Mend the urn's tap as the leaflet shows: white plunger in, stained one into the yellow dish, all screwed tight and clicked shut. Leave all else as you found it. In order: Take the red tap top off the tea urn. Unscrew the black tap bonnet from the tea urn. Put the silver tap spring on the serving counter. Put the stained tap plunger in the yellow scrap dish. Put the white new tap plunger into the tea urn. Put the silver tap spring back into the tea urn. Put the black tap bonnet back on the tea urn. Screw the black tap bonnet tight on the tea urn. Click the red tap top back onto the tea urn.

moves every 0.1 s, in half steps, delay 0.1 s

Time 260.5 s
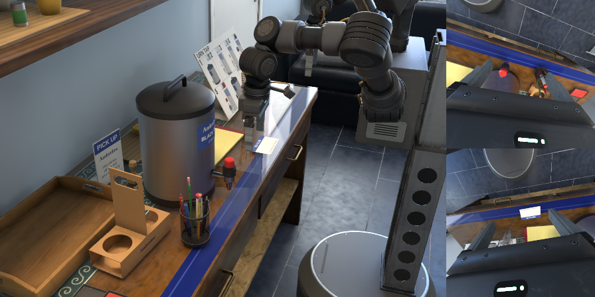C530 R576649647500600500470500405110e606570706 L523662544500600500470500405110e580584518

hold
R500496500 L500496500
R500486500e500486500 L500486500e500486500
R502472501e500472500 L500472500e500472500
R502458501e500458500 L502458501e500458500
R502448501e503454499 L502448501e501452503
R500444500e505450498 L502442501e503448504
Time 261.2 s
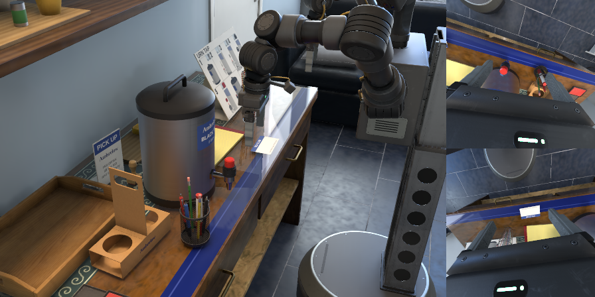C530 R576645647500600500470500405110e606565706 L523657544500600500470500405110e580579519

R500446500e504452500 L500446500e501450503
R500452500e503452499 L500450500e500452500
R500454500e500454500 L500454500e500454500
R499456502e500456500 L500456500e500456500
R500456500e499456502 L500458500e500456500
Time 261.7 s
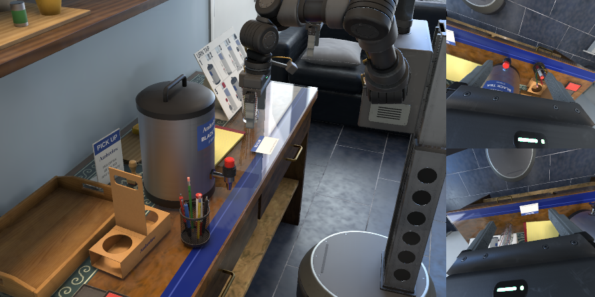C530 R576632647500600500470500405110e607553706 L523644544500600500470500405110e581567519

R500458500e497456501 L500458500e498456499
R500456500e498454499 L502456501e498456499
R500454500e500454500 L500454500e500454500
R502454501e500454500 L500454500e500454500
R502454501e500454500 L500454500e500454500
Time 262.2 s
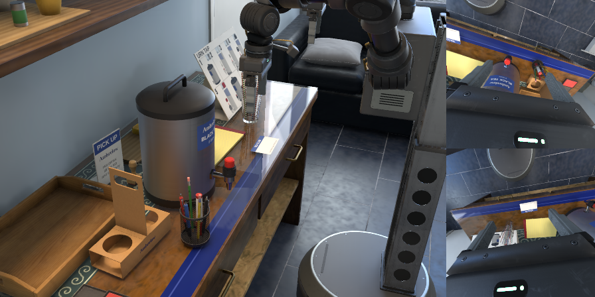C530 R576621647500600500470500405110e607542706 L523633544500600500470500405110e581556519

R500458500e497456501 L502458501e499456497
R500468500e493460501 L502468501e496462494
R500484500e493476501 L500484500
hold
hold
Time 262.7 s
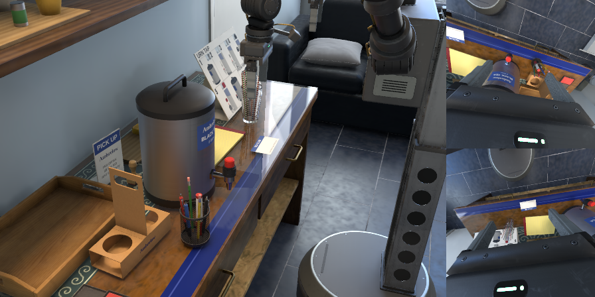C530 R576612647500600500470500405110e606532706 L523624544500600500470500405110e580546518

L499496502
hold
hold
B500500501
L500500500 B500500508
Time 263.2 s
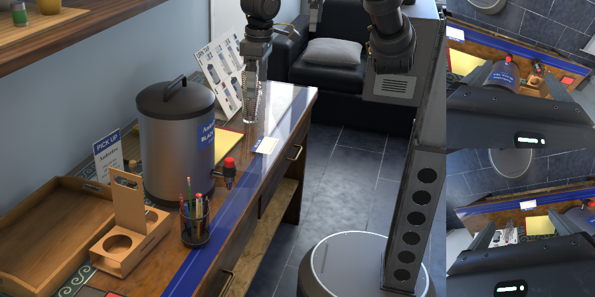C530 R576612647500600500470500405110e606532706 L523624544500600500470500405110e580546518

B500500519
B500500531
L503500495 B500500542
B500500553
B500500562
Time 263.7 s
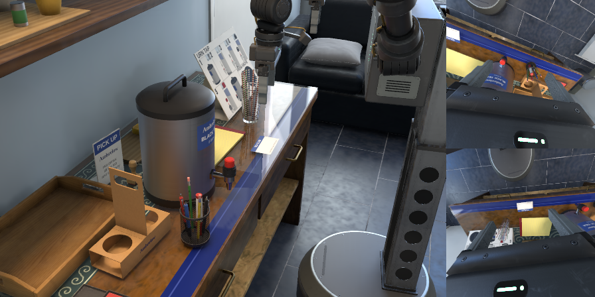C530 R575612641500600500477500403110e600532702 L530624534500600500478500403110e590546513

R501498498 L503498499 B500500569
B500500575
B500500580
L503500499 B500500583
B500500582
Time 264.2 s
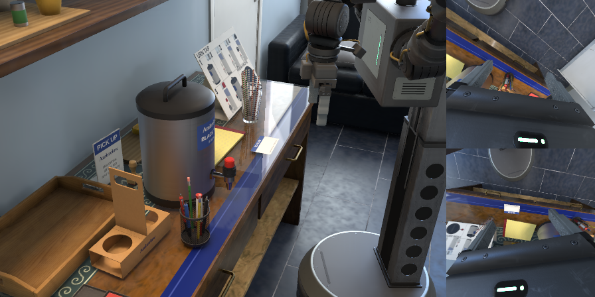C530 R576612620500600500502500400110e585532686 L559624506500600500503500400110e622546500

B500500581
B500500578
B500500573
B500500566
L499498502 B500500556
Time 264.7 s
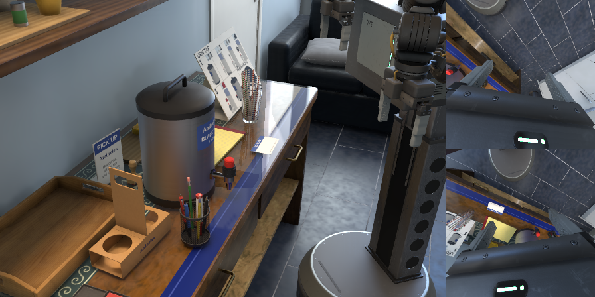C530 R583612599500600500531500405110e572532664 L599624484500600500531500405110e661546496

B500500547
L496498503 B500500537
B500500525
L496500503 B500500513
R496500503 L495500502
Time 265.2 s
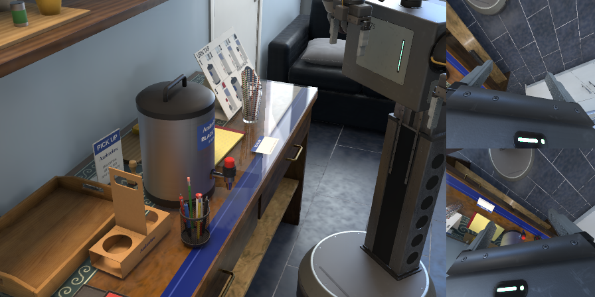C530 R589612588500600500545500411110e568532651 L624624477500600500546500411110e682546499

hold
hold
hold
R502500501
hold
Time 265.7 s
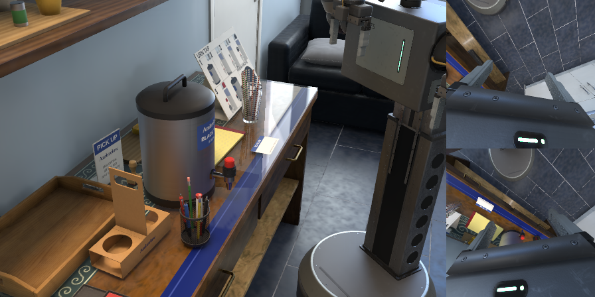C530 R589612587500600500546500411110e568532650 L624624477500600500546500411110e683546500

hold
hold
R492500498499510502460 L510508507505512504460
R484500497498520504460 L524520514508528511460
R473502492497534507460 L540534519512546517460e577532492
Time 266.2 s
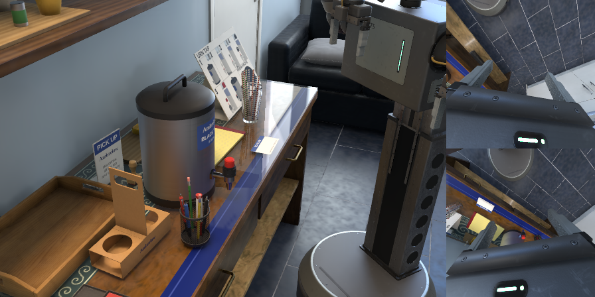C530 R588612587500600500544500410108e568532650 L624625477499600501544501410110e684547499

R468502489496544509460 L548542525514558522460e590544492
R464504487496550509471 L546544529512564526466e595560487
R459506489494552508500 L538544531510566529500
R460510487494550508500 L530542530506566529500
R459512489491550509500 L523540531504566529500
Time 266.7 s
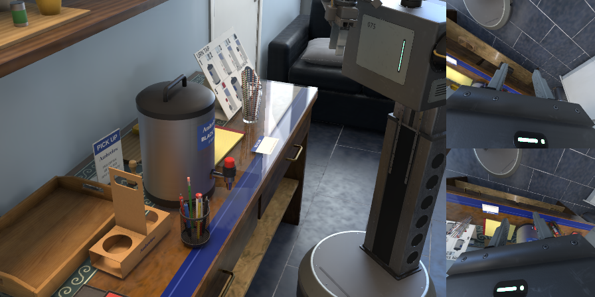C530 R579613585492600497505498400050e567533649 L635635484482597516491515402052e705560496

R459512489491550509500 L517538530501564529500
R459514489489550508500 L510538531499564530500
R461516488489550508500 L501536529496562531500
R460518490489550508500 L497534530493562532500
R459520489488550507500 L488532530491560533500
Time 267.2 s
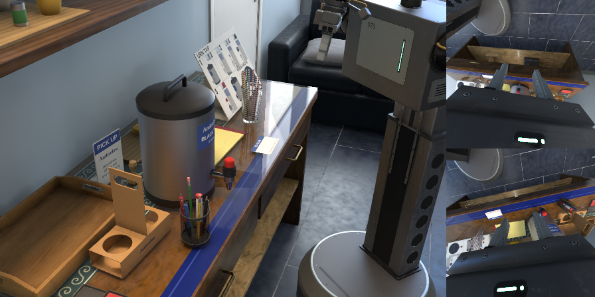C530 R570616581484599495463489408050e564536646 L638645492469591529438504422052e719577494

R459520489486548507500 L482532529488558534500
R459522489486548507500 L475530530488558534500
R459524489486548507500 L467528531485558535500
R460528487486548507500 L461526530483556536500
R461530488484548506500 L455526529483554536500
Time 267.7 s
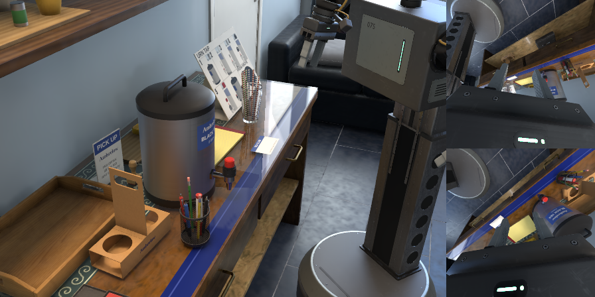C530 R560622579476597492430477432050e560540643 L632652499460584538411475462052e721586492

R461532488482548505500e490514489 L447526528481554535500
R460532490481548507500e500506491 L440524529479554534500
R459534489481548507500e499508488 L433522530478552536500
R461534488480548506500 L426520529476552537500
R461538488480546504500 L417520529476552537500
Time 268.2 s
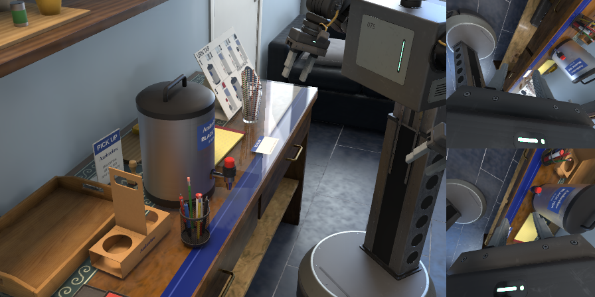C530 R550630576468594489411466470050e558543640 L618659506455578544417446511052e714598484

R459540489479546503500 L408520529474550536500
R457542488479546503500 L402518529472550535500
R459544489478546505500 L397516531472550535500e376604476
R461546488476546504500 L387512533470550535500e373574484
R460546490476544504500 L383512531470548535500e372542490
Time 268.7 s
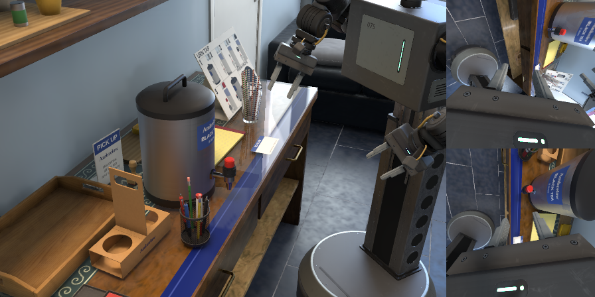C530 R540641572460591487409462514050e552551635 L594663513451574547451432555052e690626475

R460548490474544503500 L376512532470548535500e374520495
R460552490474544503500 L368512530469548536500e372514503
R460554490474544503500 L359510530468546536500e366508512
R461554488472544502500 L353508530468546536500e360496520
R461556488472544502500 L346506531468546536500
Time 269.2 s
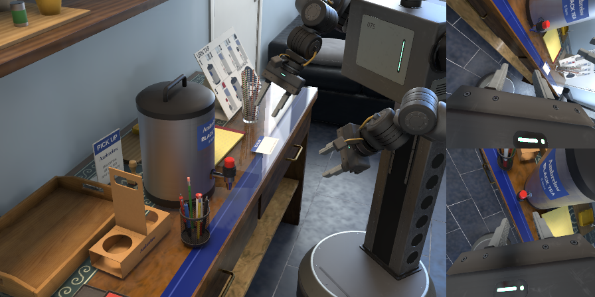C530 R530653569453587485423467554050e546562631 L562666520450572549499443582052e658633475

R460558490471544501500 L338506529468546536500
R460560490471542501500 L331506530466546535500
R460562490471540501500 L326504530466546535500
R463560489471538501500 L328502531467544533500
R467558491473536501500 L333504529470540530500e356424602
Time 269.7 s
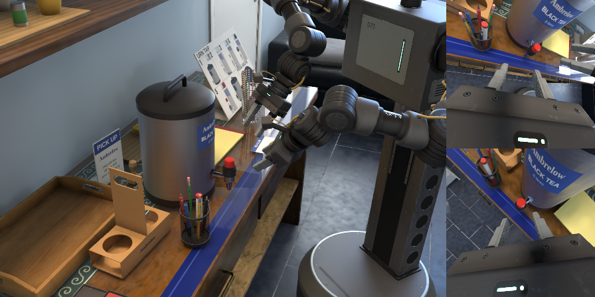C530 R520668566446582482449484584050e541576626 L522667528450571550547474584052e620628487

R472550493475530501500 L352502523475532526500e371418613
R477542493479524501500 L376498514478526523500e385430625
R487526496487516500500 L417496507485516517500e421462602
R495512497e491520500 L458496500491508509500e462480557
R500502500497502501500e493510501 Le491496514
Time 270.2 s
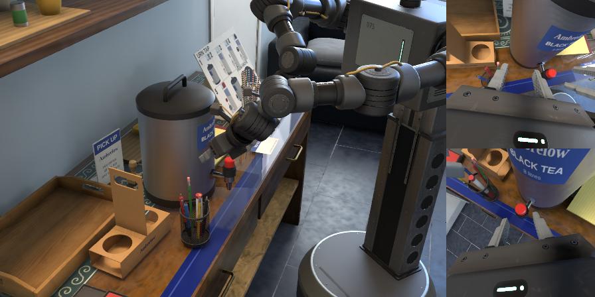C530 R514678565442579481468500595050e538588624 L492667533450571549569499572052e589612514

hold
hold
hold
hold
L499500502
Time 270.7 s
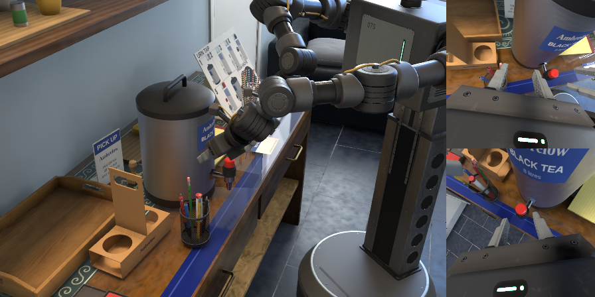C530 R514678565442579480469500595050e537589624 L491667532449571549569500572052e588611516

hold
R500498500 L500500500
hold
hold
hold
R492510498
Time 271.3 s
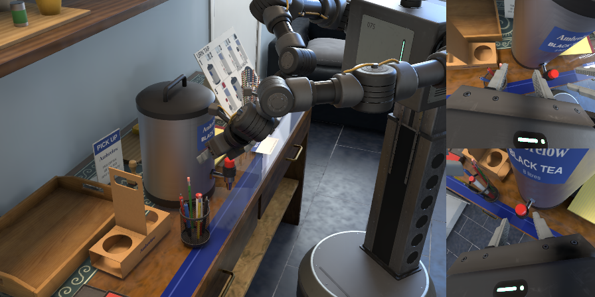C530 R514678565442579480469500595050e537589624 L491667532449571549569500572052e588611517

R484522497
R472536493
R466542493
R466544493
R470538493
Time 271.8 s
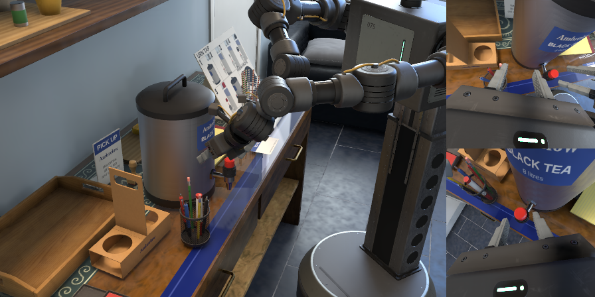C530 R510683564442579481469500595050e536594624 L491667532449571549569500572052e588611517

R478530494
R485522495
R493512497
R496504498
hold
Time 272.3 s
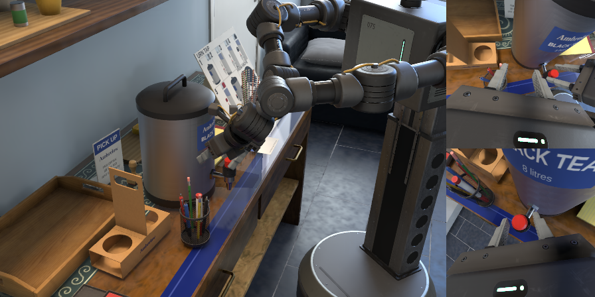C530 R504691562442579481469500595050e535600624 L491667532449571549569500572052e588611517

R500500500500500500470
hold
hold
hold
hold
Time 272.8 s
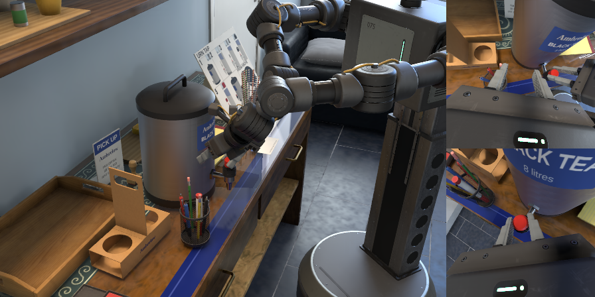C530 R504691562442579480468500595029e535600624 L491667532449571549569500572052e588611517

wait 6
R502498501
hold
hold
R500500500
hold
R500500500
R502498501
R502494501
R499490502
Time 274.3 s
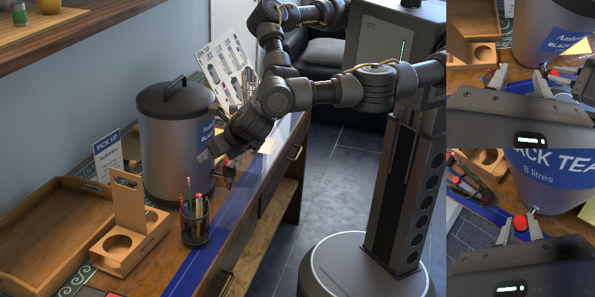C530 R504691562442579480469500595029e535600624 L491667532449571549569500572052e588611517

R499488502
R502488501
R502490501
hold
hold
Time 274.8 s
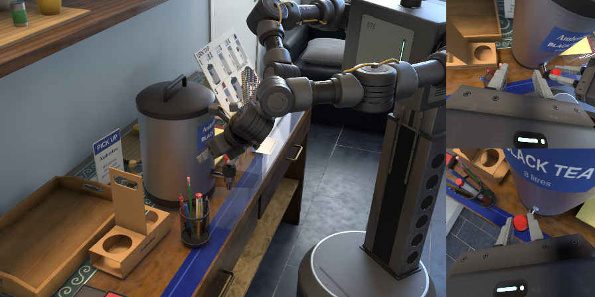C530 R505689562442579480469500595029e535598624 L491667532449571549569500572052e588611517

R500500500
hold
R500498500
R500482500
R501464503
R504448515500498500500
R508446535500494500500e488446534 L503500504
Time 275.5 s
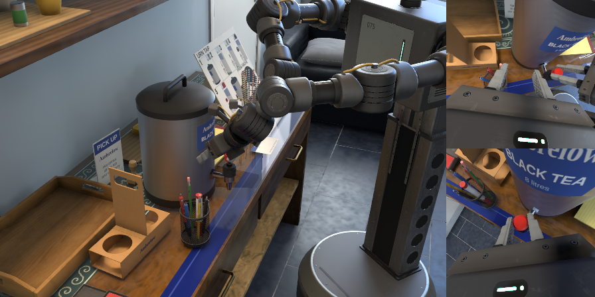C530 R504686562442579480468500595029e535596625 L491668532449571549569500572052e588611517

R515474562500488500500 L511510514499504502500
R520510587500484500500 L520522527499510502500
R525536601501482498500 L532538540500518500500
R524540602501482498500 L539546549500522500500
R525540605503482499500 L546554557500524500500
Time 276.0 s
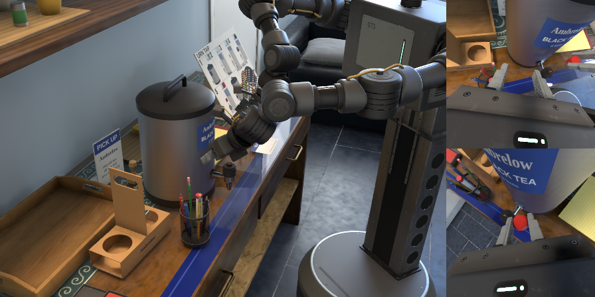C530 R508682578444579474459500591029e527589639 L495671537452571552573500568052e591614513

R526540603500482500500e459528591 L548550558502524501500
R528540604500482500500e458544602 L550552557503526499500
R526540603500482500500e462550613 L546550553500524500500
R525542601500482500500e467564621 L539544549500522500500
R522544597500484500500e476578639 L528532538500516500500
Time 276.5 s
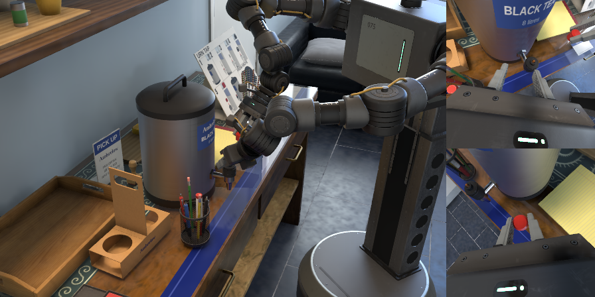C530 R515692603448579466445500584029e517596662 L506684550463571561586500551052e594623509

R519552580500486500500e488588636 L517518519
R516564563500488500500 L507506508500504500500
R511570538
R505570518
R502558505
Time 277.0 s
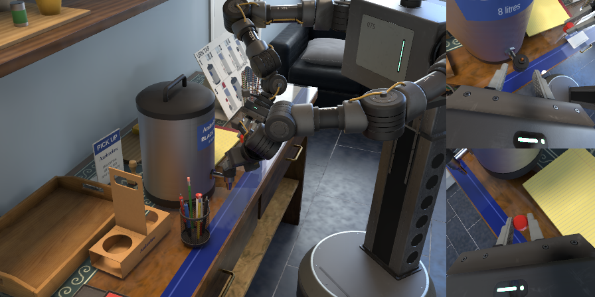C530 R519706621452579461437499577029e514617691 L510689556468571563589501545052e594625509

R502544501
R501524498
R501510498
hold
hold
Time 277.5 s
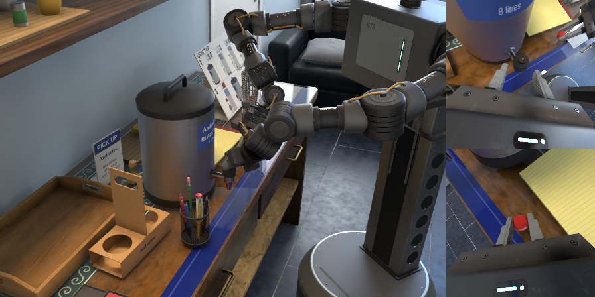C530 R519715622452579461437500577029e516627697 L510689555468571563590500545052e594625509

hold
hold
hold
L503498499
hold
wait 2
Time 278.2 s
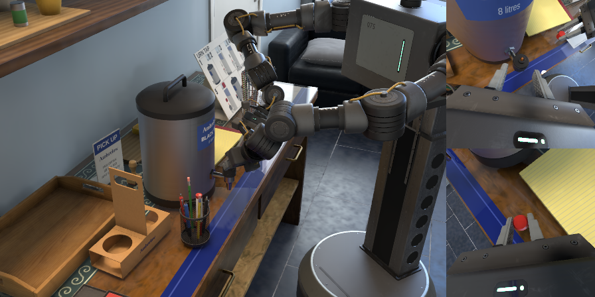C530 R519715622452579461437500577029e516627697 L510688555468571563590500545052e595625509

R500510500 L494516513
R503522499 L488530525
R502530501 L485538533501500498500
R500530500 L485534531
R499524502 L487530527
R500516500 L491526524
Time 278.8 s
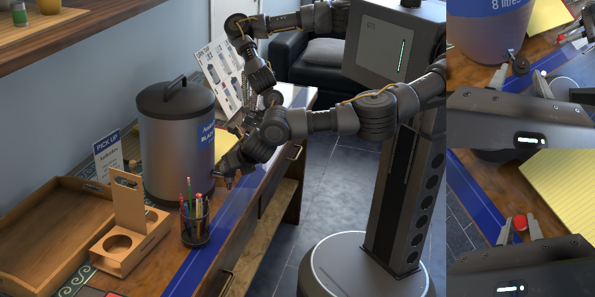C530 R519720622452579461437500577029e517631698 L507695560469571564590499545052e591628515

L493516514
R501502498
hold
L501500498500500500478
hold
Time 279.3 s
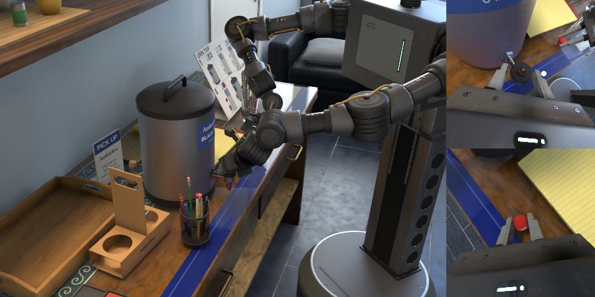C530 R519723622452579461436500577029e518633698 L506698564469571564590500545052e589631518

hold
hold
hold
hold
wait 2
R500500500500500500521 L499500502500486500500
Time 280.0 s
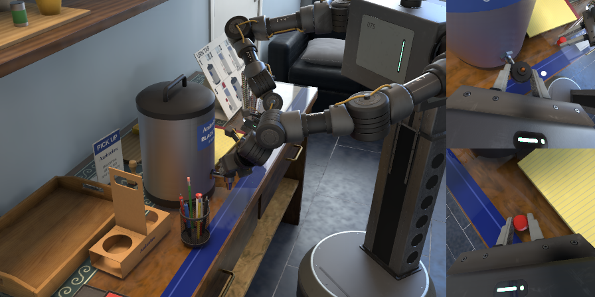C530 R519722622452579461437500577029e518633698 L506698564469571564590499544041e589631518

Re497494496 L499500502500468500500
L499500502500446500500e553552444
L498500499500432500500
L498500499499424502500
R501498503 L498500499499422502500
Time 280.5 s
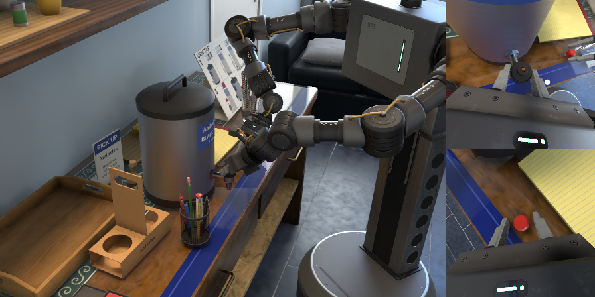C530 R519722622452579461437500577050e517633697 L505698563451571551572500570041e598638510

R507488508 L498498499499424502500
R515474514 L496498498499424502500
R527456522 L496500498499424502500
R534444527 L496500498499424502500
R534434525e484440477 L496500498500424500500
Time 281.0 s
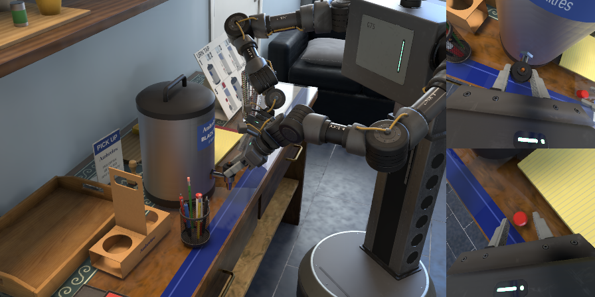C530 R522718624452579461437500577050e517630699 L505698563430571510514500599041e600648512

R531432524e481430456 L497500496499424502500
R519434516e485426444 L497498496499426502500
R509442509e488430441 L498498495499426502500
R501464503e494452457 L500498496499438502500
R499488502e499478475 L500500496499456502511
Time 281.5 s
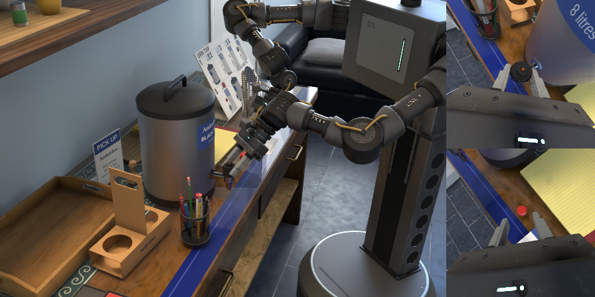C530 R528702629452578460436500577050e514615691 L505698562438571467452500588041e592656535

Re499492488 L500500496499492502500
L497498496499524502500
L497498496499558502500
L500500500500578500500e530452372
L501502503501588498500
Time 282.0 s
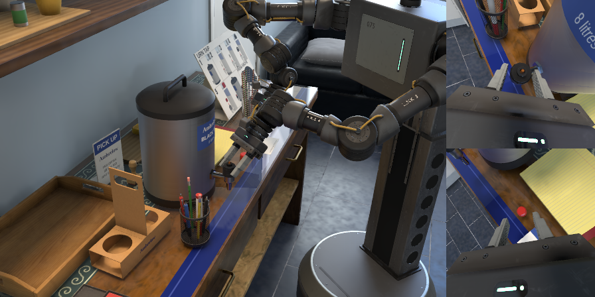C530 R528700629452579461436500577050e514612688 L505698561438570466451500587052e591656534

L501502507501592498500
L501500507500592500500
L501498507502592501500
L501498507502594501500
L500498504502592501500
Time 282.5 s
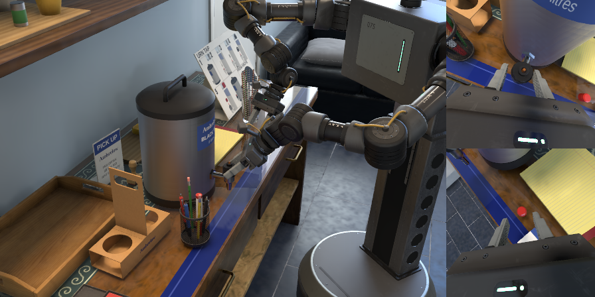C530 R528700629452579461436500577050e514611688 L505698562432571516524501597052e600644510

L502500505501592498500
L504500506501588498500
L504498506502574501500
L505498504502552501478
L505498504500516500500
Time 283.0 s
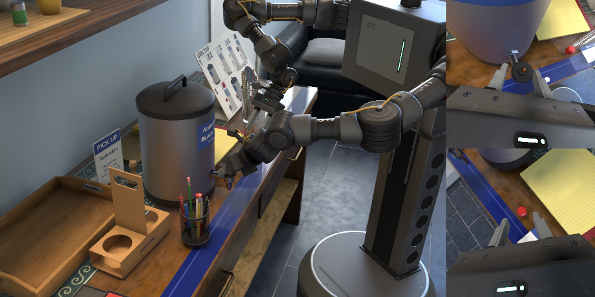C530 R528700629452579461437500577050e514611688 L505699563460571558583500556052e593633513

L504498502500482500500
L501500498500450500500
L501500498500434500500
L499498497500424500500
L499498497500422500500
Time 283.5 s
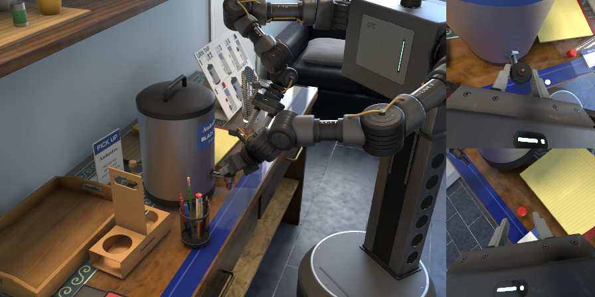C530 R528700629452579461437500577050e514611688 L505698564451571551572500569041e597637510

L499498497502422501500
L501498498502424501500
L501498498502424501500
L501498498502424501500e472534558
L501498498502424501500
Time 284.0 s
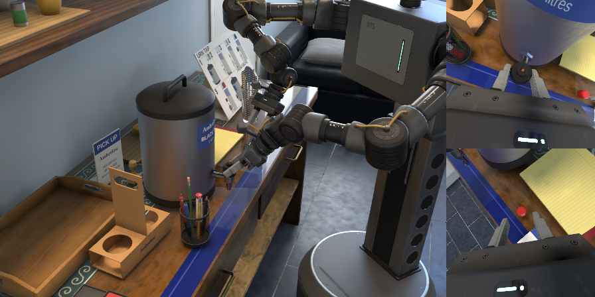C530 R528700629452579461437500577050e514611688 L505698563430571510515500599041e600646511

L501498498502424501500
L502498496502422501500
L502498496501424503500
L502498496499438502500
L504498497499456502511
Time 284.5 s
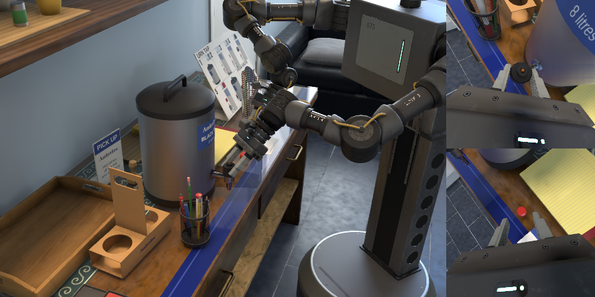C530 R528700629452579461437500577050e514611688 L505698561438571466452500588041e590655535

L503498499501490503500
L501498498499524502500
L500496496500556500500e525474397
L501498498500578500500
L499500502502588501500
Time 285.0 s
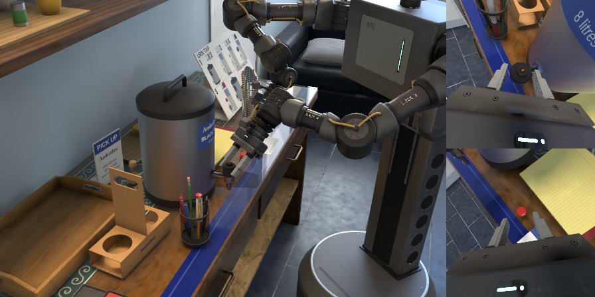C530 R528700629452579461436500577050e514611688 L505698561438571466452501588052e590654534

L500500504502590501500e549456384
L499498506503592499500
L501498507502592501500
L499496506502592501500
L502498505502590501500
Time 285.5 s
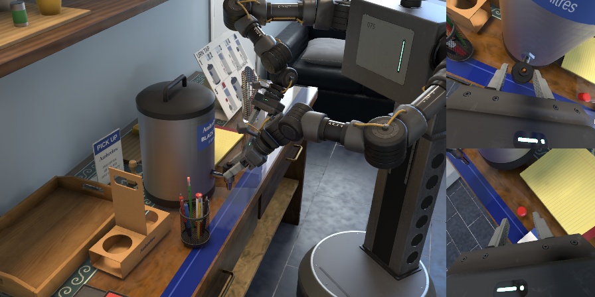C530 R528700629452579461437500577050e514611688 L505698562431571511517500599052e600644510

L502496505502590501500
L504498506503588499500
L504498506503574499500
L505496504500554500500
L505498503500530500500
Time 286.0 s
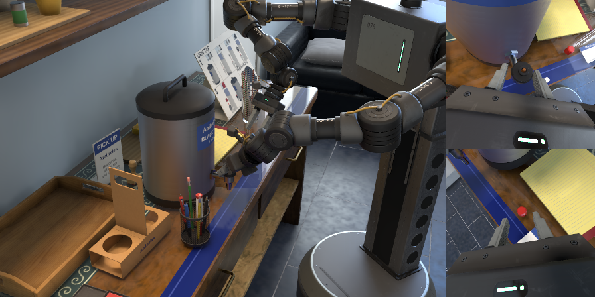C530 R528700629452579461437500577050e514611688 L505698563461571559583500556052e593633513

hold
hold
hold
hold
L499500502500486500478
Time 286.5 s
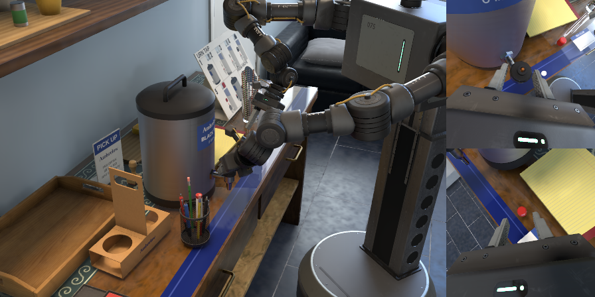C530 R528700629452579461437500577050e514611688 L506698564469571563590500545052e589630518

L499500502500468500500
L500500500500448500500
L499498497500434500500
L499498497500426500500
L499496497502424501500
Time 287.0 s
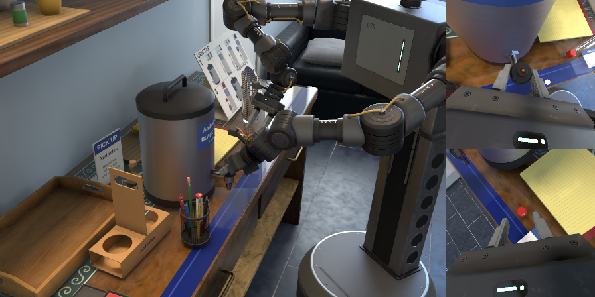C530 R528700629452579461437500577050e514611688 L505698564451571550572500570041e597637510

L499496497501424503500
L501496498499424502500
L501498498499424502500
L501498498499426502500
L501498498499424502500
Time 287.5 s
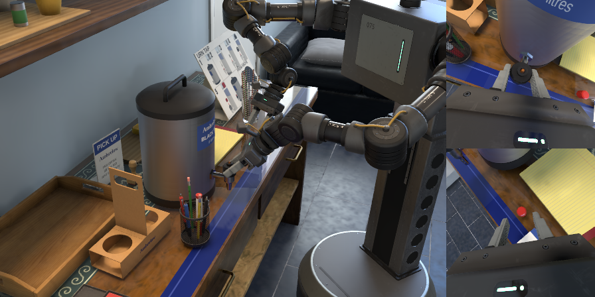C530 R528700629452579461437500577050e514611688 L505698563430571510514500599041e599646511

L501498498499424502500
L501496498499424502500
L501496498499428502500
L502496496499438502500
L504498497499458502511
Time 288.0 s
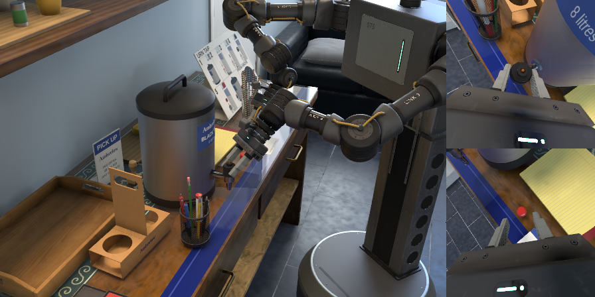C530 R528700629452579461437500577050e514611688 L505698561439571466451500587041e590654535

L503498499499492502500
L501496498499526502500
L500498500500558500500
L500500500500578500500e536456369
L500502504501590498500
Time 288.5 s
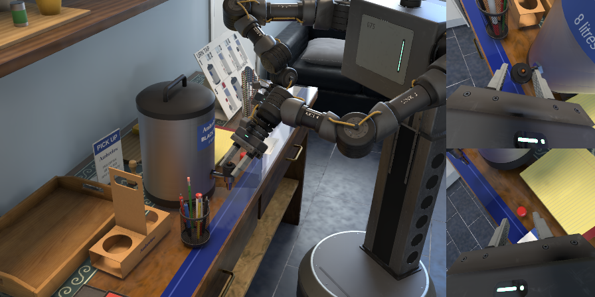C530 R528700629452579461436500577050e514611688 L505698561438570465451500587052e590653534

L501502507501592498500
L499500506500592500500
L501500507502594501500
L499498506502594501500
L501498507502592501500
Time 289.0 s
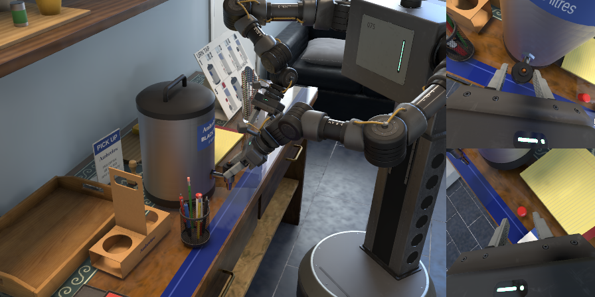C530 R528700629452579461437500577050e514611688 L505698562432571516524501597052e600643509

L502500505500592500500
L504500506502588501500
L505496504503574499500
L505496504503552499478
L503496504500516500500
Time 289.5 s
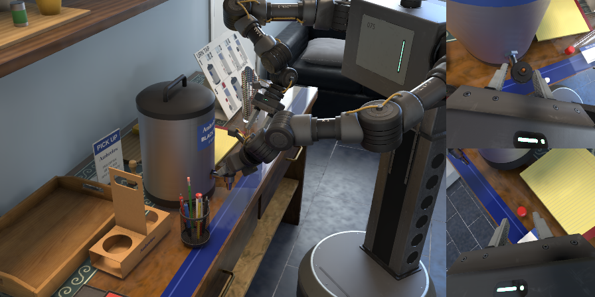C530 R528700629452579461437500577050e514611688 L505698563460571559583500556052e593633513

L504502502498482499500
L501500498500450500500
L502500496500434500500
L502500496500424500500
L502500496500424500500
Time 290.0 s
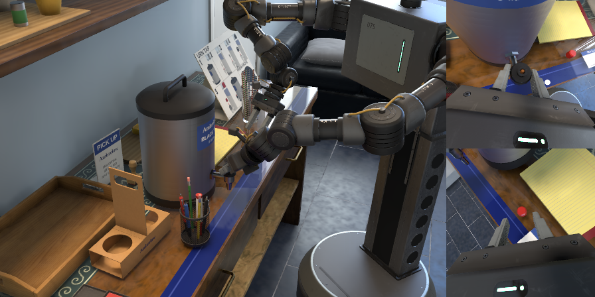C530 R528700629452579461437500577050e514611688 L505698564451571551572500570041e597636509

L502498496500422500500
L502500496500424500500
L502500496500422500500
L504500497500424500500
L504500497500424500500
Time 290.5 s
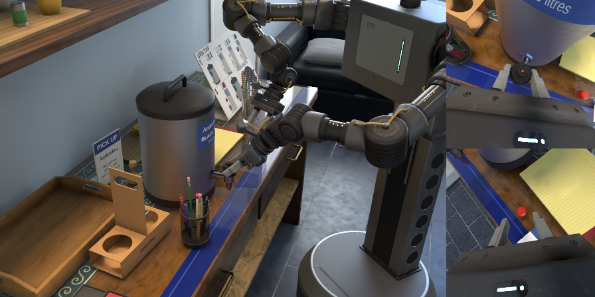C530 R528700629452579461437500577050e514611688 L504698563430571510514500599041e599644511

L504500497500424500500
L504498497500422500500
L504498497500424500500e464544627
L504498497500438500500
L505498498500456500511e488528576
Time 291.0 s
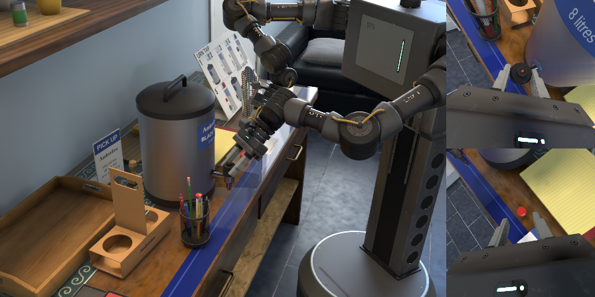C530 R528700629452579461437500577050e514611688 L504698561436571470457500590041e589652534

L504498500500492500500
L503498499500524500500
L499498497500556500500
L500500500500576500500
L499502502500588500500e546450362
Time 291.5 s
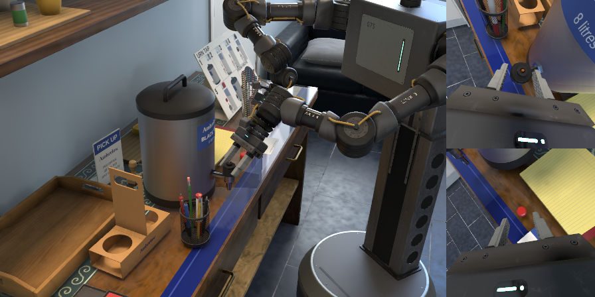C530 R528700629452579461436500577050e514612688 L505698561438571465451500587052e590653535

L502502505503592499500
L499498506503594499500
L499496506502594501500
L499496506502592501500
L502496505502590501500
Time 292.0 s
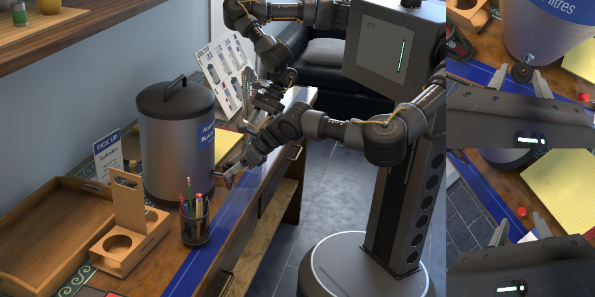C530 R528700629452579461437500577050e514611688 L505698562432571517525501597052e600642509

L502498505502590501500
L503500504502588501500
L503498504503574499500
L505496504503554499500
L505496504500530500500
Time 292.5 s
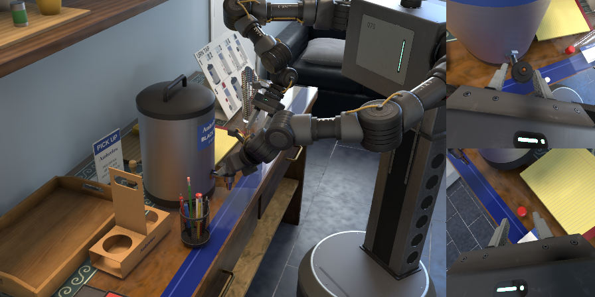C530 R528700629452579461437500577050e514611688 L505698563460571558583500556052e593632513

L504498502
L502498501500502500500
L500500500
hold
hold
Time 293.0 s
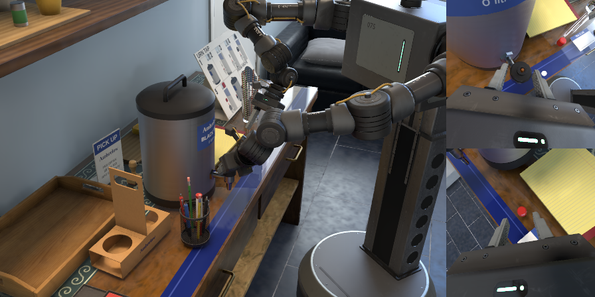C530 R528700629452579461437500577050e514611688 L506698564469571563590500544052e589629518

L502500501500486500478
L502500501500468500500
L501502498500448500500
L499498497500434500500
L499498497500426500500
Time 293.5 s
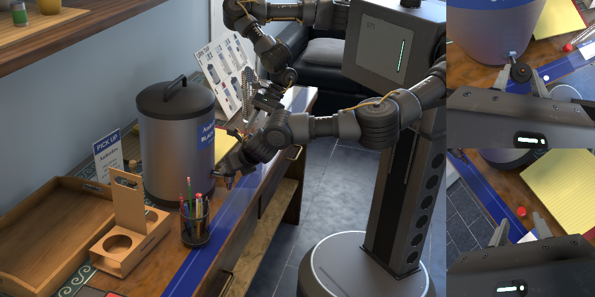C530 R528700629452579461437500577050e514611688 L505698564457571556579500561041e595634511

L499498497500422500500
L499498497502424501500
L499498497502424501500
L501498498500424500500
L501498498500424500500
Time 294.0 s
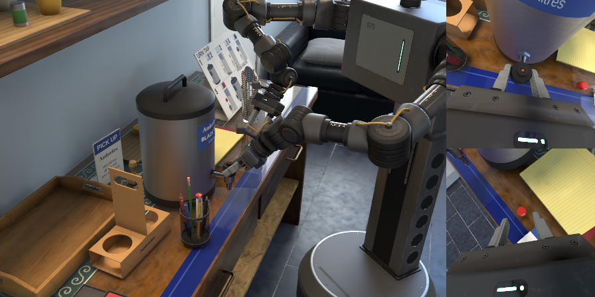C530 R528700629452579461437500577050e514611688 L505698563432571519527500596040e600643509

L501498498500426500500
L501498498500426500500
L499498497499424502500e459542614
L501498498499426502500
L501496498499438502500
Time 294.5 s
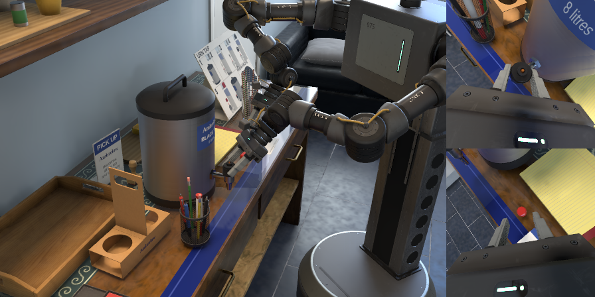C530 R528700629452579461437500577050e514611688 L505698562435571474463500593040e591650528

L503498499499456502512
L501498498499492502500
L501498498500526500500e512496452
L499498497500558500500
L500500500500578500500
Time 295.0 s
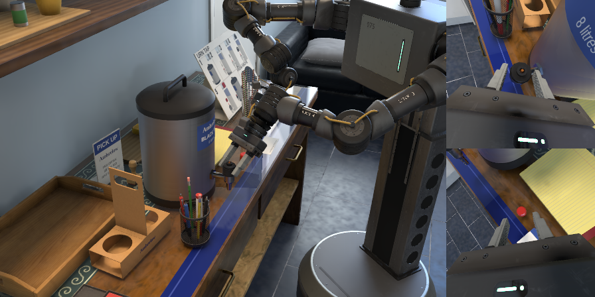C530 R528700630452579461437500577050e514611688 L505698561442571459442500582052e588654540

L501500503500590500500
L502502505501592498500e551456383
L498498508503592499500
L498498508502592501500
L499498506502592501500
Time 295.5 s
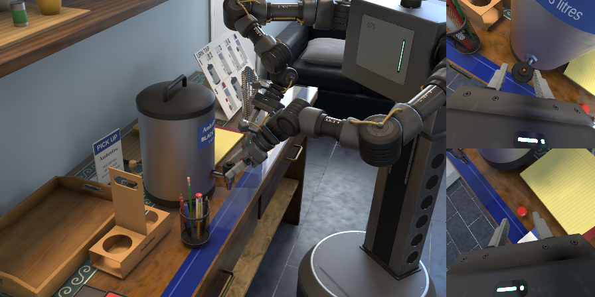C530 R528700629452579461437500577050e514611688 L505698562430571506509501600052e598644512

L502500505502592501500
L502498505502592501500
L504500506500590500500
L505498504500574500500
L503496504501552498478
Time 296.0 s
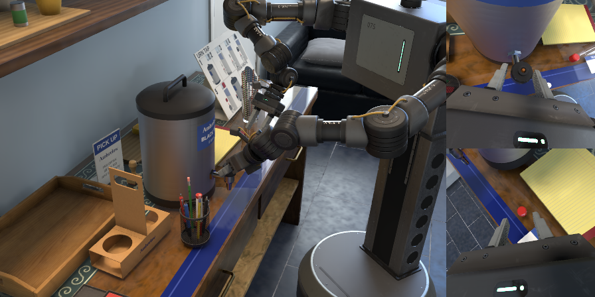C530 R528700629452579461437500577050e514611688 L505698563454571553576501565052e596635510

L504498502501516498500
L502498501500482500500
L500500500500450500500
L499500497500432500500
L499498497500424500500
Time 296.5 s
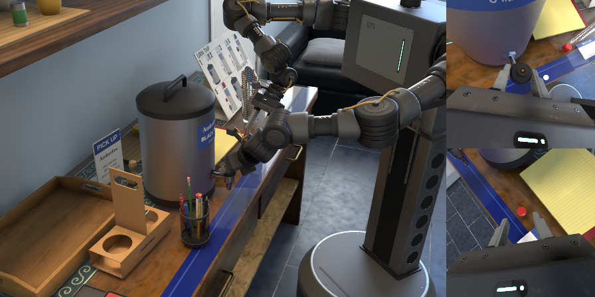C530 R528700629452579461436500577050e514611688 L505698564458571556580500560041e594633512

L499498497500422500500
L499498497500422500500
L501498498499424502500
L501498498499424502500
L501498498499424502500
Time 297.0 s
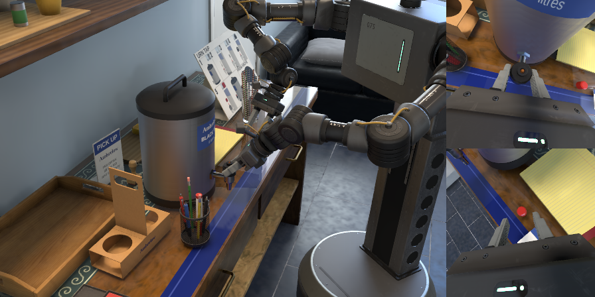C530 R528700629452579461437500577050e514611688 L505698563432571519527500596041e600643509

L501498498499424502500
L501498498499422502500
L501498498499422502500
L501498498499424502500
L501498498499438502500e478540611
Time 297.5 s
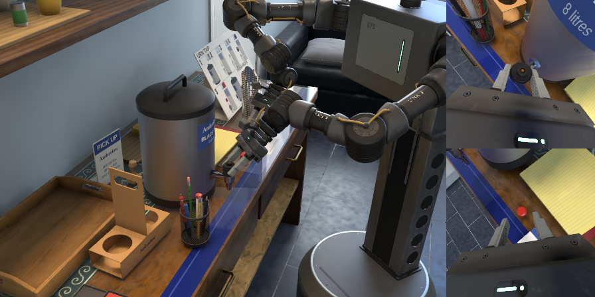C530 R528700629452579461437500577050e514611688 L505698562435571474463500593041e591650528

L503498499499456502511
L503498499499490502500
L501498498499524502500e514498456
L498498495500556500500
L499500497500578500500
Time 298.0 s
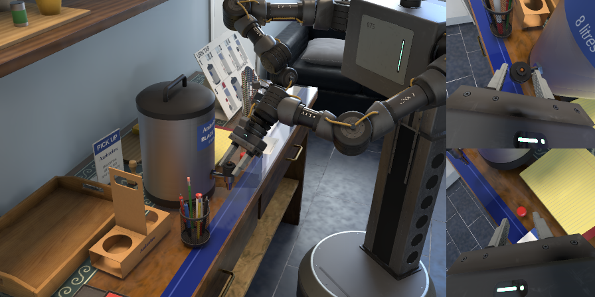C530 R528700630452579461436500577050e514611688 L505698561442571459443500582052e589656540

L500498500502588501500
L502500505502592501500e552456381
L501496507502592501500
L501498507502590501500
L500496504502592501500
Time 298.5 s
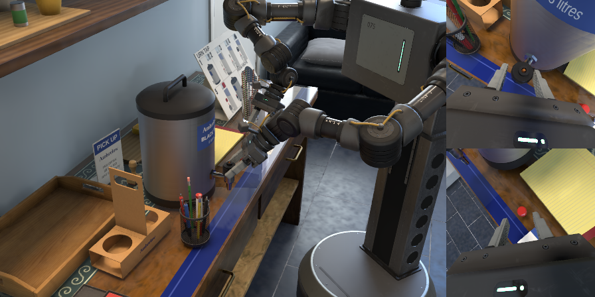C530 R528700629452579461437500577050e514612688 L505698562430571500501501600052e599645512

L500498504502592501500
L502496505502592501500
L504498506503588499500
L504496506503574499500
L505496504500556500500
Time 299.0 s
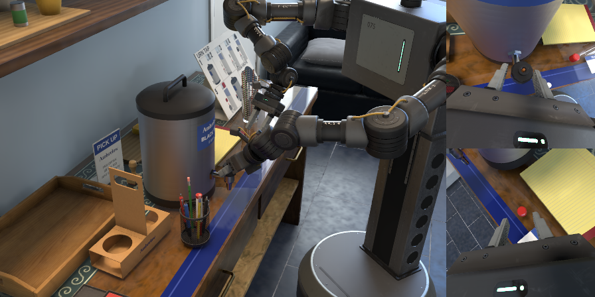C530 R528700629452579461437500577050e514612688 L505698563453571553575500566052e596635510

L505496504500530500500
L504498502
hold
hold
hold
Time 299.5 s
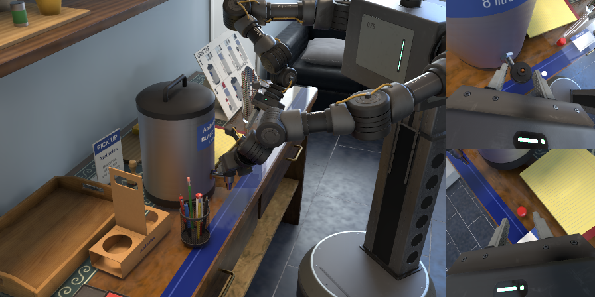C530 R528700629452579461437500577050e514612688 L506697564468571563590500545052e590630518

L499502502500486500478
L499502502500470500500
L501500498500448500500
L502498496500434500500
L500498496500426500500
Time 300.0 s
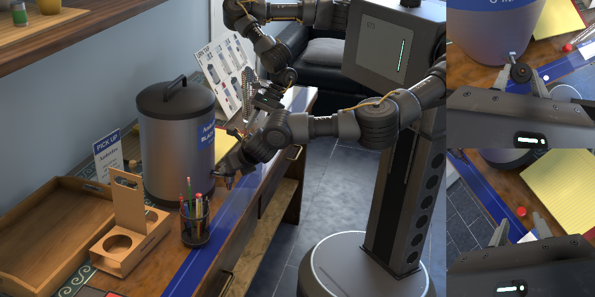C530 R528700629452579461437500577050e514612688 L505698564457571556580500560041e595634512

L502496496500424500500
L502496496500424500500
L502496496500424500500
L502498496500424500500
L501498498500424500500
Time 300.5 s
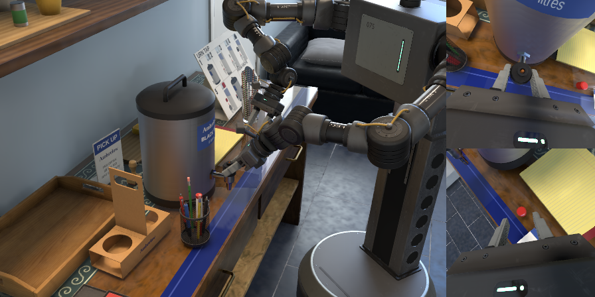C530 R528701629452579461437500577050e514612688 L504698563432571519527500596041e601644509

L503498499500424500500
L504498497500424500500
L502496496500424500500e459544614
L504496497500426500500
L504496497499438502500
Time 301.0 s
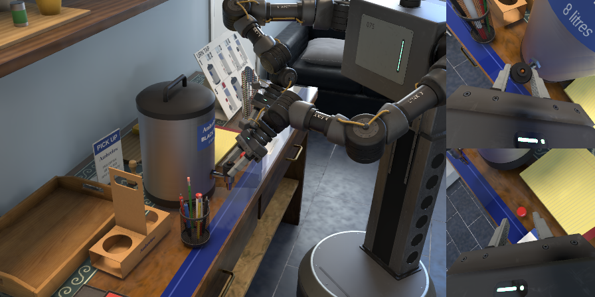C530 R527701629452579461437500577050e514611688 L504698561435571474463500593041e592651528

L505496498499456502511
L503498499500492500500e502510514
L503496499500526500500
L500496500500558500500
L500500500500578500500
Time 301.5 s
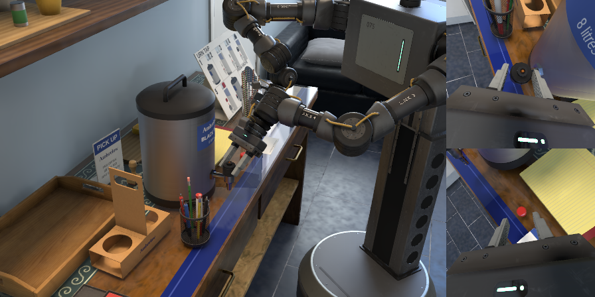C530 R528700629452579461436500577050e514611688 L505697561442571459442500582052e589656540

L499502502500588500500
L500502504500592500500
L501498507502592501500e545464411
L501498507503592499500
L500498504502594501500
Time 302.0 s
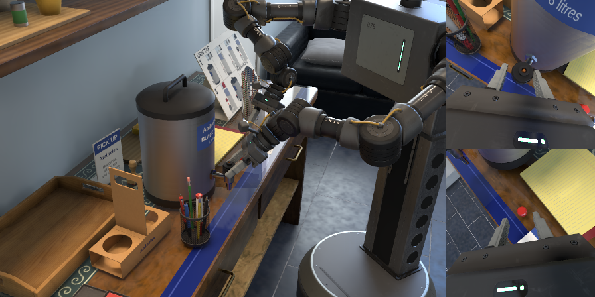C530 R528700629452579461437500577050e514612688 L505698562430571505508501600052e598644512

L500498504502592501500
L502500505500592500500
L502498505500588500500
L505498504502574501500
L505496504503552499478
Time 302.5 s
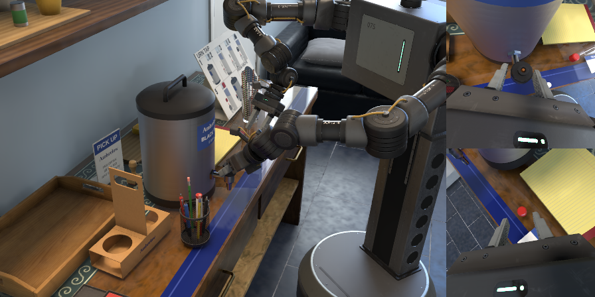C530 R528700629452579461437500577050e514611688 L505698563454571553575501566052e596635510

L505498503501516498500
L502498501500480500500
L501500498500450500500
L501500498500434500500
L502500496500426500500
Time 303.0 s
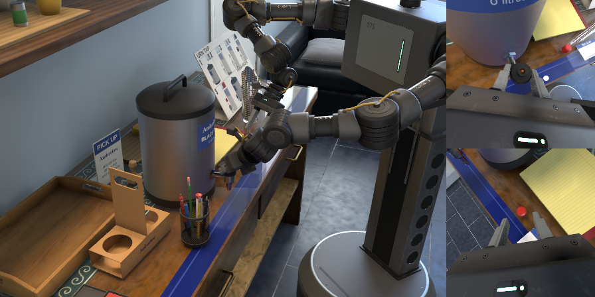C530 R528700629452579461437500577050e514611688 L505697564457571556580500560041e595634511

L502500496500424500500
L502500496500422500500
L502500496500422500500
L502500496500422500500
L501500498500424500500
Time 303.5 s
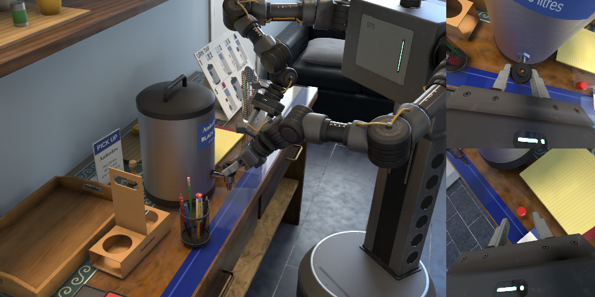C530 R528700629452579461437500577050e514611688 L504697563432571519527500596041e600643509

L503500499500424500500
L503500499500424500500e459540596
L502500496500422500500
L504498497499424502500
L503498499499438502500e478538607
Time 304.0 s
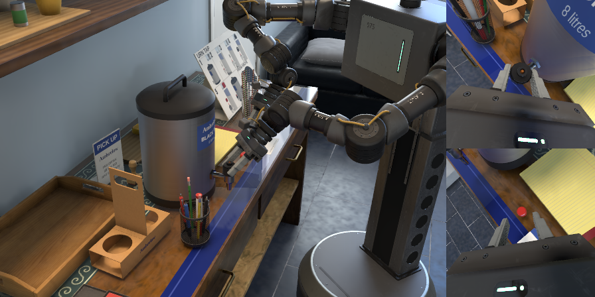C530 R528700629452579461437500577050e514611688 L504697561435571474463500593040e591651529

L504500500499456502512
L503500499499490502500
L503498499499526502500e513498453
L498496495500556500500
L501500498500576500500
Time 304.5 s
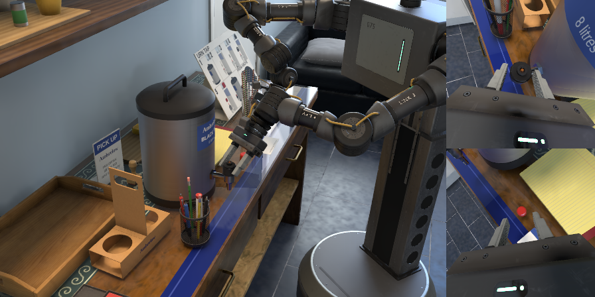C530 R528700630452579461437500577050e514611688 L505697561442570459443500582052e589656540

R501498498 L500500500502588501500e546446362
L502500505503592499500
L499498506503594499500
L498496508502592501500
L499498506502590501500
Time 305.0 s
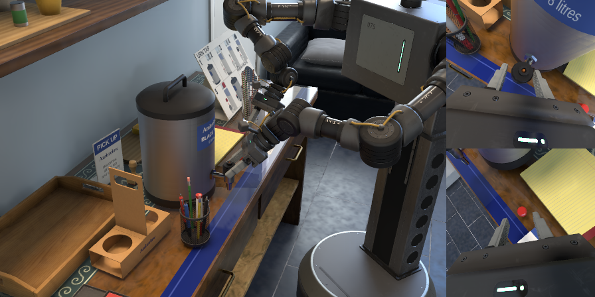C530 R528700629452579461437500577050e514611688 L505698562430571506509501600052e599645512

L502498505502592501500
L502496505502592501500
L505498504502588501500
L505496504502574501500
L505496504503554499500
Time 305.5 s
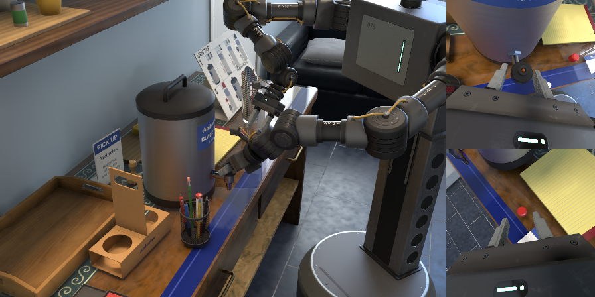C530 R528700629452579461437500577050e514611688 L505698563454571553576500566052e596635510

L503496504501530498500
hold
hold
hold
hold
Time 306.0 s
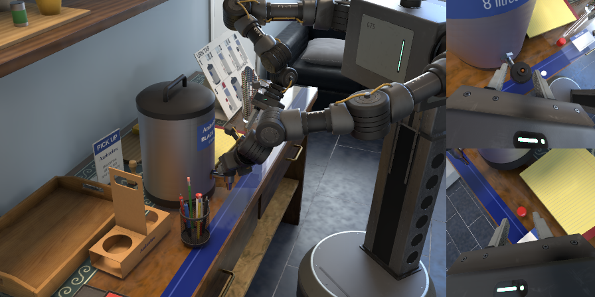C530 R528700629452579461437500577050e514611688 L506697564469571563590500544052e589630518

L499502502500486500478
L501502503500468500500
L502502501499448502500
L501498498499434502500
L501498498499426502500
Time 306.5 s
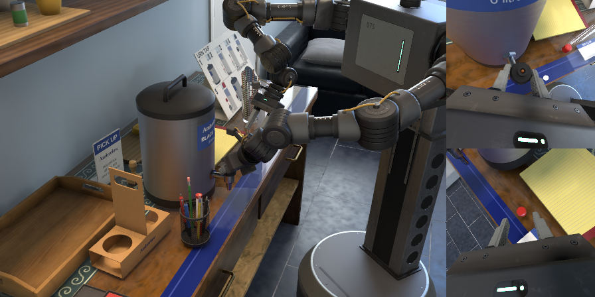C530 R528700629452579461437500577050e514611688 L505698564458571556580500561041e595634512

L502496496499424502500
L502496496499424502500
L502496496499424502500
L501496498499424502500
L501496498499424502500
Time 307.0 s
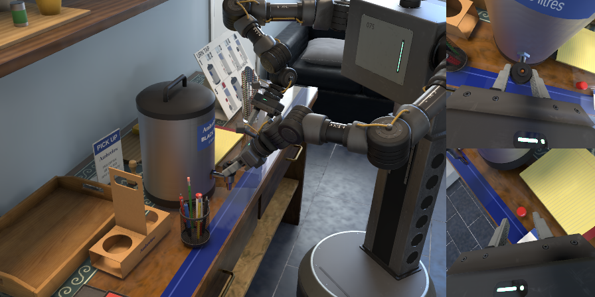C530 R528700629452579461437500577050e514611688 L504698563432571519527500596041e601644509

L503496499499424502500
L503496499499424502500
L502496496499424502500e462544613
L504496497499428502500
L504496497499438502500
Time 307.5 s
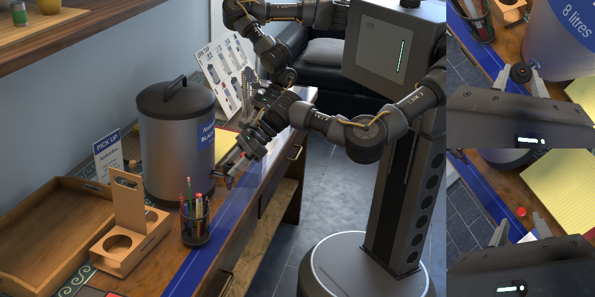C530 R527700629452579461437500577050e514611688 L504698561433571478469500595041e592652528

L504496500499458502511
L503496499499492502500
L503496499499526502500e513494455
L500496500499558502500
L501502503500578500500e536456369
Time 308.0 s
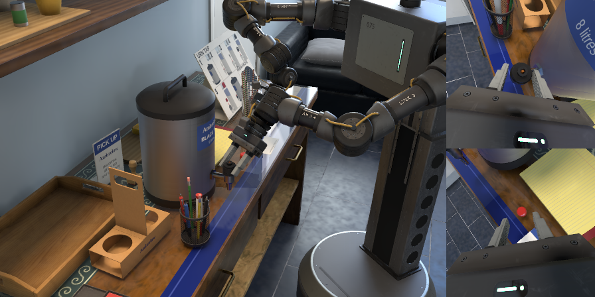C530 R528700629452579461436500577050e514611688 L505697561442571459443500582052e589656540

L499502502501588498500
L500502504501592498500
L499498506500594500500
L500498509502594501500
L499496506502592501500
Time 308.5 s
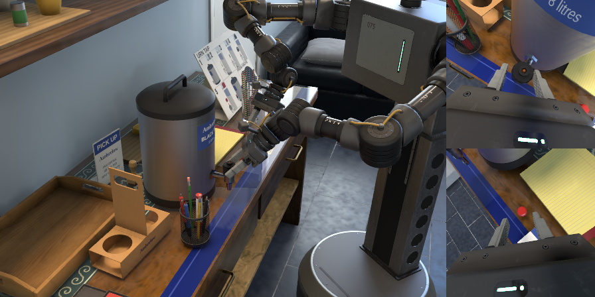C530 R528700629452579461437500577050e514611688 L505698561430571500501501600052e599645512

L500498504502592501500
L502500505500592500500
L504500506500590500500
L505496504502574501500
L505496503503552499478
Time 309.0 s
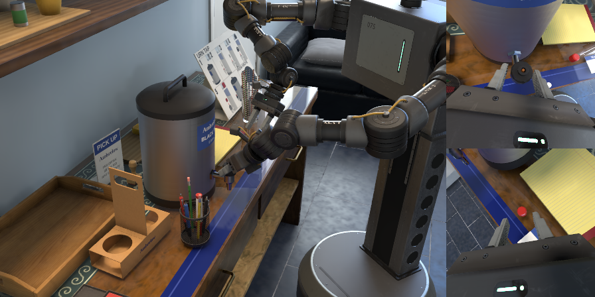C530 R528700629452579461437500577050e514611688 L505698563454571553576501566052e596635510

L504498502501514498500
L502500501500482500500
L501500498500452500500
L501500498500434500500
L501498498500424500500
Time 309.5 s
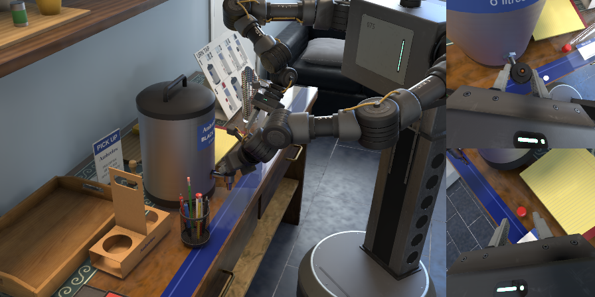C530 R528700629452579461437500577050e514611688 L505697564458571557580500560041e595634512

L501498498500422500500
L501498498500422500500
L501498498500424500500e498538523
L501498498500424500500
L501498498500424500500
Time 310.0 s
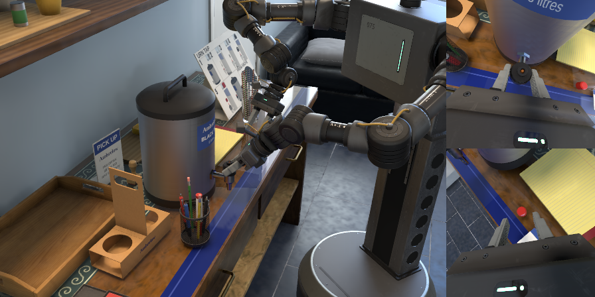C530 R528700629452579461437500577050e514611688 L505697563433571523533500594041e601644509

L503498499500424500500
L503498499500422500500
L501498498500424500500
L504498497499424502500
L503498499499438502500e474534610
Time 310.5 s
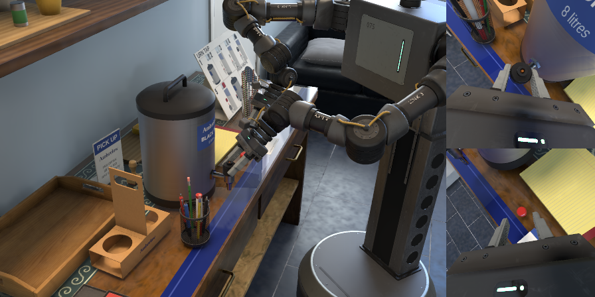C530 R528700629452579461437500577050e514611688 L505697561435571474463500593041e592652528

L503498499500458500511
L503498499500490500500
L503498499499524502500
L500498496499556502500e527476393
L500500500500578500500
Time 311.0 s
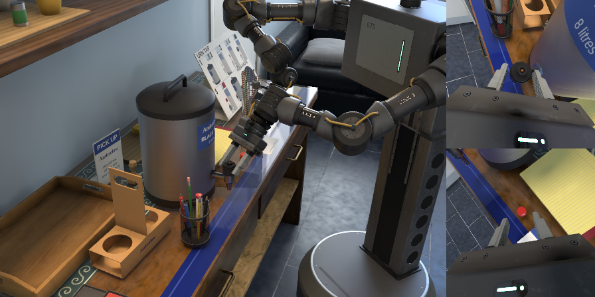C530 R528700629452579461437500577050e514611688 L505697561444571457439500579052e589656540

L499500502500588500500
L500500504502592501500
L499498506503592499500e548466408
L500496509503592499500
L499496506502592501500
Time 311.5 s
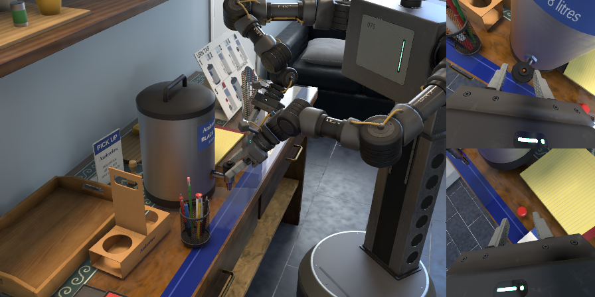C530 R528700629452579461436500577050e514611688 L505697562430571506509501600052e599645512

L502498505502592501500
L502498505502590501500
L504498506502588501500
L504498506502572501500
L505496504502554501500
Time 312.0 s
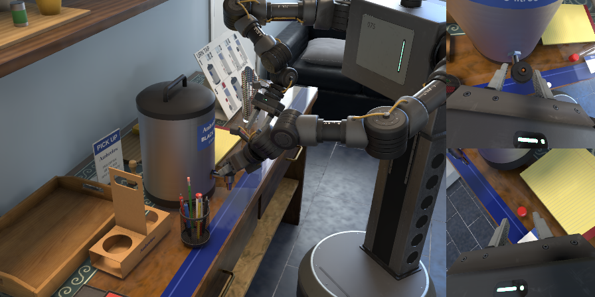C530 R528700629452579461437500577050e514611688 L505697563450571549570500571052e597636510

L503496504501530498500
hold
hold
L503502499500500500500
hold
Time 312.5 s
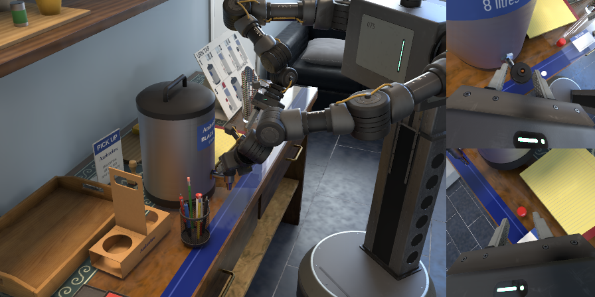C530 R528700629452579461437500577050e514611688 L506697564469571563589500545052e589630518

L500502500500492500478
L500500500500478500500
L500500500500460500500
L501498498500440500500
L501498498500428500500
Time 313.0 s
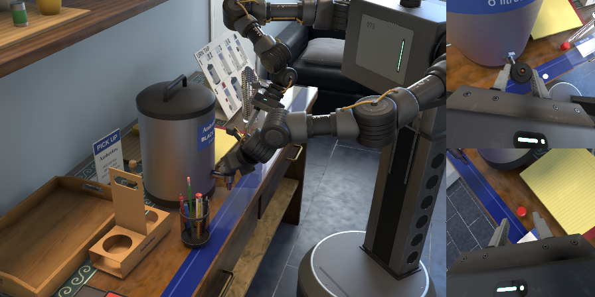C530 R528700629452579461437500577050e514611688 L505697564460571558583500556041e594633513

L499498497500424500500
L501498498500424500500
L501498498499424502500
L501498498499424502500
L501498498500426500500
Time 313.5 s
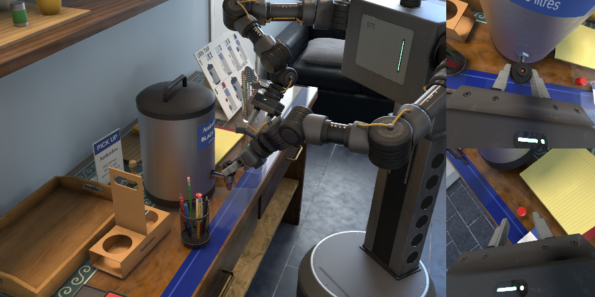C530 R528700629452579461437500577050e514611688 L505697563433571523533500595041e601644508

L501498498500424500500
L501498498500424500500
L502498496500424500500
L502498496499424502500
L502496496499432502500e471542617
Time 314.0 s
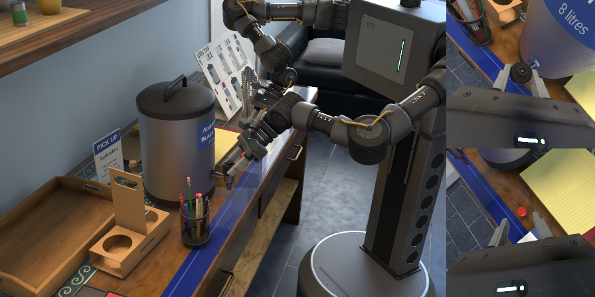C530 R528700629452579461437500577050e514611688 L505697561433571478469500595041e593650525

L504496497499446502500
L504500497500472500511e498526550
L501502498498506499500
L499500497500542500500
L500498500499568502500
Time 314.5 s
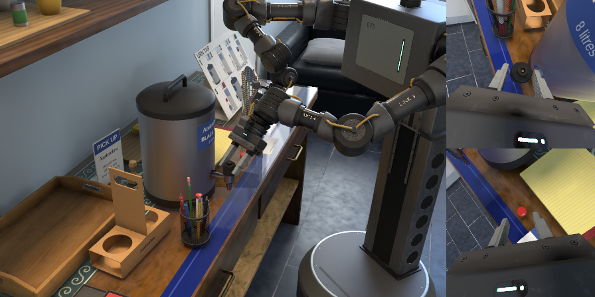C530 R528700629452579461436500577050e514611688 L505697561444571457440500580052e589657542

L502500501500584500500e539448361
L502502505501590498500
L499500506503592499500
L498498508502592501500
L499498506502592501500
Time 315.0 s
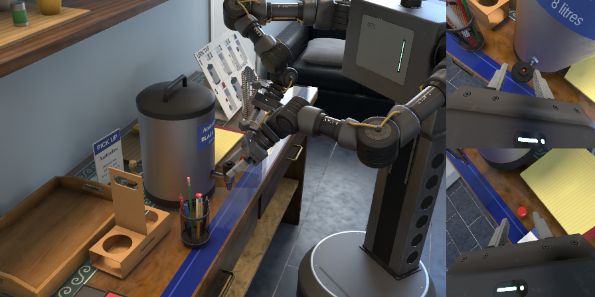C530 R528700629452579461437500577050e514611688 L505697562430571500501501600052e598647514

L500498504502594501500
L502498505502592501500
L502498505502592501500
L504498506501582498500
L505496504501564498500
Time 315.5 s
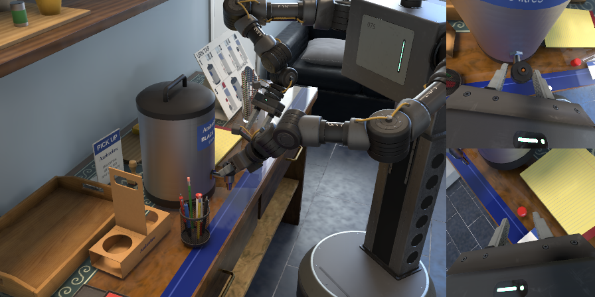C530 R528700629452579461437500577050e514611688 L505697563450571549570501571052e598637509

L505496504500542500500
L504498502
L503498499500506500500
hold
L500500500
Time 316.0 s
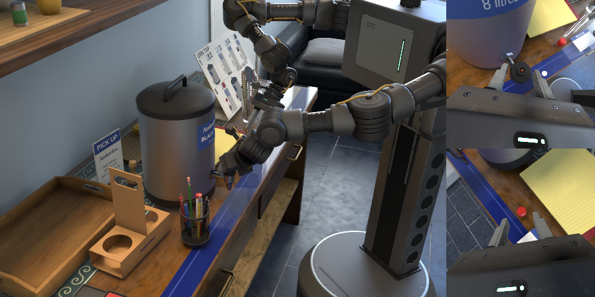C530 R528700629452579461437500577050e514611688 L506697563468571563589500545052e590630517

L499502502500500500478
hold
hold
hold
L500500500500498500500
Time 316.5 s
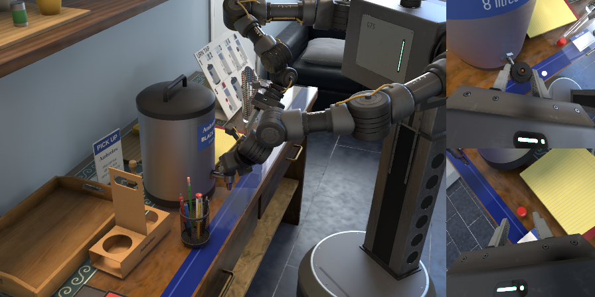C530 R528700629452579461437500577050e514611688 L506697564468571563590500545041e590630518

L500500500500492500500
L500500500500482500500
L499500497500470500500
L499500497500460500500
L499500497502454501500
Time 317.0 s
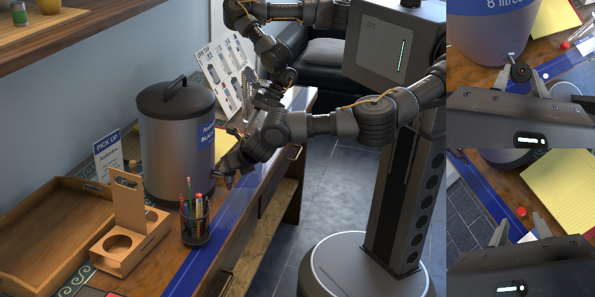C530 R528700629452579461437500577050e514611688 L505697564462571559584500554041e593633513

L499500497502454501500
L499500497500454500500
L499500497500454500500
L499500497500454500500
L499500497500456500500
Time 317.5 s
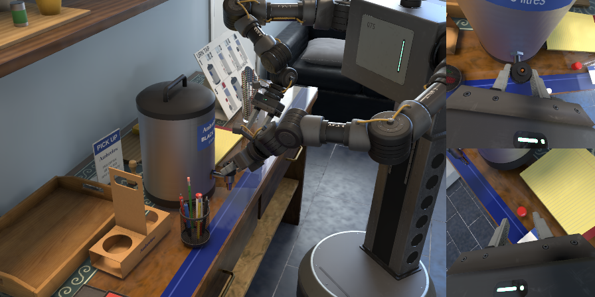C530 R528700629452579461437500577050e514611688 L505697563442571540557500582041e601640507

L499500497500464500500
L501498498500472500500
L500496500
L500494500500494500500
hold
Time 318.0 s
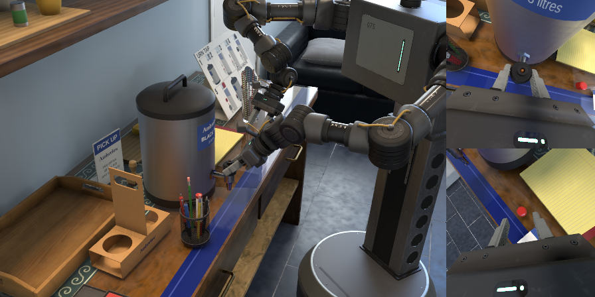C530 R528700629452579461437500577050e514611688 L505697563433571523532500595041e601644508

hold
hold
R496494480500502500486e501488461 L500484500
R490486455500506500500e501476414 L500466500
R483476428500512500500 L501446498
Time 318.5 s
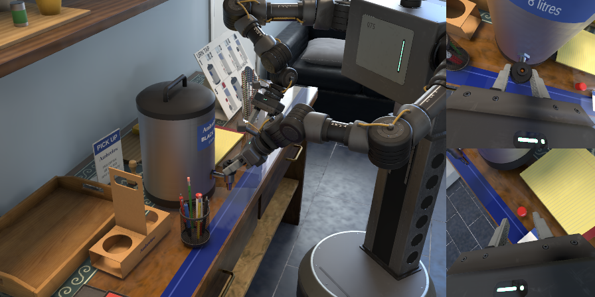C530 R528700628452579461437500578046e514611686 L505696563433571522532500595041e601643508

R479470410500516500500 L500436496
R477464400500516500500 L496426489500504500500
R476464402502516501500 L490428480500510500500
R477466405502516501500 L480440459500520500500
R478466403500516500500e538456412 L471454440501528498500
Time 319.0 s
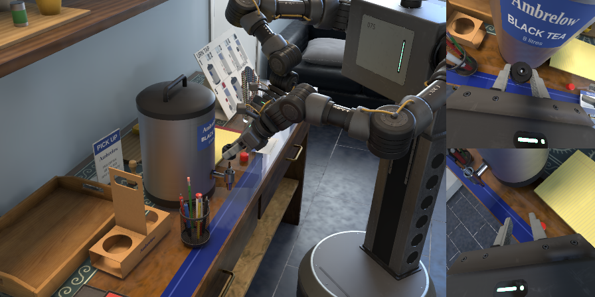C530 R523693607448579467446500584036e518599657 L504680560433570524534500594041e599634506

R478468401500516500500e538460421 L465464424501532498500
R477466400500516500500 L464468418500532500500
R478466403500516500500 L464470421499532502500
R477466405500516500500 L465470426500532500500
R479474406500516500500 L469474439500528500500
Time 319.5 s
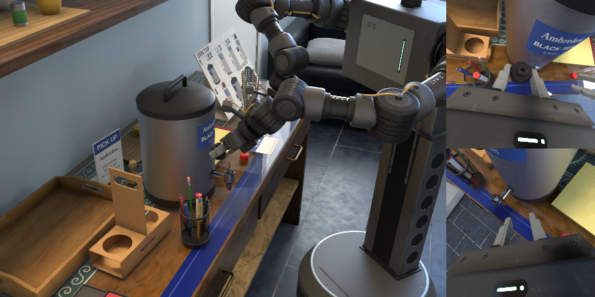C530 R517685583444579475459500591036e527591638 L496671543442571540557500582041e597622505

R480486411497514501500 L477480451500520500500
R486508436497510501500 L488488470
R492522465 L495492487
R496520489
R499510497500500500500
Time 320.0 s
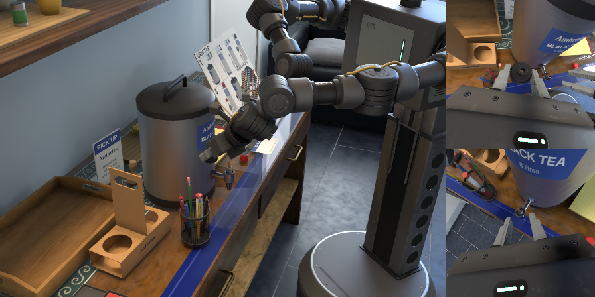C530 R513684565442579480468500595036e535595625 L492667532449571549569500573041e589612516

hold
L500500500500502500500
hold
hold
hold
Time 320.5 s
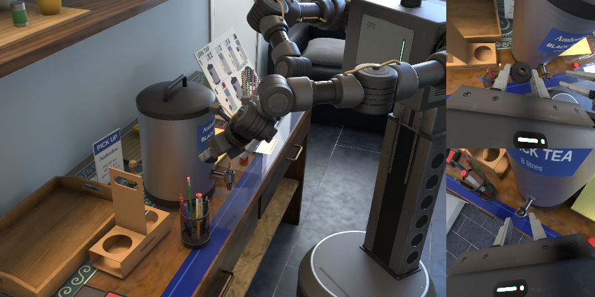C530 R513685564442579480468500595036e535596625 L491667532449571549569500572041e588612517

R494508499
R486520498
R477532493
R471538491
R471538491
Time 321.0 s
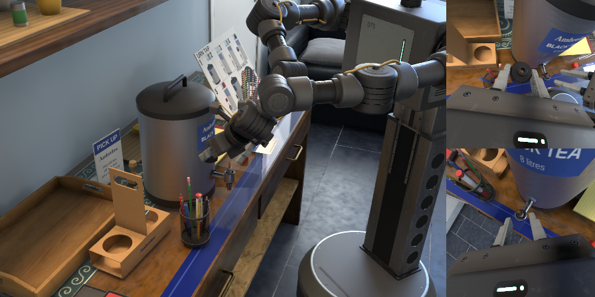C530 R510689564442579481468500595036e534599625 L491667533449571549569500572041e588612517

R475534492
R481528493e503518495
R487520496
R492510498
hold
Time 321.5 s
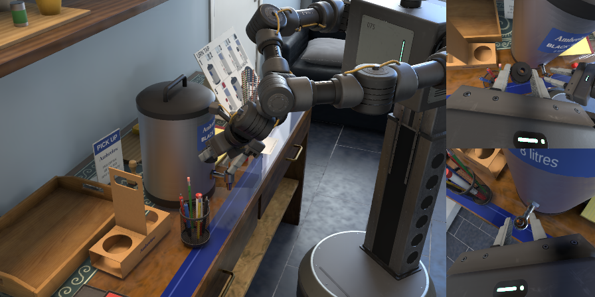C530 R505696562442579480468500595036e534605624 L491667533449571549569500572041e588612517

hold
R500500500499500502464
hold
hold
hold
hold
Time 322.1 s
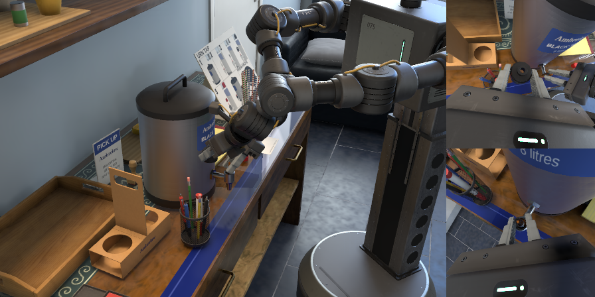C530 R504697562441579480468500595015e534605624 L491667533449571549569500572041e588612517

hold
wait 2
R500482500
R500464500
R500442500
R502430501
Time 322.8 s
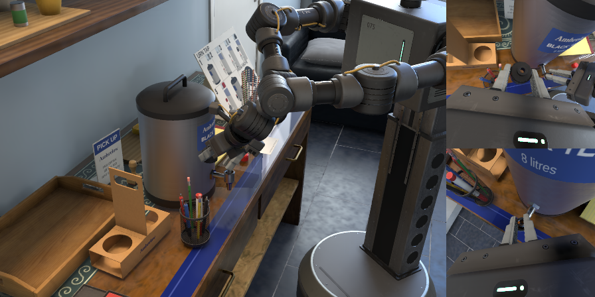C530 R504694562441578480468500595014e534603624 L491667533449571549569500572041e588612517

R500420504
R501424512
R504452542501504498500
R509488573501508498500
R510526591500510500500e474498541
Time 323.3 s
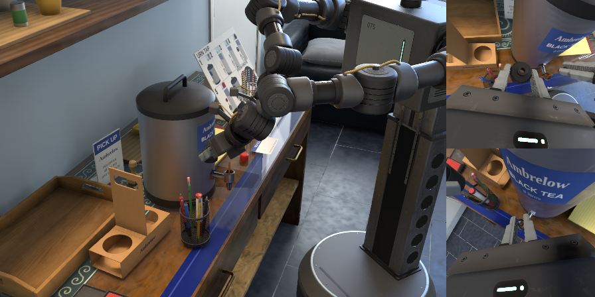C530 R505677565441579480469500595014e533591629 L492667533449571549569500572041e588612517

R508552590500510500500
R507576574502508501500
R507588554
R507592532500504500500
R504586520
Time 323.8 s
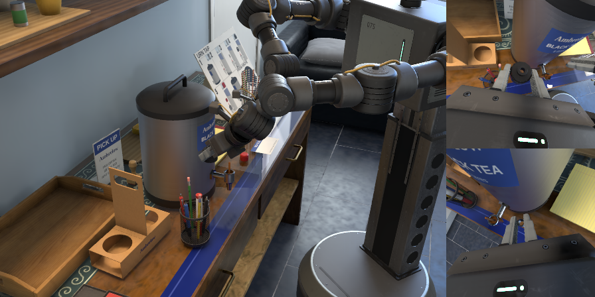C530 R507690584440579485475500597014e527597636 L491667533449571549569500572041e588612517

R502580510
R499572506
R501558503
R500542500e499546506
R501522498e497530507
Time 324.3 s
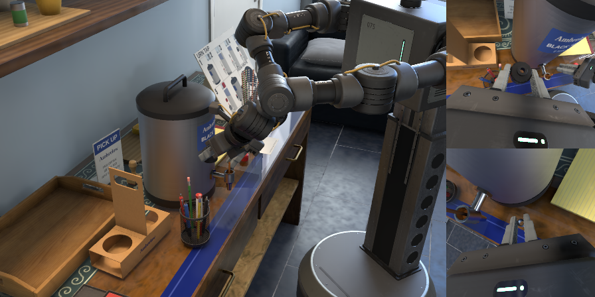C530 R507709587440579485477500597014e526612636 L491667533449571549569500572041e588612517

R502508501e497516507
R502500501500500500500
hold
hold
R500510500
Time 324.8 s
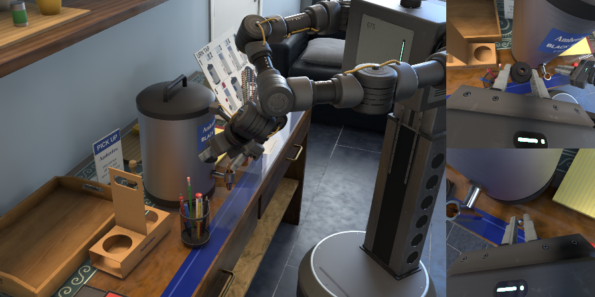C530 R507712587440579485476500597014e525616637 L491667533449571549569500572041e588612517

R499522502
R499530502
R500528500
R501524498
R500516500
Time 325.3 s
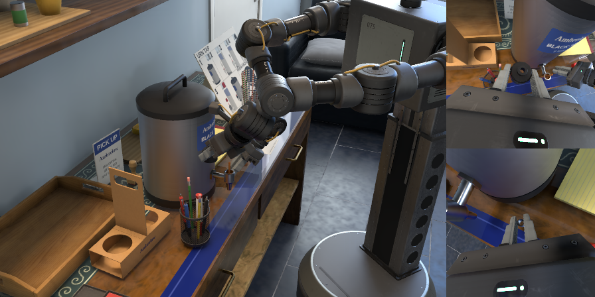C530 R507717587440579485477500597014e526620637 L491667533449571549569500572041e588612517

R500508500
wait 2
R502500501
hold
R500500500500500500522
R500500500
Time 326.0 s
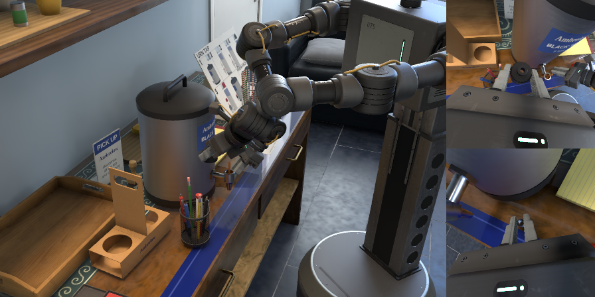C530 R507720587440579485477500597014e526622636 L491667533449571549569500572041e588612517

hold
hold
hold
hold
R505492503
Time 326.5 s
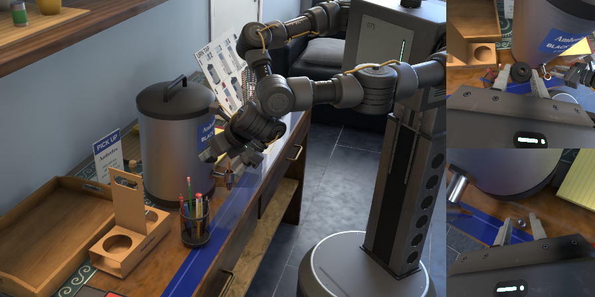C530 R507720587440579485477500597036e526622636 L491667533449571549569500572041e588612517

R515480505
R526464506
R539450507
R543436507e506452483
R543428507e514430471
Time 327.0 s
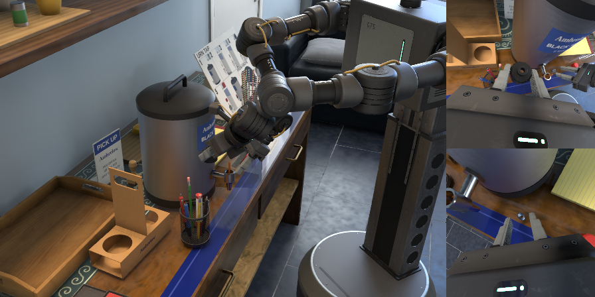C530 R513712588440579485476501597036e526618636 L491667533449571549569500572041e588612517

R532418498502500501496e522410468
R516408481502498501500e528390469
R498412457503496499500e526406477
R486422431501494498500e525430481
R482438416501492498500
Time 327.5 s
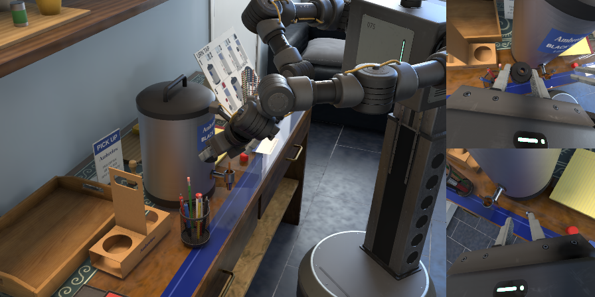C530 R517692583440579484474500597032e531597630 L492666533449571549569500572041e588612517

R479446410500492500500
R481460418499492502500
R489490444500494500500e508516484
R495508469e502520490
hold
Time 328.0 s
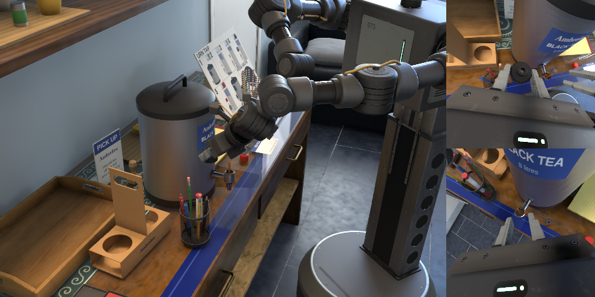C530 R514683565442579481469499595032e536592624 L492667532449571549569500572041e588612517

hold
hold
hold
hold
hold
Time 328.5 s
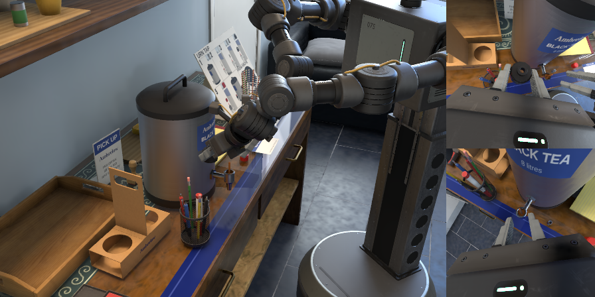C530 R513684565442579481469500595032e536594624 L492667533449571549569500572041e588612517

R492510498
R485522495
R477532493
R473538492
R471538491
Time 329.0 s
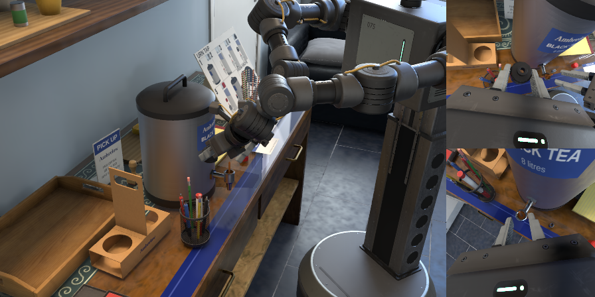C530 R510688563442579481469500595032e535597623 L491667533449571549569500572041e588612517

R475536492
R478528494
R487520496497498501500
R493510497
hold
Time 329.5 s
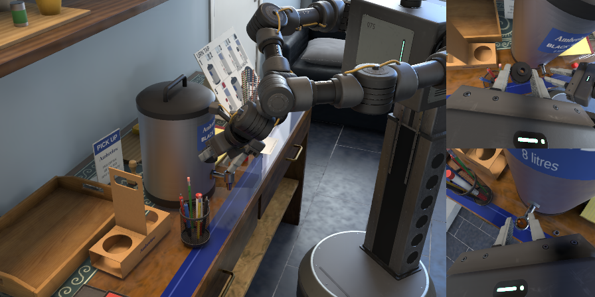C530 R505695562442579481468500595032e535604623 L491667533449571549569500572041e588612517

hold
R500498500500500500468
hold
hold
hold
hold
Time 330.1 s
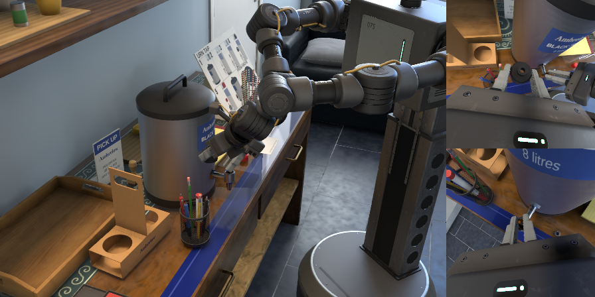C530 R504696561442579480468500595006e534604623 L491667533449571549569500572041e588612517

hold
hold
hold
R502482501
R502462501
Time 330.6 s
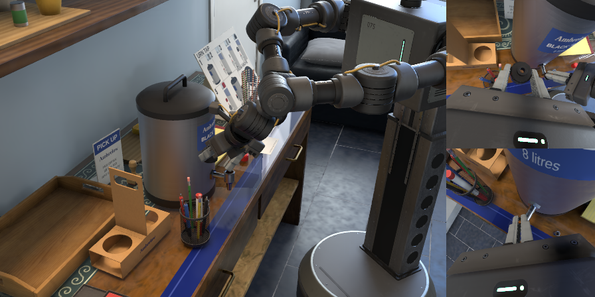C530 R504696561442579480468500595004e534604623 L491667533449571549569500572041e588612517

R500438500
R500424504
R500414518
R501416536500502500500e493430534
R499426566e482432556
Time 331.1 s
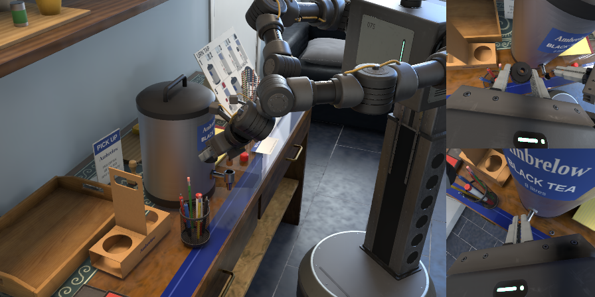C530 R504681563442579480468500595004e534594627 L491667533449571549569500572041e588612517

R500440593e475436575
R499448608503502499500
R496450611
R487456611501504498500
R476466610
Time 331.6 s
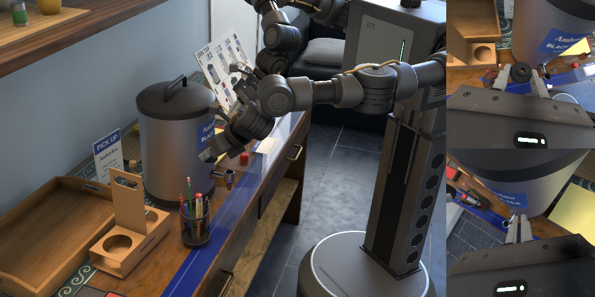C530 R504665584441579481469500595004e528578645 L491667533449571549569500572041e588612517

R460482612500504500500
R446496609e476496615
R432512601
R423520592500502500500
R420530584500504500500
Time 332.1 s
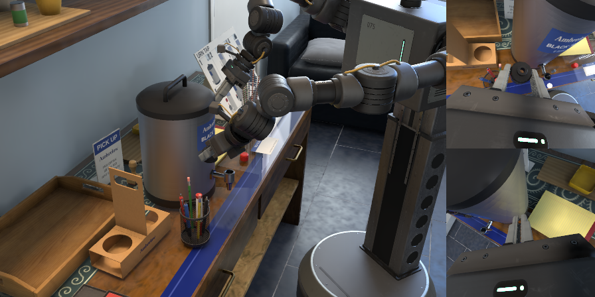C530 R493661610441579482471500596004e522575673 L491667533449571549569500572041e588612517

R417532580
R418536579500502500500e493542585
R418534579500502500500e497542581
R417534578e499556581
R416534579499504502500e501558576
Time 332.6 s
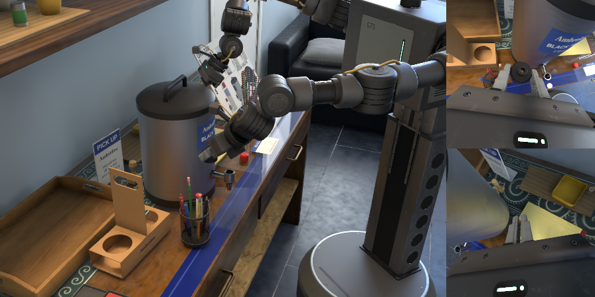C530 R473670630441579484473500596004e518585695 L491667533449571549569500572041e588612517

R416536579
R416534579
R418534579500502500500
R418534579
R417534576500502500500
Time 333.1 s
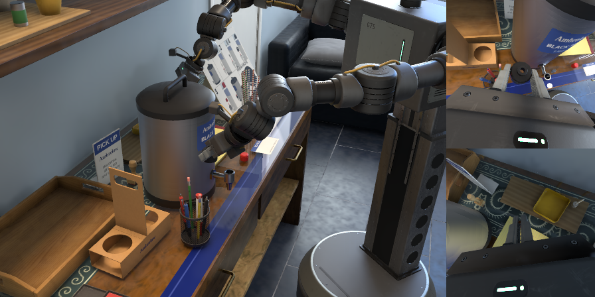C530 R452678649440579485476500597004e519597710 L491667533449571549569500572041e588612517

R418536574499502502500e498544513
R425544569499504502500
R439554559
R458564537
R475572519
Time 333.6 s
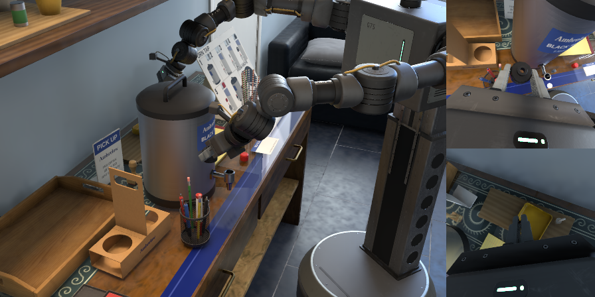C530 R433689667440579486478500598004e519608712 L491667533449571549569500572041e588612516

R491564505
R498546499
R502524496
hold
hold
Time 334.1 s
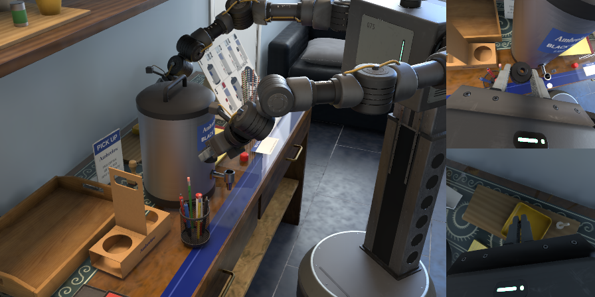C530 R430702670440579486478500598004e518617709 L491667533449571549569500572041e588612517

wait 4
R501498498
hold
hold
R500500500
hold
R500500500
R500504500
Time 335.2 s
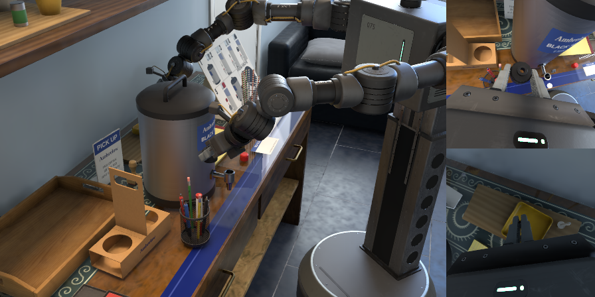C530 R430702669440579486478500598004e518617709 L491667533449571549569500572041e588612517

R500514500
R500522500
R500526500
R502526501
R503524499
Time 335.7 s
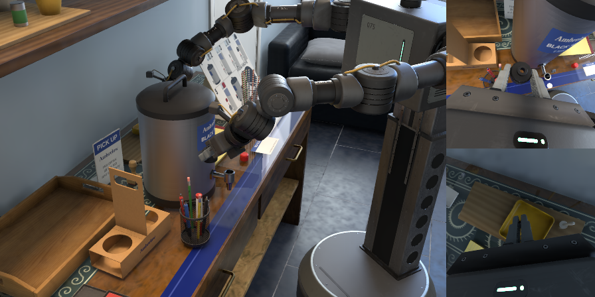C530 R430706670440579486478500598004e517619707 L491667533449571549569500572041e588612517

R501522498
R500518500
R500512500
hold
hold
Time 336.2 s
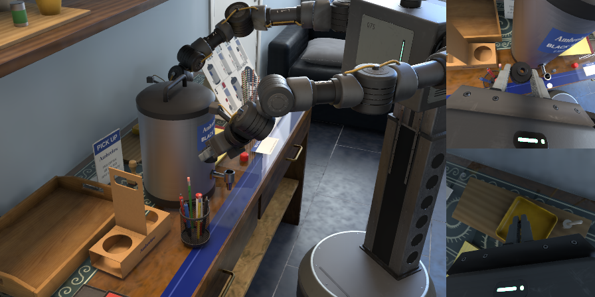C530 R430711669440579486478500598004e517623706 L491667533449571549569500572041e588612517

hold
R500500500500500500528
hold
hold
hold
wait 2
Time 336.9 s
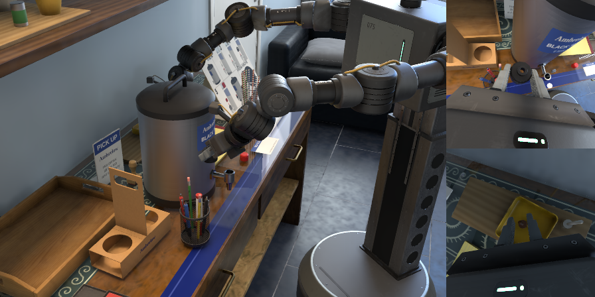C530 R430711669440579486478500598032e517623706 L491667533449571549569500572041e588612517

R506492501
R516478503
R530460507
R541446511
R542442518500506500500
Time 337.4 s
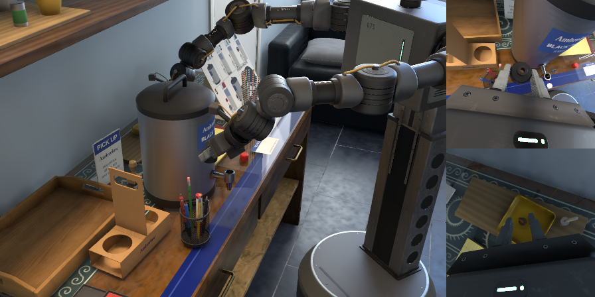C530 R432709670440579486478500598032e518620710 L491667533449571549569500572041e588612517

R537446529500518500500e513456542
R521462539501528498500
R505478545501536498500
R496494545501540498500
R492500545500542500500
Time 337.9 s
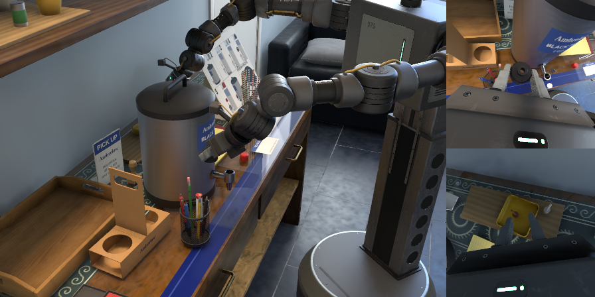C530 R439697677438579496494500600032e521611719 L492667533449571549569500572041e588612517

R491504547500540500500
R491506547500540500500
R494512541500536500500
R494520531502528501500
R498520519502518501500
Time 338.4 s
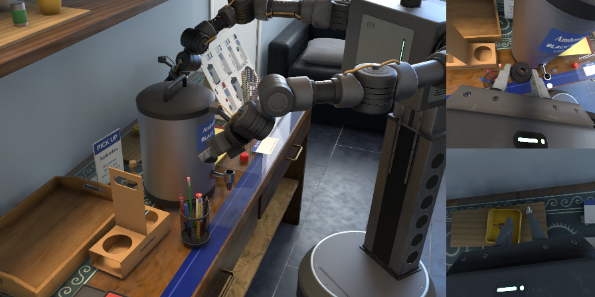C530 R437697688440579515525501597032e519613714 L491667533449571549569500572041e588612517

R498512508
hold
hold
hold
R496508505
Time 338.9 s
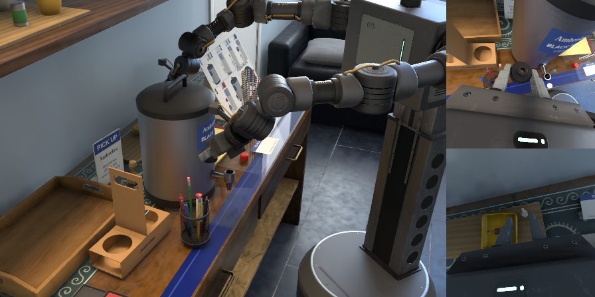C530 R437701691442579521535500594032e518615711 L491667533449571549569500572041e588612517

R489520510
R481532517
R476536517
R475538515
R477534511
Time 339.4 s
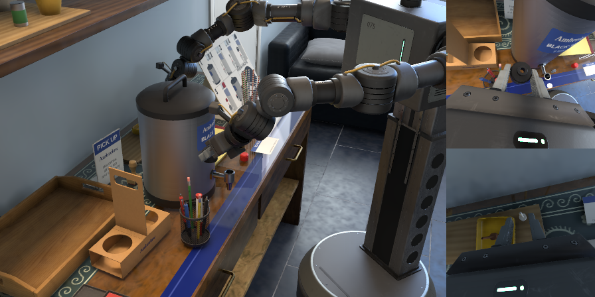C530 R433706694442579522535500594032e518619709 L491667533449571549569500572041e588612517

R480526508500500500500
R484518506
R492510503
hold
hold
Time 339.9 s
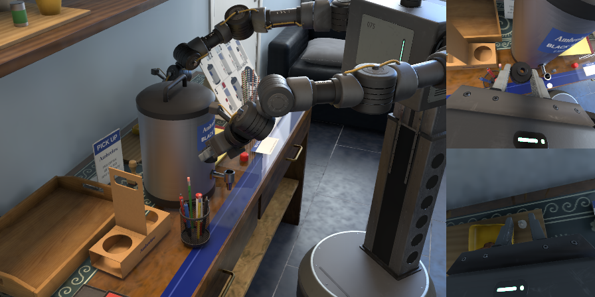C530 R429712696442579521535500594032e517625704 L491667533449571549569500572041e588612517

R500498500500500500468
hold
hold
hold
hold
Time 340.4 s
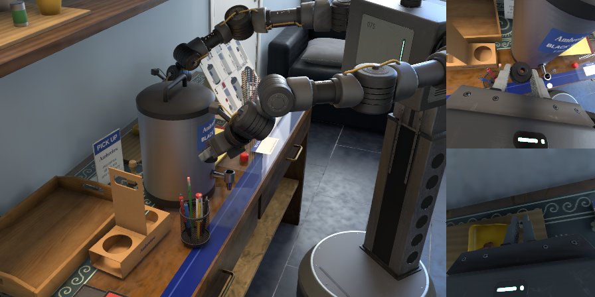C530 R429712696442579521535500594005e517625704 L491667533449571549569500572041e588612517

hold
hold
hold
R500482500
R500460500
R500434500
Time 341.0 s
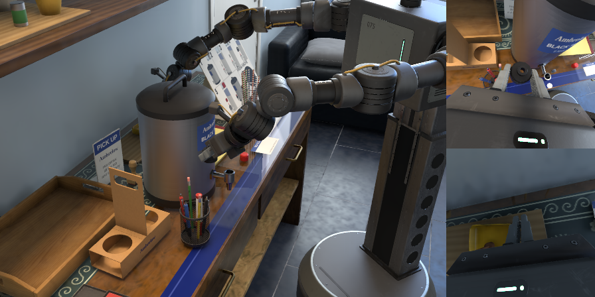C530 R429710696442579521535500594004e517624704 L491667533449571549569500572041e588612517

R503420499
R509412491500498500500e503440526
R519414478500496500500e507436523
R539432455501492498500e506448520
R558452430501490498500e508460515
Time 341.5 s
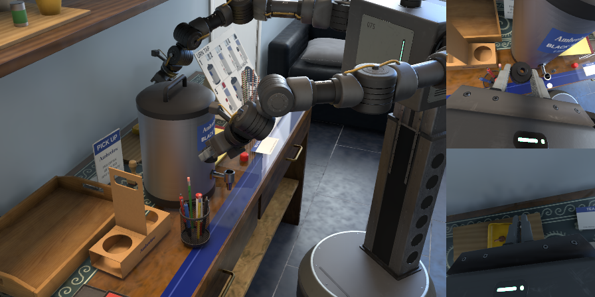C530 R431691693441578520533500594004e518612710 L491667533449571549569500572041e588612517

R572474415500486500500
R578488406500486500500
R580498403501484498500
R578498402501484498500
R580496401498484499500
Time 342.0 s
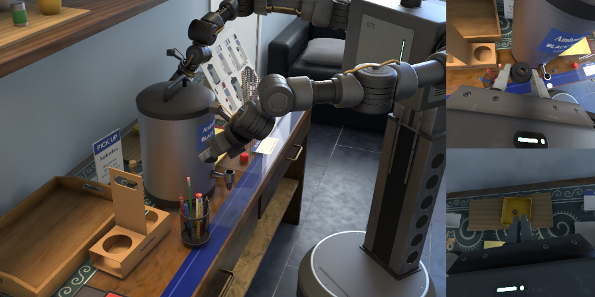C530 R449686672440579513521500598004e519605712 L491667533449571549569500572041e588612517

R581496404498486499500e488490456
R582496402500484500500e485486442
R580496401501484498500e484486431
R582498402501484498500e487484425
R580498401501486498500e489474411
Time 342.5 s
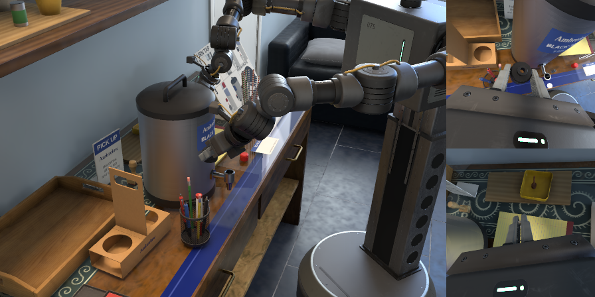C530 R467685651438578506509500600004e516603701 L491667533449571549569500572041e588612517

R581498404500486500500e495462400
R580494403500486500500e501456392
R581496404501484498500e509456384
R580494403501484498500e517460382
R571494401500484500500e520474388
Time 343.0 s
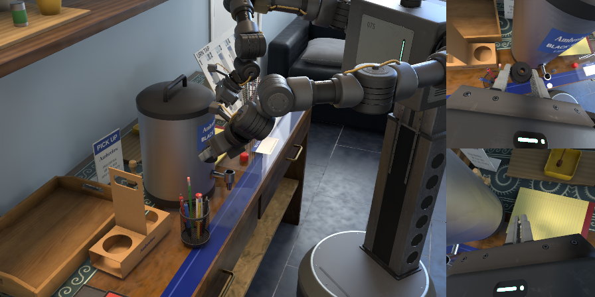C530 R489684625438579497495500600004e515594676 L491667533449571549569500572041e588612517

R566496394500484500500e527476387
R553494388500484500500e535474388
R544494384500484500500e537484398
R532494382500486500500e534498414
R520496379498486499500e533508422
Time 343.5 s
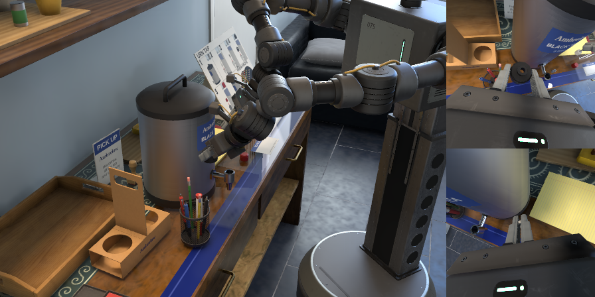C530 R503682598439579489482500598004e523588649 L491667533449571549569500572041e588612517

R507496377498486499500
R501496377498486499500e528526436
R500504385500486500500
R499514395500488500500
R498526430499492502500
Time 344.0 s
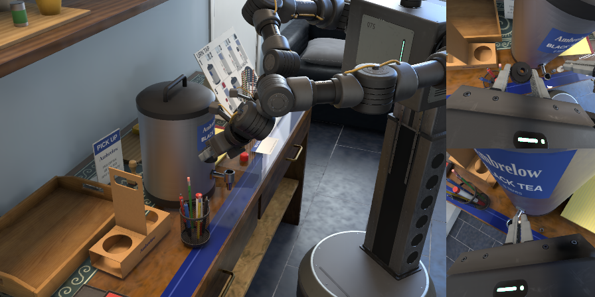C530 R505682571441579483472500596004e531593631 L491667533449571549569500572041e588612517

R499530464
R498522490497498501500
R498510499
hold
hold
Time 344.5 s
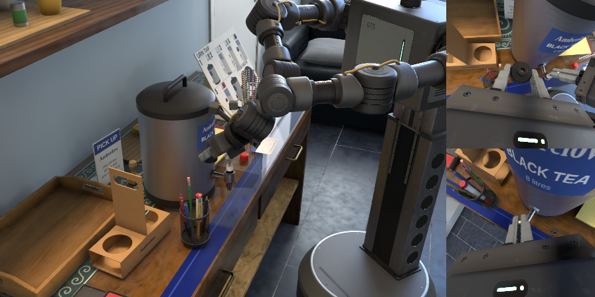C530 R504687561442579480468500595004e534599625 L491667533449571549569500572041e588612517

hold
R500500500
R499504502
R501508503
R502510501
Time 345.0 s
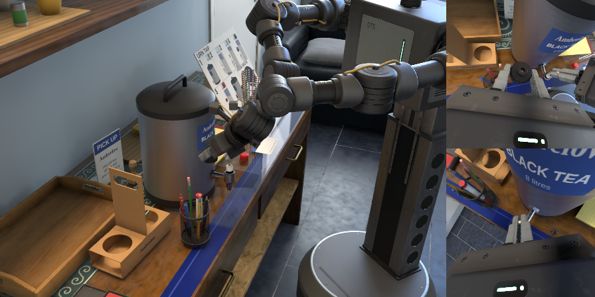C530 R504688561442579480468500595004e534599625 L491667533449571549569500572041e588612517

R500512500
R500512500
R500512500
R502512501
R502512501
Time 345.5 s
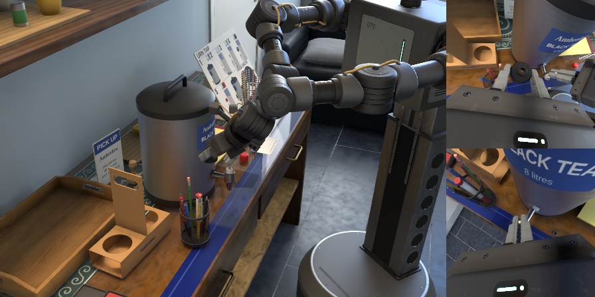C530 R504691561442579480469500595004e534601624 L491667533449571549569500572041e588612517

R500512500
R500512500
R500512500
R500512500
R500512500
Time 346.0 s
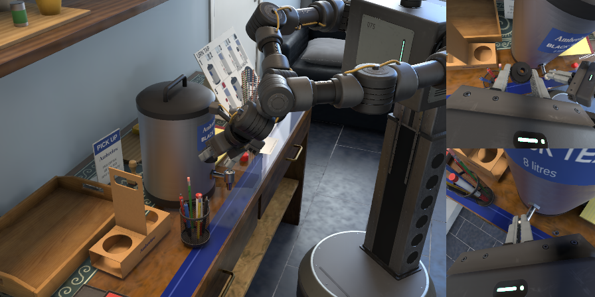C530 R504694561442579480468500595004e534603624 L491667533449571549569500572041e588612517

R502512501
hold
R500502500
hold
hold
R500500500502498501528
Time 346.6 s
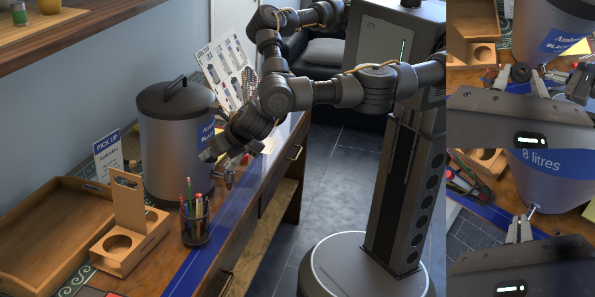C530 R504696561442579480469500595004e534605624 L491667533449571549569500572041e588612517

hold
R500498500500500500500
hold
hold
R507492503
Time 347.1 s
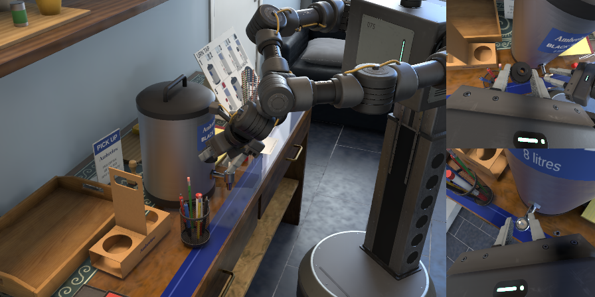C530 R504696561442579480468500595032e534605624 L491667533449571549569500572041e588612517

R517480506
R529462509
R538448514500500500504
R547448522
R553458537500502500500e505458504
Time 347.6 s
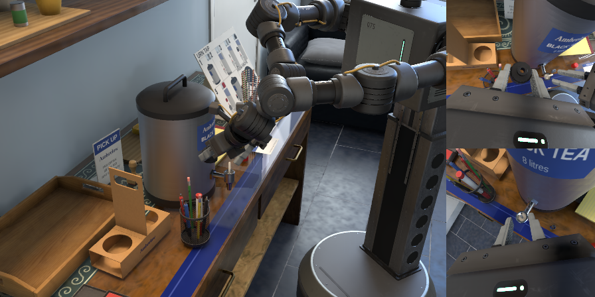C530 R510688563442579480468500595032e534600624 L491667533449571549569500572041e588612517

R552490554500504500500e503474504
R542526569502508501500e506484496
R521554581503510499500e496506503
R498562583501510498500
R484570576501508498500
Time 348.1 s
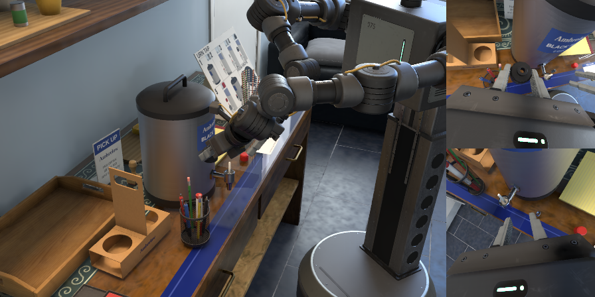C530 R519691578440578483473500596036e535594625 L492667533449571549569500572041e588612517

R481576559500506500500
R485570535e481564517
R493556514
R498536504
hold
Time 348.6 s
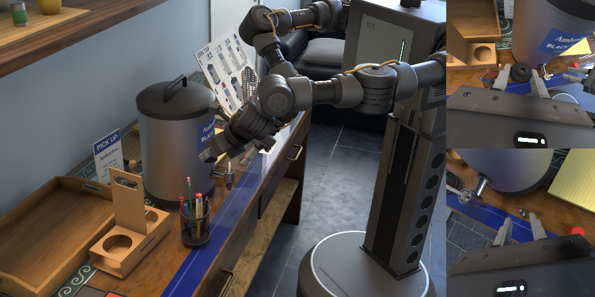C530 R516707589440579485476500597036e529607631 L491667533449571549569500572041e588612517

hold
hold
R494510499
R486520498
R476532495e490536517
R472536493e484544524
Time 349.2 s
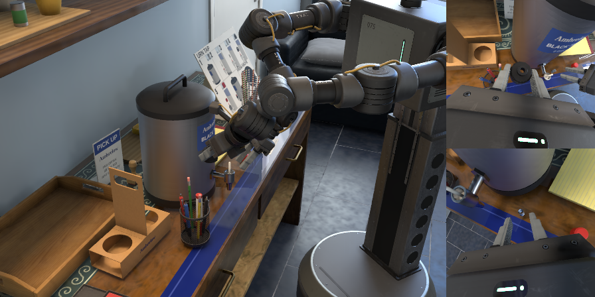C530 R515710589440579485476500597036e529611631 L492667533449571549569500572041e588612517

R471538495e490544522
R473534496500500500500e492542521
R479528497e493538519
R484522497e493532519
hold
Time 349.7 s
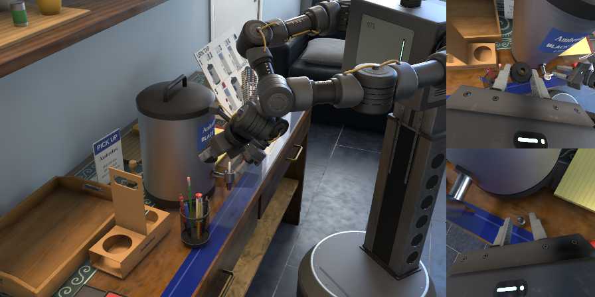C530 R508718587440579486476500597036e526621636 L491667533449571549569500572041e588612517

hold
R500500500
R500500500500500500464
hold
hold
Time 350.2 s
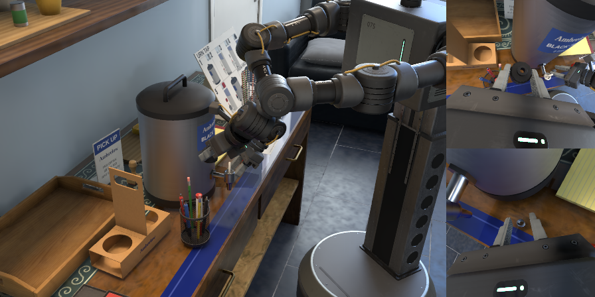C530 R507720587440579486476500597033e526623637 L491667533449571549569500572041e588612517

hold
hold
hold
R500480500
R500460500
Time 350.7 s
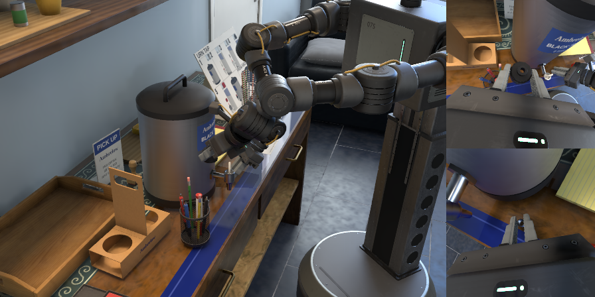C530 R507720587440579486476500597014e526623637 L491667533449571549569500572041e588612517

R500436500
R503422499
R501408494
R499404488
R498402477500498500500e510414487
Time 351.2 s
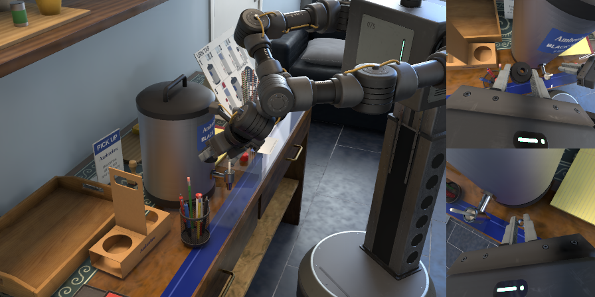C530 R507704586440579485476500597014e524612639 L491667533449571549569500572041e588612517

R496400463e521404479
R494402442500494500500e528412474
R492414423501492498500
R491450407500490500500
R489492406500492500500
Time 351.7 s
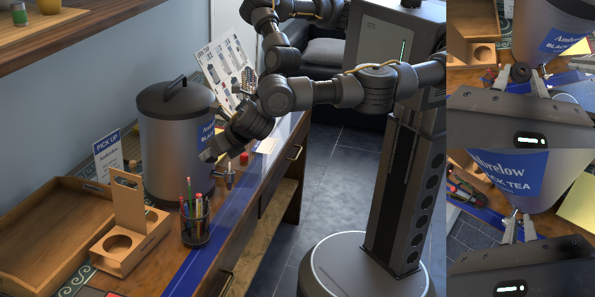C530 R506679573441579483472500596014e529593634 L492667533449571549569500572041e588612517

R492526432499494502500
R496534467
R500528491e497530496
hold
hold
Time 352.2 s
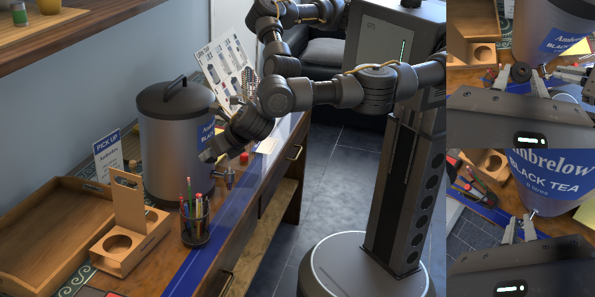C530 R505684561441579481469500595014e533598626 L491667532449571549569500572041e588612517

hold
hold
R500502500
R500504500
R499506502
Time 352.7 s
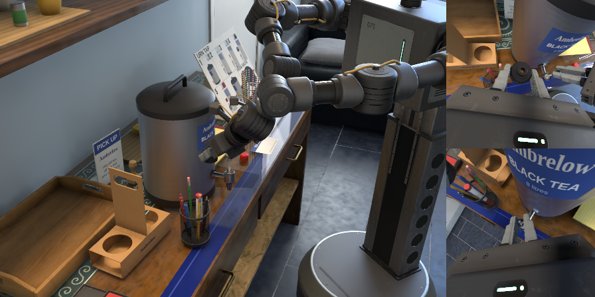C530 R504684561441579481469500595014e533599626 L491667533449571549569500572041e588612517

R500508500
R500512500
R500514500
R502514501
R502512501
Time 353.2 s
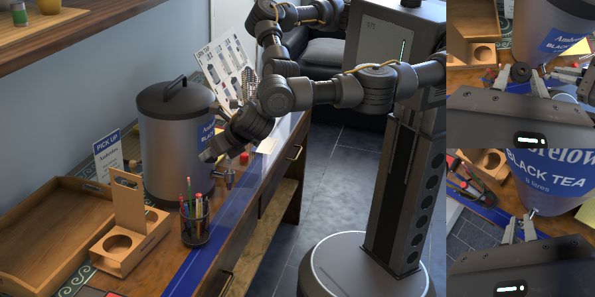C530 R504687561441579481469500595014e533601626 L491667533449571549569500572041e588612517

R500510500
R500510500
R500512500
R502514501
R502512501
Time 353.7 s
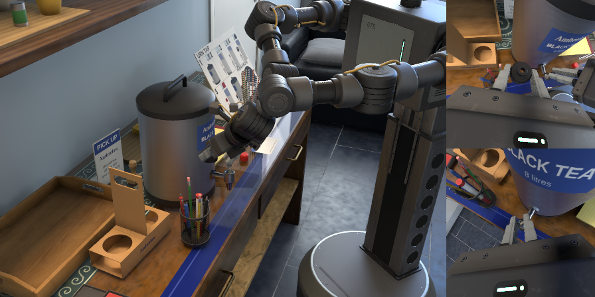C530 R504690561441579481469500595014e533603625 L491667533449571549569500572041e588612517

R502512501
R500512500
R500512500
R500512500
R500512500
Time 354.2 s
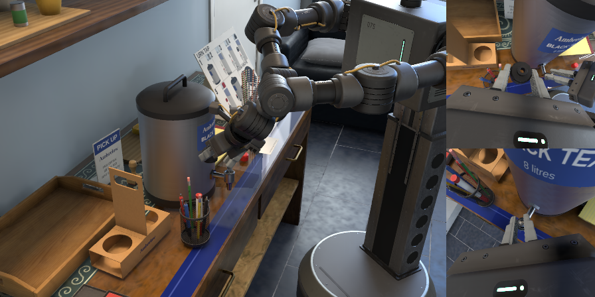C530 R504692561441579481469500595014e533605625 L491667533449571549569500572041e588612517

R500512500
R500512500
R500512500
R502512501
R502508501
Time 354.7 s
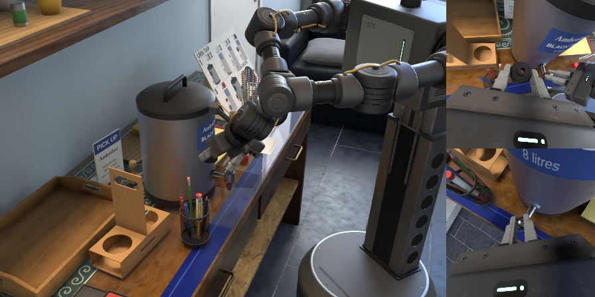C530 R504696561441579481469500595014e533608625 L491667533449571549569500572041e588612517

hold
hold
R500500500501500498522
hold
hold
hold
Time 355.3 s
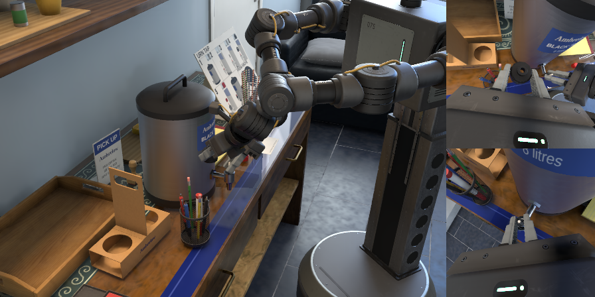C530 R505697561442579481469500595015e533608624 L491667533449571549569500572041e588612517

R500498500
R507488503
R519474507
R532456511
R541444515500498500514
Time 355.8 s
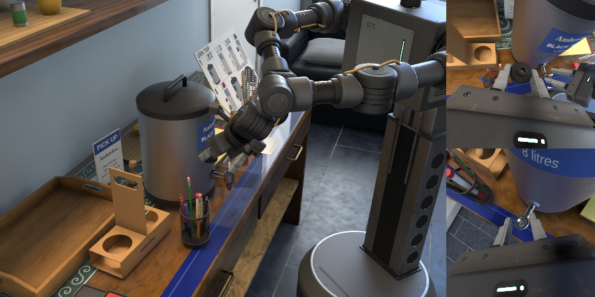C530 R506695562442579481469500595036e533607625 L491667533449571549569500572041e588612517

R546444529500496500500e498444513
R546456548500494500500e498434519 L501500503
R537484575500490500500e485448537 L505506513500494500500
R527510597500486500500 L511514528500488500500
R521528610503482499500 L521522545500480500500
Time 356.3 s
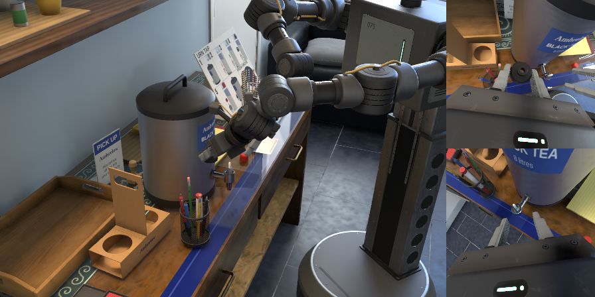C530 R516684571442579478464500593050e532594629 L492667533449571548568500573041e589612515

R519532609501482498500 L525528559499476502500
R519532609501482498500 L531532566499472502500
R520532607500482500500 L534530569500472500500
R520530607502482501500 L534530569502472501500e516556494
R520532607500482500500 L533534571502472501500e512556503
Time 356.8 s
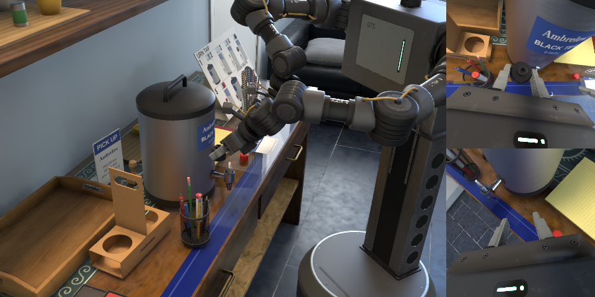C530 R521691597447579469450500587050e521596648 L498674547439571536552500586041e599627504

R518532606501484498500 L530536563502474501500e503550512
R517536603501484498500 L526540557500478500500
R517550586500486500500 L519542540500484500500
R513564566500488500500 L511544523
R508564539500492500500 L504544506
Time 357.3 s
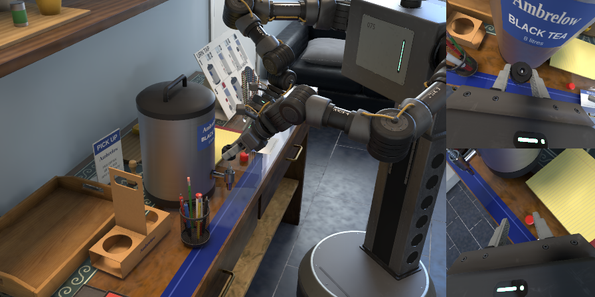C530 R525700622452579462439500579050e514609678 L504683562433570524533500594041e600638507

R502552519 L500540500500500500500
R501532503 L501534498
L502526496
L501516498
hold
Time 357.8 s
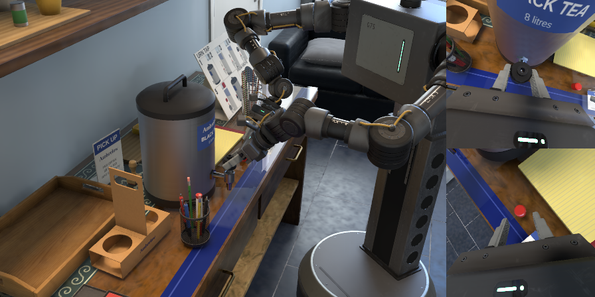C530 R526711628453579461436499577050e517627699 L505692562433571523532500595041e601644508

hold
hold
hold
L500502500
L500506500
L502508501
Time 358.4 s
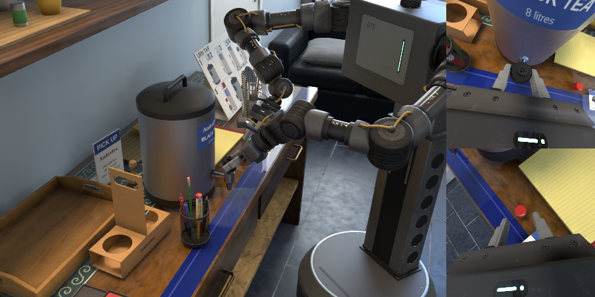C530 R526711628453579461436500577050e517627700 L505693562433570523532500595041e601644508

L502508501
L500506500
L500506500
L500506500
L500508500
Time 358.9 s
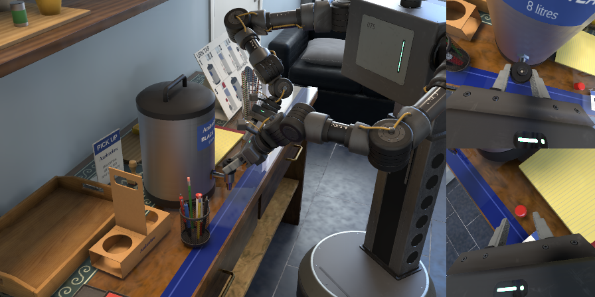C530 R526711628453579461436500577050e517627700 L505695563433570523532500595041e602645509

L500510500
L502510501
hold
hold
R494510495 L500502500500514500500
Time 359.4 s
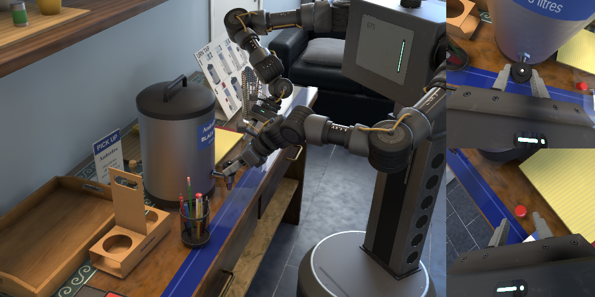C530 R526711628453579461436500577050e517627700 L505697563433571523532500595041e602646509

R486520491 L500502500500530500500
R482532487 L499502502500552500500
R477538483 L501502503500566500500
R477538483 L501504503498574499500
R477534483 L501504503498574499500
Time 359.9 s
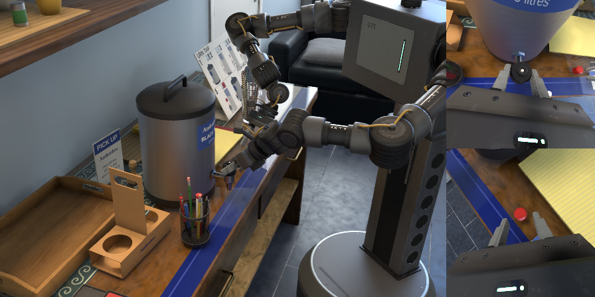C530 R523716625453579461436500577050e518632702 L505697563443570542560500580041e601642508

R482528487 L503504504500562500500
R487520490497500501470 L503502504500542500511
R494512495 L501502503498508499500
R499502497500500500500 L501502503498474499500
L499502502500440500500
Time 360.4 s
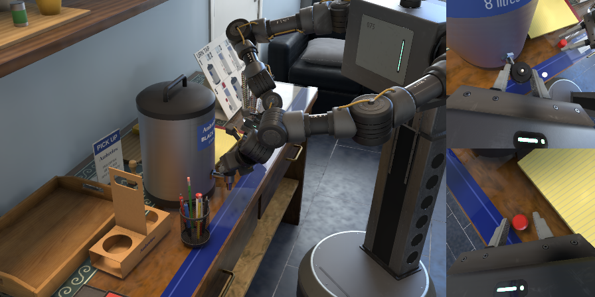C530 R519723622453579460436500577050e519637702 L506697564466571562588500548042e591633516

L497498496500422500500
R500500500 L497496496502412501500
L495496497500410500500
L496498498500408500500
L495500496499410502500
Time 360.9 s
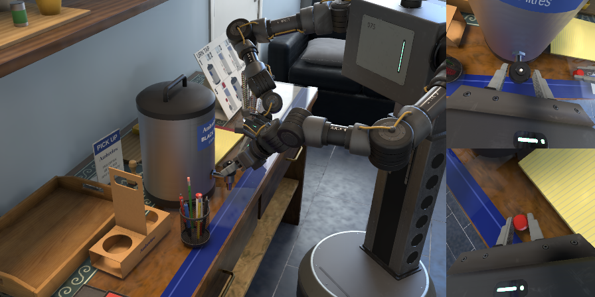C530 R519723622453579461436500577029e519637702 L505697563436571530542500591052e602645508

L498502495499410502500
L498500495498408499500e455540600
L498500495498408499500
L500500496498412499500
L502500496498428499500
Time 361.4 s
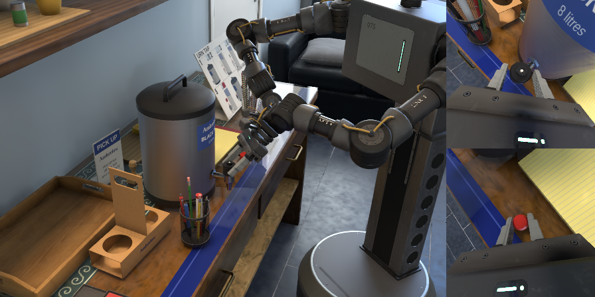C530 R519723622453579461436500577029e519637702 L505697562433571478467499595052e594654527

L505502498496448498478
L506502496496484498500
L504502497498518499500
L498500499500548500500e519482418
L497500501500566500500
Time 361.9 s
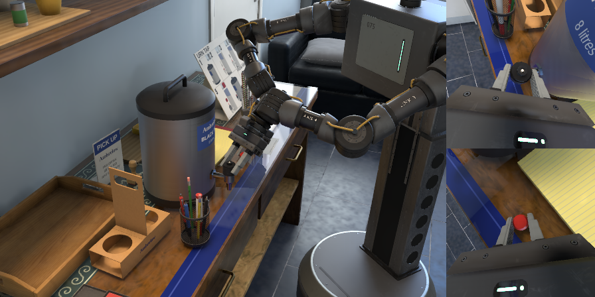C530 R519723622453579461436500577029e519637702 L505697561444571456438500578041e590658541

L499500502500576500500
L499500502500578500500
L499502502500580500500e542468407
L499502502498578499500
L499502502498578499500
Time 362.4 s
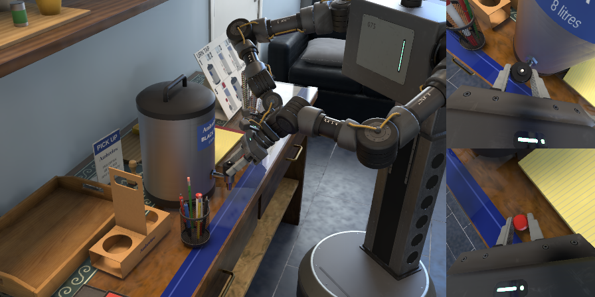C530 R519723622453579461436500577029e519637702 L505697562429570498497500600041e598649515

L501502503498578499500
L501502503498578499500
L501502503498578499500
L501502503498578499500
L501504503498576499500
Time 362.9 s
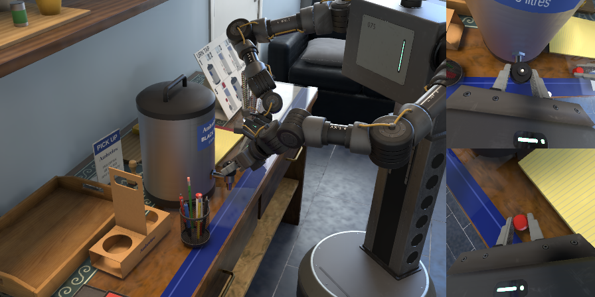C530 R519722622453579461436500577029e519637702 L505697563443570542559500581041e601641508

L503502504498564499500
L503502504498544499511
L501502503498508499500
L501502503498474499500
L499504502500442500500
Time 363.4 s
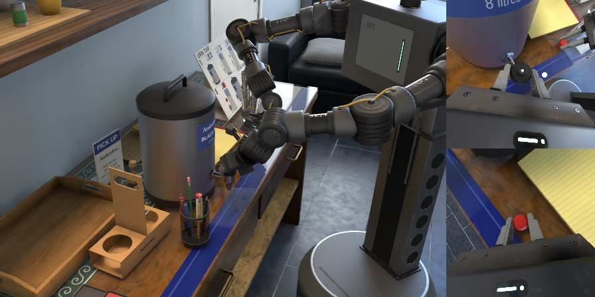C530 R519723622453579461436500577029e519637702 L506697564465571562587500549042e591632516

L497498496499422502500
L498498495500412500500
L495496496500410500500
L495500496500410500500
L495500496499410502500
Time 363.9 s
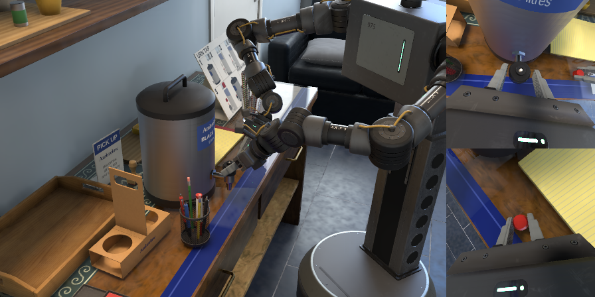C530 R519723622453579461436500577029e519637702 L505697563436571530542499591052e602644508

L498502495497410501500
L498502495498410499500
L498500495498408499500e451544627
L500500496498410499500
L504502497498426499500
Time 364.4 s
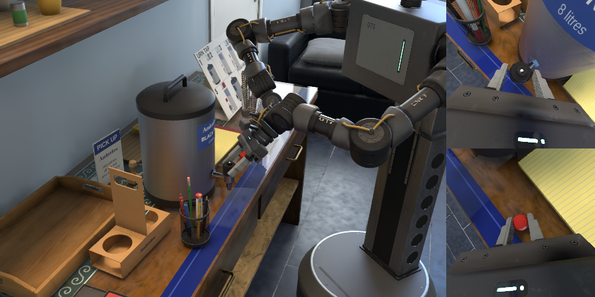C530 R519723622453579461436500577029e519637702 L505697562433571478468499595052e594653526

L504502495496446498500
L504502495496470498500
hold
hold
L502500501500500500500
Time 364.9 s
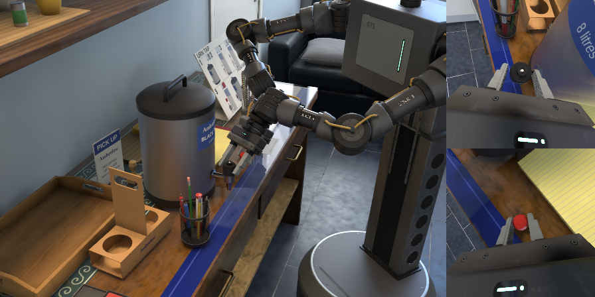C530 R519723622453579461436500577029e519637702 L505697561447571453433500575052e589658545

hold
hold
R500490500 L498500499500514500478
R500480500 L498500499500530500500
R500470500 L498500499500552500500
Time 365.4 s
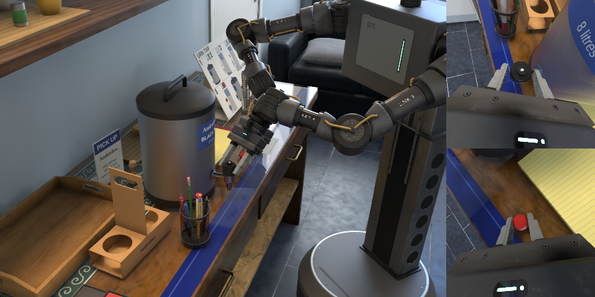C530 R519722622453579461436500577029e519637702 L505697561446571454435500576052e589658544

R501464498 L500502500501568498500e526464386
R501460498 L501500503501576498500
R498460499 L501502503501578498500
R497468501 L501502503501578498500
R500476500 L501502503501576498500
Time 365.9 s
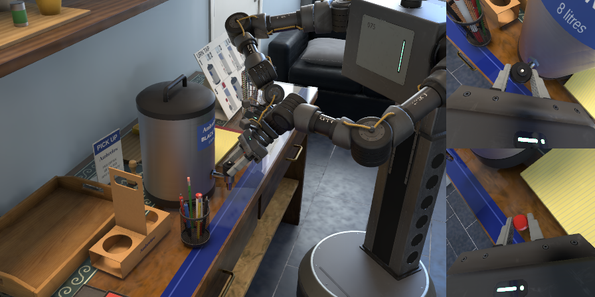C530 R519713622453579460436500577029e517630700 L505697562430570489484500599041e596650519

R498488499 L501502503499576497500
R498496499 L501502503498578499500
L501502503498578499500
L501502503498576499500
L503502504498576499500
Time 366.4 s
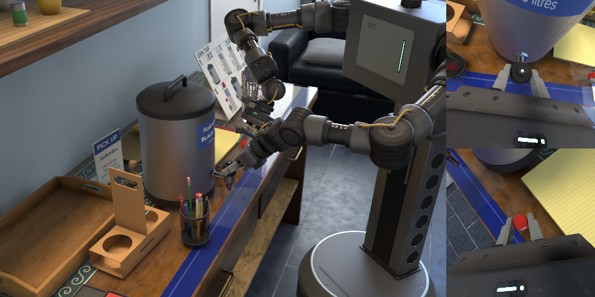C530 R519710622453579461436500577029e516627699 L505697563438570534548500587041e601642507

L503504504498574499500
L503502504498562499500
L503502504498542499511
L503502504498508499500
L501502503498474499500
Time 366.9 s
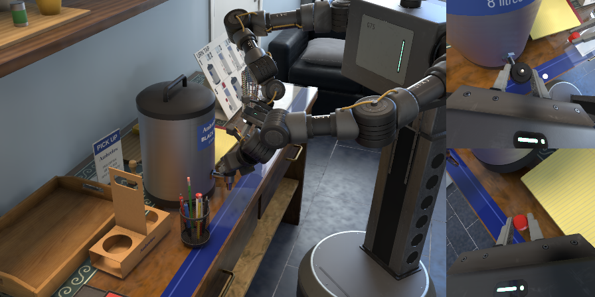C530 R519710622453579461436500577029e516627699 L506697564465570562587500549041e591632515

L500504500498442499500
L497498496500422500500
L497498496500412500500
L495496497499410502500
L495498496499408502500
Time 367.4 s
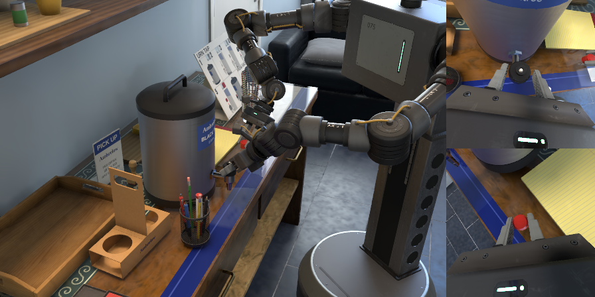C530 R519710622453579461436500577029e517627699 L506697564442571540556500583052e601641508

R499500502 L495500496500410500500
L498502495500410500500
L498500495498408499500e454540598
L498500495497408501500
L498500495498412499500
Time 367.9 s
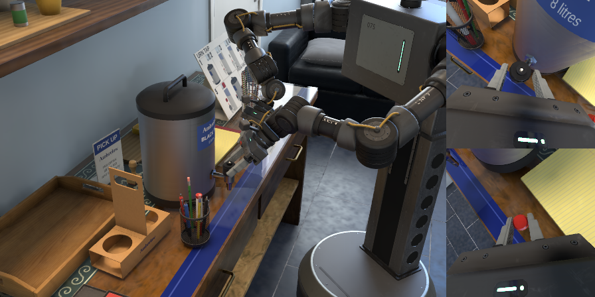C530 R519710622453579461436500577029e517627699 L505697562430571488483499598052e595650520

L502502496498426499500
L505504498498446499478
L506502496496484498500
L504502497498518499500
L498500499498548499500
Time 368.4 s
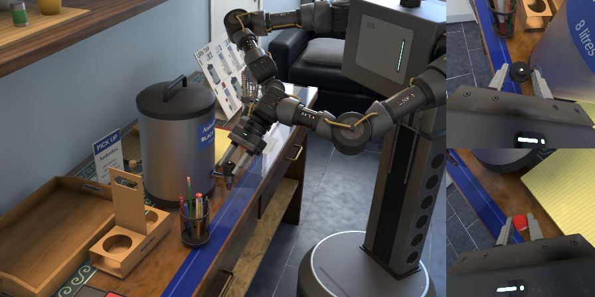C530 R519710622453579461436500577029e517627699 L505697561445571455436500577043e588657544

L497500501500566500500e528464385
L497500501500576500500
L499500502498578499500
L499500502498578499500
L499500502498578499500
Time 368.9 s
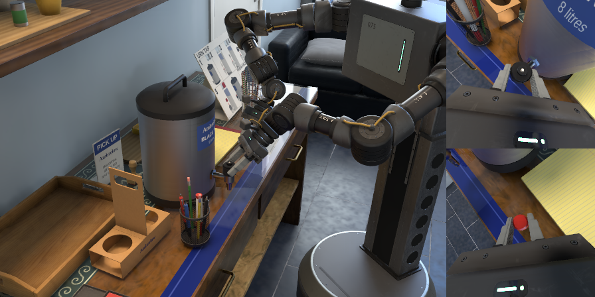C530 R519710622453579461436500577029e517627699 L505697562430570489484500599041e595648519

L498500504498578499500
L498500504498578499500
L498502504498578499500
L500502504498578499500
L500502504498578499500
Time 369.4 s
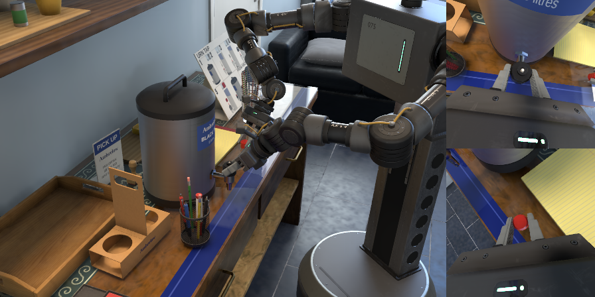C530 R519710622453579461436500577029e517627699 L505697563438570534548500588041e601641507

L500502504498576499500
L502502505498562499500
L502502505498542499511
L500502504498510499500
L500502504498476499500
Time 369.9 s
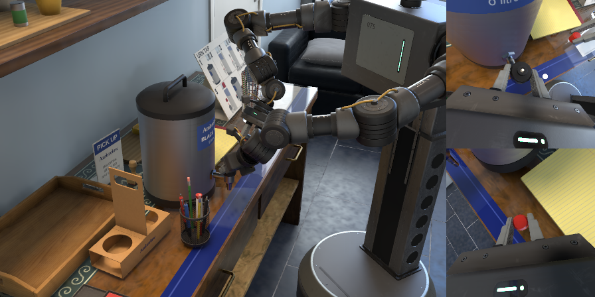C530 R519710622453579461436500577029e517627699 L506697563465571562587500550041e592631515

L501500498499442502500
L500498496499422502500
L498498495499412502500
L495496496500410500500
L495500497500408500500
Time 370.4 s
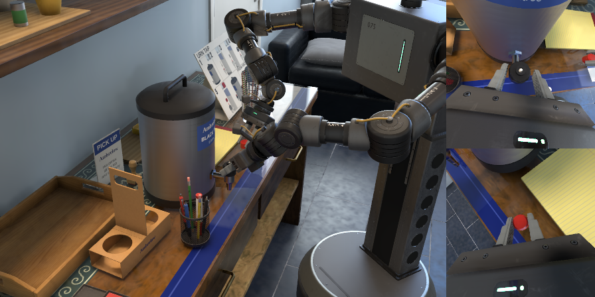C530 R519710622453579461436500577029e517627699 L506697563442571539556500583052e600640507

L495500496500410500500
L496502494499408502500e463538573
L499502493497408501500
L498500495498408499500
L498498495498412499500
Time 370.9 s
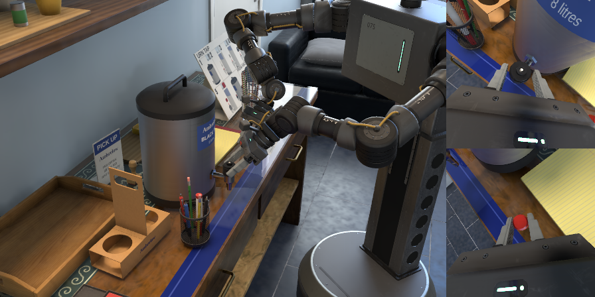C530 R519710622453579461436500577029e517627699 L505698562430571488482499598052e595649520

L502502496498426499500e469538631
L505504498496444498500
L508504497497468496500
hold
hold
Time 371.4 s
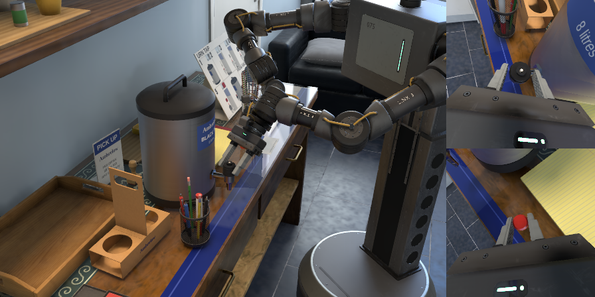C530 R519710622453579461436500577029e517627699 L505697561447571453433500575052e588656546

hold
hold
L500500500500516500478
L498500499499532502500
L499500497499552502500e521480404
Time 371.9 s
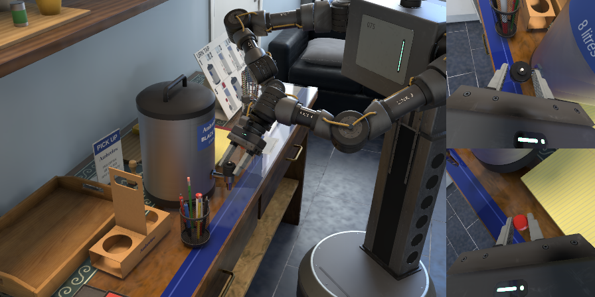C530 R519710622453579461436500577029e517627699 L505697561446571454435500576051e588656545

L497500501500568500500
L499500502501576498500
L499500502501578498500
L499500502500578500500
L499500502500576500500
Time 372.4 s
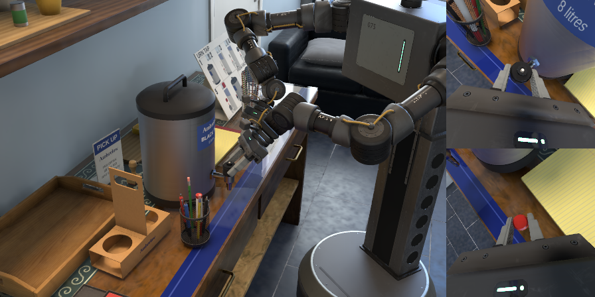C530 R519710622453579461436500577029e517627699 L505697562430571489485500599041e595648519

L498500504501576498500
L500500504500576500500
L500502504500578500500
L500502504500576500500
L500502504498576499500
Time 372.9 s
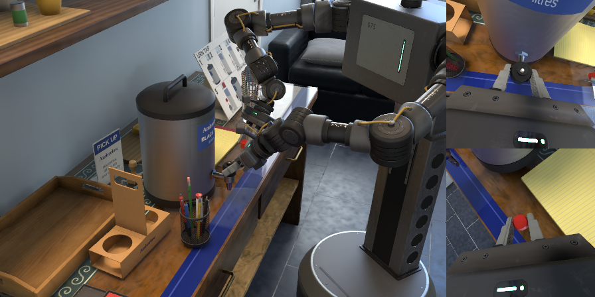C530 R519710622453579461436500577029e517627699 L505697563436570530542500591041e601640507

L502502505498574499500
L502502505500562500500
L503502504500542500511
L502502505498508499500
L500502504498474499500
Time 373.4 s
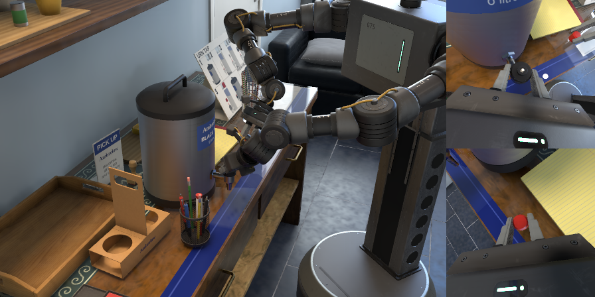C530 R519710622453579461436500577029e517627699 L506697563465570562587500549041e592631515

L499502502500442500500
L498498495500422500500
L498496495502412501500
L495496496501410503500
L495500497499408502500
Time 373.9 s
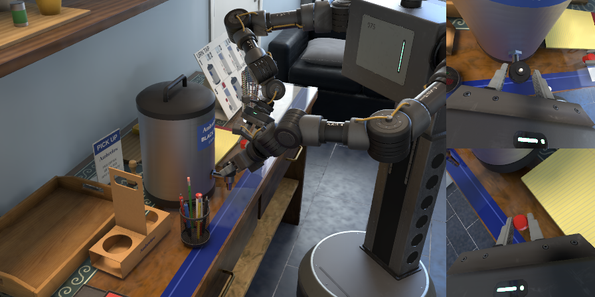C530 R519710622453579461436500577029e517627699 L506698563442571540556500583052e600639507

L495500497500408500500e478538551
L496502494498410499500
L498502495498410499500
L498500495497410501500
L500500496498412499500
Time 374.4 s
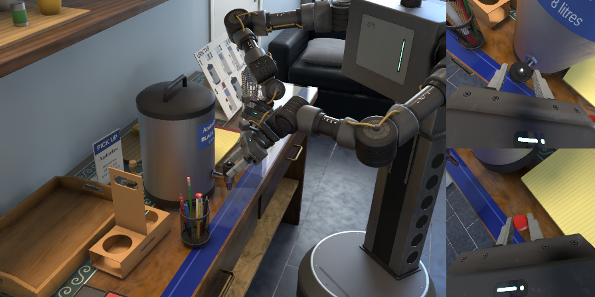C530 R519710622453579461436500577029e517627699 L505697562430571494490499600052e595649520

L504502497498426499500
L505502498498448499478e484530599
L504502495498484499500
L503502495498518499500
L499500497498548499500
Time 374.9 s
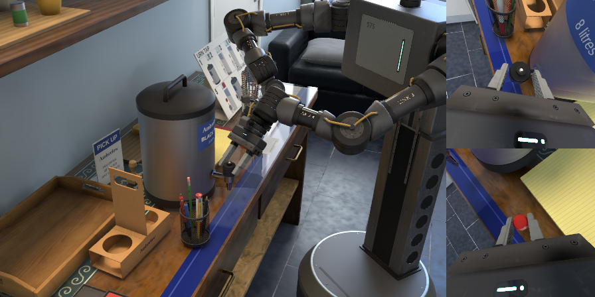C530 R519710622453579461436500577029e517627699 L505697562445571456437499577046e588657543

L499500502498566499500
L499500502498576499500e536456378
L499500502498578499500
L499500502498578499500
L501502503498578499500
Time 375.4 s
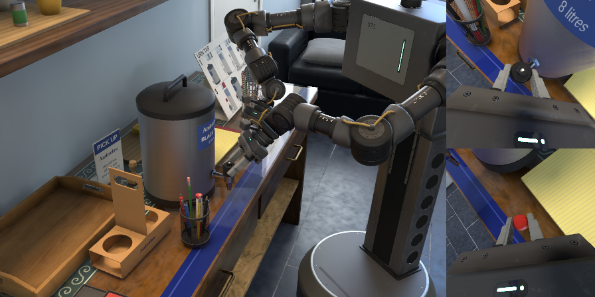C530 R519710622453579461436500577029e517627699 L505697562430570489484499599041e595648519

L500502504498578499500
L500502504498578499500
L500502504498578499500
L500502504498578499500
L500502504497578501500
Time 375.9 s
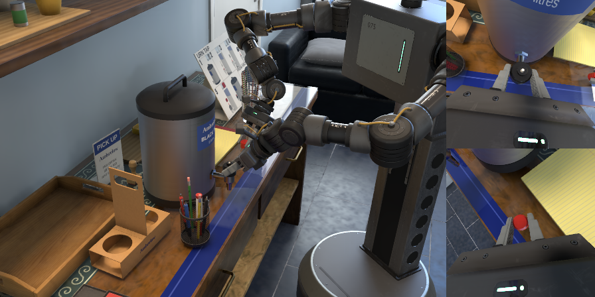C530 R519710622453579461436500577029e517627699 L505697563438571534548499588041e601641507

L503502504497576501500
L503502504497562501500
L503502504497544501511
L503502504497508501500
L500502504497476501500
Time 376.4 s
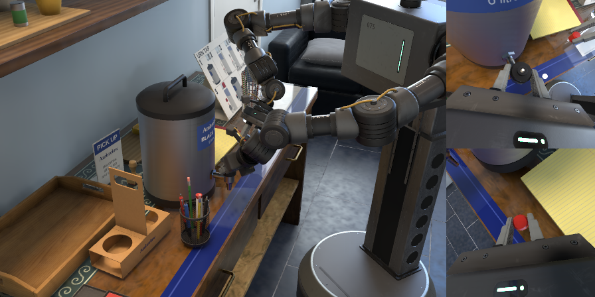C530 R519710622453579461436500577029e517627699 L506697563465570562587500549041e591631515

L499502502497442501500
L497500496500422500500
L498498495500412500500
L495498496499410502500
L495498496499408502500
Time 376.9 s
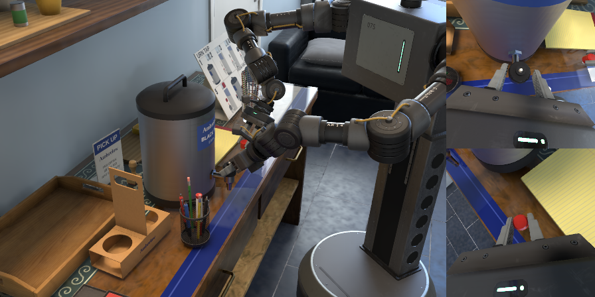C530 R519710622453579461436500577029e517627699 L506698564442571540556499583052e600640507

L495500496499408502500
L496500494500410500500
L498502495498410499500
L498500495498410499500e451546627
L500500496497412501500
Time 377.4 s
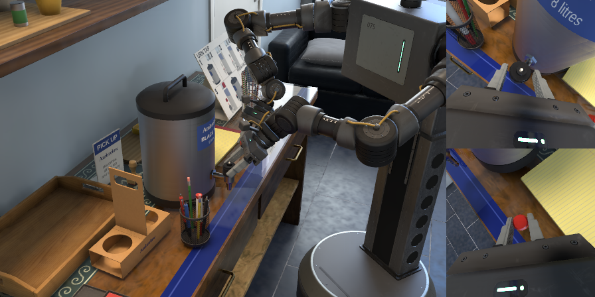C530 R519710622453579461436500577029e517627699 L505698562430571488482499598052e595648520

L503502495498426499500
L506502496496446498500
L505504498497470496500e492516558
hold
L501502498498496499500
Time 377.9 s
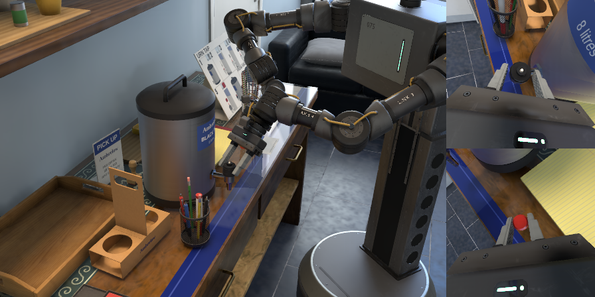C530 R519710622453579461436500577029e517627699 L505697561447571454434499575052e588656545

hold
hold
L500500500500516500478
L500500500500532500500
L499498497500554500500
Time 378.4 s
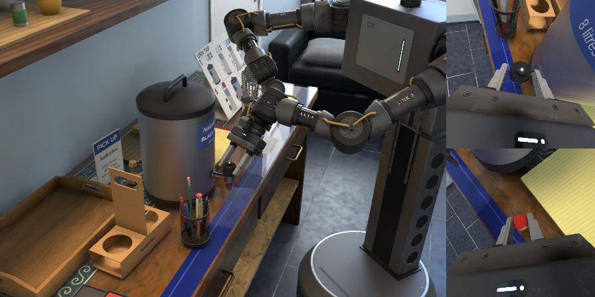C530 R519710622453579461436500577029e517627699 L505698561446571454435500576052e588657545

L498500499500568500500
L499500502500576500500
L499500502501576498500e542458389
L501500503501576498500
L501500503500578500500
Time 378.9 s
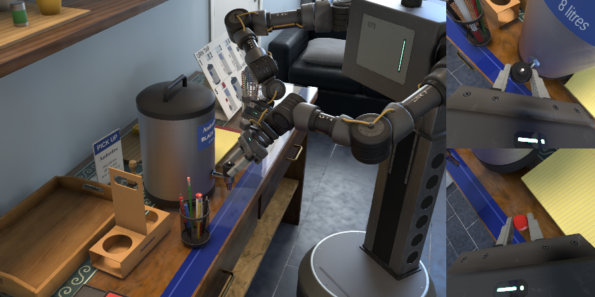C530 R519710622453579461436500577029e517627699 L505698562430570488484500599040e595647519

L501500503500578500500
L501500503501578498500
L501500503501576498500
L501502503501576498500
L501502503498576499500
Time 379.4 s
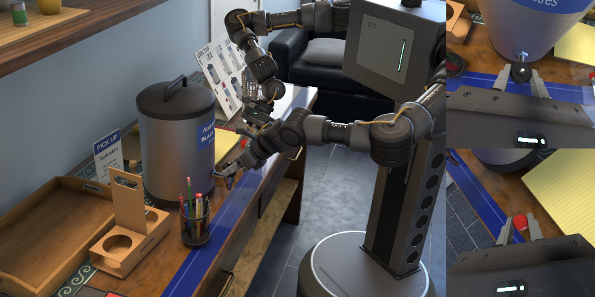C530 R519710622453579461436500577029e517627699 L505698563438570534549500587040e601640507

L503502504498574499500
L503502504498562499500
L503500504498542499512
L503500504498508499500
L501502503498474499500
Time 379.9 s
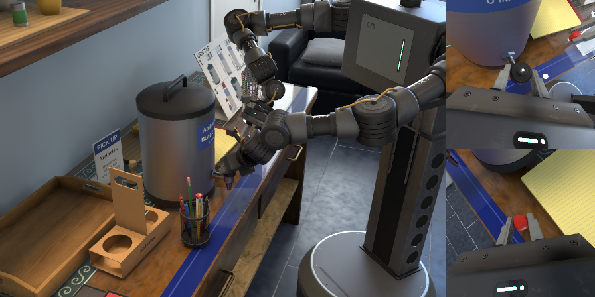C530 R519710622453579461436500577029e517627699 L506698564464570561586500551040e591631515

L499502502498442499500
L497500496500422500500
L497496496502412501500
L497498496502408501500
L495498496500408500500
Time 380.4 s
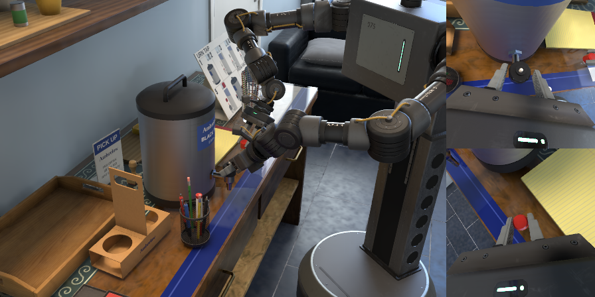C530 R519710622453579461436500577029e517627699 L505698564442571540556500583052e600640507

L495500496498410499500
L496500494497410501500
L498502495497410501500
L499500493497408501500e451548627
L500500496498410499500
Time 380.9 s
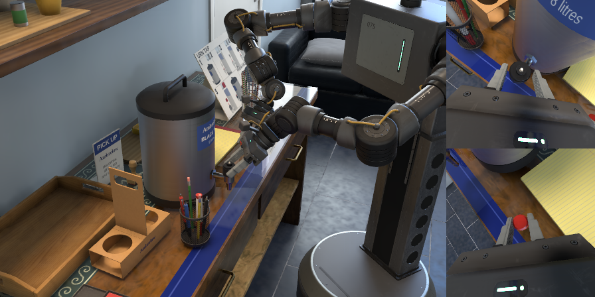C530 R519710622453579461436500577029e517627699 L505698562430571489483499599052e595648519

L502502496498426499500
L505502498498448499478e481528595
L504502495498484499500
L504502495498518499500
L498500499500548500500
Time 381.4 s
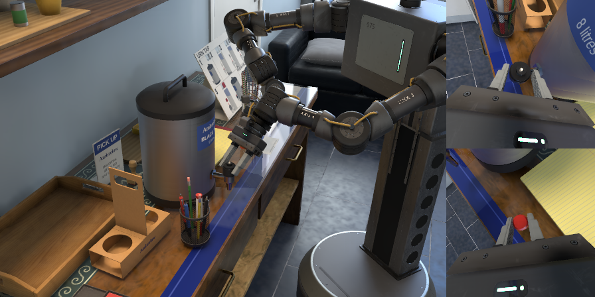C530 R519710622453579461436500577029e517627699 L505698561445570455436500577042e588657543

L497502501499566497500
L499502502498576499500
L499502502500580500500e545460386
L499502502499578497500
L499502502498578499500
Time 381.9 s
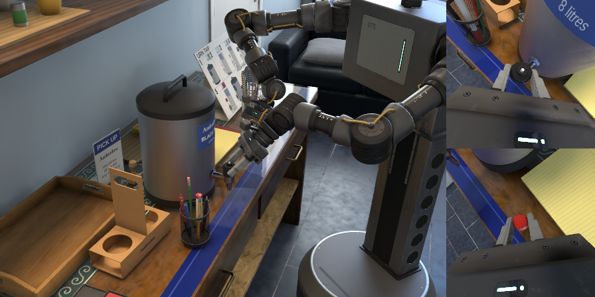C530 R519710622453579461436500577029e517627699 L505698562430570489484500599041e595647519

L501502503498578499500
L501502503498578499500
L501502503498578499500
L500504504498578499500
L500504504498578499500
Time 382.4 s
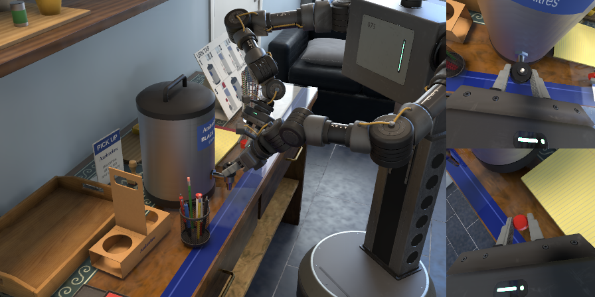C530 R519710622453579461436500577029e517627699 L505698563438570534548500588041e601641507

L502504505498576499500
L503504504498562499500
L503504504498544499511
L503504504498508499500
L501504503498476499500
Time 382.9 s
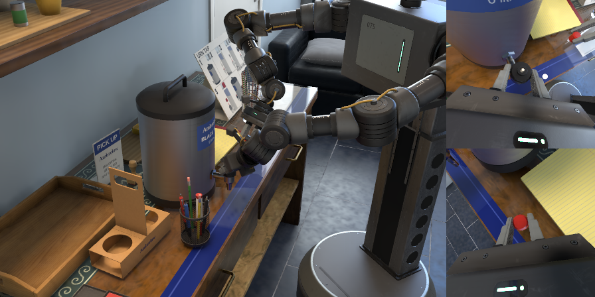C530 R519710622453579461436500577029e517627699 L506698563465570562587500549041e591631515

L498502499497442501500
L497498496499422502500
L498498495499412502500
L495498496500410500500
L495498496500410500500
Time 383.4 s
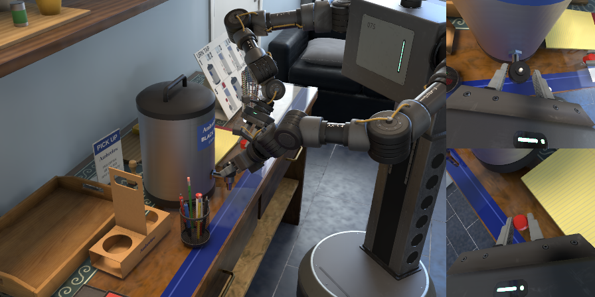C530 R519710622453579461436500577029e517627699 L506698564441571539556500583052e600640507

L497500496500408500500
L498502495497410501500
L498502495497410501500
L496500494498408499500
L498500495498410499500
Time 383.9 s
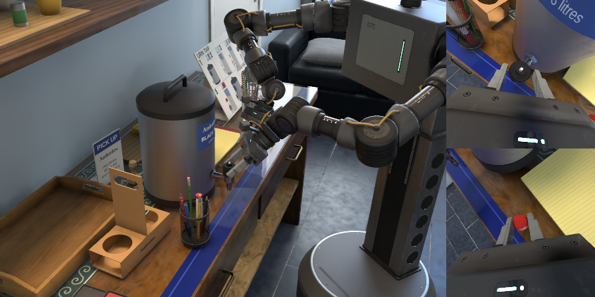C530 R519710622453579461436500577029e517627699 L505698562430571489483499599052e595648519

L502500496498426499500
L506502496498446499500e484532599
L506502496498470499500
hold
L501502498498498499500
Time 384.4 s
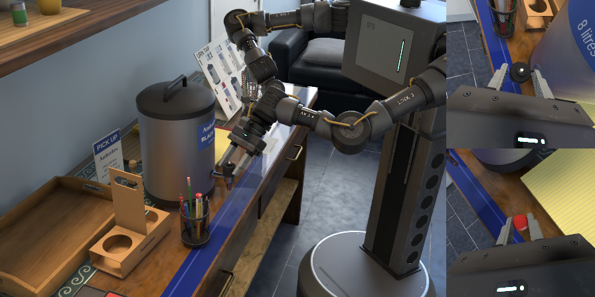C530 R519710622453579461436500577029e517627699 L505698561446571454434499575052e588657545

hold
hold
L500498500498514499478
L500498500498532499500
L498498499500552500500
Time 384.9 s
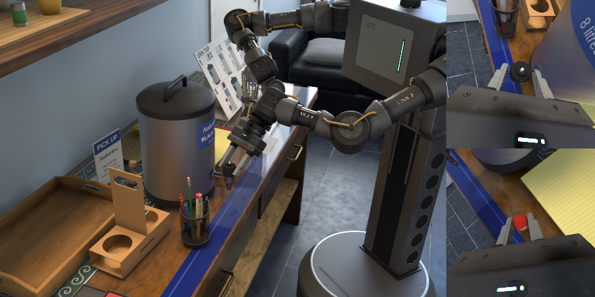C530 R519710622453579461436500577029e517627699 L505698561446571454435500576052e588656544

L500502500501566498500
L499502502501576498500
L501502503501578498500e543456387
L501502503501578498500
L501502503501578498500
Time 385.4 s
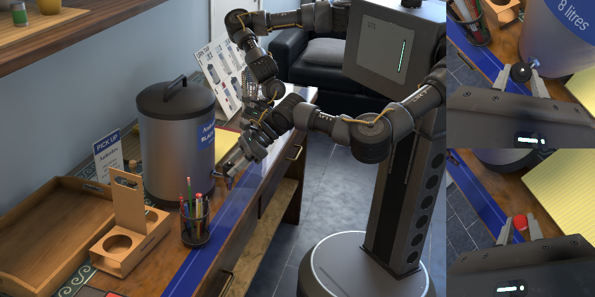C530 R519710622453579461436500577029e517627699 L505698562430570488484501599041e595647519

L501502503501578498500
L501502503501576498500
L501502503499576497500
L500504504499576497500
L502504505499578497500
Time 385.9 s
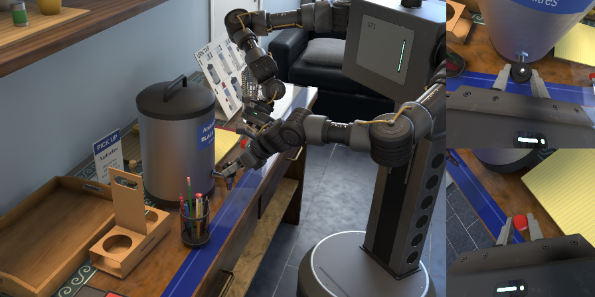C530 R519710622453579461436500577029e517627699 L505698563437570534548501588041e601640507

L503504504499574497500
L503504504499562497500
L503504504498542499511
L503504504498508499500
L501504503498474499500
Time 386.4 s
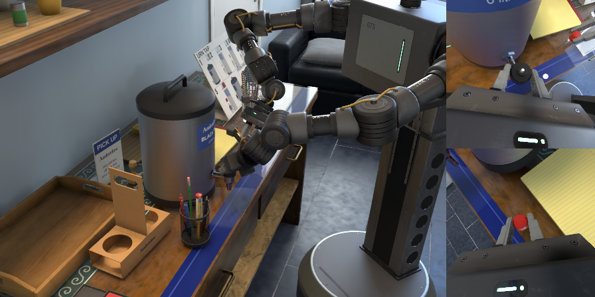C530 R519710622453579461436500577029e517627699 L506698564465570562587501549045e592631515

L500500500499442497500
L499498497500422500500
L497496496502412501500
L495498496501408503500
L494498495500408500500
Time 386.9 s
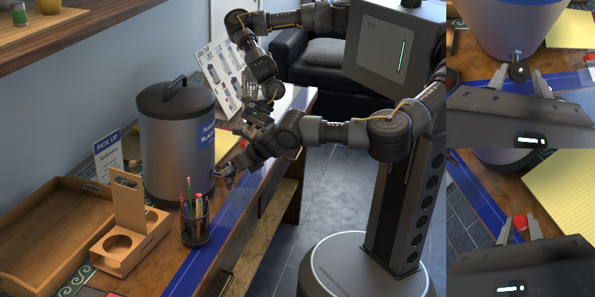C530 R519710622453579461436500577029e517627699 L506698564442571540556500583052e600639507

L495500496498410499500
L496500494498410499500
L500502496497410501500e454540598
L498500495497408501500
L500500496498412499500
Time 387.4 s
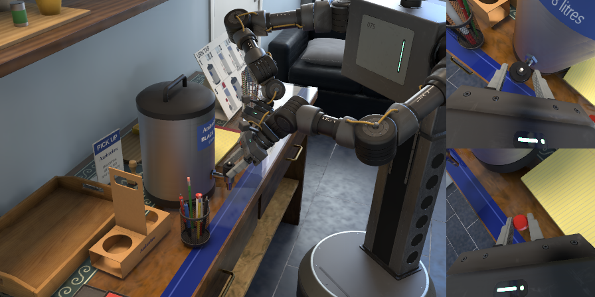C530 R519710622453579461436500577029e517627699 L505698562430571488483500598052e595648520

L502500496498426499500
L506504496498448499478e484530594
L504504495498484499500
L504504497498518499500
L500500496498548499500
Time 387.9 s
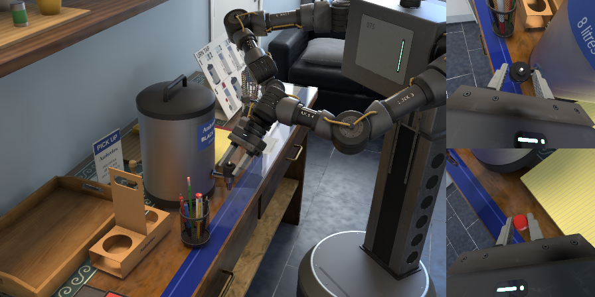C530 R519710622453579461436500577029e517627699 L505698561445571455436499577052e588656543

L499500502498566499500
L499500502499576497500e538456379
L499500502499578497500
L501500503498578499500
L501500503498578499500
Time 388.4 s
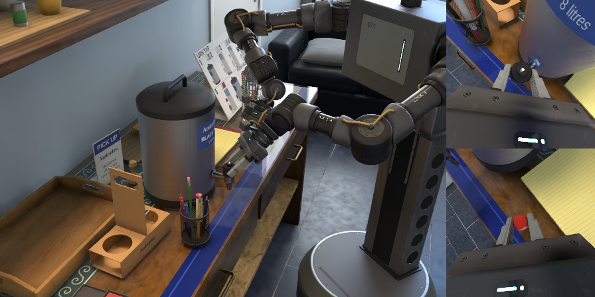C530 R519710622453579461436500577029e517627699 L505698562430570489484500599041e595648519

L501500503498578499500
L501502503498578499500
L500502504498578499500
L500502504498578499500
L500502504498576499500
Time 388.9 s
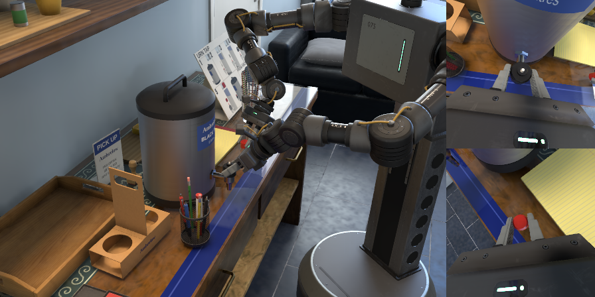C530 R519710622453579461436500577029e517627699 L505698563438570534548500588041e601640507

L503502504498574499500
L503502504498562499500
L503502504497544501511
L503502504497510501500
L501502503498476499500
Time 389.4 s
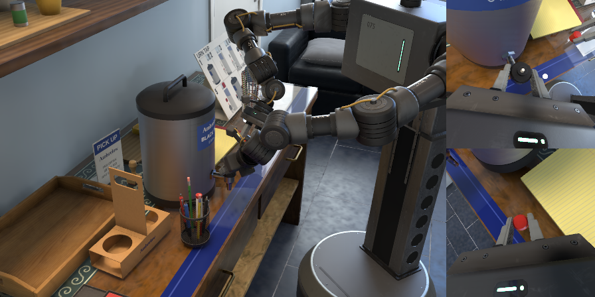C530 R519710622453579461436500577029e517627699 L506698564465570562587500549041e591631515

L499500497500442500500
L497498496500422500500
L497498496499410502500
L495496496499410502500
L497500496500410500500
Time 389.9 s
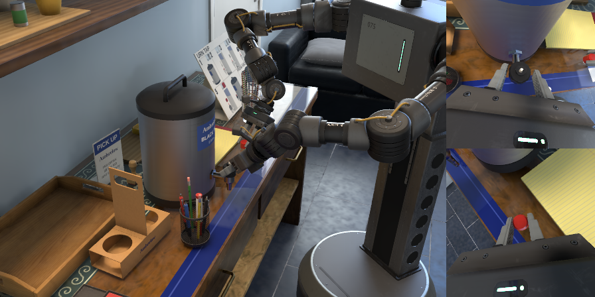C530 R519710622453579461436500577029e517627699 L505698564442571539556500583052e600639507

L495500496500410500500
L498502495498408499500
L498502495497408501500
L498500495497408501500
L498500495498412499500
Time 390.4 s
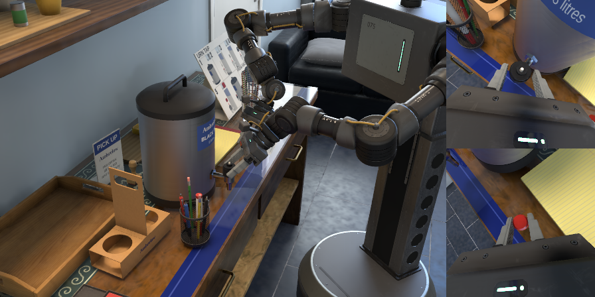C530 R519710622453579461436500577029e517627699 L505698562430571488482499598052e595648520

L502500496498426499500e466540632
L505502498498446499500
L506504496496470498500e495522557
L504502497
L503502499498496499500
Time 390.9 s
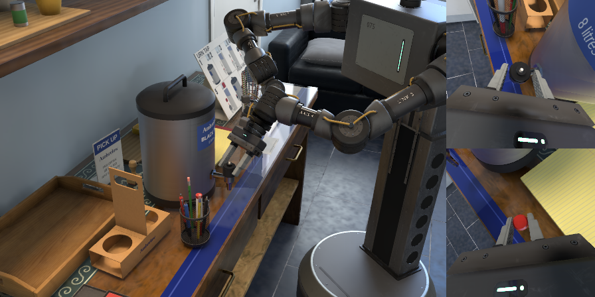C530 R519710622453579461436500577029e517627699 L505698561446571454434499575052e588656545

hold
hold
hold
L500500500500516500478
L499500497500532500500
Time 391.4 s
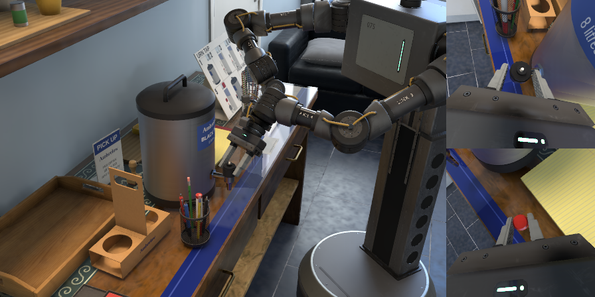C530 R519710622453579461436500577029e517627699 L505698561448570452433500574052e588657546

L499500497500552500500
L500500500501568498500
L499502502501576498500
L501502503501578498500
L501502503501578498500
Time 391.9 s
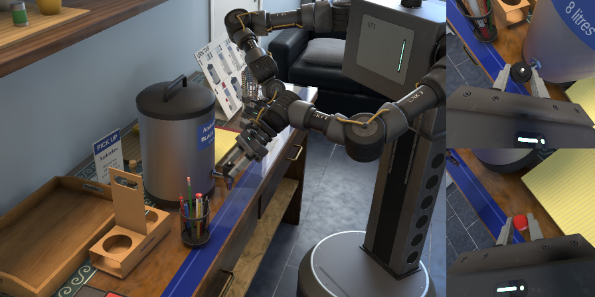C530 R519710622453579461436500577029e517627699 L505698562432570479471500596041e593649524

L501502503501578498500e538474429
L501502503499576497500
L501502503499576497500
L501502503499576497500
L501502503499578497500
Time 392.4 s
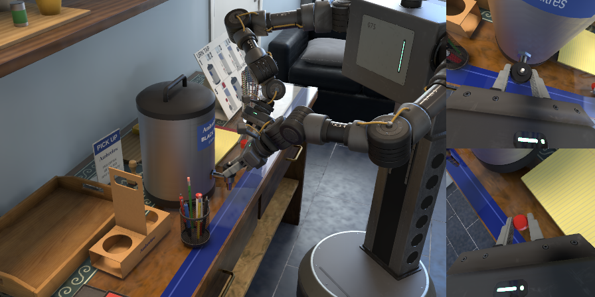C530 R519710622453579461436500577029e517627699 L505698563434570526536500593041e601642508

L502504505499578497500
L503504504498574499500
L503502504498562499500
L503502504498544499511
L503502504498508499500
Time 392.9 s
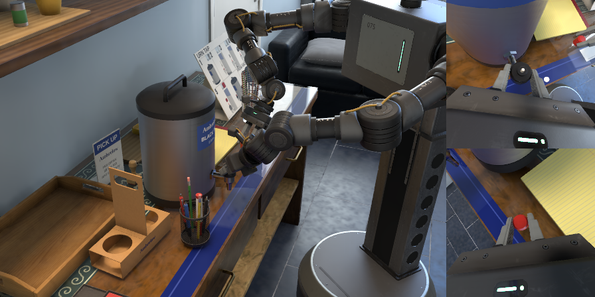C530 R519710622453579461436500577029e517627699 L506698563461570560584500554041e593632513

L501502503498474499500
L501502498498442499500
L497498496500422500500
L497498496502412501500
L495498497499410502500
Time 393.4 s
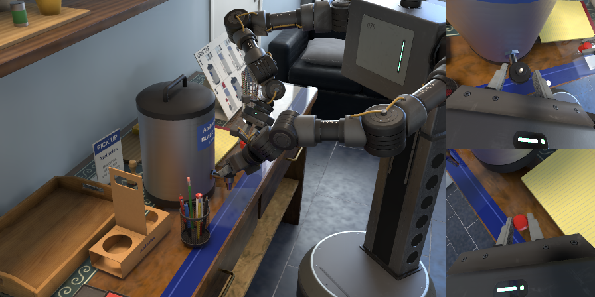C530 R519710622453579461436500577029e517627699 L506699564449571548568500573052e598637508

L495500496499410502500
L495498496500410500500
L498500495500410500500
L498500495498410499500
L498502495497408501500e450546624
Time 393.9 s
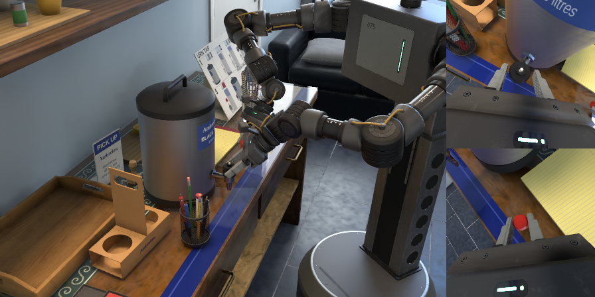C530 R519710622453579461436500577029e517627699 L505698563430571500499499600052e597646514

L498500495498412499500
L504502497498426499500
L505502498496446498500e480528601
L505504498496470498500
hold
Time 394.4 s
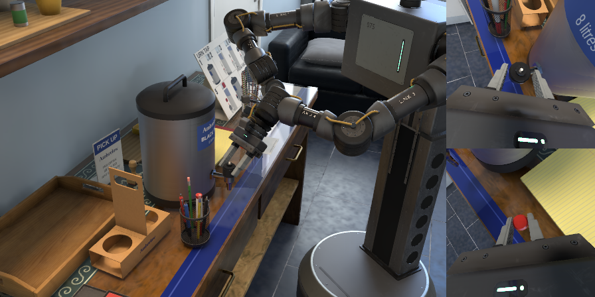C530 R519710622453579461436500577029e517627699 L505698562444571457438499579052e588655542

hold
hold
L500500500
L500500500500500500478
hold
hold
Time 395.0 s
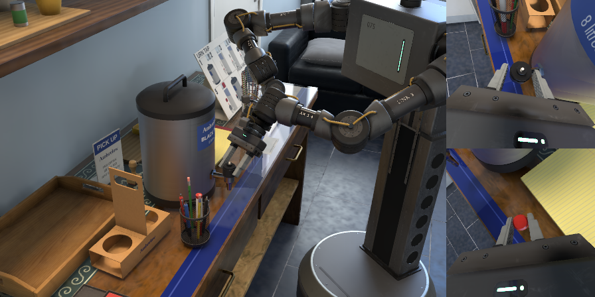C530 R519710622453579461436500577029e517627699 L505698561447571453434500575052e588656545

hold
hold
hold
L499500502500504500500
L499500502500510500500
L499498502500520500500
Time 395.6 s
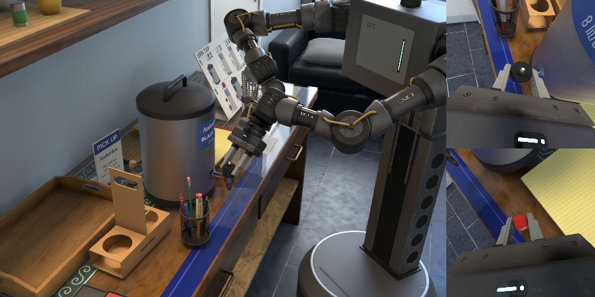C530 R519710622453579461436500577029e517627699 L505698561447570453435500576041e588656545

L499498502500530500500
L499498502500536500500
L499500502500538500500
L499500502500538500500
L499500502501538498500
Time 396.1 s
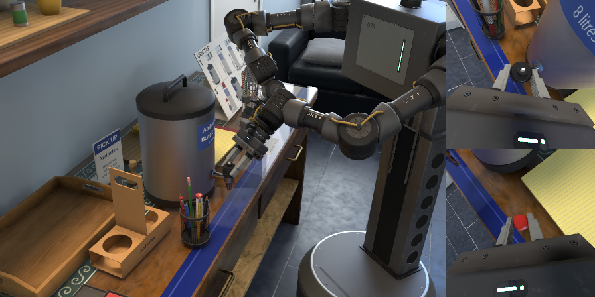C530 R519710622453579461436500577029e517627699 L505698561438571466452500588041e590653532

L501500503500538500500
L500498504500538500500
L500498504500540500500
L500498504500540500500
L500498504500540500500
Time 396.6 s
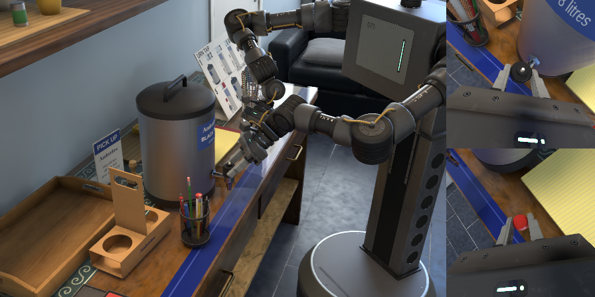C530 R519710622453579461436500577029e517627699 L505698562430570489485500599041e595647518

L500498504500542500500
L500500500500490500500
hold
hold
hold
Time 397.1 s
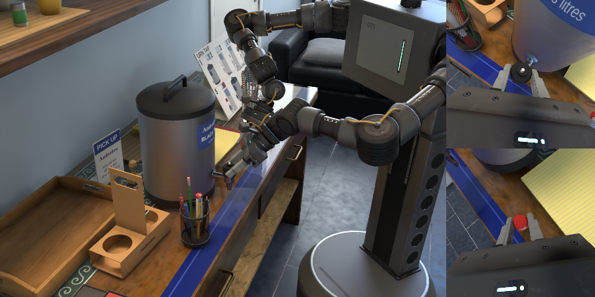C530 R519710622453579461436500577029e517627699 L505698562429570495493500600041e596645516

hold
L502500501500506500500
L501500503500514500500
L501500503498518499500
L501500503500518500500
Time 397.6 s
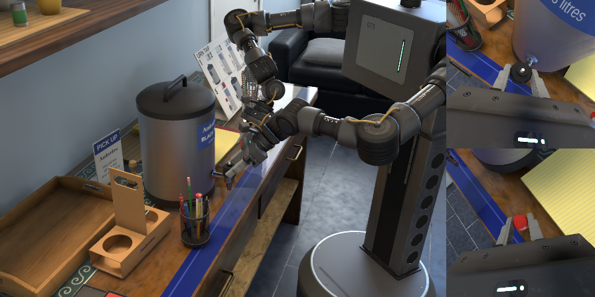C530 R519710622453579461436500577029e517627699 L505698562429570497496500600041e597645515

L501500503500516500500
L501500503498514499500
L502500501500510500500
hold
hold
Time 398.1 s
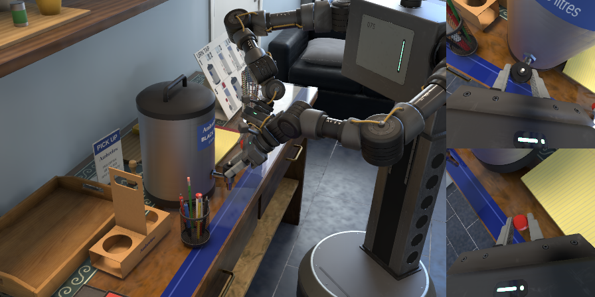C530 R519710622453579461436500577029e517627699 L505698562429570504505500600041e598644512

hold
L501500503500506500511
hold
hold
hold
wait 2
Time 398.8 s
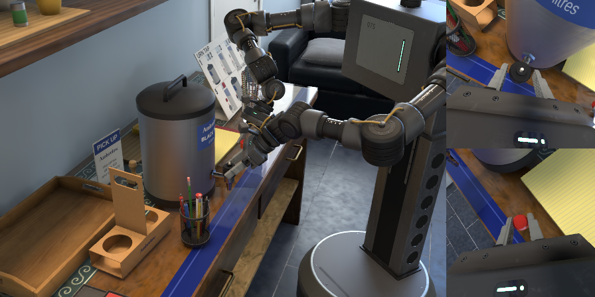C530 R519710622453579461436500577029e517627699 L505699563429570505508500600052e598644512

L505492498
L517482497
L531466495
L545454495
R501494489500502500500 L544444486498506499500
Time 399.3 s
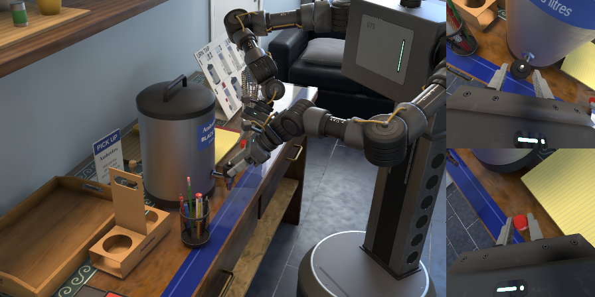C530 R519710622453579461436500577029e517627699 L508695562429570506508500600052e600643510

R497482470500506500500 L530438474498514499500
R494468442500510500500 L505438458501522498500
R490454418502516501500 L480444444501530498500
R488446404502518501500 L463448434500536500500
R488442399502520501500e510430339 L458450434500538500500
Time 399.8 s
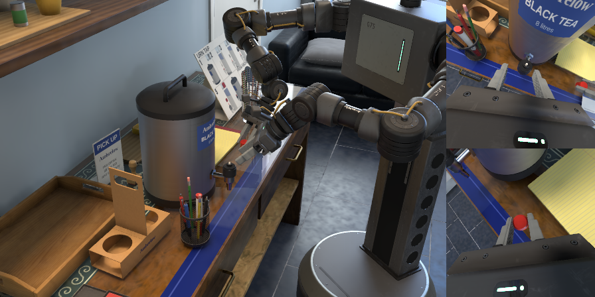C530 R518706615452579462439501579029e514621682 L513683557430571513519500598052e605634500

R489442402502520501500e527418351 L457450437500538500500
R488442404500520500500e538406365 L458448440500538500500
R489440402500518500500e546414380 L459450438500538500500
R491442403500518500500e553424393 L459452436500538500500
R492442401500518500500e558436401 L460456444500534500500
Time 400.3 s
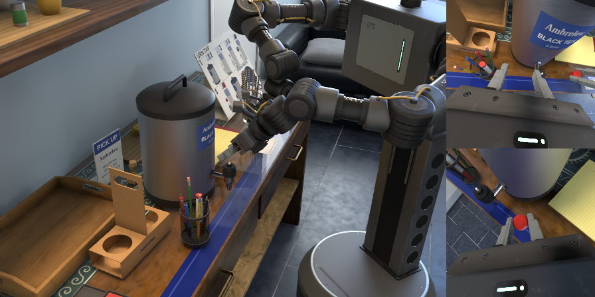C530 R515691588445579472454500589029e521602647 L502669539440571536552500586052e604621498

R489444402499518502500e557454412 L469464454500528500500
R491456416499516502500 L481474471500518500500
R494476437500512500500
R497494465500506500500 L497496496500502500500
R499500484
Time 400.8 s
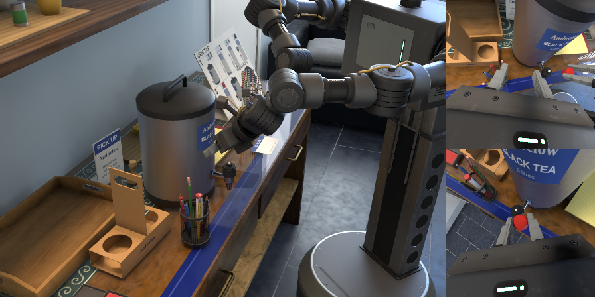C530 R513679567442579480468500595029e534593627 L496661529448571548568500573052e594609509

hold
hold
hold
hold
hold
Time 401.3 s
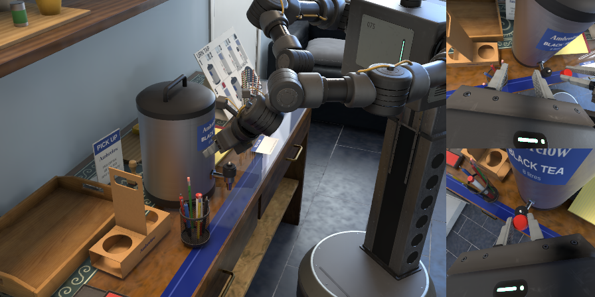C530 R513679565442579480468500595029e535593626 L495661529448571548569500573052e593609509

R489506495
R477514493
R469518492
R469518492
R471518491
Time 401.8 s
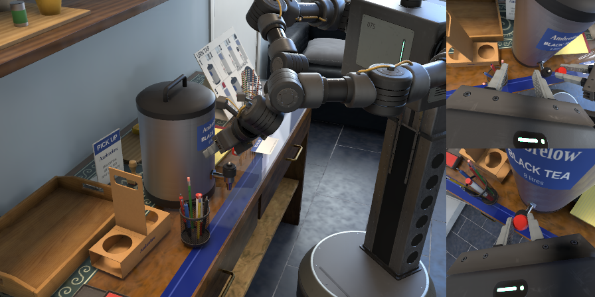C530 R509682563442579481468500595029e534595626 L495661529448571548568500573052e593609509

R473518492
R483520494
R493520497
R500520500
R502518501
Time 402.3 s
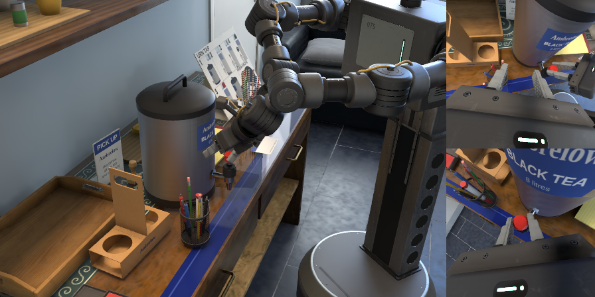C530 R504687561442579480468500595029e533600625 L495661529448571548568500573052e593609509

R502516501
R500512500
R500506500
hold
hold
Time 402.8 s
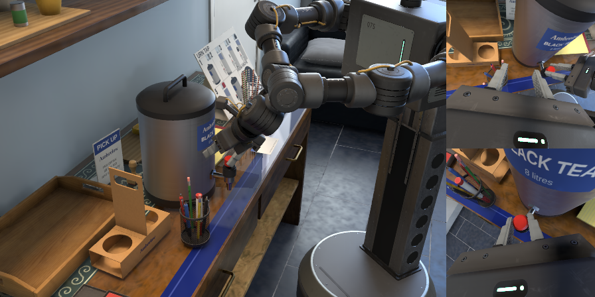C530 R504690561442579481468500595029e533602625 L495661529448571548568500573052e593609509

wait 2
R500504500
R500508500
R500510500
R500510500
R502512501
R502514501
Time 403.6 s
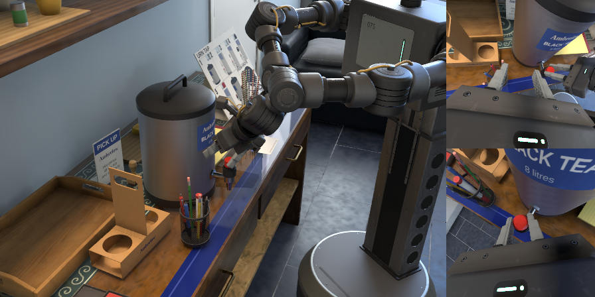C530 R504691561441578480468500595029e533603625 L495661529448571548568500573052e593609509

hold
hold
R499508502
R499504502
R500500500
R500496500
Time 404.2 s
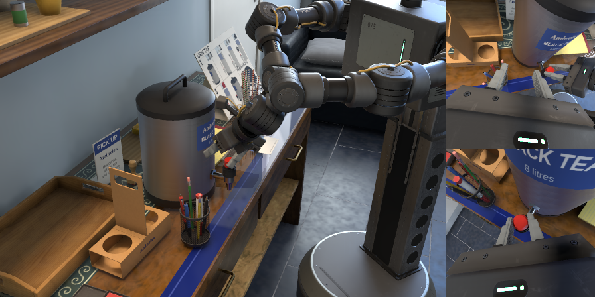C530 R504691561441579480468500595029e533604625 L496661529448571548568500573052e593609509

hold
hold
hold
R500498500500500500531
hold
R502500501
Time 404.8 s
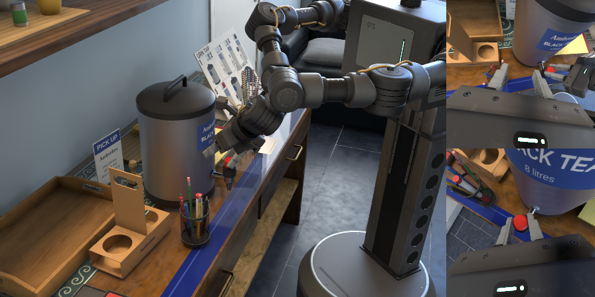C530 R504691561442579480468500595029e533604625 L495661529448571548568500573052e593609509

R502498501
R511488505
R521472508
R534456512e506456501
R542444514e509450500
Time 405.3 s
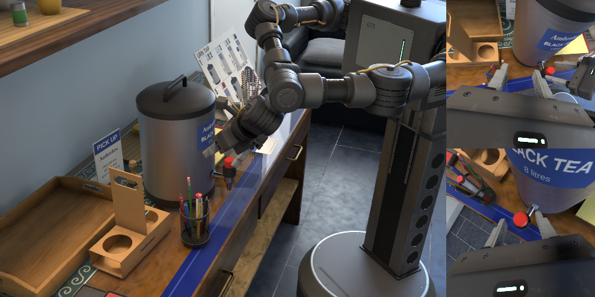C530 R507688562442579480468500595060e533602625 L495661529448571548568500573052e593609509

R548438516e514442498
R548436516e522430495
R546436515e530422492
R544438514e537418491
R540448514e531436495
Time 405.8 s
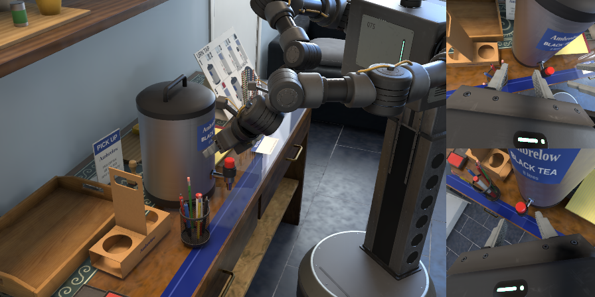C530 R518673566442579480468500595060e537586625 L495661529448571548568500573052e593609509

R531460510
R517478506
R505492503
hold
hold
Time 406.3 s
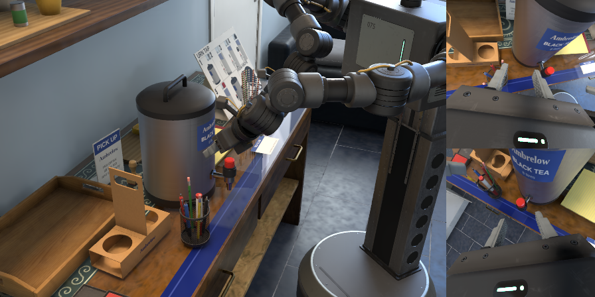C530 R524666568442579480468500595060e542576625 L495661529448571548568500573052e593609509

hold
hold
hold
hold
hold
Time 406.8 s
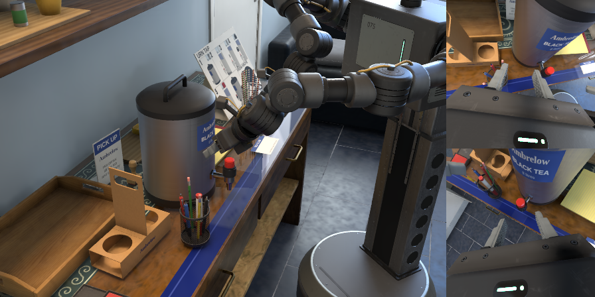C530 R524666568442579480468500595060e542576625 L495661529448571548568500573052e593609509

hold
hold
hold
hold
hold
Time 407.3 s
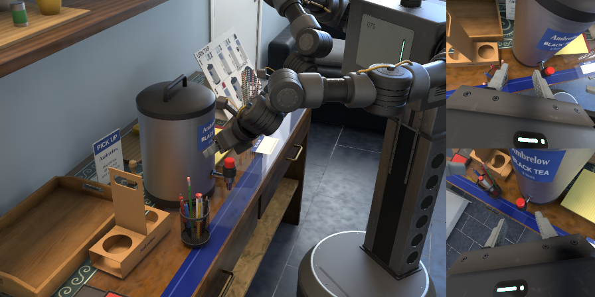C530 R524666568442579480468500595060e542576625 L495661529448571548568500573052e593609509

done
